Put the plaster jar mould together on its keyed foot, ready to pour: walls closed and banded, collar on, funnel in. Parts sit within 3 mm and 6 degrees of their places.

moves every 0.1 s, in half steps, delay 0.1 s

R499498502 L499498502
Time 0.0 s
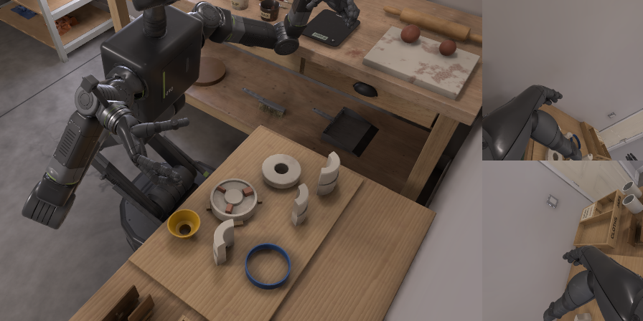C550 R467653389599499489490533406096t515488623i521606624m504606625r487607622l472604602e383708395 L559651514458508409409497542096t515512623i521394624m504394625r487393622l472396602e538721589

R496492502 L498492503
R496480502e491482504 L496480502e495480513
R495466504498500499500e484466507 L494466503498500499500e488462521
R495452504e479450509 L493452505e485448522
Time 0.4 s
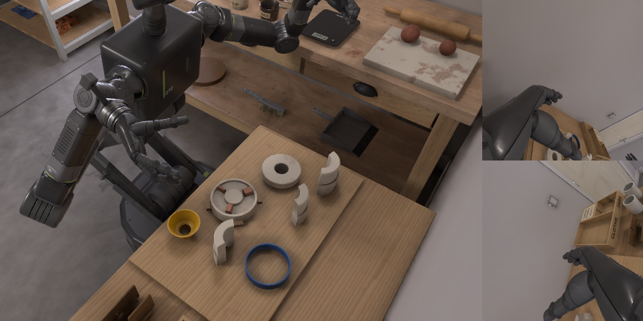C550 R467650389599498489490533406096t515488623i521606624m504606625r487607622l472604602e382706395 L559648514458508409409497542096t515512623i521394624m504394625r487393622l472396602e538719589

R495446504e474436508 L495446504e488440516
R496444502e476434509 L499446502e489440512
R499448502e481440510 L500450500e488444509
R502452501e482442508 L502452501e488446509
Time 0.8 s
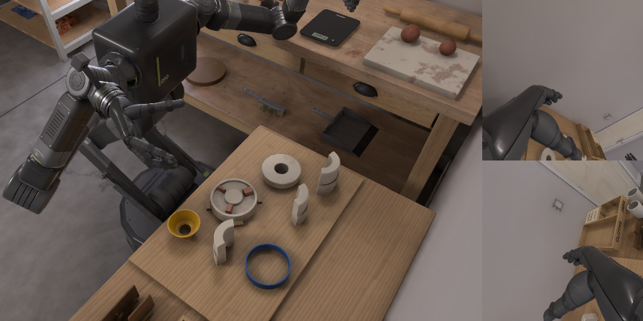C550 R466639390599498489490532406096t515488623i521606624m504606625r487607622l472604602e377694396 L558638515458508410409497542096t515512623i521394624m504394625r487393622l472396602e536708593

R503454499e484446507 L502454501e489448507
R500452500e484444507 L502452501e490446506
R500454500e487448506 L502456501e490450506
R502456501e487446506 L503456499e492450507
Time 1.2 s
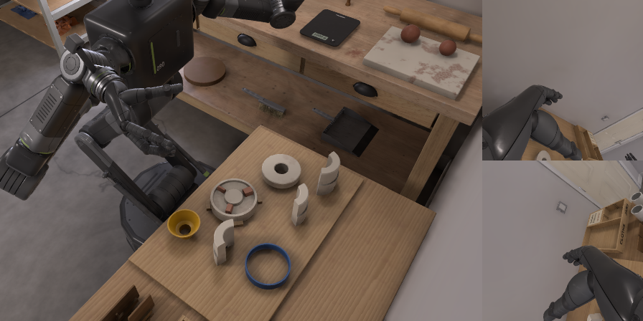C550 R466630390599498489490532406096t515488623i521606624m504606625r487607622l472604602e374682398 L558628515458508409409497542096t515512623i521394624m504394625r487393622l472396602e533697594

R503458499e490450506 L503458499e492452507
R503458499e490450506 L500458500e493454505
R503458499e488448505 L502458501e493454505
R502462501e490452506 L503462499e493456505
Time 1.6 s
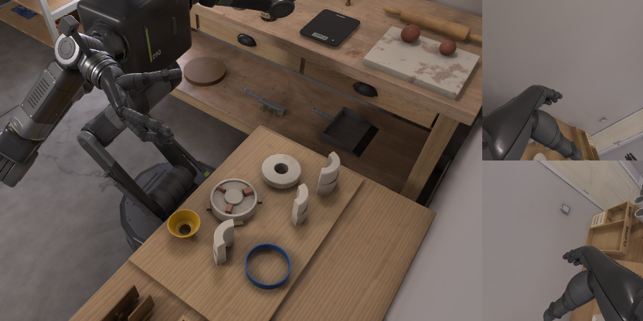C550 R466621390599498489490532406096t515488623i521606624m504606625r487607622l472604602e371671399 L558619515458508409409497542096t515512623i521394624m504394625r487393622l472396602e532687596

R500470500502500501500e498468503 L503470499e491460508
R500480500e501482503 L503484499502500501500e491474508
R503494499
hold
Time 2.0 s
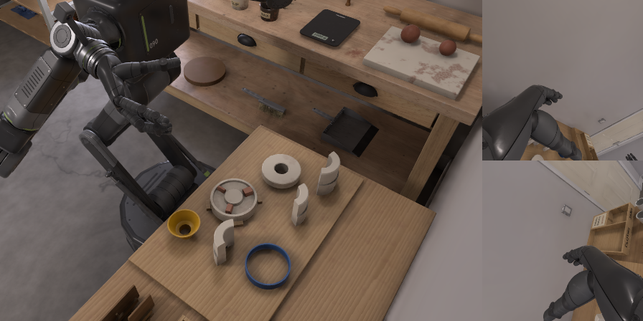C550 R467616389599499489490533406096t515488623i521606624m504606625r487607622l472604602e370664400 L559615514458508410409497542096t515512623i521394624m504394625r487393622l472396602e530679597

hold
hold
hold
hold
Rr500499500
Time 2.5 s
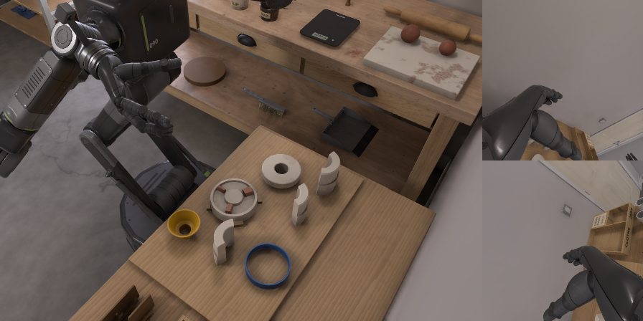C550 R467616389599499489490533406096t515488623i521606624m504606625r487607622l472604602e370664400 L559615514458508410409497542096t515512623i521394624m504394625r487393622l472396602e530679597

Ri501500500m501500500r500480501l501492504
Ri502500500m502500500r501448487l503463506
Rr502437457l507439486
Ri502500500r502457447l506445457
Rr502485460l504473453
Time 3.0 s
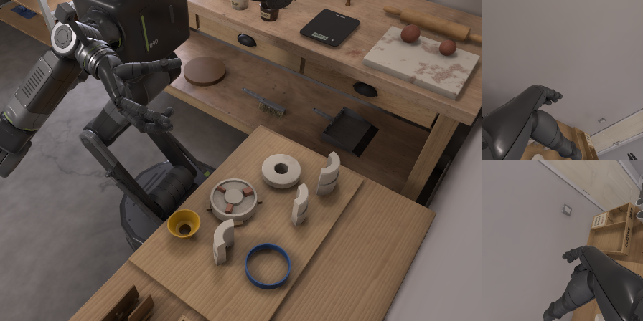C550 R467616389599499489490533406096t515488623i523605624m506606625r489545595l476553601e370664400 L559615514458508410409497542096t515512623i521394624m504394625r487393622l472396602e530679597

Rr501498486l501496471
Rr500500498l500501491
Rr500500497l501500497
R503498502501498498500r500500498
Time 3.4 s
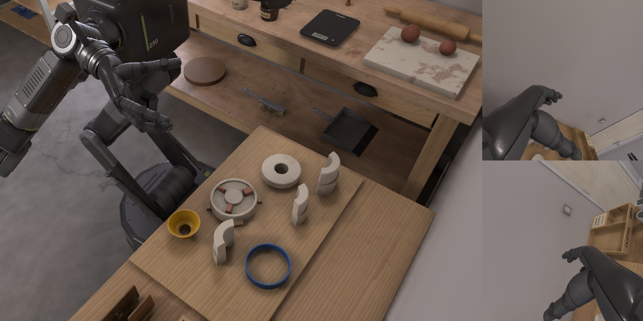C550 R467616389599499489490533406096t515488623i524605624m506606625r490539570l479539561e370664400 L559615514458508410409497542096t515512623i521394624m504394625r487393622l472396602e530679597

R510502506506494497500r500500498l500500499
R522506510513488494500r500500499
R532510516521480491500
R543512525529474486500e518518497
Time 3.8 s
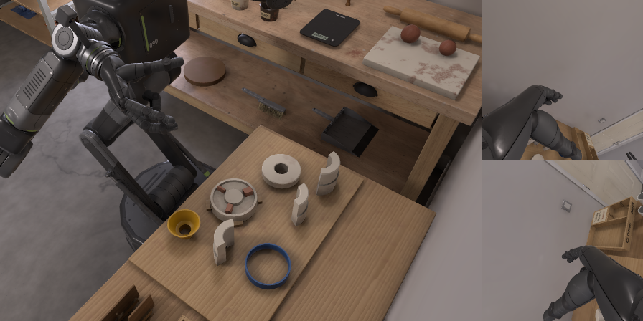C550 R469617390600497493494537407096t515488623i524605624m506606625r490540567l479539560e371665400 L559615514458508410409497542096t515512623i521394624m504394625r487393622l472396602e530679597

R551512532538468482500e521520496
R559510538545462477500e527524497
R564506548556456474500e532528496
R565496556564452472500e541528496
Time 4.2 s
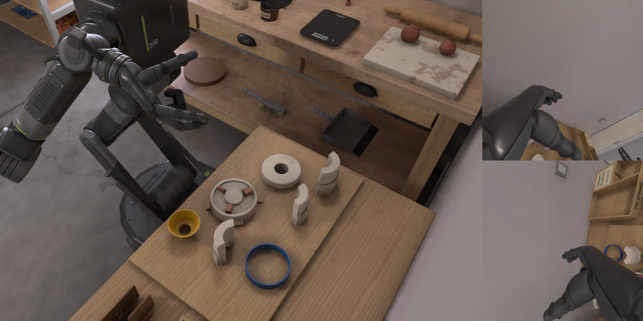C550 R479619397598484512519558421096t515488623i524605624m506606625r490540567l479539560e375669399 L559615514458508410409497542096t515512623i521394624m504394625r487393622l472396602e530679597

R566486558573450468500e549530496
R564474557583448467500e550528497
R563466555595446467500e561528498
R559454545601446468500e564526500
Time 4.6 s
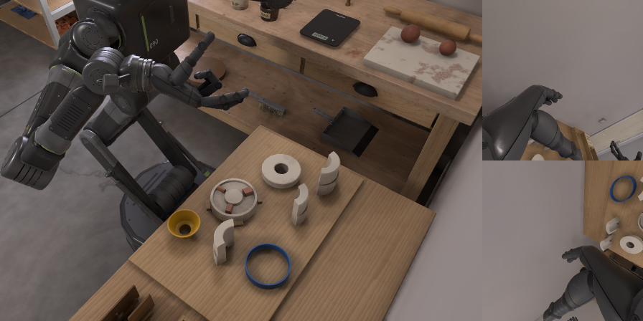C550 R494615410581448527558579480096t515488623i524605624m506606625r490540567l479539560e388675398 L559615514458508410409497542096t515512623i521394624m504394625r487393622l472396602e530679597

R560450532609446470500e571522501
R563448515618448475500e577518503
R571456497624450481500e582514506
R581468484627452487500e587510508
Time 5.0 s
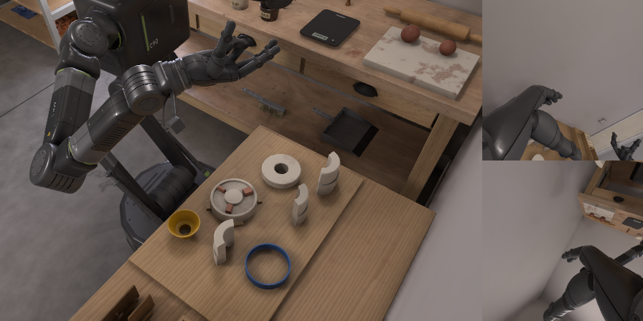C550 R506604414561421500565550558096t515488623i524605624m506606625r490540567l479539560e403679398 L559615514458508410409497542096t515512623i521394624m504394625r487393622l472396602e530679597

R597486472632456495500e590502512
R609510470631460504500
R621536475628468511500
R629564484625474519500e589484521
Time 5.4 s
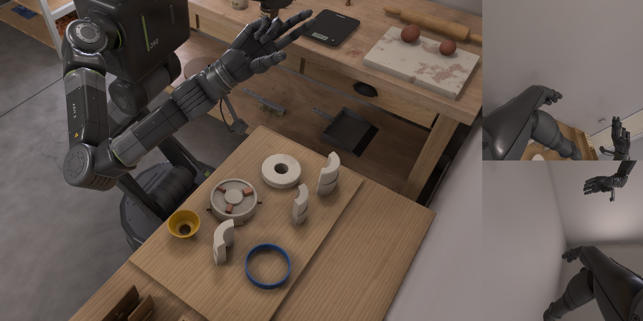C550 R523603408565437457545486588096t515488623i524605624m506606625r490540567l479539560e417679400 L559615514458508410409496542096t515512623i521394624m504394625r487393622l472396602e530679597

R633588498619480526500e591480527
R628610513612486534500e584476530
R615622529603496538500e577470530
R596634541593504542500e573464530
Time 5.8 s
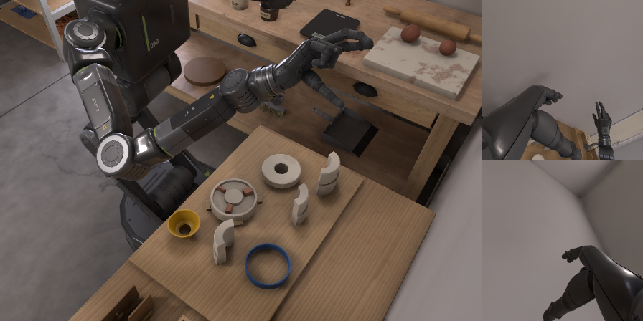C550 R551622405578496438541428556096t515488623i524605624m506606625r490540567l479539560e435675405 L560615514458508410409496542096t515512623i521394624m504394625r487393622l472396602e530679597

R574638552583510545500e567462532
R553634556574514547500e562460533
R533626556563520547500e556460535
R514614552552522546500e550462533
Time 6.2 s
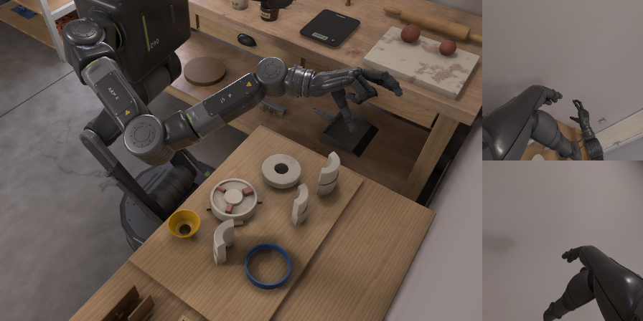C550 R568652415567554449566425506096t515488623i524605624m506606625r490540567l479539560e448668411 L560615515458508410409496542096t515512623i521394624m504394625r487393622l472396602e530679597

R498598547542524543500e544462532
R486584540533526539500e541466533
R478568534524526534500e534468529
R475554527520522530500e527474525
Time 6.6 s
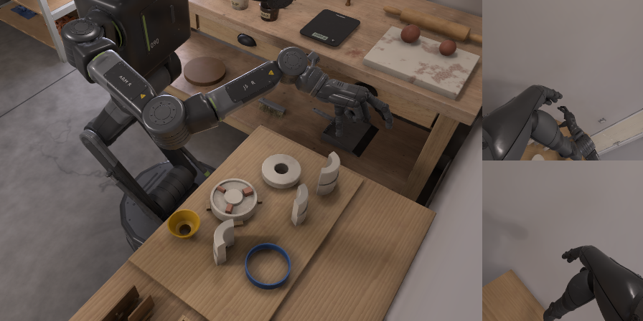C550 R567677426535586463583454470096t515488623i524605624m506606625r490540567l479539560e459659419 L560615515458508410409497542096t515512623i521394624m504394625r487393622l472396602e530679597

R475540520516520525500e524478523
R478528515510516519500e520478518
R482520511505512515500e514486515
R488510505504508509500e510490510
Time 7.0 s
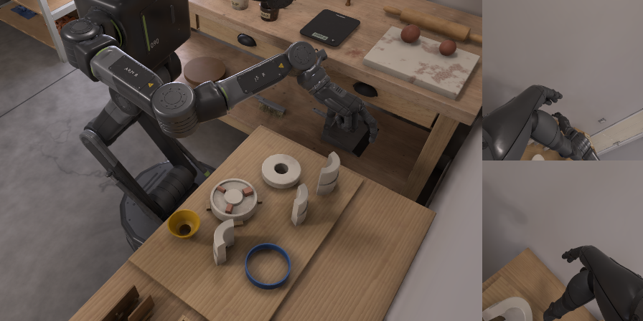C550 R563685431517593469585470456096t515488623i524605624m506606625r490540567l479539560e462656422 L560615515458508410409497542096t515512623i521394624m504394625r487393622l472396602e530679597

R494502503e505496507
hold
hold
hold
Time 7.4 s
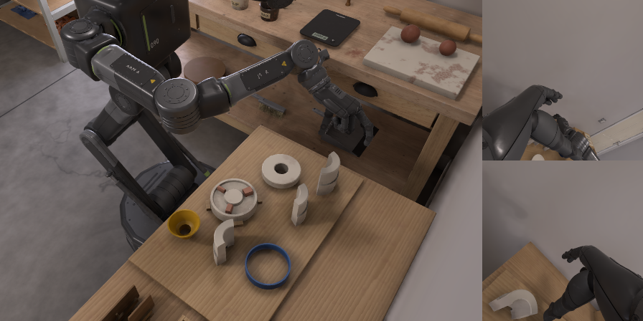C550 R562686432512595470584474453096t515488623i524605624m506606625r490540567l479539560e463655423 L560615515458508410409497542096t515512623i521394624m504394625r487393622l472396602e530679597

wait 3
R494496499
R494494499
hold
hold
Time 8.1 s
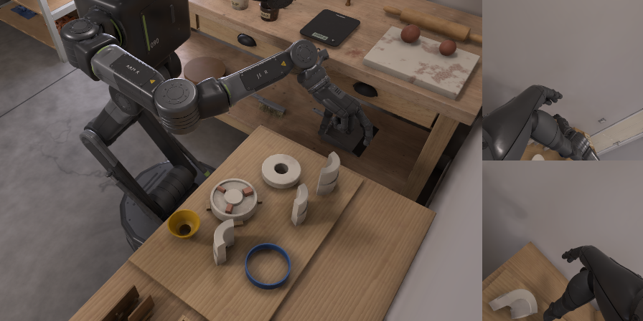C550 R561686431512595470584474453096t515488623i524605624m506606625r490540567l479539560e463655423 L560615515458508410409496542096t515512623i521394624m504394625r487393622l472396602e530679597

hold
R496518500t500503501i500494501m500497500
R496538500t500509501i500488501m500491500
R497562498t500512501i500486501m500488500
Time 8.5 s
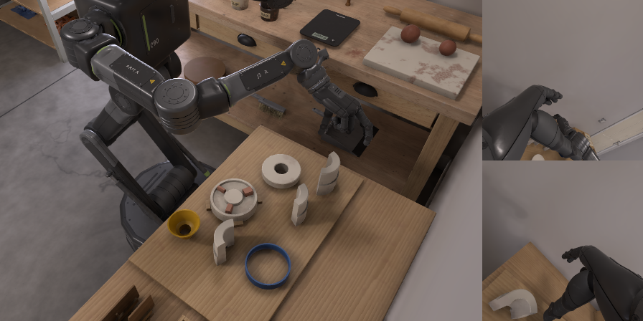C550 R561687432512595470584474453096t515488623i524604625m506606625r490540567l479539560e463656423 L560615515458508410409497542096t515512623i521394624m504394625r487393622l472396602e530679597

R497568498t500512500i500488500m500488500
R497564498t500511500i500489500m500488500
R496546500t500512500i500489500m500488500
R497524501t500514500i500489500m500488500
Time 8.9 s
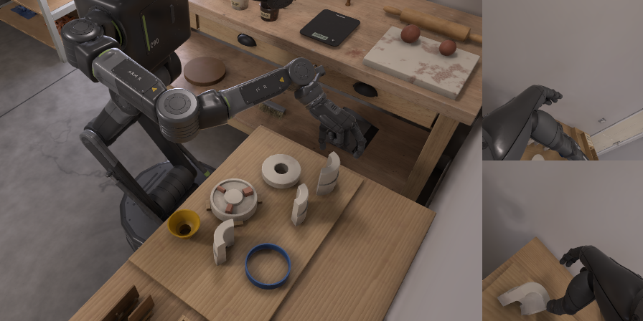C550 R561700431512595470584474453071t515503624i524587626m506591625r490540567l479539560e462663423 L560615514458508410409496542096t515512623i521394624m504394625r487393622l472396602e530679597

Rt500512500i500495500m500488500
R497498498t500504500i500495500m501495500
Rt500503500m501495500
Rt500498500i500499500m500499500
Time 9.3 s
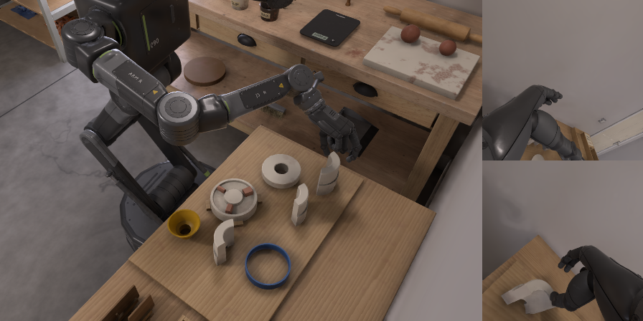C550 R561704431512595470584474453046t515516624i524578626m506577625r490540567l479539560e462665423 L560615515458508410409497542096t515512623i521394624m504394625r487393622l472396602e530679597

Rt500509499i499495499m500494499r500501498l500500499
R498500499t500502500i500499500m500499500r500500499l500501500
R498516499t500508499i500495499m500496499r500500499l500500499e503498502
R498536499t500498500i500502500m500502500l500500501e502508504
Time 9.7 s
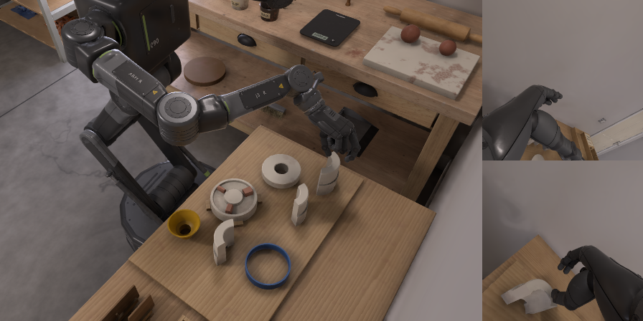C550 R561704431512595470584474453038t515520624i523574625m506574625r490540566l479539559e462665423 L560615515458508410409496542096t515512623i521394624m504394625r487393622l472396602e530679597

R498552499e500524507
R498562499t500500501i500500501m500499501
R497556498500500500500t500504500i500498500m500498500l501500500
R497542498t500502500i500499500m500499500
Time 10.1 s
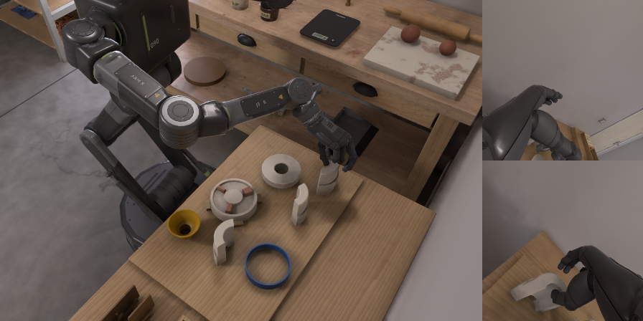C550 R561716431512595470584474453038t515520624i523574626m506574625r490540566l478539560e462669424 L560615515458508410409496542096t515512623i521394624m504394625r487393622l472396602e530679597

R496522500t500505499i500497499m500497499
Rt500499500i500499500m500499500r500500501
hold
Rt500500501i500499501m500499501
R498498499t500503500i500496500m500496500
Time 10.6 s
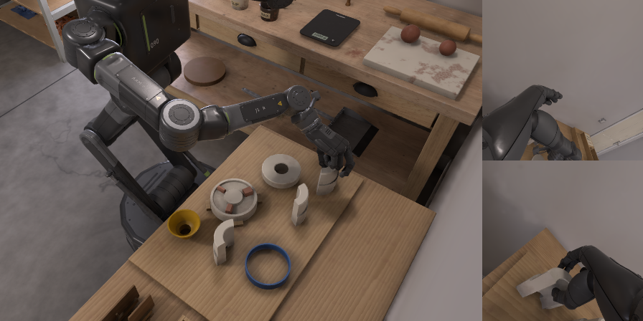C550 R561720431512594469584474453034t515522624i523571625m506571625r490540566l479539560e461672425 L560615515458508410409497542096t515512623i521394624m504394625r487393622l472396602e530679597

Rt500504500i500495500m500495500
Rt500505500i500494500m500495500
Rt500504500i500495500m500495500
Rt500499500i500495500m500495500
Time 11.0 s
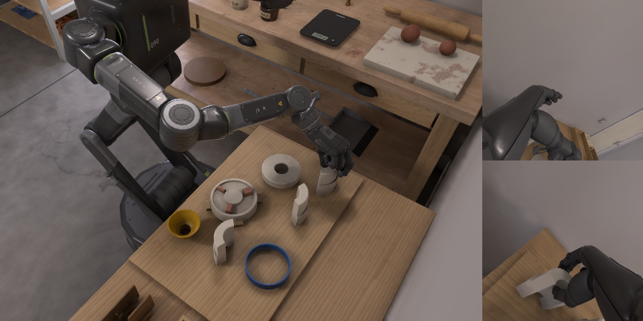C550 R561720431512595470584474453025t515526624i523566626m506566625r490540566l479539560e462672425 L560615515458508410409496542096t515512623i521394624m504394625r487393622l472396602e530679597

Ri500494500m500495500
Ri500495500m500495500
Ri500494500m500495500
Ri500499500m500495500
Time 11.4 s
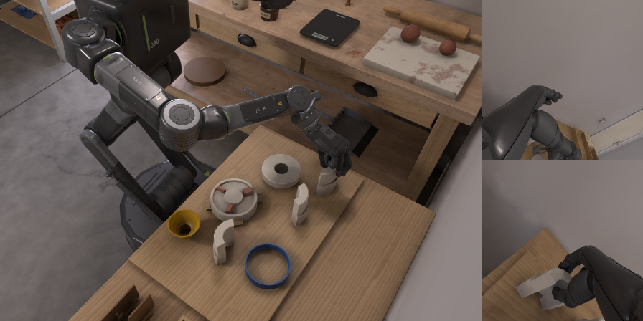C550 R561720431512595469584474453020t515525624i524560626m506560625r490540566l479539560e462672425 L560615515458508410409496542096t515512623i521394624m504394625r487393622l472396602e530679597

Rt500505499i500497499m500498499r500500499
Rt501513497i499495498m500496498r500500498l500500498
Rt502520495i498491497m499493496r500500497l500500497
Rt502521494i498491496m499492495r500500497
Ri498489496m499490495r500500497l501500497
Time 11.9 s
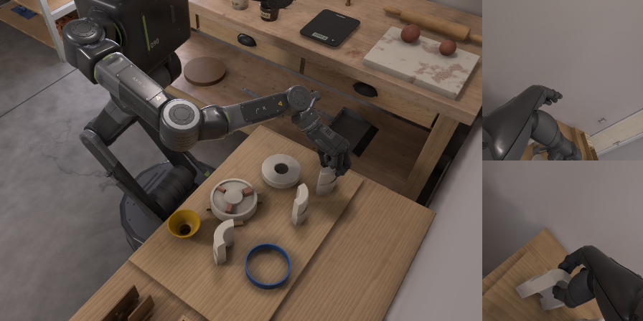C550 R561720431512595470584474453016t515527624i524558626m507559625r490540565l479539558e462672425 L560615515458508410409496542096t515512623i521394624m504394625r487393622l472396602e530679597

Rr500500497
Rr500500497l501501498
Rt502520494r500500497l500500498
hold
Rr500501497l500500498
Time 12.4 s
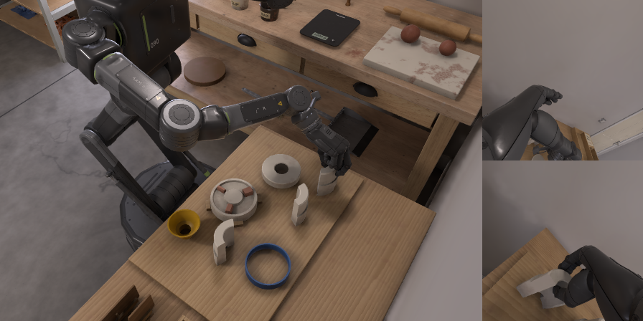C550 R561720431512595470584474453015t515528624i523558625m506558625r490540560l479540554e462672425 L560615515458508410409496542096t515512623i521394624m504394625r487393622l472396602e530679597

R497490501
R497474501
R497450498498496499500m500491496r499501499l500501499
R497424498500488500500
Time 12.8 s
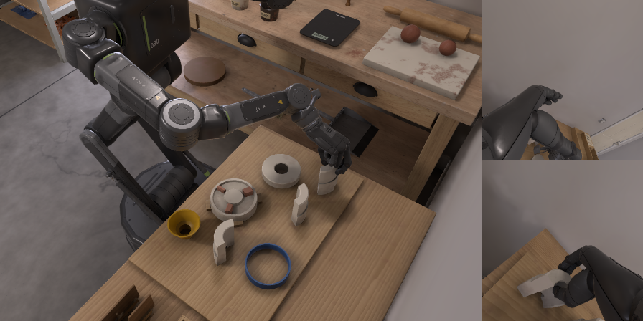C550 R561717431512595470584474453015t515527624i523557625m506558625r491540557l479540552e462671425 L560615515458508410409496542096t515512623i521394624m504394625r487393622l472396602e530679597

R494404499500480500500e489450471
R491394499500474500500t501521494m499492497r500501499l500501499e482446467
R475398495500468500500e466450455
R449412489502464501500e442460439
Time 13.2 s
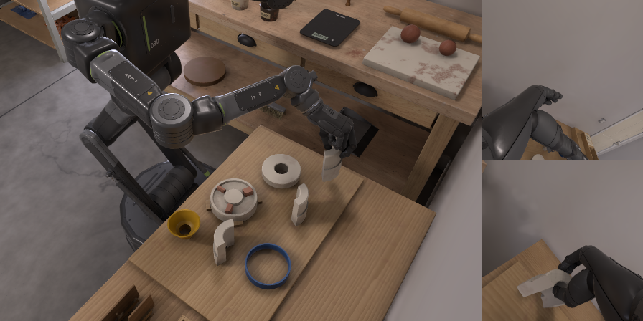C550 R560699431516594471590474466015t515527624i523557625m506558625r490541557l478541551e459663419 L560615515458508410409496542096t515512623i521394624m504394625r487393622l472396602e530679597

R422446483501462503500r500502499e419474428
R402480478501458503500
R394510476501456503500
R391524477502458501500
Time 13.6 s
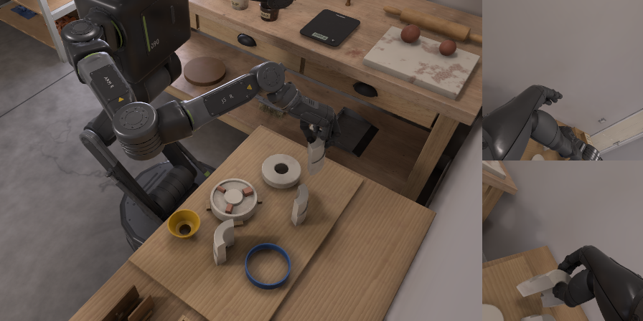C550 R545690428522595476597475492015t515527624i523557625m506558625r490543556l478541551e444657406 L560615514458508410409496542096t515512623i521394624m504394625r487393622l472396602e530679597

R393530478502458501500
R395532479501460503500
R395534479501462503500
R396534480501466503500
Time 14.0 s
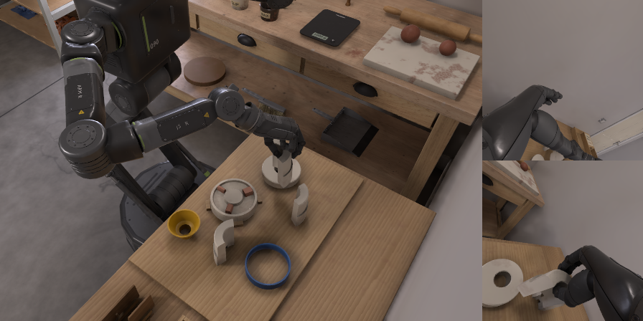C550 R524696424527595483595476520015t515527624i523557625m506558625r490543556l478541551e419660396 L559615514458508410409497542096t515512623i521394624m504394625r487393622l472396602e530679597

R403534481501472503500
R411534482501478503500
R431534488502486501500e430494501 L497498501
R457530491e457498503
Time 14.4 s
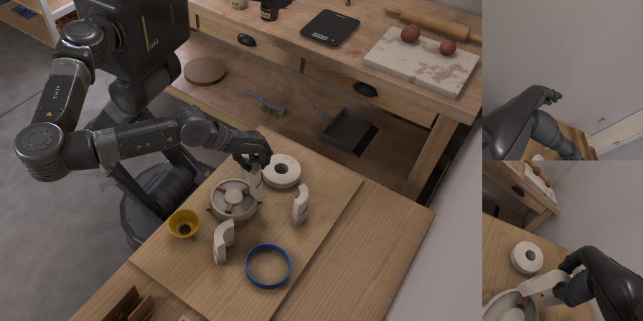C550 R505703420529595489590477537015t515527624i523557625m506558625r490543556l478541551e397660394 L559615514458508410409497542096t515512623i521394624m504394625r487393622l472396602e530679597

R479522497e478500501
R491512499
hold
R499496502
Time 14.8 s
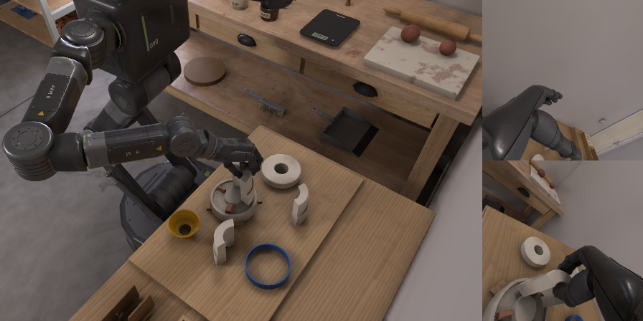C550 R501708420529595490589477538015t515527624i523557625m506558625r490543556l478541551e391659394 L559615514458508410409496542096t515512623i521394624m504394625r487393622l472396602e530679597

hold
R499496502499500502500
R501500503499502502500
R501504505499502502500
R501508505498502503500
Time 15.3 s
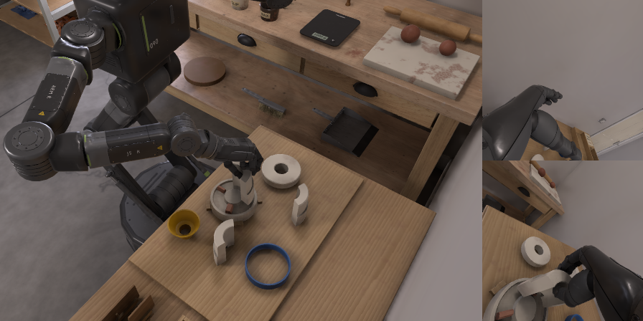C550 R502708420528595489590478538015t515527624i523557625m506558625r490543556l478541551e392659394 L559615514458508410409497542096t515512623i521394624m504394625r487393622l472396602e530679597

R500508504498502503500
R499508502
R498508503
R499508502
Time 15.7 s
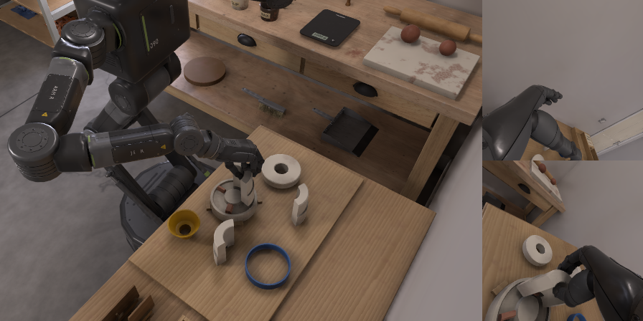C550 R502710420526596488591480537015t515527624i523557625m506558625r490543556l478541551e393660394 L559615514458508410409496542096t515512623i521394624m504394625r487393622l472396602e530679597

R497510501
R497510501
R497508501
R499506502
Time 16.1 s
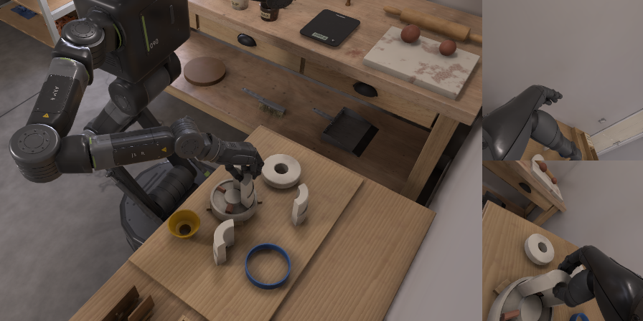C550 R502713420526596488591480537015t515527624i523557625m506558625r490543556l478541551e394661394 L559615514458508410409496542096t515512623i521394624m504394625r487393622l472396602e530679597

R499506502
R497504501
R497504501
R497496501
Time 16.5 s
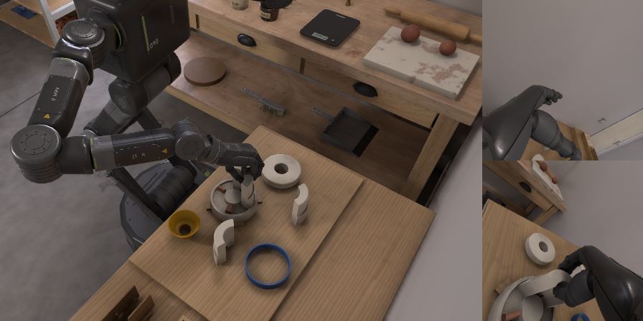C550 R502714421527596488591479537015t514527624i523557625m506558625r490543556l478541551e394662394 L559615514458508410409497542096t515512623i521394624m504394625r487393622l472396602e530679597

hold
hold
hold
hold
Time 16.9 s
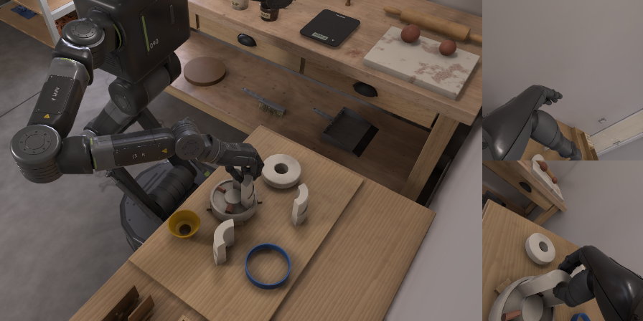C550 R502713421526596488591480537015t514527624i523557625m506558625r490543556l478541551e394662394 L559615514458508410409496542096t515512623i521394624m504394625r487393622l472396602e530679597

hold
R497498501t501511497i499495498m500496498
Rt499500500i500499500m500499500
Rt500499500i500501500m500501500
Rt500499500i500502500m500502500
Rt500499500i500502500m500502500
Rt500498500i500503500m500503500
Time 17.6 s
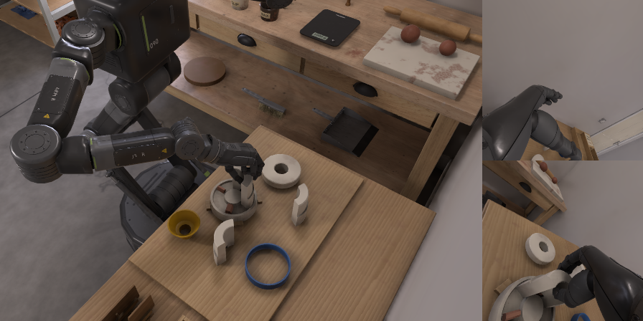C550 R502713421526596488591480537020t514525625i524560625m506561626r490543556l478541551e394662394 L559615514458508410409497542096t515512623i521394624m504394625r487393622l472396602e530679597

Rt500493500i500511500m500510500r500498504l500500502
Rt501494500i500511500m500510500l500499503
Rt501498500r500498507l501498506
Rt501502500r500500504
Rr500500504l500500503
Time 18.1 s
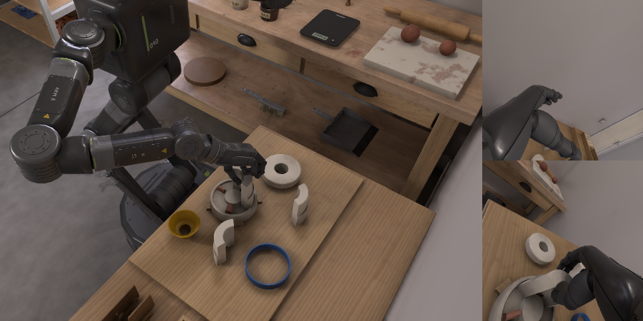C550 R502713421526596488591480537036t515520625i524571625m506571626r490541561l478540555e394662394 L559615514458508410409497542096t515512623i521394624m504394625r487393622l472396602e530679597

Rl500500502
R500490500r500500502l500500502
R499474502r500500502l501499502
R498452499498504499500
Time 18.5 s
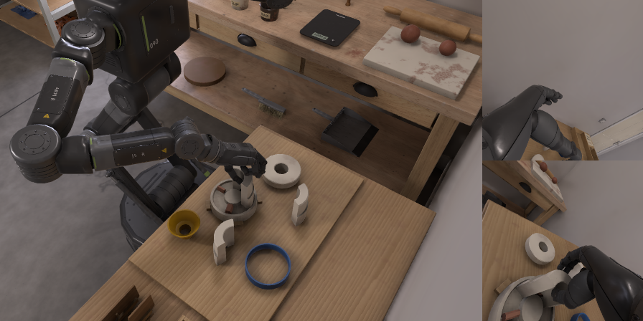C550 R502711421526596488591480537034t515522625i524571625m506571626r490541565l479539559e394661394 L559615514458508410409496542096t515512623i521394624m504394625r487393622l472396602e530679597

R496430495497510501500r500499501
R487432474495522504500t500497500i500504500m500504500r500499501
R474454444493536508500
R467480421491548511500t500497500i500503500
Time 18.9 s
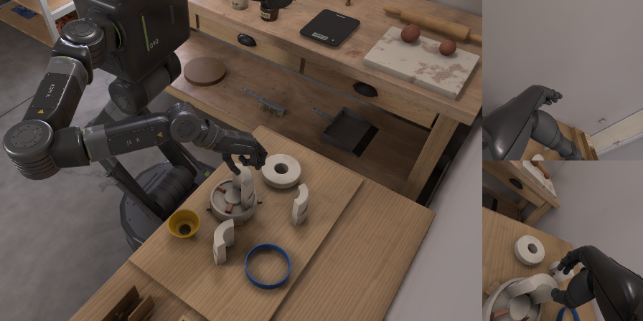C550 R500701417523596483594482528037t515521625i524573626m506573626r490540566l479539559e393658394 L559615514458508410409497542096t515512623i521394624m504394625r487393622l472396602e530679597

R464498415493556512500
R466510414492558514500
R466516414494558515500
R467522417494554515500e510496499
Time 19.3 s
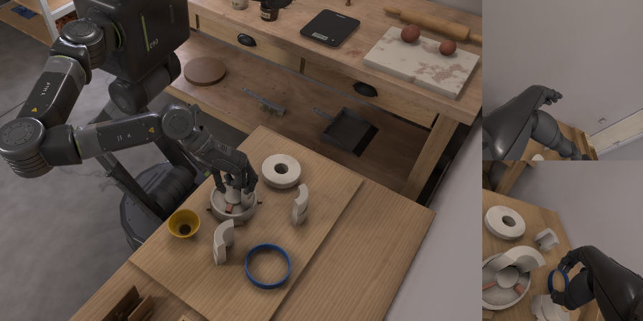C550 R492701397503596472599492485041t515519625i524575626m506575626r490540566l479539559e390657394 L559615514458508410409497542096t515512623i521394624m504394625r487393622l472396602e530679597

R469526422497548514500
R473528431497536510500
R479528449499522506500
R486522469498512503500
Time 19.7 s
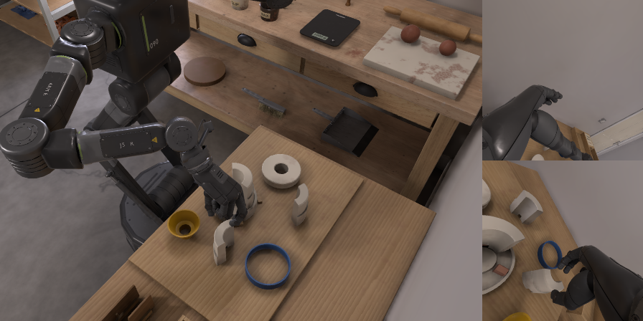C550 R486706384489595472592499461041t515519625i524575626m506575626r490540566l479539559e391657394 L559615514458508410409496542096t515512623i521394624m504394625r487393622l472396602e530679597

R493510489
hold
hold
hold
hold
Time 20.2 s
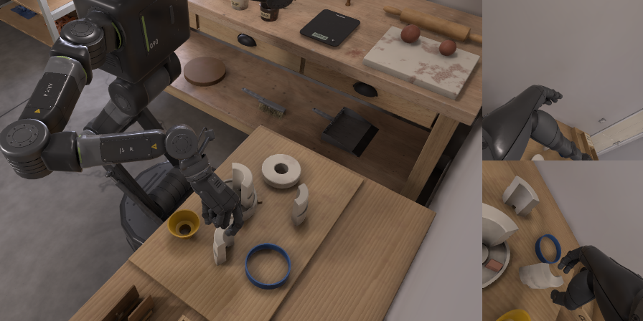C550 R485708381487595472591499458041t515519625i524575626m506575626r490540566l479539559e390658394 L559615514458508410409497542096t515512623i521394624m504394625r487393622l472396602e530679597

hold
hold
R501498503
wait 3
R500512500
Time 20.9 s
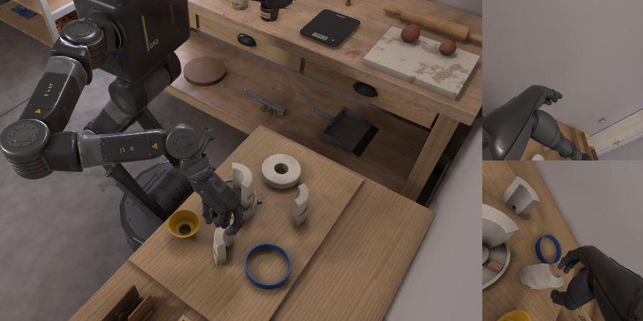C550 R485709381487595471591499458041t515519625i524575626m506575626r490540566l479539559e391658394 L559615514458508410409497542096t515512623i521394624m504394625r487393622l472396602e530679597

R500526500502498501500
R500540500
R500544500t500503500i500497500m500497500
R499540502t500506499m500497499
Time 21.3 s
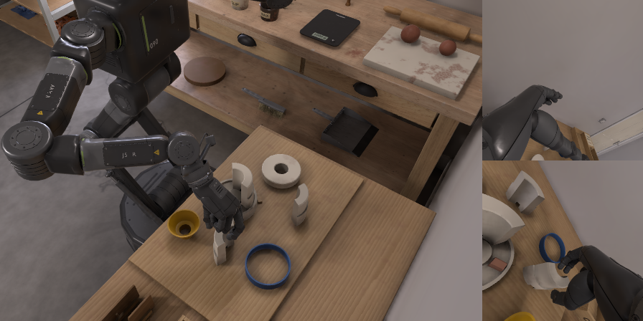C550 R485715381487595472591500459041t515519625i524575626m506575626r490540566l479539559e391659394 L559615514458508410409497542096t515512623i521394624m504394625r487393622l472396602e530679597

R499530502t500502500m500497500
R499514502m500499500
R499504502
hold
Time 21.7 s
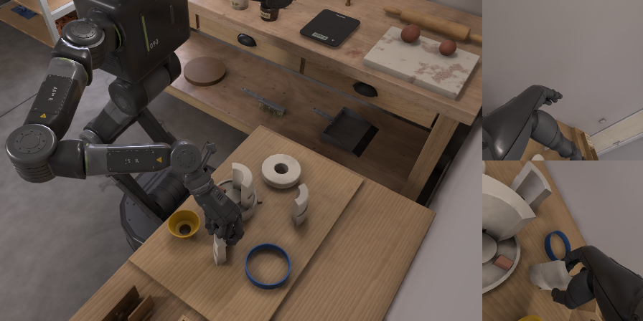C550 R486720381487595472591500459035t515522625i524572625m506572625r490540566l479539559e392661394 L559615514458508410409497542096t515512623i521394624m504394625r487393622l472396602e530679597

Rt500503500i500497500m500497500
Rt500505500i500495500m500495500
Rt500505500i500495500m500495500
Rt500505500i500495500m500495500
Rt500505500i500495500m500495500
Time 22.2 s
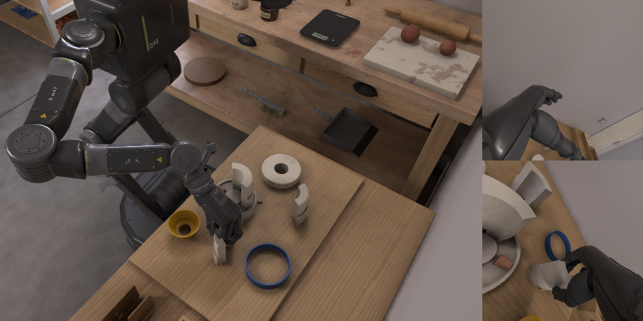C550 R486720381487595472591500459026t515526625i524567626m506567625r490540566l479539559e392661394 L559615514458508410409497542096t515512623i521394624m504394625r487393622l472396602e530679597

Rt500505500i500494500m500495500
Rt500499500i500494500m500499500
Rt500505499i500498499m500497499
Rt501513496i499495498m500494497r500500498l500501498
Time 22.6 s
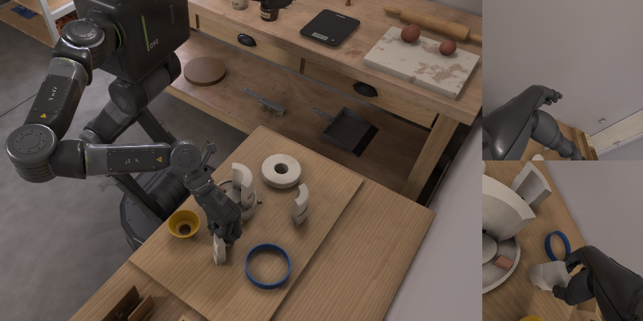C550 R486720381487595472591500459021t515527625i524562626m506564626r490540566l479539559e392661394 L559615514458508410409497542096t515512623i521394624m504394625r487393622l472396602e530679597

Rt502521493i498493497m500491496r500500497l500500497
Rt502521493i498491497l501500497
Rt502520493i499490497m499490496r500500497l501500497
Rr500500497
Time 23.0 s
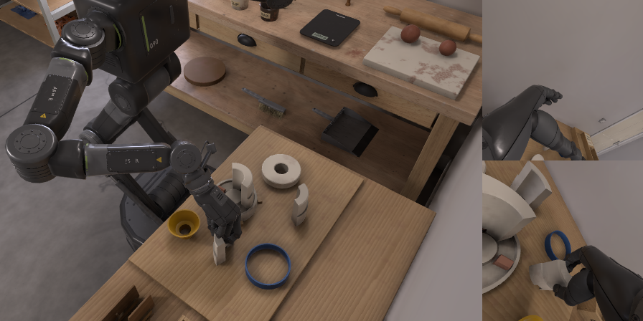C550 R485720381487595472591500459018t515530624i523563625m507563625r490540563l479539557e392661394 L559615514458508410409497542096t515512623i521394624m504394625r487393622l472396602e530679597

Rl500500498
Rr500500497l500500498
hold
R499488502r500501497l500501498
R499472502500496500500
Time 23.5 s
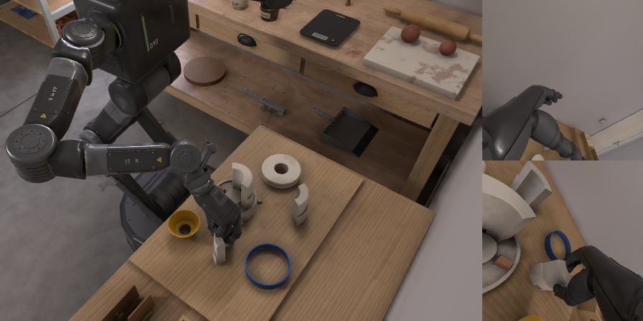C550 R485720381487595472591500459018t515530624i524563625m506563625r491540559l479539553e392661394 L559615514458508410409497542096t515512623i521394624m504394625r487393622l472396602e530679597

R498460503500484500500
R498456508498466499500r499501498l500501499
R498460512499450497500
R498464515501440498500
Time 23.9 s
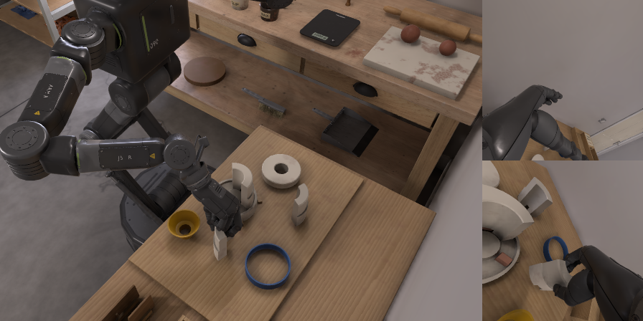C550 R486713382492595470596500473018t515530624i524563625m506563625r490541557l479541552e389659394 L559615514458508410409496542096t515512623i521394624m504394625r487393622l472396602e530679597

R499470518500436500500
R500474521500434500500r500502499l500501499
R499480522500434500500
R499484522501436498500e490490501
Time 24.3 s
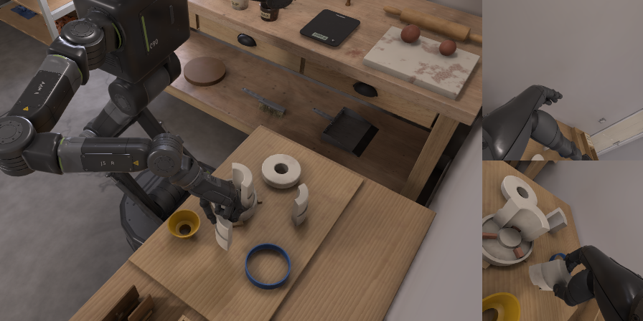C550 R486708386505595470598500518018t515530624i524563625m506563625r490542556l478542551e383656395 L559615514458508410409497542096t515512623i521394624m504394625r487393622l472396602e530679597

R499486522501436498500
R499488522501436498500
R500492528500434500500
R500492528500434500500
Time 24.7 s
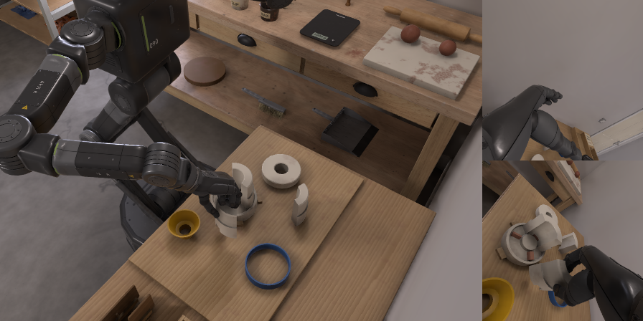C550 R487706391520595477577499563018t515530624i524563625m506563625r490543556l478542551e384656395 L559615514458508410409497542096t515512623i521394624m504394625r487393622l472396602e530679597

R502492529500434500500
R502492529500434500500
R502494533500438500500
R504498537500444500500e543504497
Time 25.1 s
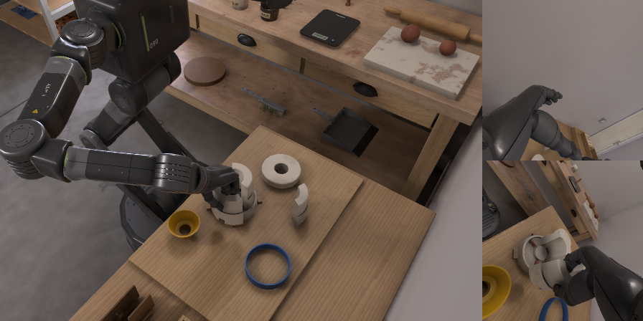C550 R487705396527595487546499589018t515530624i524563625m506563625r490543556l478542551e390658394 L559615514458508410409496542096t515512623i521394624m504394625r487393622l472396602e530679597

R505502540500460500500e536502498
R504510537500480500500e519504499
R502514529e504506500
hold
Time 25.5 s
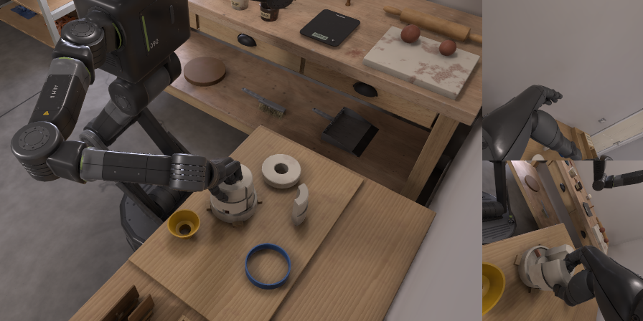C550 R489707404530595494524499597018t515530624i524563625m506563625r490543556l478542551e396659394 L559615514458508410409496542096t515512623i521394624m504394625r487393622l472396602e530679597

hold
hold
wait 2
R500500504
R500504507
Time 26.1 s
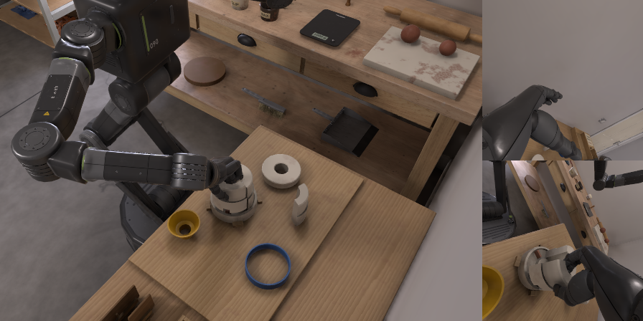C550 R489708404530595494524499597018t515530624i524563625m506563625r490543556l478542551e397659394 L559615514458508410409496542096t515512623i521394624m504394625r487393622l472396602e530679597

R499506509502500501500
R499504509
R499504509
R500506507501500498500
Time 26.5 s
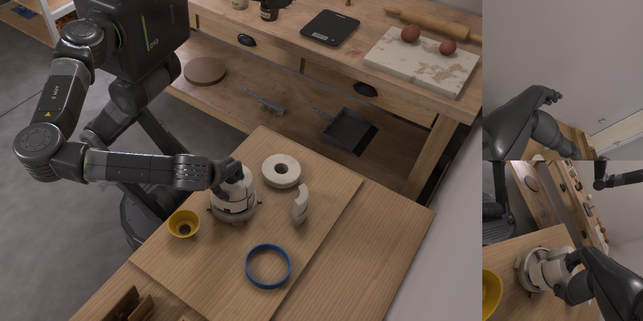C550 R489709406529595494524498597018t515530624i524563625m506563625r490543556l478542551e397660394 L559615514458508410409496542096t515512623i521394624m504394625r487393622l472396602e530679597

R499506506
R499506506
R498506503
R498508503
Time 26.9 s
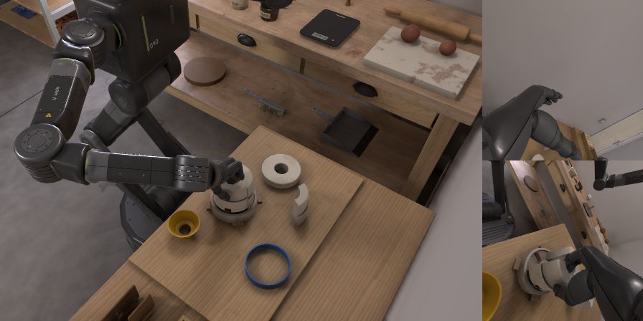C550 R490711407530595495524497597018t515530624i524563625m506563625r490543556l478542551e397661394 L559615514458508410409496542096t515512623i521394624m504394625r487393622l472396602e530679597

R499508502t501519494i498489496
R499508502
R499506502
R497506501
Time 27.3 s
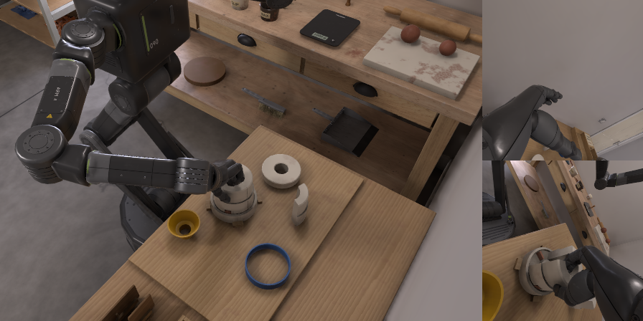C550 R490713407530595495524498597018t515530624i523563625m506563625r490543556l478542551e397661394 L559615514458508410409496542096t515512623i521394624m504394625r487393622l472396602e530679597

R497504501
R499496502
hold
hold
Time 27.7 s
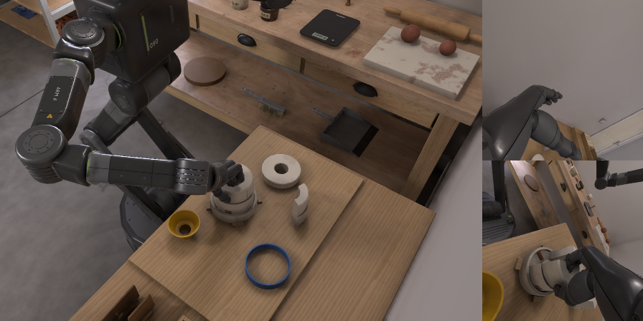C550 R490714407530595495524498597018t515530624i523563625m506563625r490543556l478542551e397662394 L559615514458508410409497542096t515512623i521394624m504394625r487393622l472396602e530679597

hold
R497498501
hold
Rt502515495i499492497m500493497
Rt501506499i500497499m500497499
Rt500499500i500501500m500501500
Rt500499500i500501500
Rt500498500i500502500m500502500
Rt500498500i500502500m500502500
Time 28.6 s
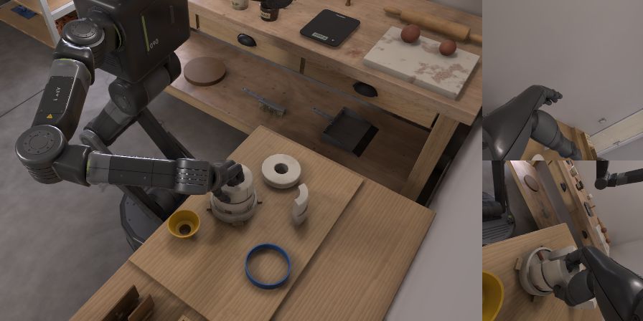C550 R490714407530595495524498597023t515528624i523565625m506565625r490543556l478542551e397662394 L559615514458508410409497542096t515512623i521394624m504394625r487393622l472396602e530679597

Rt500495500i500505500m500506500r500499501l500500501
Rt500495500i500506500m500506500r500498504l500498504
Rl500499503
Rr500498506l500499504
R499496502r500500504
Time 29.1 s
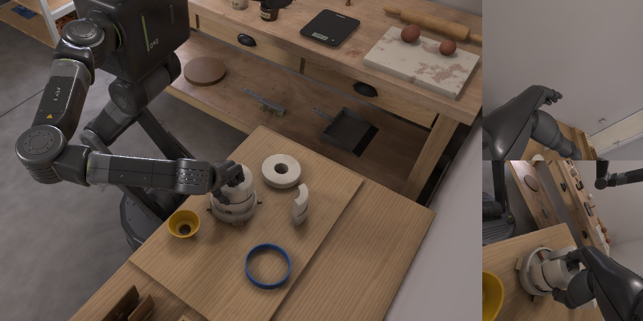C550 R490714407530595495524498597033t515523624i523571625m507571625r490541559l478541553e397662394 L559615514458508410409496542096t515512623i521394624m504394625r487393622l472396602e530679597

R499482502r500500504l501498504
R499464502r500500503
R502442501499510502500r500500502l501499503
R510428503499520502500t500497500i500502500m500502500r500500502
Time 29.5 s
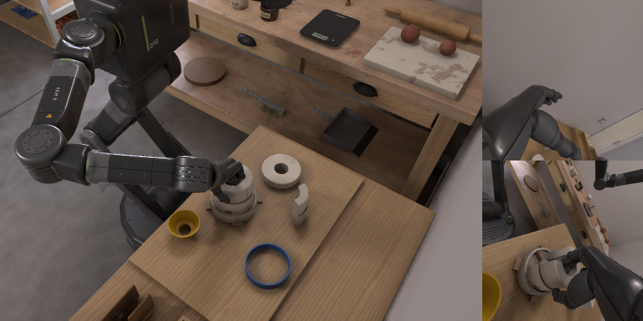C550 R490711407530595495524497597034t515523624i523571625m507572625r490541564l478539557e397661394 L559615514458508410409496542096t515512623i521394624m504394625r487393622l472396602e530679597

R532438504496536502500t500496500i500503500m500503500
R553460505495550504500l500500501
R563484506497558505500
R564496505497560505500e537486500
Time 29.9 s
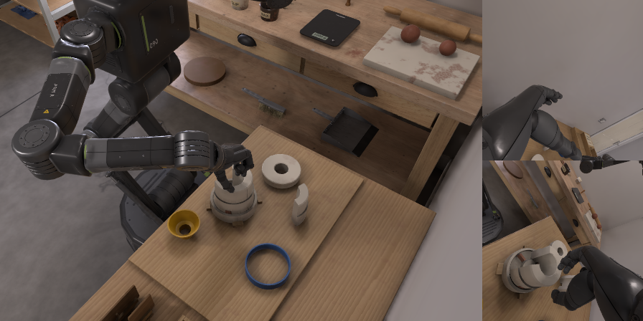C550 R496700407525596486546500589040t514519624i523574625m507574625r490541566l479539559e399657394 L559615514458508410409497542096t515512623i521394624m504394625r487393622l472396602e530679597

R560504504497560505500e543484502
R558504503498562503500r500499500e545484503
R555506501500562504500e553486505
R555504501500562504500
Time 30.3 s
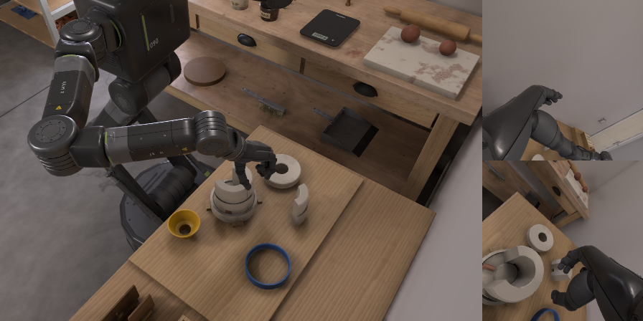C550 R508700407513596476579504562041t514519624i523574625m507575625r490541566l478539560e408654394 L559615514458508410409496542096t515512623i521394624m504394625r487393622l472396602e530679597

R556506502499560506500
R556508502499560506500
R559508502501560505500
R560512500502560504500
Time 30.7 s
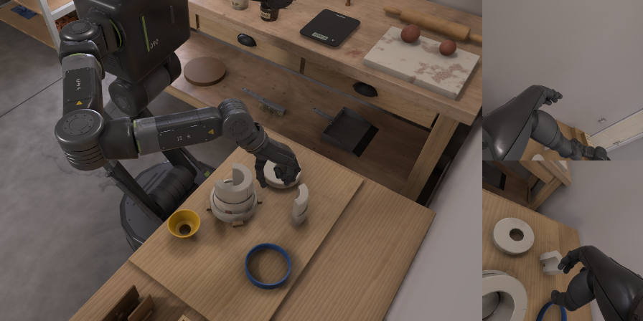C550 R519702407498596474597508523041t514519624i523574625m507575625r490540566l478539560e421652396 L559615514458508410409496542096t515512623i521394624m504394625r487393622l472396602e530679597

R562518501502558504500
R560522500502554504500
R553524500502542504500
R539524500501526503500e553504533
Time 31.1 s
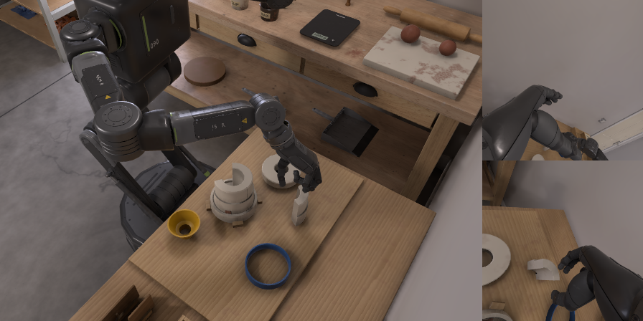C550 R533706407484597480597512480041t514519624i523574625m507575625r490540566l478539560e442653405 L559615514458508410409496542096t515512623i521394624m504394625r487393622l472396602e530679597

R522516499500512500500
hold
hold
R496498500500500500500
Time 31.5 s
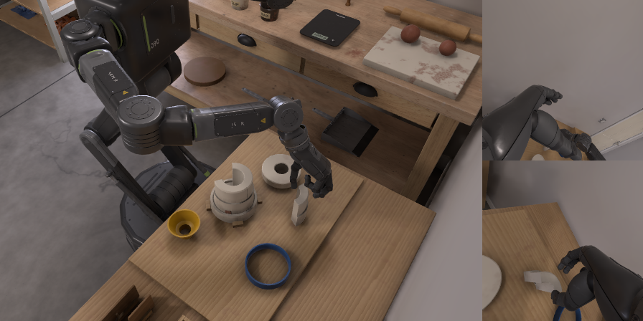C550 R538709407482597482595512472041t514519624i523574625m507575625r490540566l478539560e445653407 L560615515458508410409496542096t515512623i521394624m504394625r487393622l472396602e530679597

hold
hold
R497512501
R497526501498502499500
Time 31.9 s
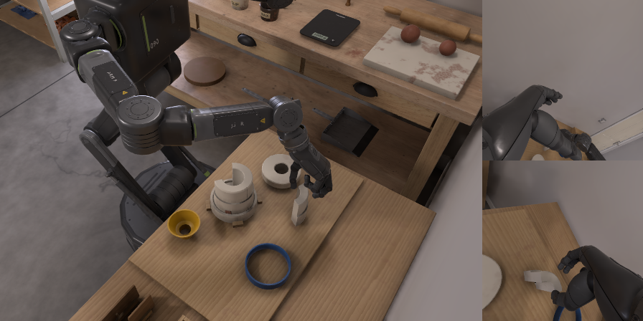C550 R538709407482597482595513472041t514519624i523574625m507575625r490540566l478539560e446653407 L559615515458508410409496542096t515512623i521394624m504394625r487393622l472396602e530679597

R498540499
R498544499t501503500i500498500m500497500
R497538498t501504500m500498500
R496528500t501510499i500495500m500495499r500501498l501500498
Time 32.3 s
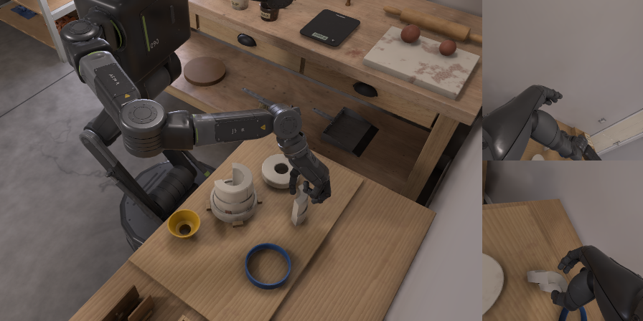C550 R538716407482597481595512471040t515519624i523574625m507574625r490540566l478539560e446657408 L559615515458508410409496542096t515512623i521394624m504394625r487393622l472396602e530679597

R497514501t500501500i500499500m500499500r500501500l501500500
Rr500500501
Rl500500501
Rt500501500i500497500m500497500
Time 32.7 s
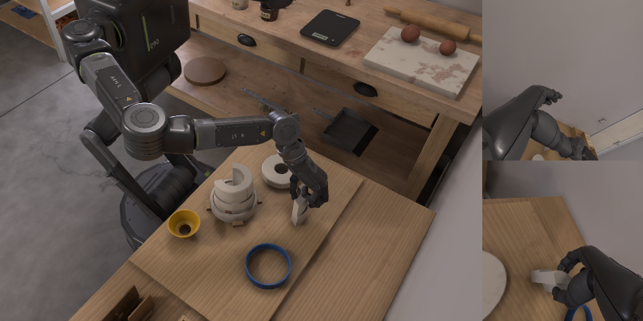C550 R538720407482597481595512471033t515523624i523571625m507571625r490540566l479539559e446659408 L559615514458508410409496542096t515512623i521394624m504394625r487393622l472396602e530679597

Rt500504500i500495500m500495500
Rm500495500
Rt500504500i500495500m500495500
Rt500503500i500495500m500495500
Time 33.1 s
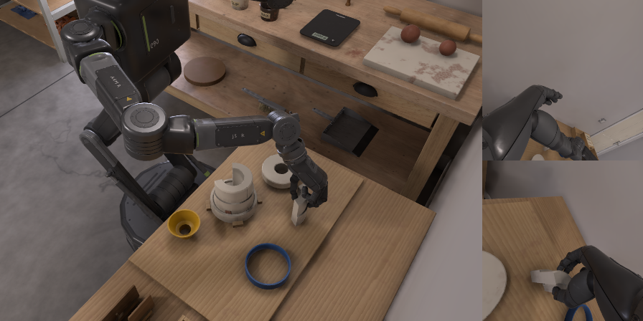C550 R538720407482597481595512471026t515526624i523567625m507567625r490540566l479539560e446659408 L559615514458508410409496542096t515512623i521394624m504394625r487393622l472396602e530679597

Rt500503500i500495500m500495500
Rt500503500i500495500m500495500
Rt500504500i500495500m500494500
Ri500498499m500498499r500500499
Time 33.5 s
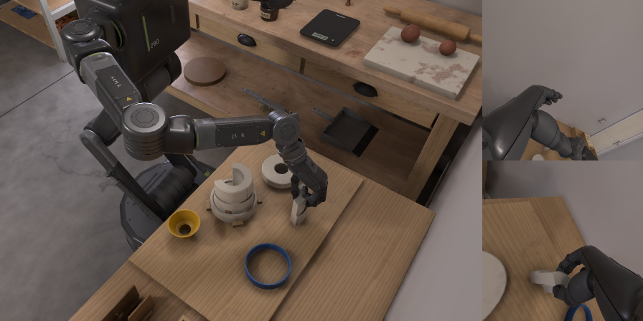C550 R538720407482597481595512471019t515528624i524562626m507562626r490540566l479539560e446659408 L560615514458508410409496542096t515512623i521394624m504394625r487393622l472396602e530679597

Rt501512497i499496498m499496497r500500497l500501498
Rt502519494i499493497m499493496l501500497
Rt502520493i499492497m499492496r500500497l501500497
Rt501519494i499490497m500490496r500500497l501500497
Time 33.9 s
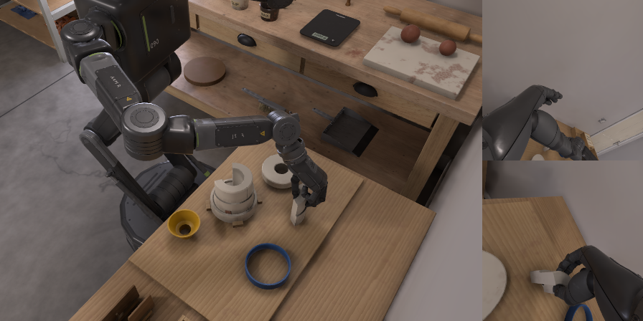C550 R538720407482597481595512471016t516530624i524562625m506561625r490540564l479539557e446659408 L559615514458508410409496542096t515512623i521394624m504394625r487393622l472396602e530679597

Rr500500497
Ri498489497r500500497l500500498
Ri498490497r500500497l500500498
hold
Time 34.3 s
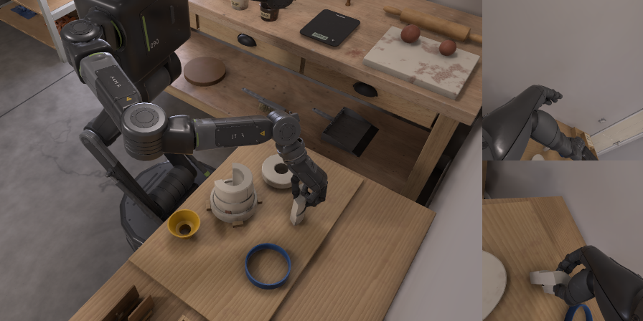C550 R538720407482597481595512471016t515530624i524561625m507561625r490540560l479539555e446659408 L559615514458508410409496542096t515512623i521394624m504394625r487393622l472396602e530679597

Rt502519494r500501497l500501498
hold
hold
R497498498r499501499l500501499
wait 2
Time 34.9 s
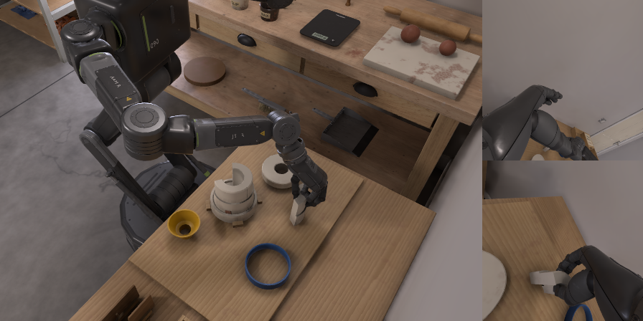C550 R538720407482597481595512471016t515530624i524561625m507561625r490541557l478541552e446659408 L559615515458508410409496542096t515512623i521394624m504394625r487393622l472396602e530679597

Rr500502499l500501499
hold
hold
R498482499
R498460499
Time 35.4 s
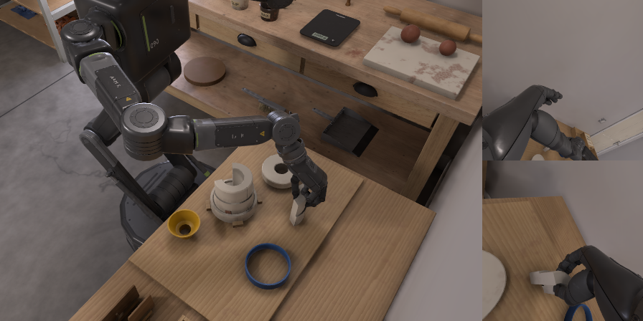C550 R537720407482597481595512471016t515530624i524561625m507561625r490543556l478542551e446659408 L559615514458508410409496542096t515512623i521394624m504394625r487393622l472396602e530679597

R498430499e498464496
R497408501501498498500e496454495
R497394501500492500500e493450496
R495396501500482500500e491454495
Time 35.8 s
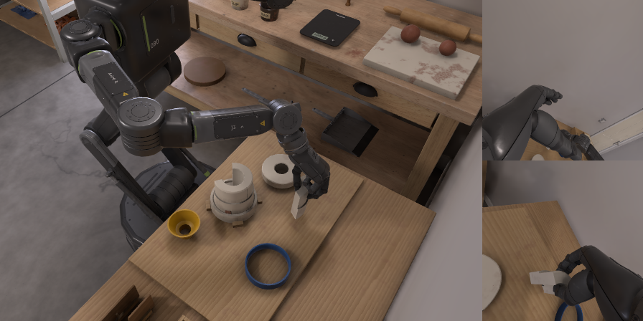C550 R538708407482597481595512471016t515530624i524561625m507561625r490543556l478542551e445653407 L560615514458508410409496542096t515512623i521394624m504394625r487393622l472396602e530679597

R490408501500464500500
R483424502500448500500
R471446506501440498500
R459462511501438498500
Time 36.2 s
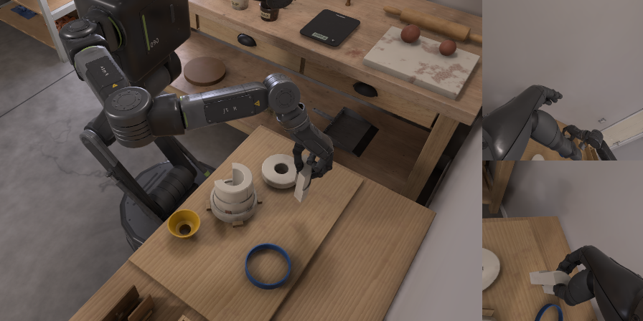C550 R536689407488597477599512499016t515530624i524561625m507561625r490543556l478542551e439646403 L560615515458508410409496542096t515512623i521394624m504394625r487393622l472396602e530679597

R451478513501436498500
R451490513500436500500
R452496512500436500500
R454498513500436500500
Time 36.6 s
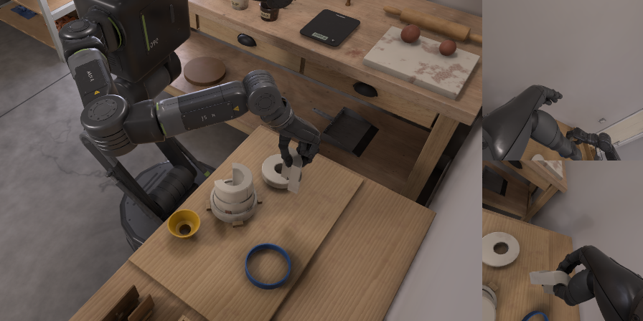C550 R527685410500597474590511542016t515530624i524561625m507561625r490543556l478542551e430648399 L559615514458508410409497542096t515512623i521394624m504394625r487393622l472396602e530679597

R454498513503436499500e472512489
R454498513503436499500e477510492
R455498511500438500500e487510495
R457498510500436500500e492510498
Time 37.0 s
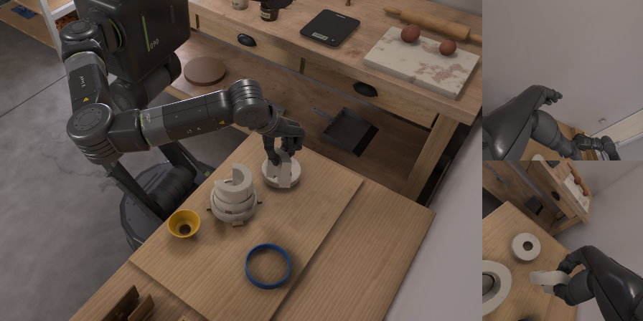C550 R520685412510597477567510573016t515530624i524561625m507561625r490543556l478542551e425650397 L559615514458508410409496542096t515512623i521394624m504394625r487393622l472396602e530679597

R457500510500436500500
R457498510502436501500
R457496510502438501500
R457498510500436500500
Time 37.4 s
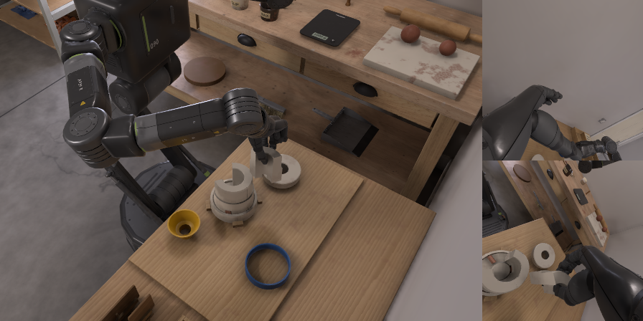C550 R511685415520597486523509597016t515530624i524561625m507561625r490543556l478542551e424653397 L559615514458508410409496542096t515512623i521394624m504394625r487393622l472396602e530679597

R457498510500436500500
R455498511500436500500e510500503
R454498513500438500500e508496502
R454498513500436500500e508496502
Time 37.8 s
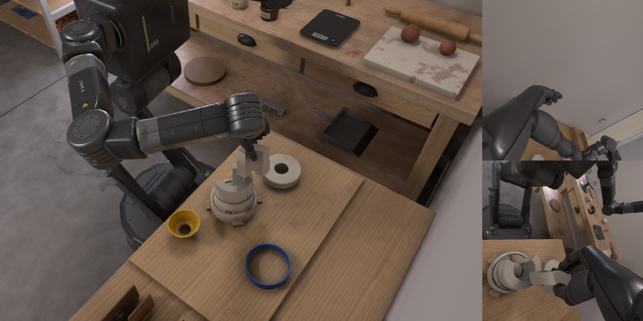C550 R502685417525597496479509597016t515530624i524561625m507561625r490543556l478542551e425653397 L559615514458508410409496542096t515512623i521394624m504394625r487393622l472396602e530679597

R451498513501436503500e510500503
R448496514501436503500e502490501
R443498516500436500500e489470496
R438506515500440500500e481460494
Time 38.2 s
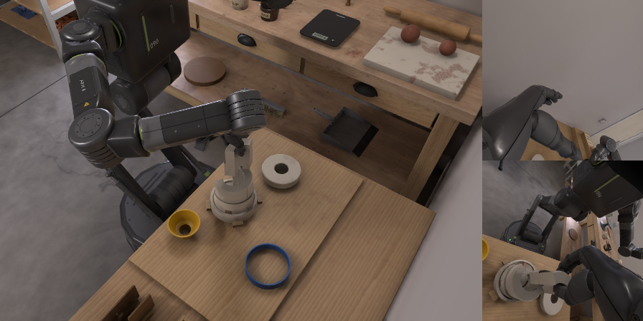C550 R494685420524597506443509582016t515530624i524561625m507561625r490543556l478542551e426653398 L559615514458508410409496542096t515512623i521394624m504394625r487393622l472396602e530679597

R438532515499456502500e468480491
R449562512501474503500e468508491
R472584505502490501500e482530495
R494584499e494534499
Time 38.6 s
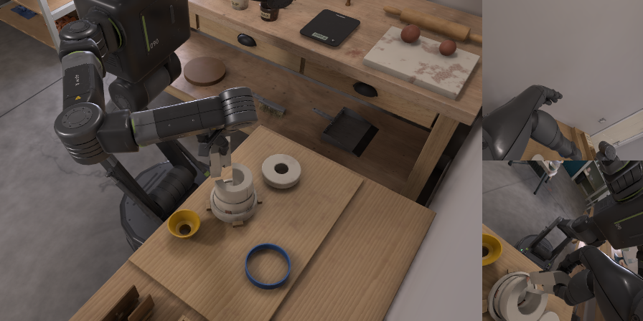C550 R482692424521597513420509560016t515530624i524561625m507561625r490543556l478542551e420649396 L559615515458508410409497542096t515512623i521394624m504394625r487393622l472396602e530679597

R504570498e502524501
R504548498e503520502
R500522500e502510501
hold
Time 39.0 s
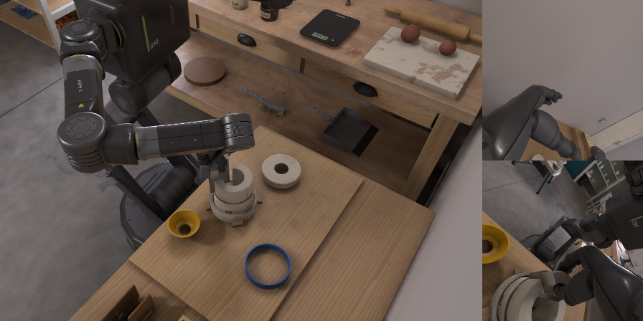C550 R482707423520597515420508559016t515530624i524561625m507561625r490543556l478542551e420655396 L560615514458508410409496542096t515512623i521394624m504394625r487393622l472396602e530679597

hold
hold
hold
R500498500
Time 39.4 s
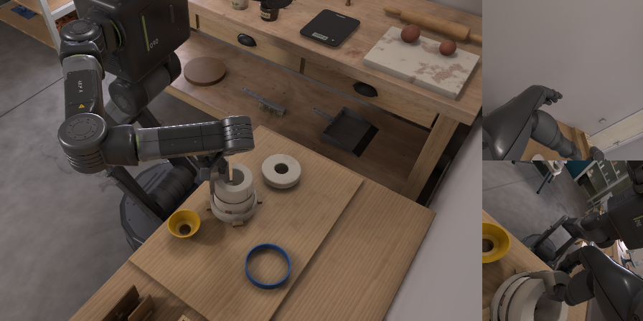C550 R482708423520597514420508559016t515530624i524561625m507561625r490543556l478542551e420655396 L559615514458508410409497542096t515512623i521394624m504394625r487393622l472396602e530679597

R503502499
R504506498499500502500
R505506496
R504506498
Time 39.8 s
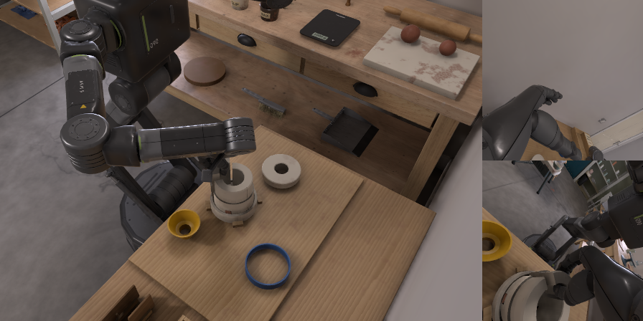C550 R483709423520597514420508559016t515530624i524561625m507561625r490543556l478542551e420656396 L559615514458508410409496542096t515512623i521394624m504394625r487393622l472396602e530679597

R504506498498500499500
R504508498
R501508498
R498508499
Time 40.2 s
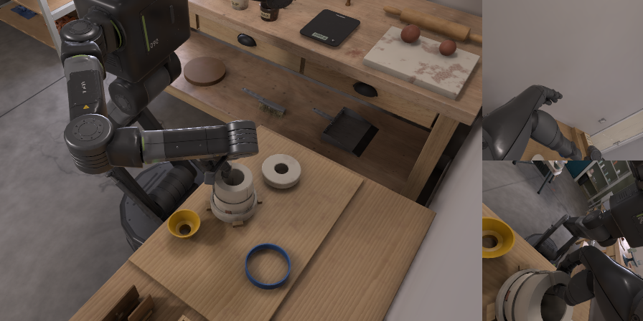C550 R484711422520597513420508559016t515530624i524561625m507561625r490543556l478542551e422657396 L559615514458508410409497542096t515512623i521394624m504394625r487393622l472396602e530679597

R498508499
R498510499
R499510502
R499506502
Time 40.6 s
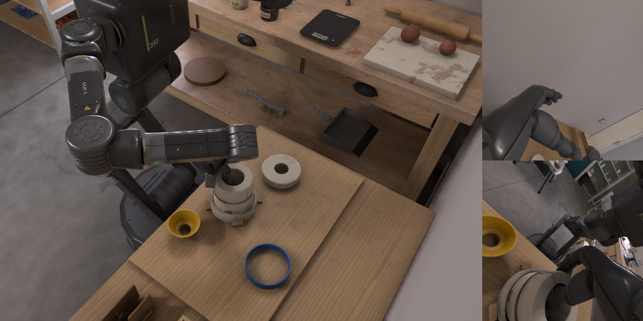C550 R484713422520597513420508559016t515530624i524561625m507561625r490543556l478542551e422657397 L559615514458508410409497542096t515512623i521394624m504394625r487393622l472396602e530679597

R497498501
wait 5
Rt503518494m499491496
Rt501509498i499495499m499496499
Rt499500500i500501500m501500500
Rt500499500m500501500
Rt500499500i500502500m500502500
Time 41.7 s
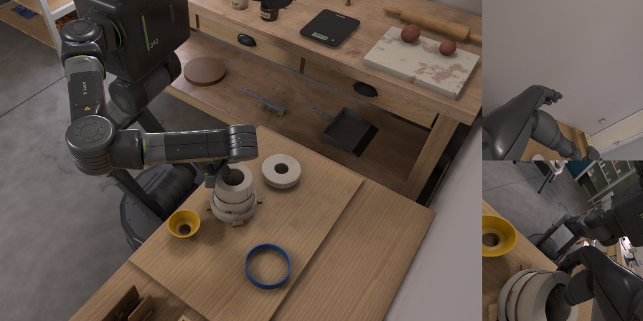C550 R484713422520597513420508559018t515529624i524562626m507562626r490543556l478542551e422658397 L559615514458508410409497542096t515512623i521394624m504394625r487393622l472396602e530679597

Rt500498500i500502500m500502500
Rt500497500i500503500m500503500
Rt500492500i500508500m500508500r500499502l500499501
R499498502t500495500r500498506l501498505
Rr500499504l500498504
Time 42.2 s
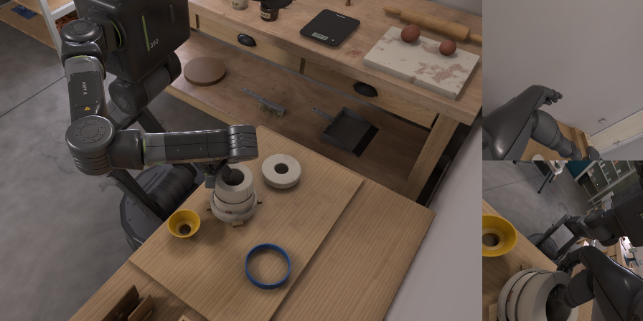C550 R484714422520597513420508559030t515523624i524568626m507568626r490542557l478542551e422658397 L559615514458508410409496542096t515512623i521394624m504394625r487393622l472396602e530679597

Rr500499503l501498506
Rr500498504
Rl501499504
R497488501
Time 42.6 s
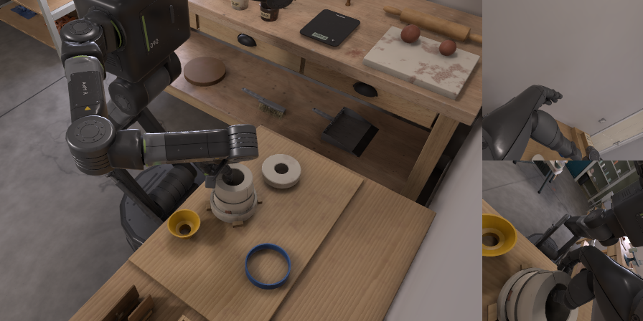C550 R484714422520597513420508559034t515522624i524571626m507571626r490540563l479539558e422658397 L559615514458508410409496542096t515512623i521394624m504394625r487393622l472396602e530679597

R497472501r500500502
R497448501500504500500
R497428501502508501500r500501501
R503414490503520499500r500501501
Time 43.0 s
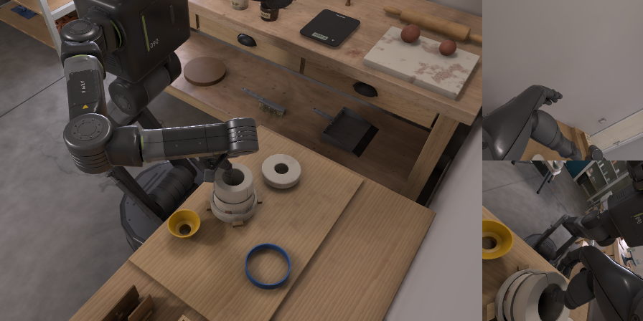C550 R484705422520597513421508561034t515522624i524571626m507571626r490540565l479539559e421655396 L559615514458508410409496542096t515512623i521394624m504394625r487393622l472396602e530679597

R510412478503532499500e490464497
R521438455503546499500
R535478430505552499500
R543510416505558499500
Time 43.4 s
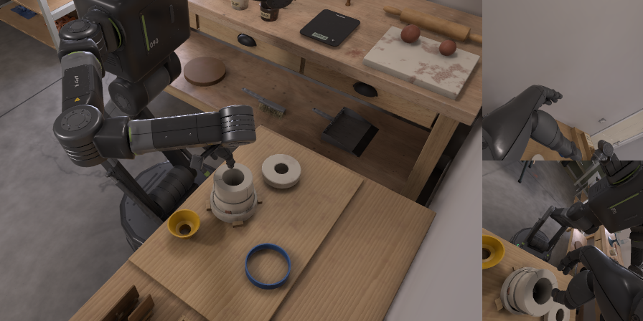C550 R488692416523597510438507578034t515522624i524571626m507571626r490540566l479539559e420650396 L559615515458508410409497542096t515512623i521394624m504394625r487393622l472396602e530679597

R545520417504558498500
R543522421504558498500
R541520424503560495500e506506501
R540520426503560495500e508506502
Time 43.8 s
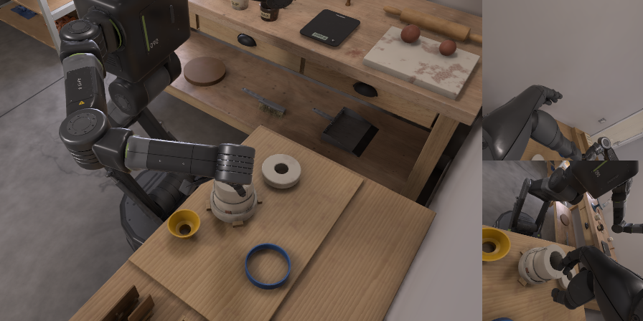C550 R497696398527596503475504597034t515522624i524571626m507571626r490540566l479539559e422652396 L559615514458508410409496542096t515512623i521394624m504394625r487393622l472396602e530679597

R540520426501560494500e508506502
R541526424501560494500
R541532424500558496500
R539548428500558496500
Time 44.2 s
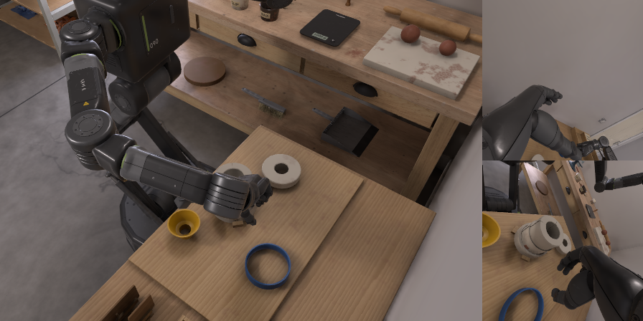C550 R506702381529595492521502598034t515522624i524571626m507571626r490540566l479539559e425655397 L559615514458508410409497542096t515512623i521394624m504394625r487393622l472396602e530679597

R538564434499558495500
R529578450499552495500
R518582469499542495500
R508576486499530495500e484532500
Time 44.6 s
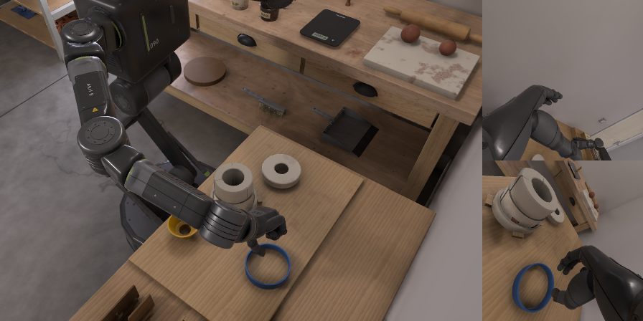C550 R512714370527595483552500585034t515522624i524571626m507571626r490540566l479539559e427660398 L559615514458508410409496542096t515512623i521394624m504394625r487393622l472396602e530679597

R502560497498518496500
R499538502498510499500
hold
hold
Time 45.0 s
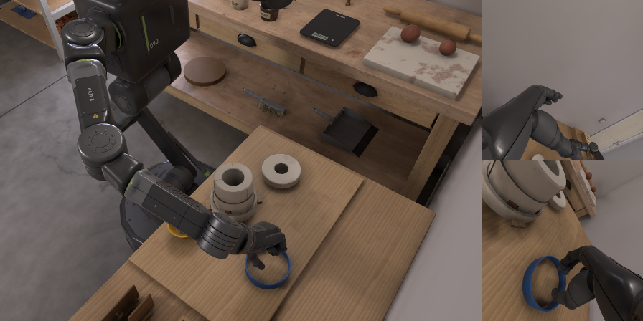C550 R513725368526594479562500578034t515522624i524571626m507571626r490540566l479539559e425665399 L559615514458508410409497542096t515512623i521394624m504394625r487393622l472396602e530679597

R497498501
hold
Ri500501500
Rt500492501i500511500m500505500r500500502
R499498502t500473500i500527497m499517499r499503518l500499507
Rt500455491i499544489m499542492r497527543l498509531
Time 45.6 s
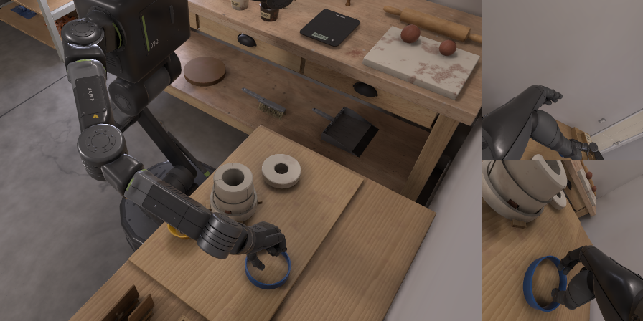C550 R513725368526594479562500578037t515521625i524574626m507572626r490540566l479539559e425665399 L559615514458508410409496542096t515512623i521394624m504394625r487393622l472396602e530679597

Rt498454485i497547482m498549486r496568543l494545545
Rt500467482m498541483r496581522l489581521
Rt500483487i498515490r501560499l491576494
Rr502526492l496545478
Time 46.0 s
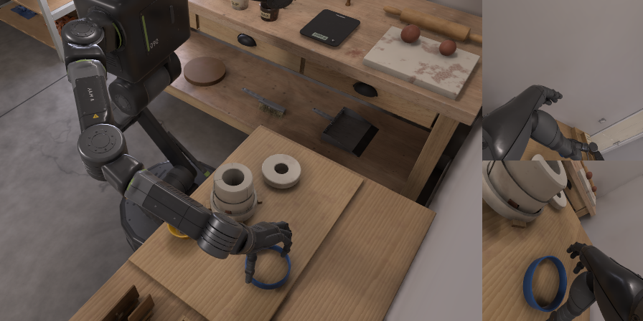C550 R513726369526594479562500578096t514470613i521626611m505622614r486598616l472579607e425665399 L559615514458508410409496542096t515512623i521394624m504394625r487393622l472396602e530679597

Ri500501499r502513493l500514487
R497502501t500503502i500497503m500497503r500501501l503498502
R497518501t500509508i500491508m500491508r500498503l503496504
R497536501499500497500t500506506i500499500m500499500r500497503l502497503
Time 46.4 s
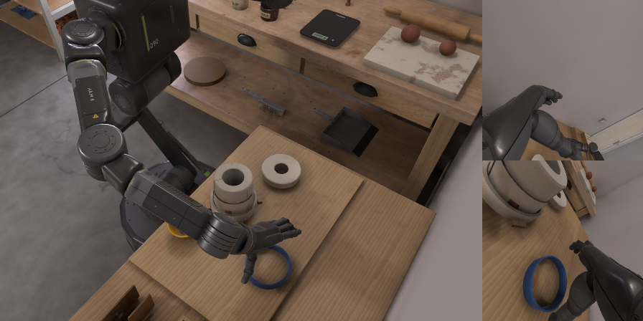C550 R513726369526594479562500578096t515464607i521629608m504630608r488628606l469623586e425665399 L559615514458508410409497542096t515512623i521394624m504394625r487393622l472396602e530679597

R499542502t500505503i500498501m500499500r500497503l501498502
R499538502t501500500i500496503m500496503r500496503l501498502
R499520502t500501501i500497503m500496504r500496503
Ri500496503m500496504l500498502
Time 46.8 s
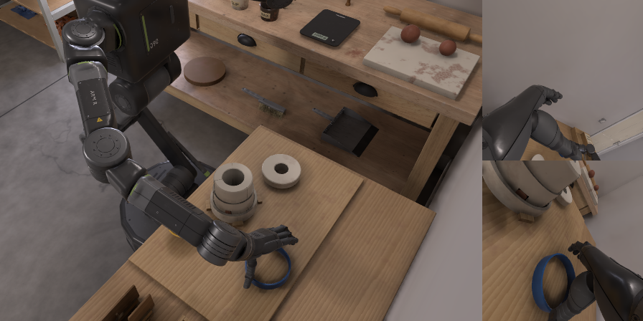C550 R513734369527594479562500579096t515471612i521623613m504624613r488622612l471618591e427670400 L559615514458508410409496542096t515512623i521394624m504394625r487393622l472396602e530679597

Rt500502501i500497502m500497502
Rt500502502i500495504m500495504r500496503l500497503
Rr500495503
Rt500501501i500496503m500495503r500495503l500496503
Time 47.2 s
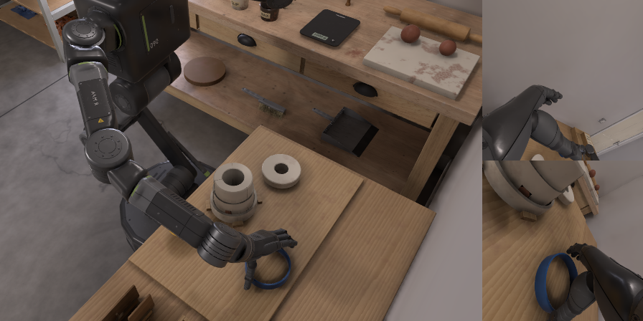C550 R513735369527594479562500579096t515473615i521618616m504619618r488619614l471616593e427670400 L559615514458508410409497542096t515512623i521394624m504394625r487393622l472396602e530679597

R499498502t500502500i500494503m500495503r500495503l500496503
Rt500503501i500494503m500495503l500496504
Rt500505502i501495503m500496503r500496503l500494505
Rt500504503m500495503r500496503
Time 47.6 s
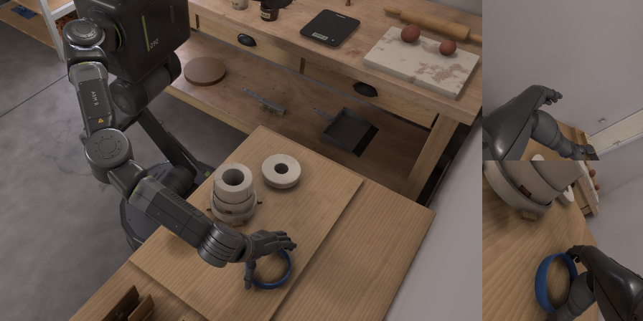C550 R513735369527594479562500578096t515476616i521613620m504614621r488613618l471612597e427670400 L559615514458508410409496542096t515512623i521394624m504394625r487393622l472396602e530679597

Rt500504503i500497502m500495503r499496503l500496503
Rt500504503i500496503m500495503r499495502l501494504
Rm500495502r500494501
Rt500506503i500496502m500495501r500494501
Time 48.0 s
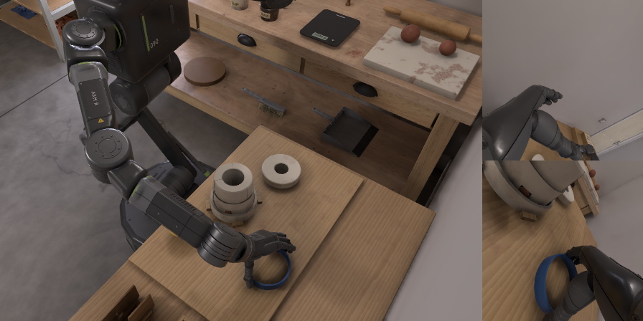C550 R513735369527594479562500578096t515481619i521609622m504608624r487609621l472606601e427670400 L559615514458508410409496542096t515512623i521394624m504394625r487393622l472396602e530679597

Rt500501500i500499500m500495500r500495500l500497501
Rm500495500r500494500l500497502
Rt500508503i500495502m500499500r500498500l500499501
Rt500515505i500492503m500499501
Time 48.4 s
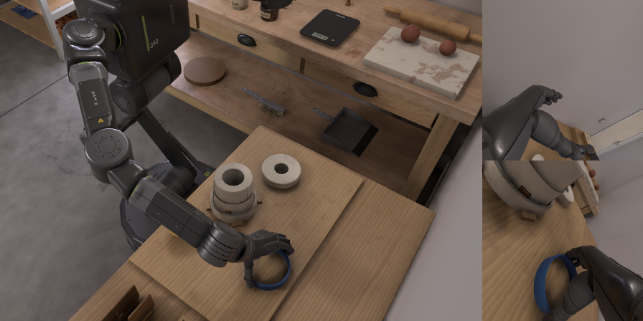C550 R513735369527594479562500578096t515481619i521609623m504604625r487601621l472600604e427670400 L559615514458508410409497542096t515512623i521394624m504394625r487393622l472396602e530679597

Rt500521506i500489504m500497501
Rt501521505m500495501
Rt501518504i499487504r500496501
Rm500493501
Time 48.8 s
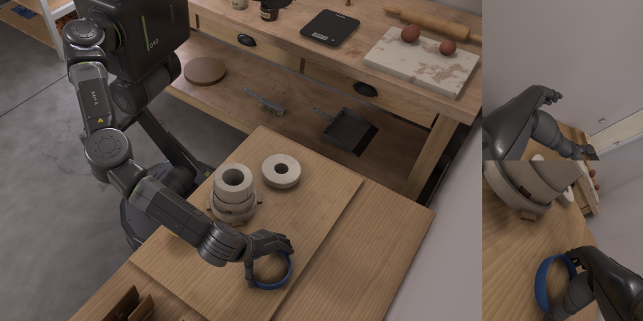C550 R513734369527594479562500578096t514484621i521611622m504606625r487602621l473599605e427670400 L559615514458508410409497542096t515512623i521394624m504394625r487393622l472396602e530679597

hold
hold
R499484502
R499462502500502500500
R500432500501504498500t498515503m500491501
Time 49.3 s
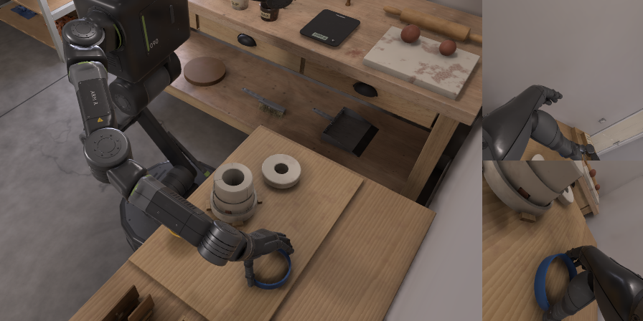C550 R513733369527594478562500578096t517485622i521611622m504607625r487603621l473599605e426670400 L559615514458508410409496542096t515512623i521394624m504394625r487393622l472396602e530679597

R497412501501506498500e475456483
R495396504501508498500e474444481
R493390512500510500500t496514503r501495501
R487394531500510500500
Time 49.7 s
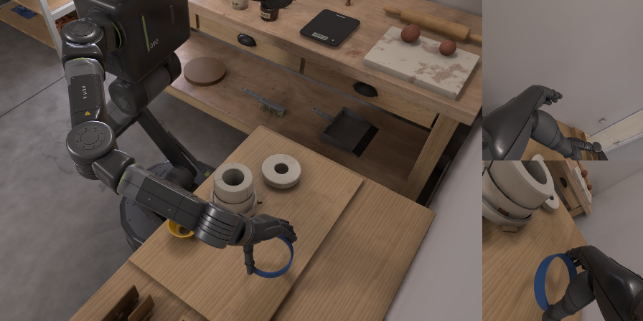C550 R513715369526594477566500575096t517485622i521611622m504607625r487602621l473599605e421661397 L559615514458508410409497542096t515512623i521394624m504394625r487393622l472396602e530679597

R477408552500512500500t495514503i500485505
R466438575502512501500
R460464594502514501500
R457484604500512500500
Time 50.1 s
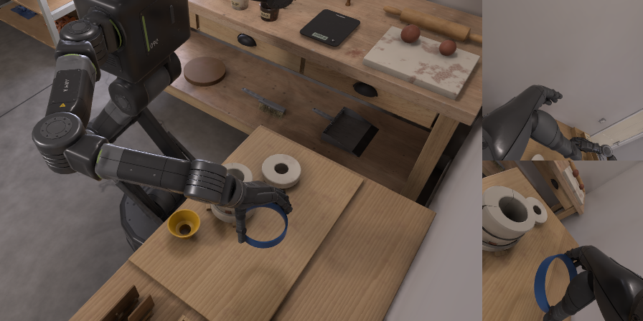C550 R508699380524594475572500570096t514483621i521610623m504606626r487602622l473599605e409653394 L559615514458508410409497542096t515512623i521394624m504394625r487393622l472396602e530679597

R455492608500512500500e434484499
R455498608502510501500t499516504m501493501r501496501e449486501
R457500604503510499500e455488502
R459506596503508499500
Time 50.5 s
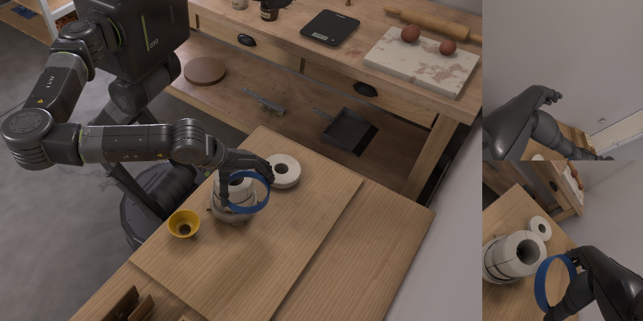C550 R499698401522594473577500563096t514483621i521610623m504605626r488602622l473599605e396649393 L559615514458508410409497542096t515512623i521394624m504394625r487393622l472396602e530679597

R463508585502506501500
R472518560
R485522535t500516503i499485504r500497500
R494516515
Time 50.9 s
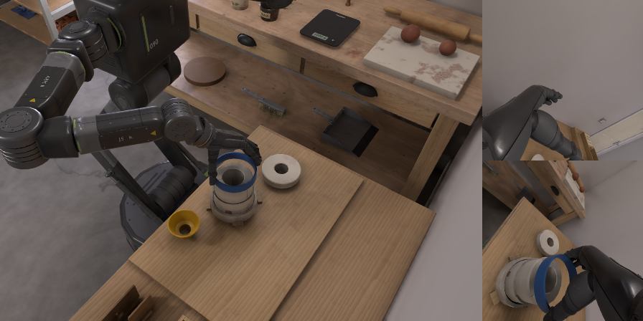C550 R493701416521594472580500560096t514483621i522609623m505605626r488602622l473599605e390649394 L559615514458508410409497542096t515512623i521394624m504394625r487393622l472396602e530679597

R498506503
Ri499487504m500491501r500495501
hold
Rt497512502
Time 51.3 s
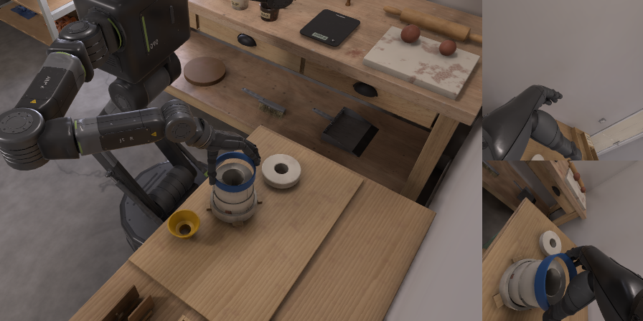C550 R492703417520594473580500560096t516486622i521610622m504607625r487603621l473599605e390650394 L559615514458508410409497542096t515512623i521394624m504394625r487393622l472396602e530679597

R497500501
R497504501498500499500i499484505
R498508499
R498510499
R498510499497500501500t496511502r501494501
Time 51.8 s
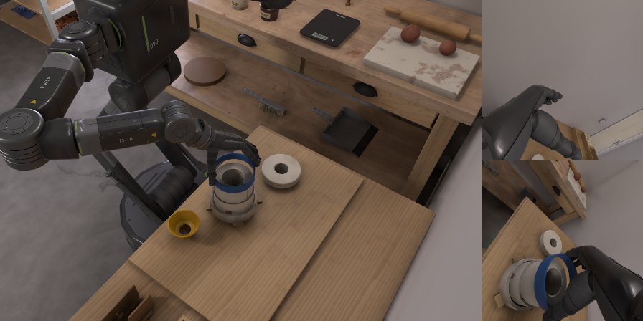C550 R492704417521594472580500560096t516485622i521610622m504607625r487603621l473599605e390650394 L559615514458508410409497542096t515512623i521394624m504394625r487393622l472396602e530679597

R497510501
R499510502
R499510502
R499510502
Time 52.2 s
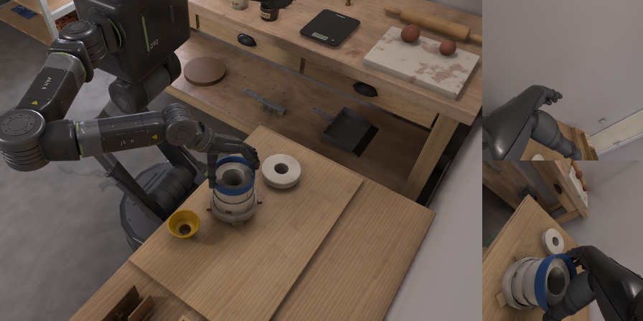C550 R492706417520594471580501560096t515485622i521610622m504606625r487602621l473599605e390651394 L559615514458508410409497542096t515512623i521394624m504394625r487393622l472396602e530679597

R499510502
R497510501
R498510499
R498510499
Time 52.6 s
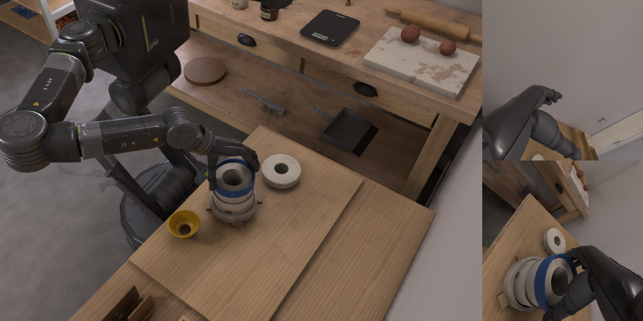C550 R492709417520594471580501560096t515485622i521610622m504606625r487602621l473599605e391652394 L559615514458508410409497542096t515512623i521394624m504394625r487393622l472396602e530679597

R499508502
R499508502
R499510502
R500510500
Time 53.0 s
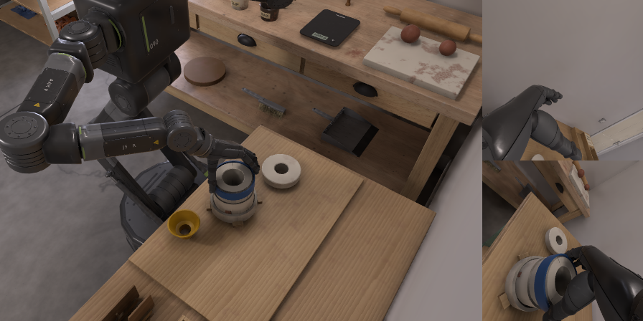C550 R492711417520594471580501560096t515485622i521610622m504606625r487602621l473599605e391653394 L559615514458508410409497542096t515512623i521394624m504394625r487393622l472396602e530679597

R497510501t496512502i500484505
R497510501
R497510501
R500510500
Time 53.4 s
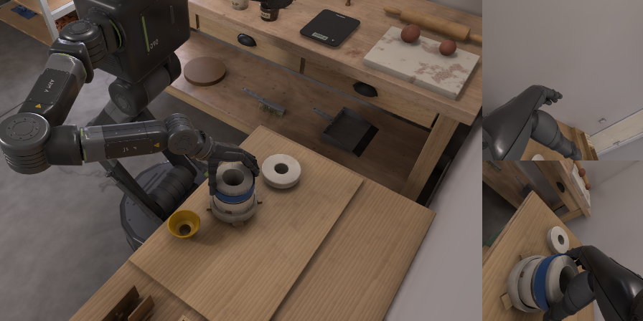C550 R492713417520594471580501560096t515485622i521610622m504606625r487602621l473599605e391653394 L559615514458508410409497542096t515512623i521394624m504394625r487393622l472396602e530679597

R499510502
R499510502
R499510502
R500512500
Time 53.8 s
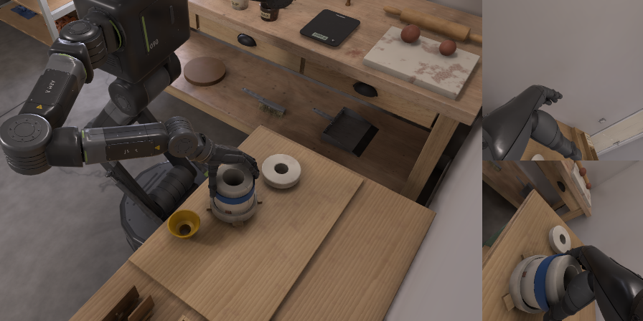C550 R492716417520594471580501560096t514485622i522610622m504606625r487602621l473599605e391654394 L559615514458508410409497542096t515512623i521394624m504394625r487393622l472396602e530679597

R500512500
R500514500
Rt499512502
R500498500
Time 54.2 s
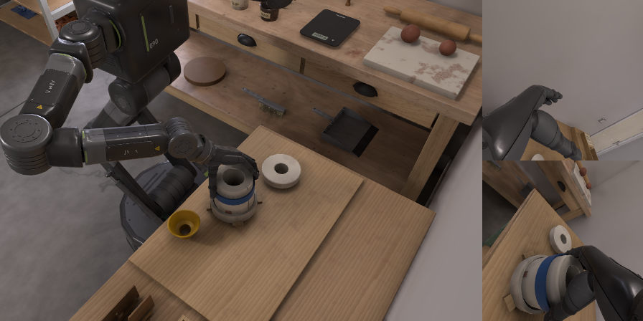C550 R492716417521593471580501560096t513485621i521610622m504606625r487602621l473599605e391654394 L559615515458508410409497542096t515512623i521394624m504394625r487393622l472396602e530679597

hold
R501500498
hold
hold
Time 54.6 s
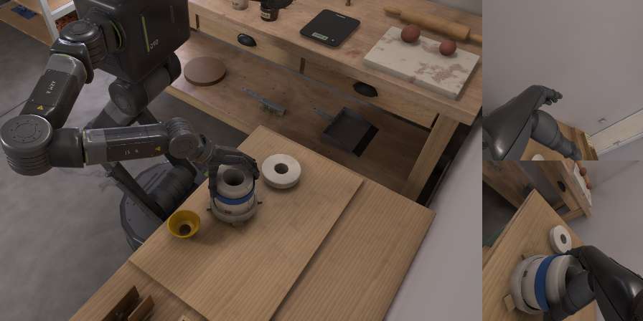C550 R492716417520594471580501560096t515485622i522610622m504606625r488602621l473599605e391654394 L559615514458508410409496542096t515512623i521394624m504394625r487393622l472396602e530679597

hold
Rt499506501i499491503m500495500r500497501
Rt501500500i500499500m500500501r500500501l500501500
Rt500499499i500501499m500501499r500501500
Rt500499499i500502499m500502499r500502500l500502499
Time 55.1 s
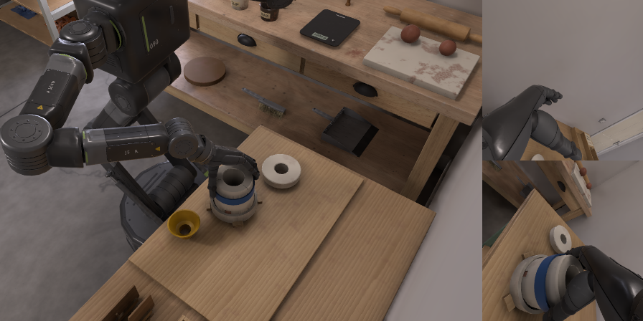C550 R492716417520594471580501560096t516484621i521611622m504607626r487603622l473599605e391654394 L559615514458508410409497542096t515512623i521394624m504394625r487393622l472396602e530679597

Rt499499499i500503499m500502498r500503499l500502499
R499498502t499498498i500503498m500503498r500503500l500502499
Rt499493496i500506495m500509494r500512495l501505497
Rt497494497i500504496l500510493
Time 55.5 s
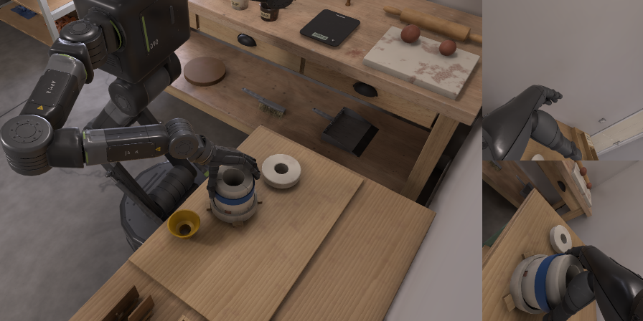C550 R492717417520594471580501560096t515482619i521614620m504610623r487606621l472601604e392654394 L559615514458508410409497542096t515512623i521394624m504394625r487393622l472396602e530679597

Rt499496498r500509495l500509494
Rt501499499r500504497
R499488502l500504497
R499472502i500500501l499505496
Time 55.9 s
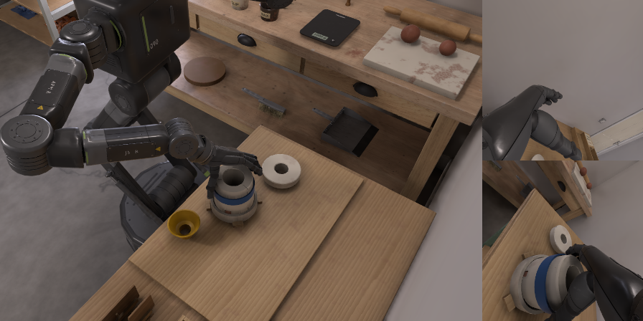C550 R492716417520594471580501560096t515477617i521618617m504617618r487617615l473611598e392654394 L559615514458508410409497542096t515512623i521394624m504394625r487393622l472396602e530679597

R497450501
R497430501
R501412503500496500500t500497498i500501498m500503498r500503498l499504497
R508402507500492500500
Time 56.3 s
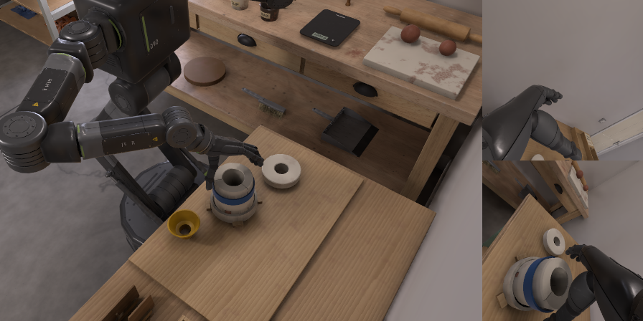C550 R492703417521594471579501561096t515476616i521618617m504618618r487618615l472615595e390651394 L559615514458508410409497542096t515512623i521394624m504394625r487393622l472396602e530679597

R528422520500486500500l500502498
R555466541500484500500m500501500e571480497
R576506557499480502500
R584526562500480500500
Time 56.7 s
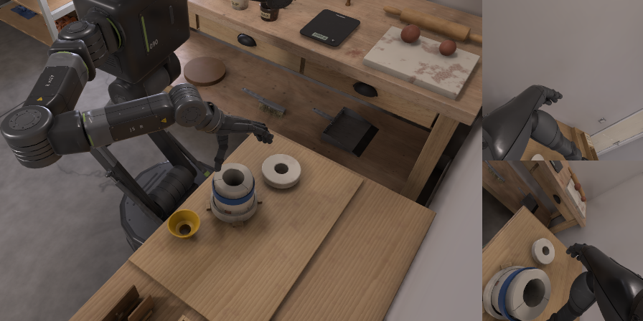C550 R500694423523594473573501568096t515474615i522619615m504620617r487621613l472617593e397648393 L559615514458508410409497542096t515512623i521394624m504394625r487393622l472396602e530679597

R583536561502478501500
R577544558503478499500
R569556553501478498500
R559568545501480498500e575532522
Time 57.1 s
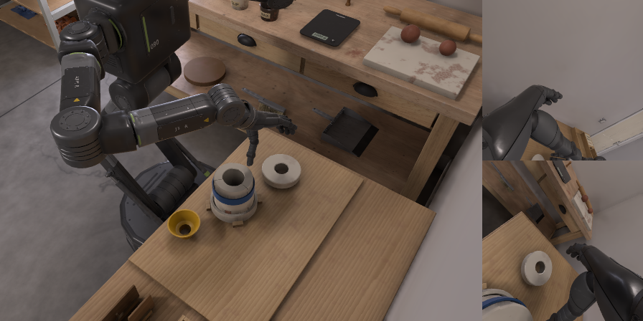C550 R517702435526594478562501579096t515474615i522619615m504620617r487621613l472617593e418650395 L560615514458508410409496542096t515512623i521394624m504394625r487393622l472396602e530679597

R546580536501482498500e563536522
R528584523501486498500
R512578511501490498500
R503562502501494498500
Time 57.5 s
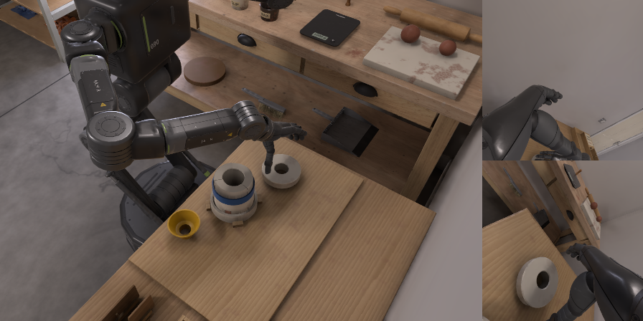C550 R526718442529594482552501585096t515474615i522619615m504620617r487621613l472617593e430657399 L560615515458508410409496542096t515512623i521394624m504394625r487393622l472396602e530679597

R498538499498496499500
R496516500
hold
hold
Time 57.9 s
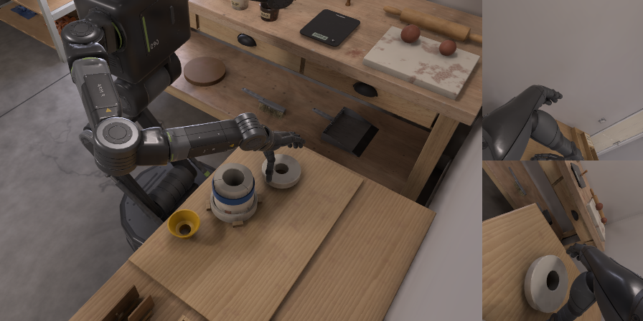C550 R526725442529594482550501587096t515474615i522619615m504620617r487621613l472617593e432663400 L559615515458508410409497542096t515512623i521394624m504394625r487393622l472396602e530679597

hold
R498516499503500499500
R497534501t500502502i500499501m500497502r500497502l500498502
R497544501i499501500m500499501
R497536501t500507504i499498501m500497501l500498502
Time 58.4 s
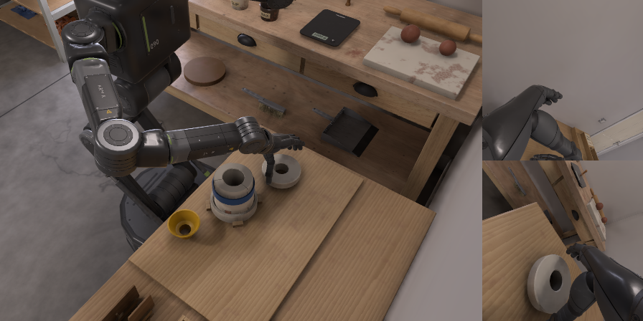C550 R526729442529594483550500587096t515474615i522619616m504620617r487620614l472616593e432665401 L559615515458508410409497542096t515512623i521394624m504394625r487393622l472396602e530679597

R496522500t500502501i500498502m500498501
R498508499t500505502m500497501
R498500499t500498499i500500501m500500501
Rt500501500i500498500m500499500r500496503l500496503
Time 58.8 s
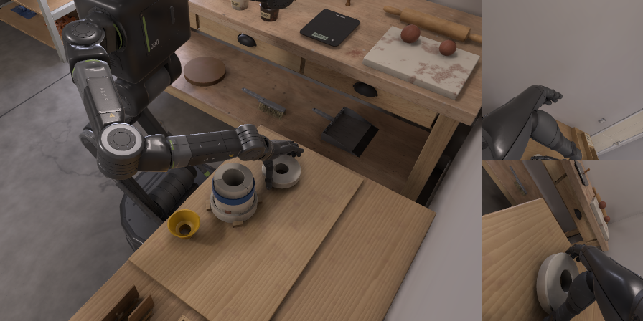C550 R526734442530594483550500587096t515479618i521617617m504617619r487618615l472614595e432668401 L559615514458508410409496542096t515512623i521394624m504394625r487393622l472396602e530679597

Rt500507503i500495502m500497501r500494504l500494504
Rt500503502i500494504m500495503r500496503l500496503
Ri500498502r500494503l500495504
Rt500495498i500497503m500497503r500494503l500495504
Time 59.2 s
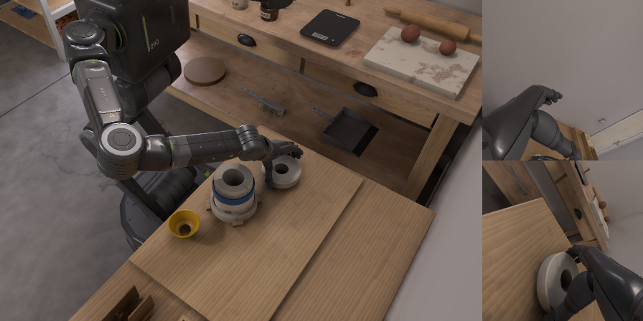C550 R526734442530594483550500587096t515483620i521613619m504614620r487613619l472609598e432668402 L559615514458508410409497542096t515512623i521394624m504394625r487393622l472396602e530679597

Ri500494504m500496503r500494503
Rt500496498i500493504m500495503r500495501l500495503
Ri500497501m500494502r500495500l500496502
Rm500494501r500495500
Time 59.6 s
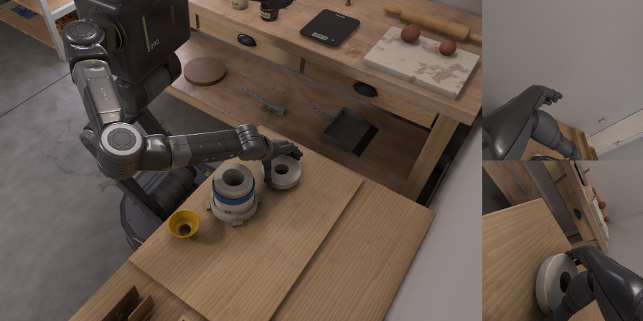C550 R526734442530594483550500587096t515478618i521610623m504609624r487606622l472604602e432668402 L559615515458508410409497542096t515512623i521394624m504394625r487393622l472396602e530679597

Rm500495501r500495500l501500500
Rm500494500r500494500l500502499
Rm500495500r500495500
Rt500505502i500496501m500499500r500501500l500498501
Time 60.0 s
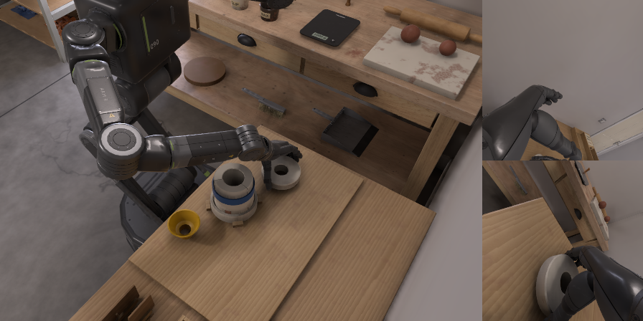C550 R526734442530594483550500587096t515477617i521610622m504602625r487599621l472602603e432668402 L560615514458508410409496542096t515512623i521394624m504394625r487393622l472396602e530679597

Rt500514505i500492503m500499501
Rt500521506i500489504m500496501
Rt500519505i500490503m500492501r500499501
Rt500515503i499487503r500495501
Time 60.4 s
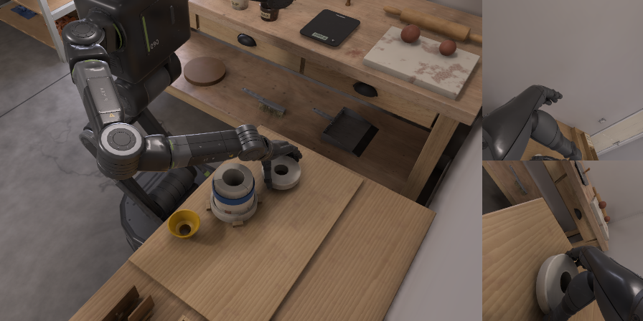C550 R526734442530594483550500587096t515484620i521609623m504604625r487602621l472600604e432668401 L559615514458508410409497542096t515512623i521394624m504394625r487393622l472396602e530679597

Rt499514503i499485504m500490501
Rm500489501
hold
hold
R497482498
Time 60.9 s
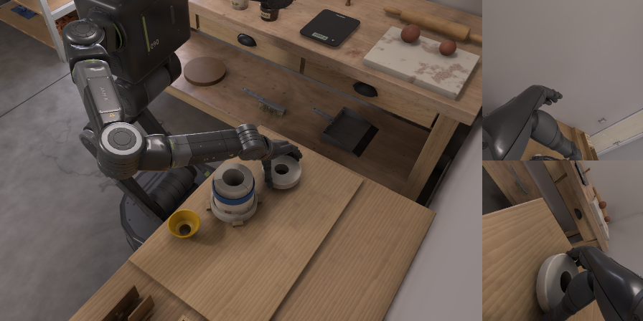C550 R526734442530594483550500587096t516484621i521607623m504604626r487601622l472600604e432668402 L559615515458508410409496542096t515512623i521394624m504394625r487393622l472396602e530679597

R498460499503502499500t498513503r501495501e499474495
R500430500501506498500e498458492
R497410501500510500500
R496394500500514500500t496513502
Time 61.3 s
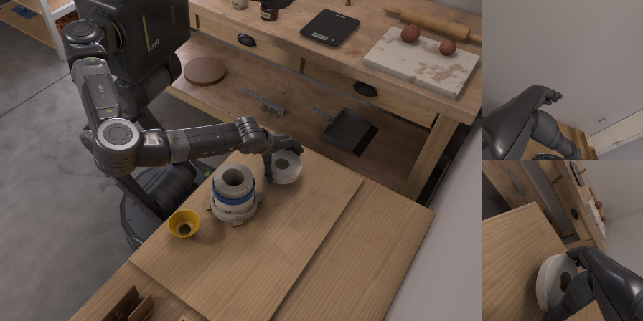C550 R526725442529594482552500585096t516483621i521606623m504604626r487601622l472600604e432663400 L560615514458508410409496542096t515512623i521394624m504394625r487393622l472396602e530679597

R491386495500518500500
R473394482500522500500
R452408468500524500500e446450481
R430436449500526500500e419460477
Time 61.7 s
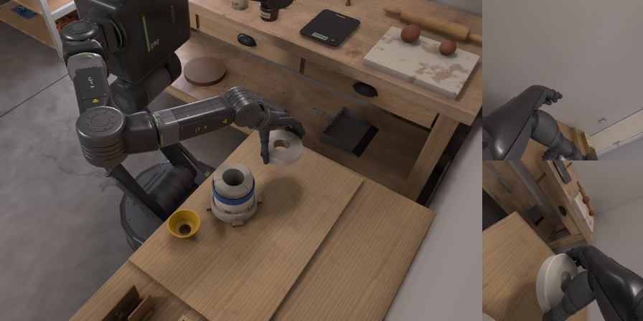C550 R521702438526594478565500576096t516484621i521607623m504604626r487601622l472600604e424650397 L560615515458508410409497542096t515512623i521394624m504394625r487393622l472396602e530679597

R417462439500524500500
R410484435500522500500t495512502i500488503
R408498436500520500500
R415506440500516500500
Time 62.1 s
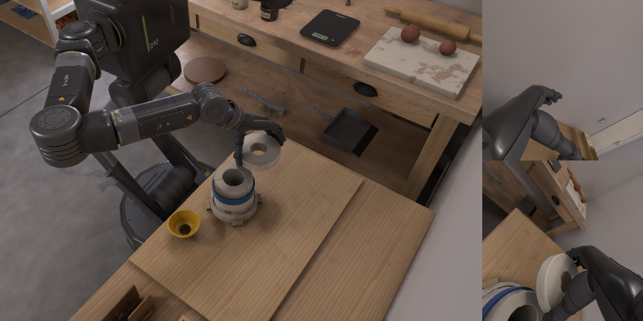C550 R506698427523594474575500566096t515484620i521606623m504604626r487601622l472600604e409648394 L559615514458508410409497542096t515512623i521394624m504394625r487393622l472396602e530679597

R428510449499510502500
R449518464499506502500
R471520481
R488516493
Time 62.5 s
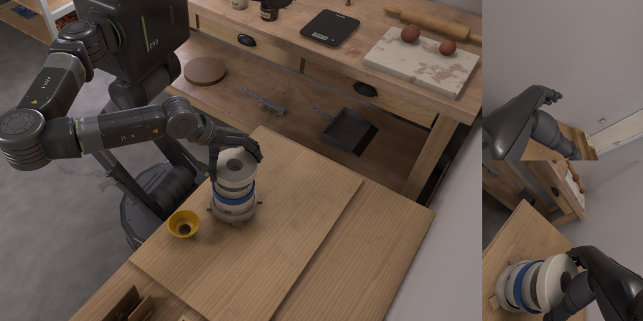C550 R493701418521594473580500561096t515484620i521605624m504604626r487601622l472600604e391650394 L559615514458508410409497542096t515512623i521394624m504394625r487393622l472396602e530679597

Rt496511502m501489501
hold
hold
hold
hold
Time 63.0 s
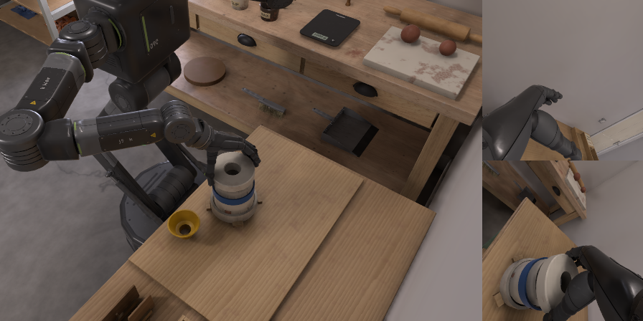C550 R492703417520594473580500561096t515484620i521605624m505604626r488601622l472600604e390651394 L559615514458508410409497542096t515512623i521394624m504394625r487393622l472396602e530679597

hold
R499496502
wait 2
R499498502
R500502504t497511502r500494501
R501506505
R500508504498500499500
R499510502
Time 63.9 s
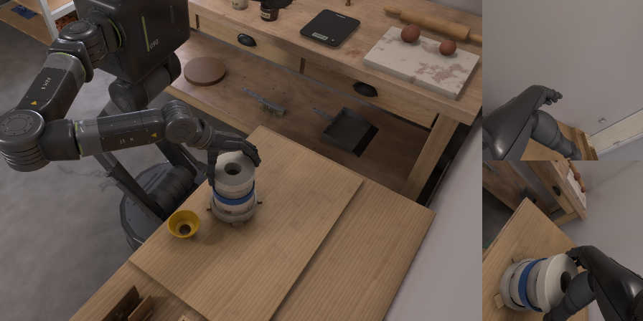C550 R492704418520594473580500561096t515483620i521605624m505604626r487601622l472600604e390651394 L559615514458508410409497542096t515512623i521394624m504394625r487393622l472396602e530679597

R499510502
R499510502
R497508501
R497506501
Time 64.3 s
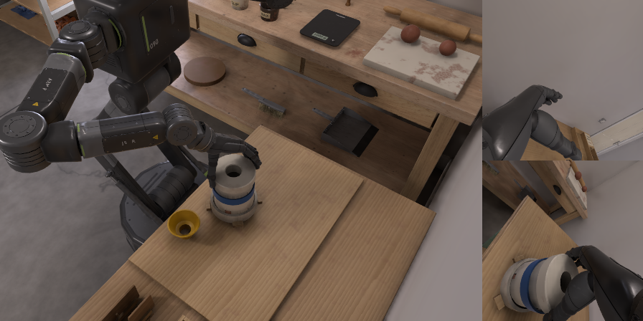C550 R493706418521594472580500560096t515483620i521605624m505604626r487601622l472600604e391652394 L559615514458508410409497542096t515512623i521394624m504394625r487393622l472396602e530679597

hold
Rt498511502i499488503
hold
hold
R499498502
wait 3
R498498499t499506501i500493502m500494500r500497501
Rt500501500i500499500m500499500r500499500
Rt500499500i500501500m500501500r500501500l500501499
Rt500499499i500501499m500502500r500502500l500502499
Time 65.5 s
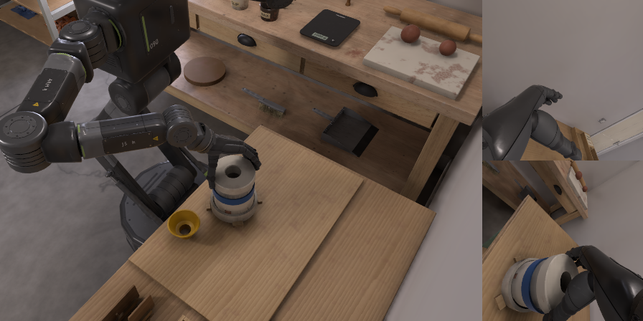C550 R493707418521594472580500561096t515481620i521607623m504605626r487602622l472601604e391652394 L559615514458508410409496542096t515512623i521394624m504394625r487393622l472396602e530679597

Rt500499499i500502499m500502500r500502500l500503498
Rt499498499i500502499m500503499r500503500l500503498
Rt501494497i500508496m500509495r500509497l500508495
R499498502m500511494r500511495l500510493
Rt498498499i500506497m500509495r500510495l500509494
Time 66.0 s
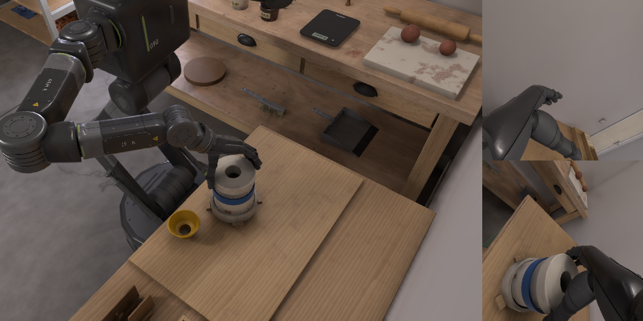C550 R493707417521594472580500560096t515479618i521610621m504609624r487606621l472605601e391652394 L559615514458508410409497542096t515512623i521394624m504394625r487393622l472396602e530679597

Rt499500500i500503498r500508496
R499492502
R499478502l500502498
R497456501
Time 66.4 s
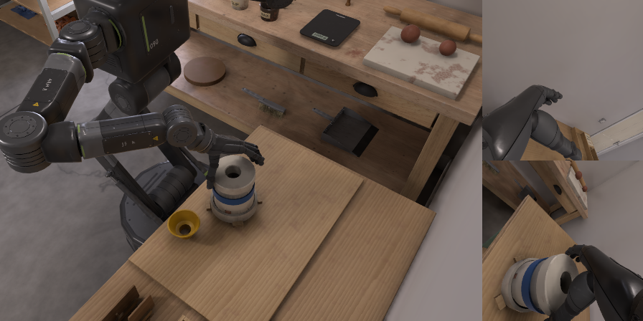C550 R493706418521594472580500560096t515477617i521616618m504618619r487617616l472613596e391652394 L559615514458508410409497542096t515512623i521394624m504394625r487393622l472396602e530679597

R498430499501500498500
R488418493501498498500t500505502i500496502m500494503r500494503l499492506
R466428476503496499500t500511506i500491506m500489506r500488506
R441454457504496498500t500507504i500496503m500499500r500494503l499498501
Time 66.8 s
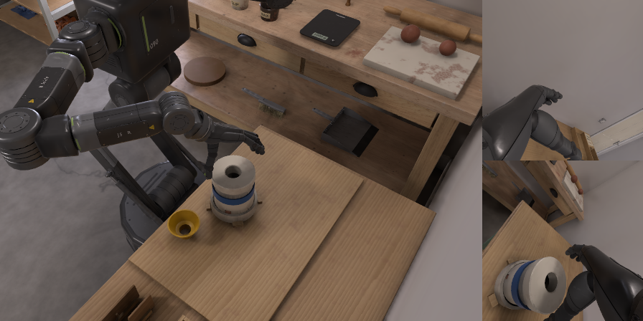C550 R492695417522594472579500561096t515477617i521616618m504617620r487617616l473610598e389649394 L559615514458508410409497542096t515512623i521394624m504394625r487393622l472396602e530679597

R425494441t500507502i500498501m500499500r500497502l500501499
R415522435502496497500t500503501i500495502m500496502r500498501l500499501
R413538434504496498500t500503502m500496503r500496502
R418548437504496498500t500501501m500496502
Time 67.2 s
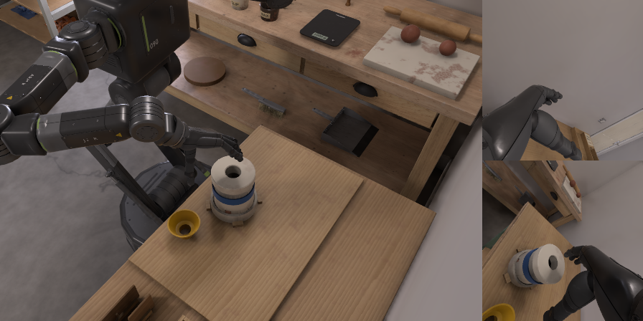C550 R478691407524594475578497563096t515487622i521610622m504611622r487609620l472604602e373650398 L559615514458508410409497542096t515512623i521394624m504394625r487393622l472396602e530679597

R430564446504496498500t500503500
R442578456501496498500t500512503i500493502m500494501
R462586469501496498500t500501500i500499500m500498501
R479584484
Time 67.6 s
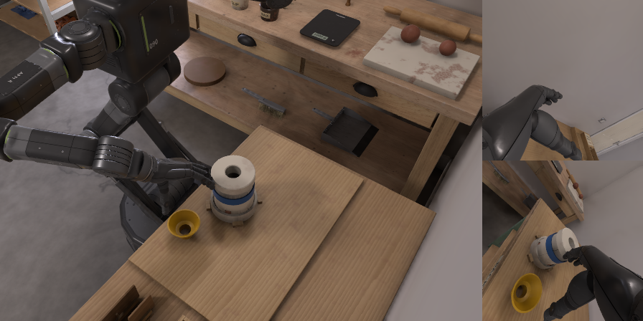C550 R463704395527594478576494565096t515491623i521605624m504607625r487606622l472604602e359652404 L559615514458508410409497542096t515512623i521394624m504394625r487393622l472396602e530679597

R492570493i500502500
R498548499500500500500
R499522502i500501500
Rt500499500
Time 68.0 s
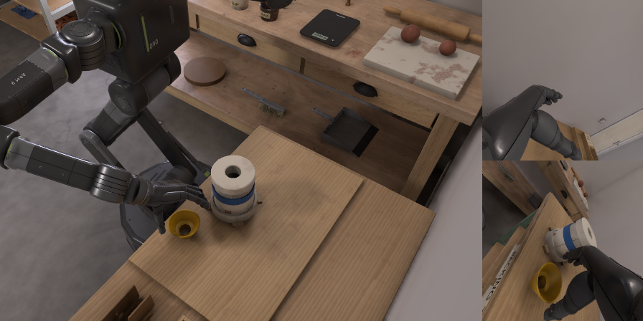C550 R461719393528594479575493566096t515489623i521605625m504606625r487606622l472604602e360652404 L559615514458508410409497542096t515512623i521394624m504394625r487393622l472396602e530679597

R501498503
hold
hold
R502512501500498500500
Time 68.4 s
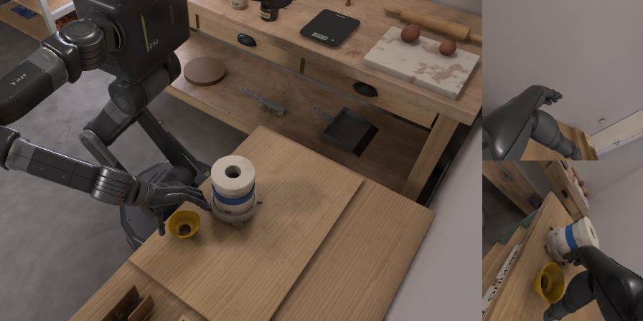C550 R460720393528594479575493566096t515488623i521605625m504606625r487606622l472604602e360652404 L559615514458508410409497542096t515512623i521394624m504394625r487393622l472396602e530679597

R503530502t500503501i500498501m500497500r500497500l500498501
R503542502
R502540501
R500526500
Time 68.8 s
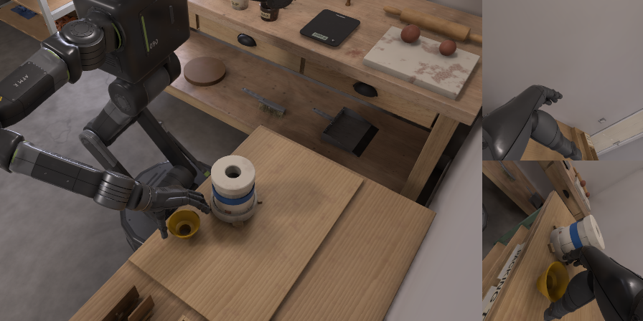C550 R461725393528594479575493566096t515490624i521603625m504604625r487604622l472602603e362653403 L559615514458508410409497542096t515512623i521394624m504394625r487393622l472396602e530679597

Rl500499501
hold
Rt500503500i500498500m500498500r500499500l500502499
Rt500506500i500495500m500495500r500495500l500499501
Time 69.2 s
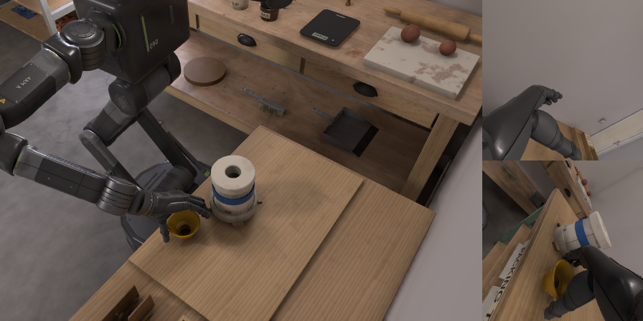C550 R461728393528594479575493566096t515491624i521603625m504603625r487603622l472601604e363654402 L559615514458508410409497542096t515512623i521394624m504394625r487393622l472396602e530679597

Rt500506500i500495500l501497502
Rt500506500i500496500m500495500r500495500l500497502
Rt500506500i500495500m499495500r500495500l500497502
Rt500506500i500495500m499495500r500495500l500496502
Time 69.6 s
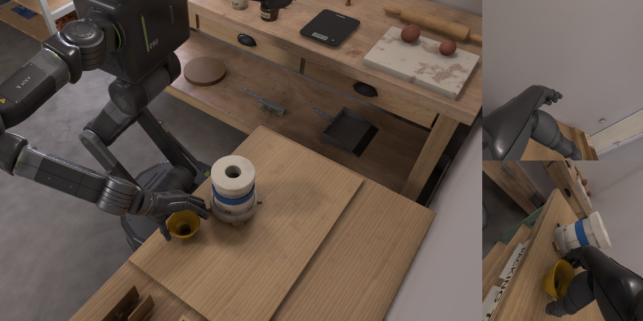C550 R461728393528594479575493566084t515498624i521597625m505598625r487598622l472599605e363654402 L559615514458508410409497542096t515512623i521394624m504394625r487393622l472396602e530679597

Rt500506500i500495500m500495500r500495500
Rt500506500i500495500m500495500r500495500l500495502
Rt500506500i500495500m500495500r500495500l500496502
Rt500501500i499500500m500495500r500495500
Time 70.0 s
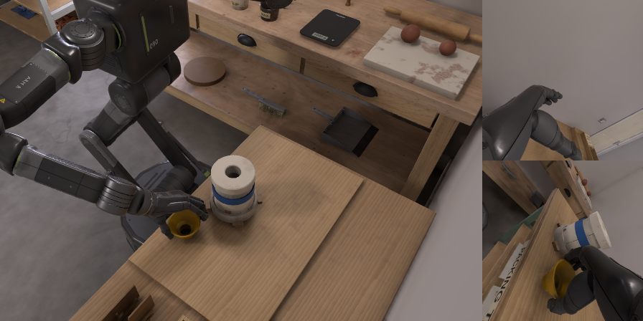C550 R461728393528594479575493566071t515505624i521591625m504591625r487592622l472595607e363654402 L559615514458508410409497542096t515512623i521394624m504394625r487393622l472396602e530679597

Ri500501500m500495500r500495500l500495501
Rt500503500i500498500m501500500r500495500l500494501
Rt500510500i500495500m500500499r501500500l500496500
Rt500516500i500492500m500499500r500499500l500500499
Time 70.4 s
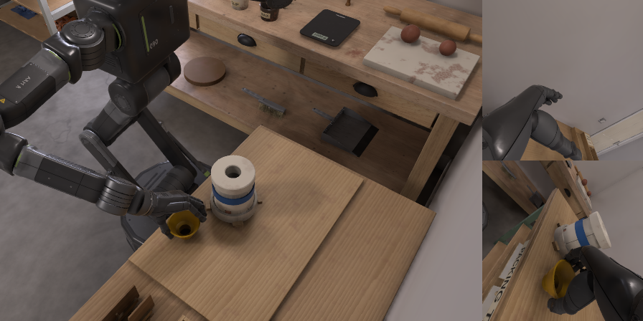C550 R461728393528594479575493566069t515505624i521590625m504588625r487587622l473586610e363654402 L559615514458508410409497542096t515512623i521394624m504394625r487393622l472396602e530679597

Rt500517500m500496500l499503498
Rt500516499i500491500m500494500l499503498
Rl499502498
hold
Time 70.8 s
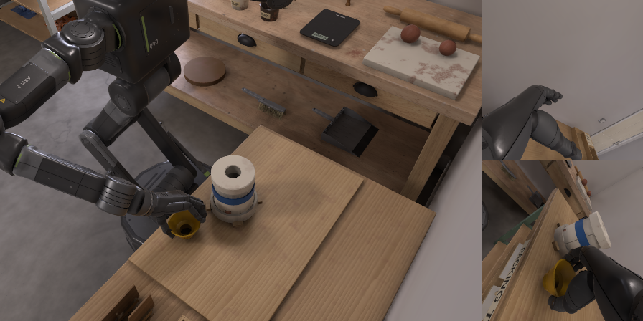C550 R461728393528594479575493566064t516509624i521588625m504589625r487588622l473582611e363654402 L559615514458508410409497542096t515512623i521394624m504394625r487393622l472396602e530679597

Rr501497500
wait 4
R502498501
hold
hold
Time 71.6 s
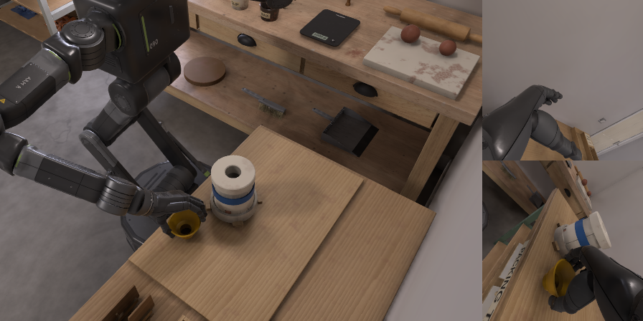C550 R461728393528594479575493566064t515509624i521588625m504588625r488588622l472584609e363654402 L559615514458508410409497542096t515512623i521394624m504394625r487393622l472396602e530679597

hold
R499480502
R499458502
R499430502
R501412503500502500500
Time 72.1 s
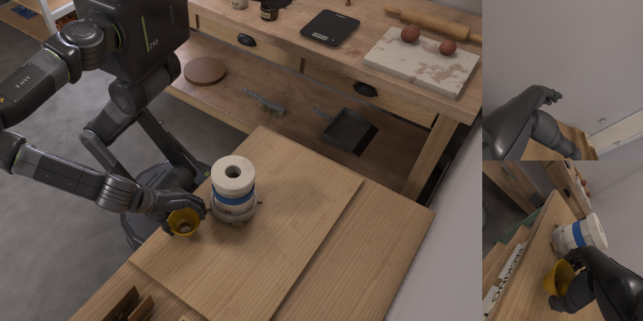C550 R461725393528594479575493566064t515509624i521588625m504588625r488588622l472584609e362653403 L559615514458508410409497542096t515512623i521394624m504394625r487393622l472396602e530679597

R501394503
R504386505500504500500
R515386511500504500500
R528392523500504500500
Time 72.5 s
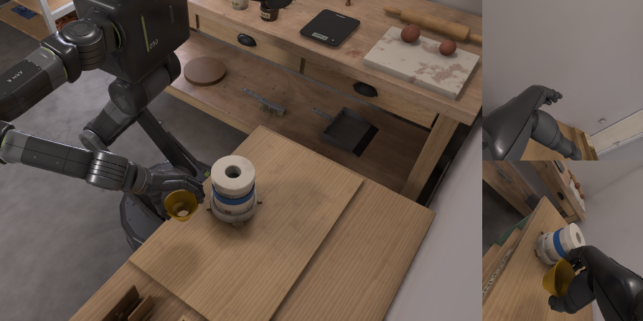C550 R461705394528594479576493565064t515509624i521588625m504588625r488588622l472584609e358651405 L559615514458508410409497542096t515512623i521394624m504394625r487393622l472396602e530679597

R552420541502504501500
R573446558502504501500
R588472569500504500500e580492465 Le500500500
R591490571500504500500e585486468
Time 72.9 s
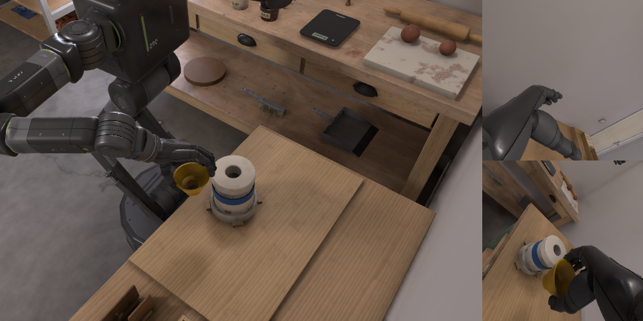C550 R473687403527594478578493562064t515509624i521588625m504588625r488588622l472584609e369651399 L559615514458508410409497542096t515512623i521394624m504394625r487393622l472396602e530679597

R585502565500504500500
R574512561
R550518542
R527522525
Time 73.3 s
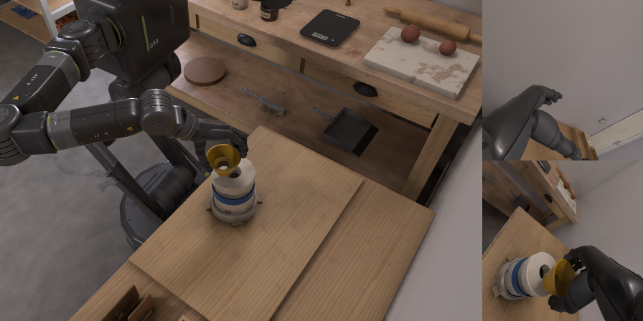C550 R488688414525594477579493561064t515509624i521588625m504588625r488588622l472584609e382649395 L559615514458508410409496542096t515512623i521394624m504394625r487393622l472396602e530679597

R508516509
hold
hold
hold
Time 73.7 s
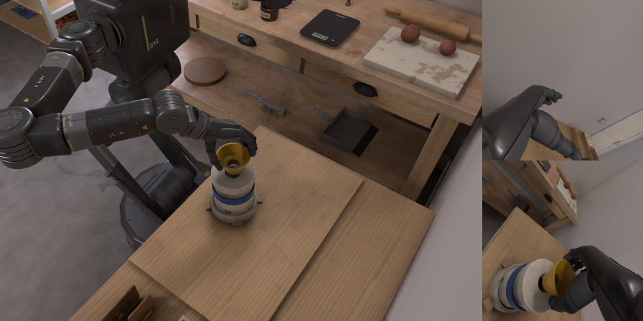C550 R492691417526594478579493561064t515509624i521588625m504588625r488588622l472584609e387649394 L559615514458508410409496542096t515512623i521394624m504394625r487393622l472396602e530679597

hold
R500500500
R500504500498500499500
R500508500
R497508501
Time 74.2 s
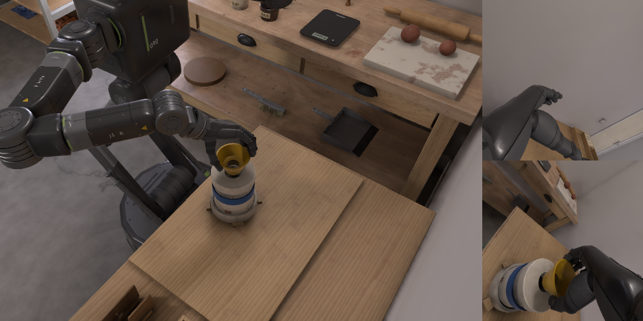C550 R492692417526594477579493561064t515509624i521588625m504588625r488588622l472584609e387650394 L559615514458508410409497542096t515512623i521394624m504394625r487393622l472396602e530679597

R498508499
R498508499
R500510500
R499510502
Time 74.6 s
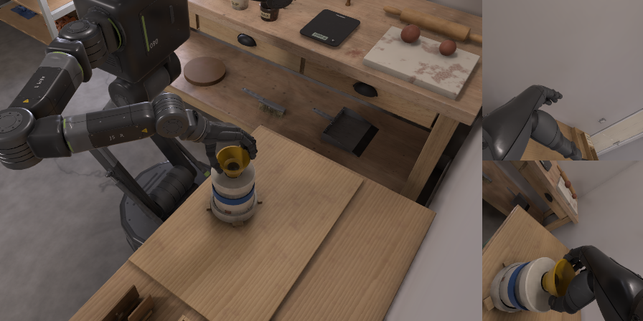C550 R492694417526594477579493561064t515509624i521588625m504588625r488588622l472584609e386650394 L559615514458508410409497542096t515512623i521394624m504394625r487393622l472396602e530679597

R499510502
R497508501
R497508501
R500508500
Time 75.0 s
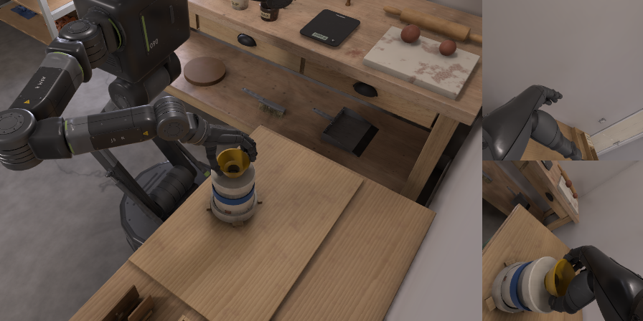C550 R492696417526594477579493561064t515509624i521588625m504588625r488588622l472584609e386651394 L559615514458508410409497542096t515512623i521394624m504394625r487393622l472396602e530679597

R500508500
R500508500
R497506501
hold
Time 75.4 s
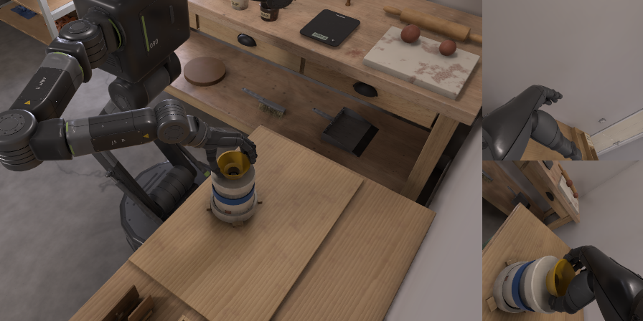C550 R492698417526594477579493561064t516509624i521588625m504588625r488588622l472584609e386652394 L559615514458508410409497542096t515512623i521394624m504394625r487393622l472396602e530679597

R499498502
R500498500
hold
hold
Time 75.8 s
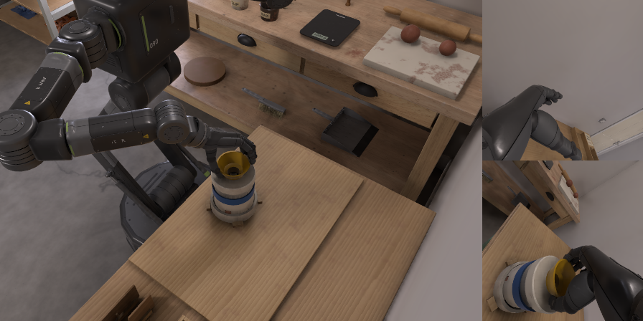C550 R492698417526594477579493561064t515509624i521588625m504588625r488588622l472584609e386652394 L559615514458508410409497542096t515512623i521394624m504394625r487393622l472396602e530679597

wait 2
Rt500509500i500495501m500497500r500498500
Rt500501500i500499500m500499500r500499500
Rt500499500i500501500m500501500r500501500l500501500
Rt500499500i500501500m500502500r500502500l500502500
Rt500499500i500502500m500503500r500503500l500503500
Rt500498500i500502500m500503500r500503500l500503500
Rt500492500i500507500m500507500r500507500l500509498
Rt500485500i500512500m500511500r500512500l500513495
Rt500485500i500511500m500512500l500513495
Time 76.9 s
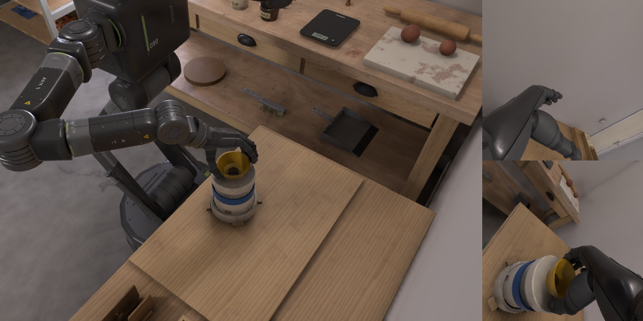C550 R492698417526594477579493561078t515502624i521595625m504595626r487595622l472593608e386652394 L559615514458508410409497542096t515512623i521394624m504394625r487393622l472396602e530679597

Rt500491500m500507500r500507500
hold
hold
R499492502
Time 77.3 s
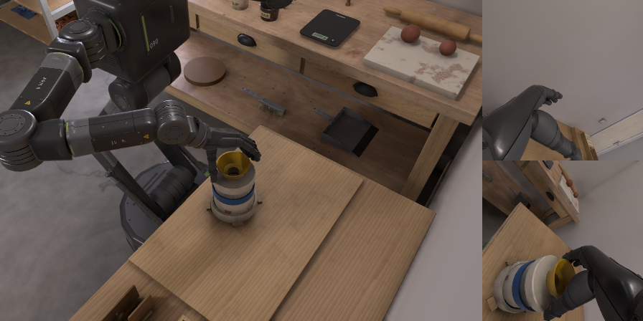C550 R492698417526594477579493561096t515490624i522604625m504604626r487604622l472602603e386652394 L559615514458508410409497542096t515512623i521394624m504394625r487393622l472396602e530679597

R499474502
R496452495499504497500
R489434482501510498500
R479434460504516498500
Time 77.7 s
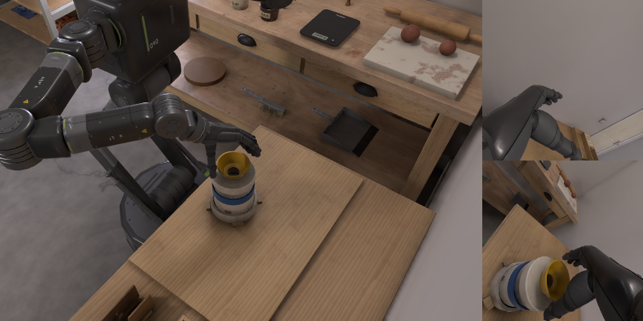C550 R492692416527593476580492559096t515490624i522604625m504604626r487604622l472603603e386651395 L559615514458508410409496542096t515512623i521394624m504394625r487393622l472396602e530679597

R466458430504526498500
R454486407505534496500
R448502397505538496500
R448506394506540494500
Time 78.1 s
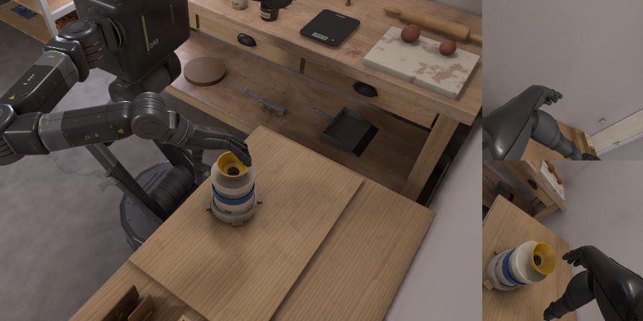C550 R485685401524594475590489543096t515490624i522604625m504604626r487604622l472603603e377650397 L559615514458508410409497542096t515512623i521394624m504394625r487393622l472396602e530679597

R449506395506540494500
R452504399505538496500
R456504403502534497500
R460504413502526497500
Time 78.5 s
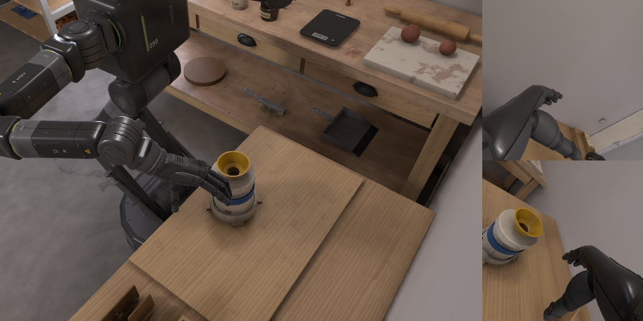C550 R474687380520594472597484516096t515490624i522604625m504604626r487604622l472603603e366651401 L559615514458508410409497542096t515512623i521394624m504394625r487393622l472396602e530679597

R469502434502516497500
R478500458499508497500
R489500480498504499500
hold
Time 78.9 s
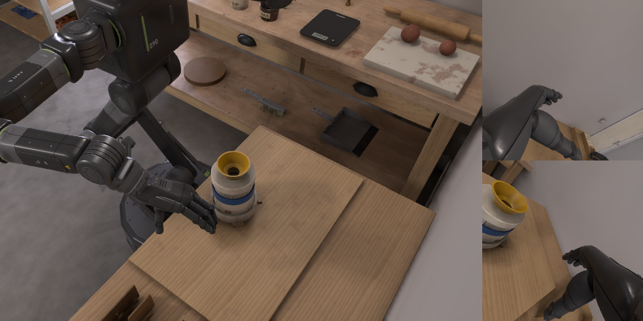C550 R468687367519594471598482506096t515490624i522604625m504604626r487604622l472603603e363651402 L559615514458508410409497542096t515512623i521394624m504394625r487393622l472396602e530679597

hold
hold
hold
hold
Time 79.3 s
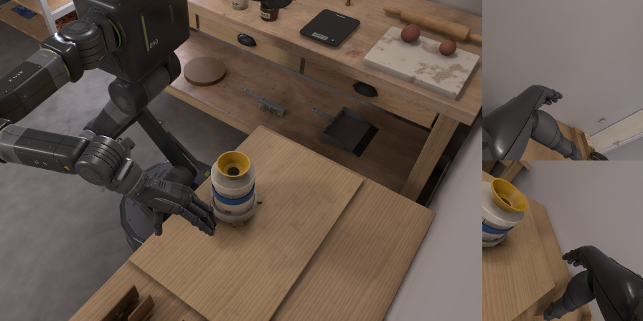C550 R468688367519594471598482505096t515490624i522604625m504604626r487604622l472603603e362651403 L559615514458508410409497542096t515512623i521394624m504394625r487393622l472396602e530679597

hold
hold
hold
hold
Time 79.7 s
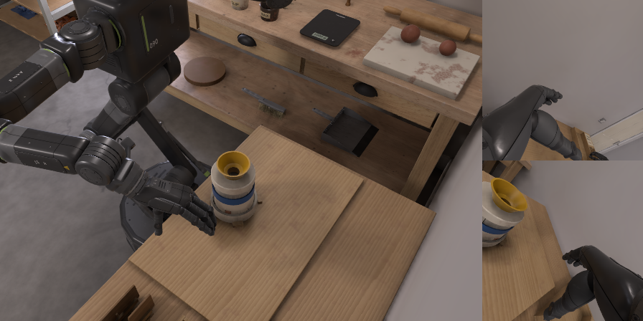C550 R468688367519594471598482506096t515490624i522604625m504604626r487604622l472603603e362651403 L559615514458508410409497542096t515512623i521394624m504394625r487393622l472396602e530679597

hold
hold
hold
hold
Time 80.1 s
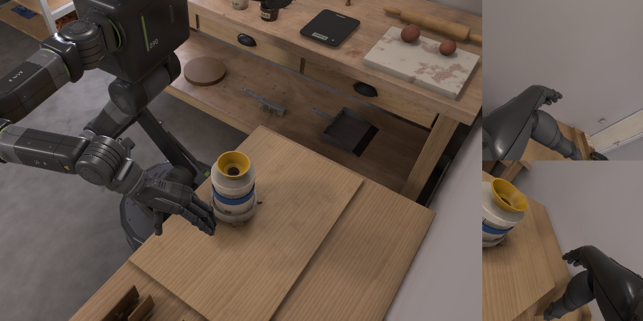C550 R468688367519594471598482506096t515490624i522604625m504604626r487604622l472603603e362651403 L559615514458508410409497542096t515512623i521394624m504394625r487393622l472396602e530679597

done
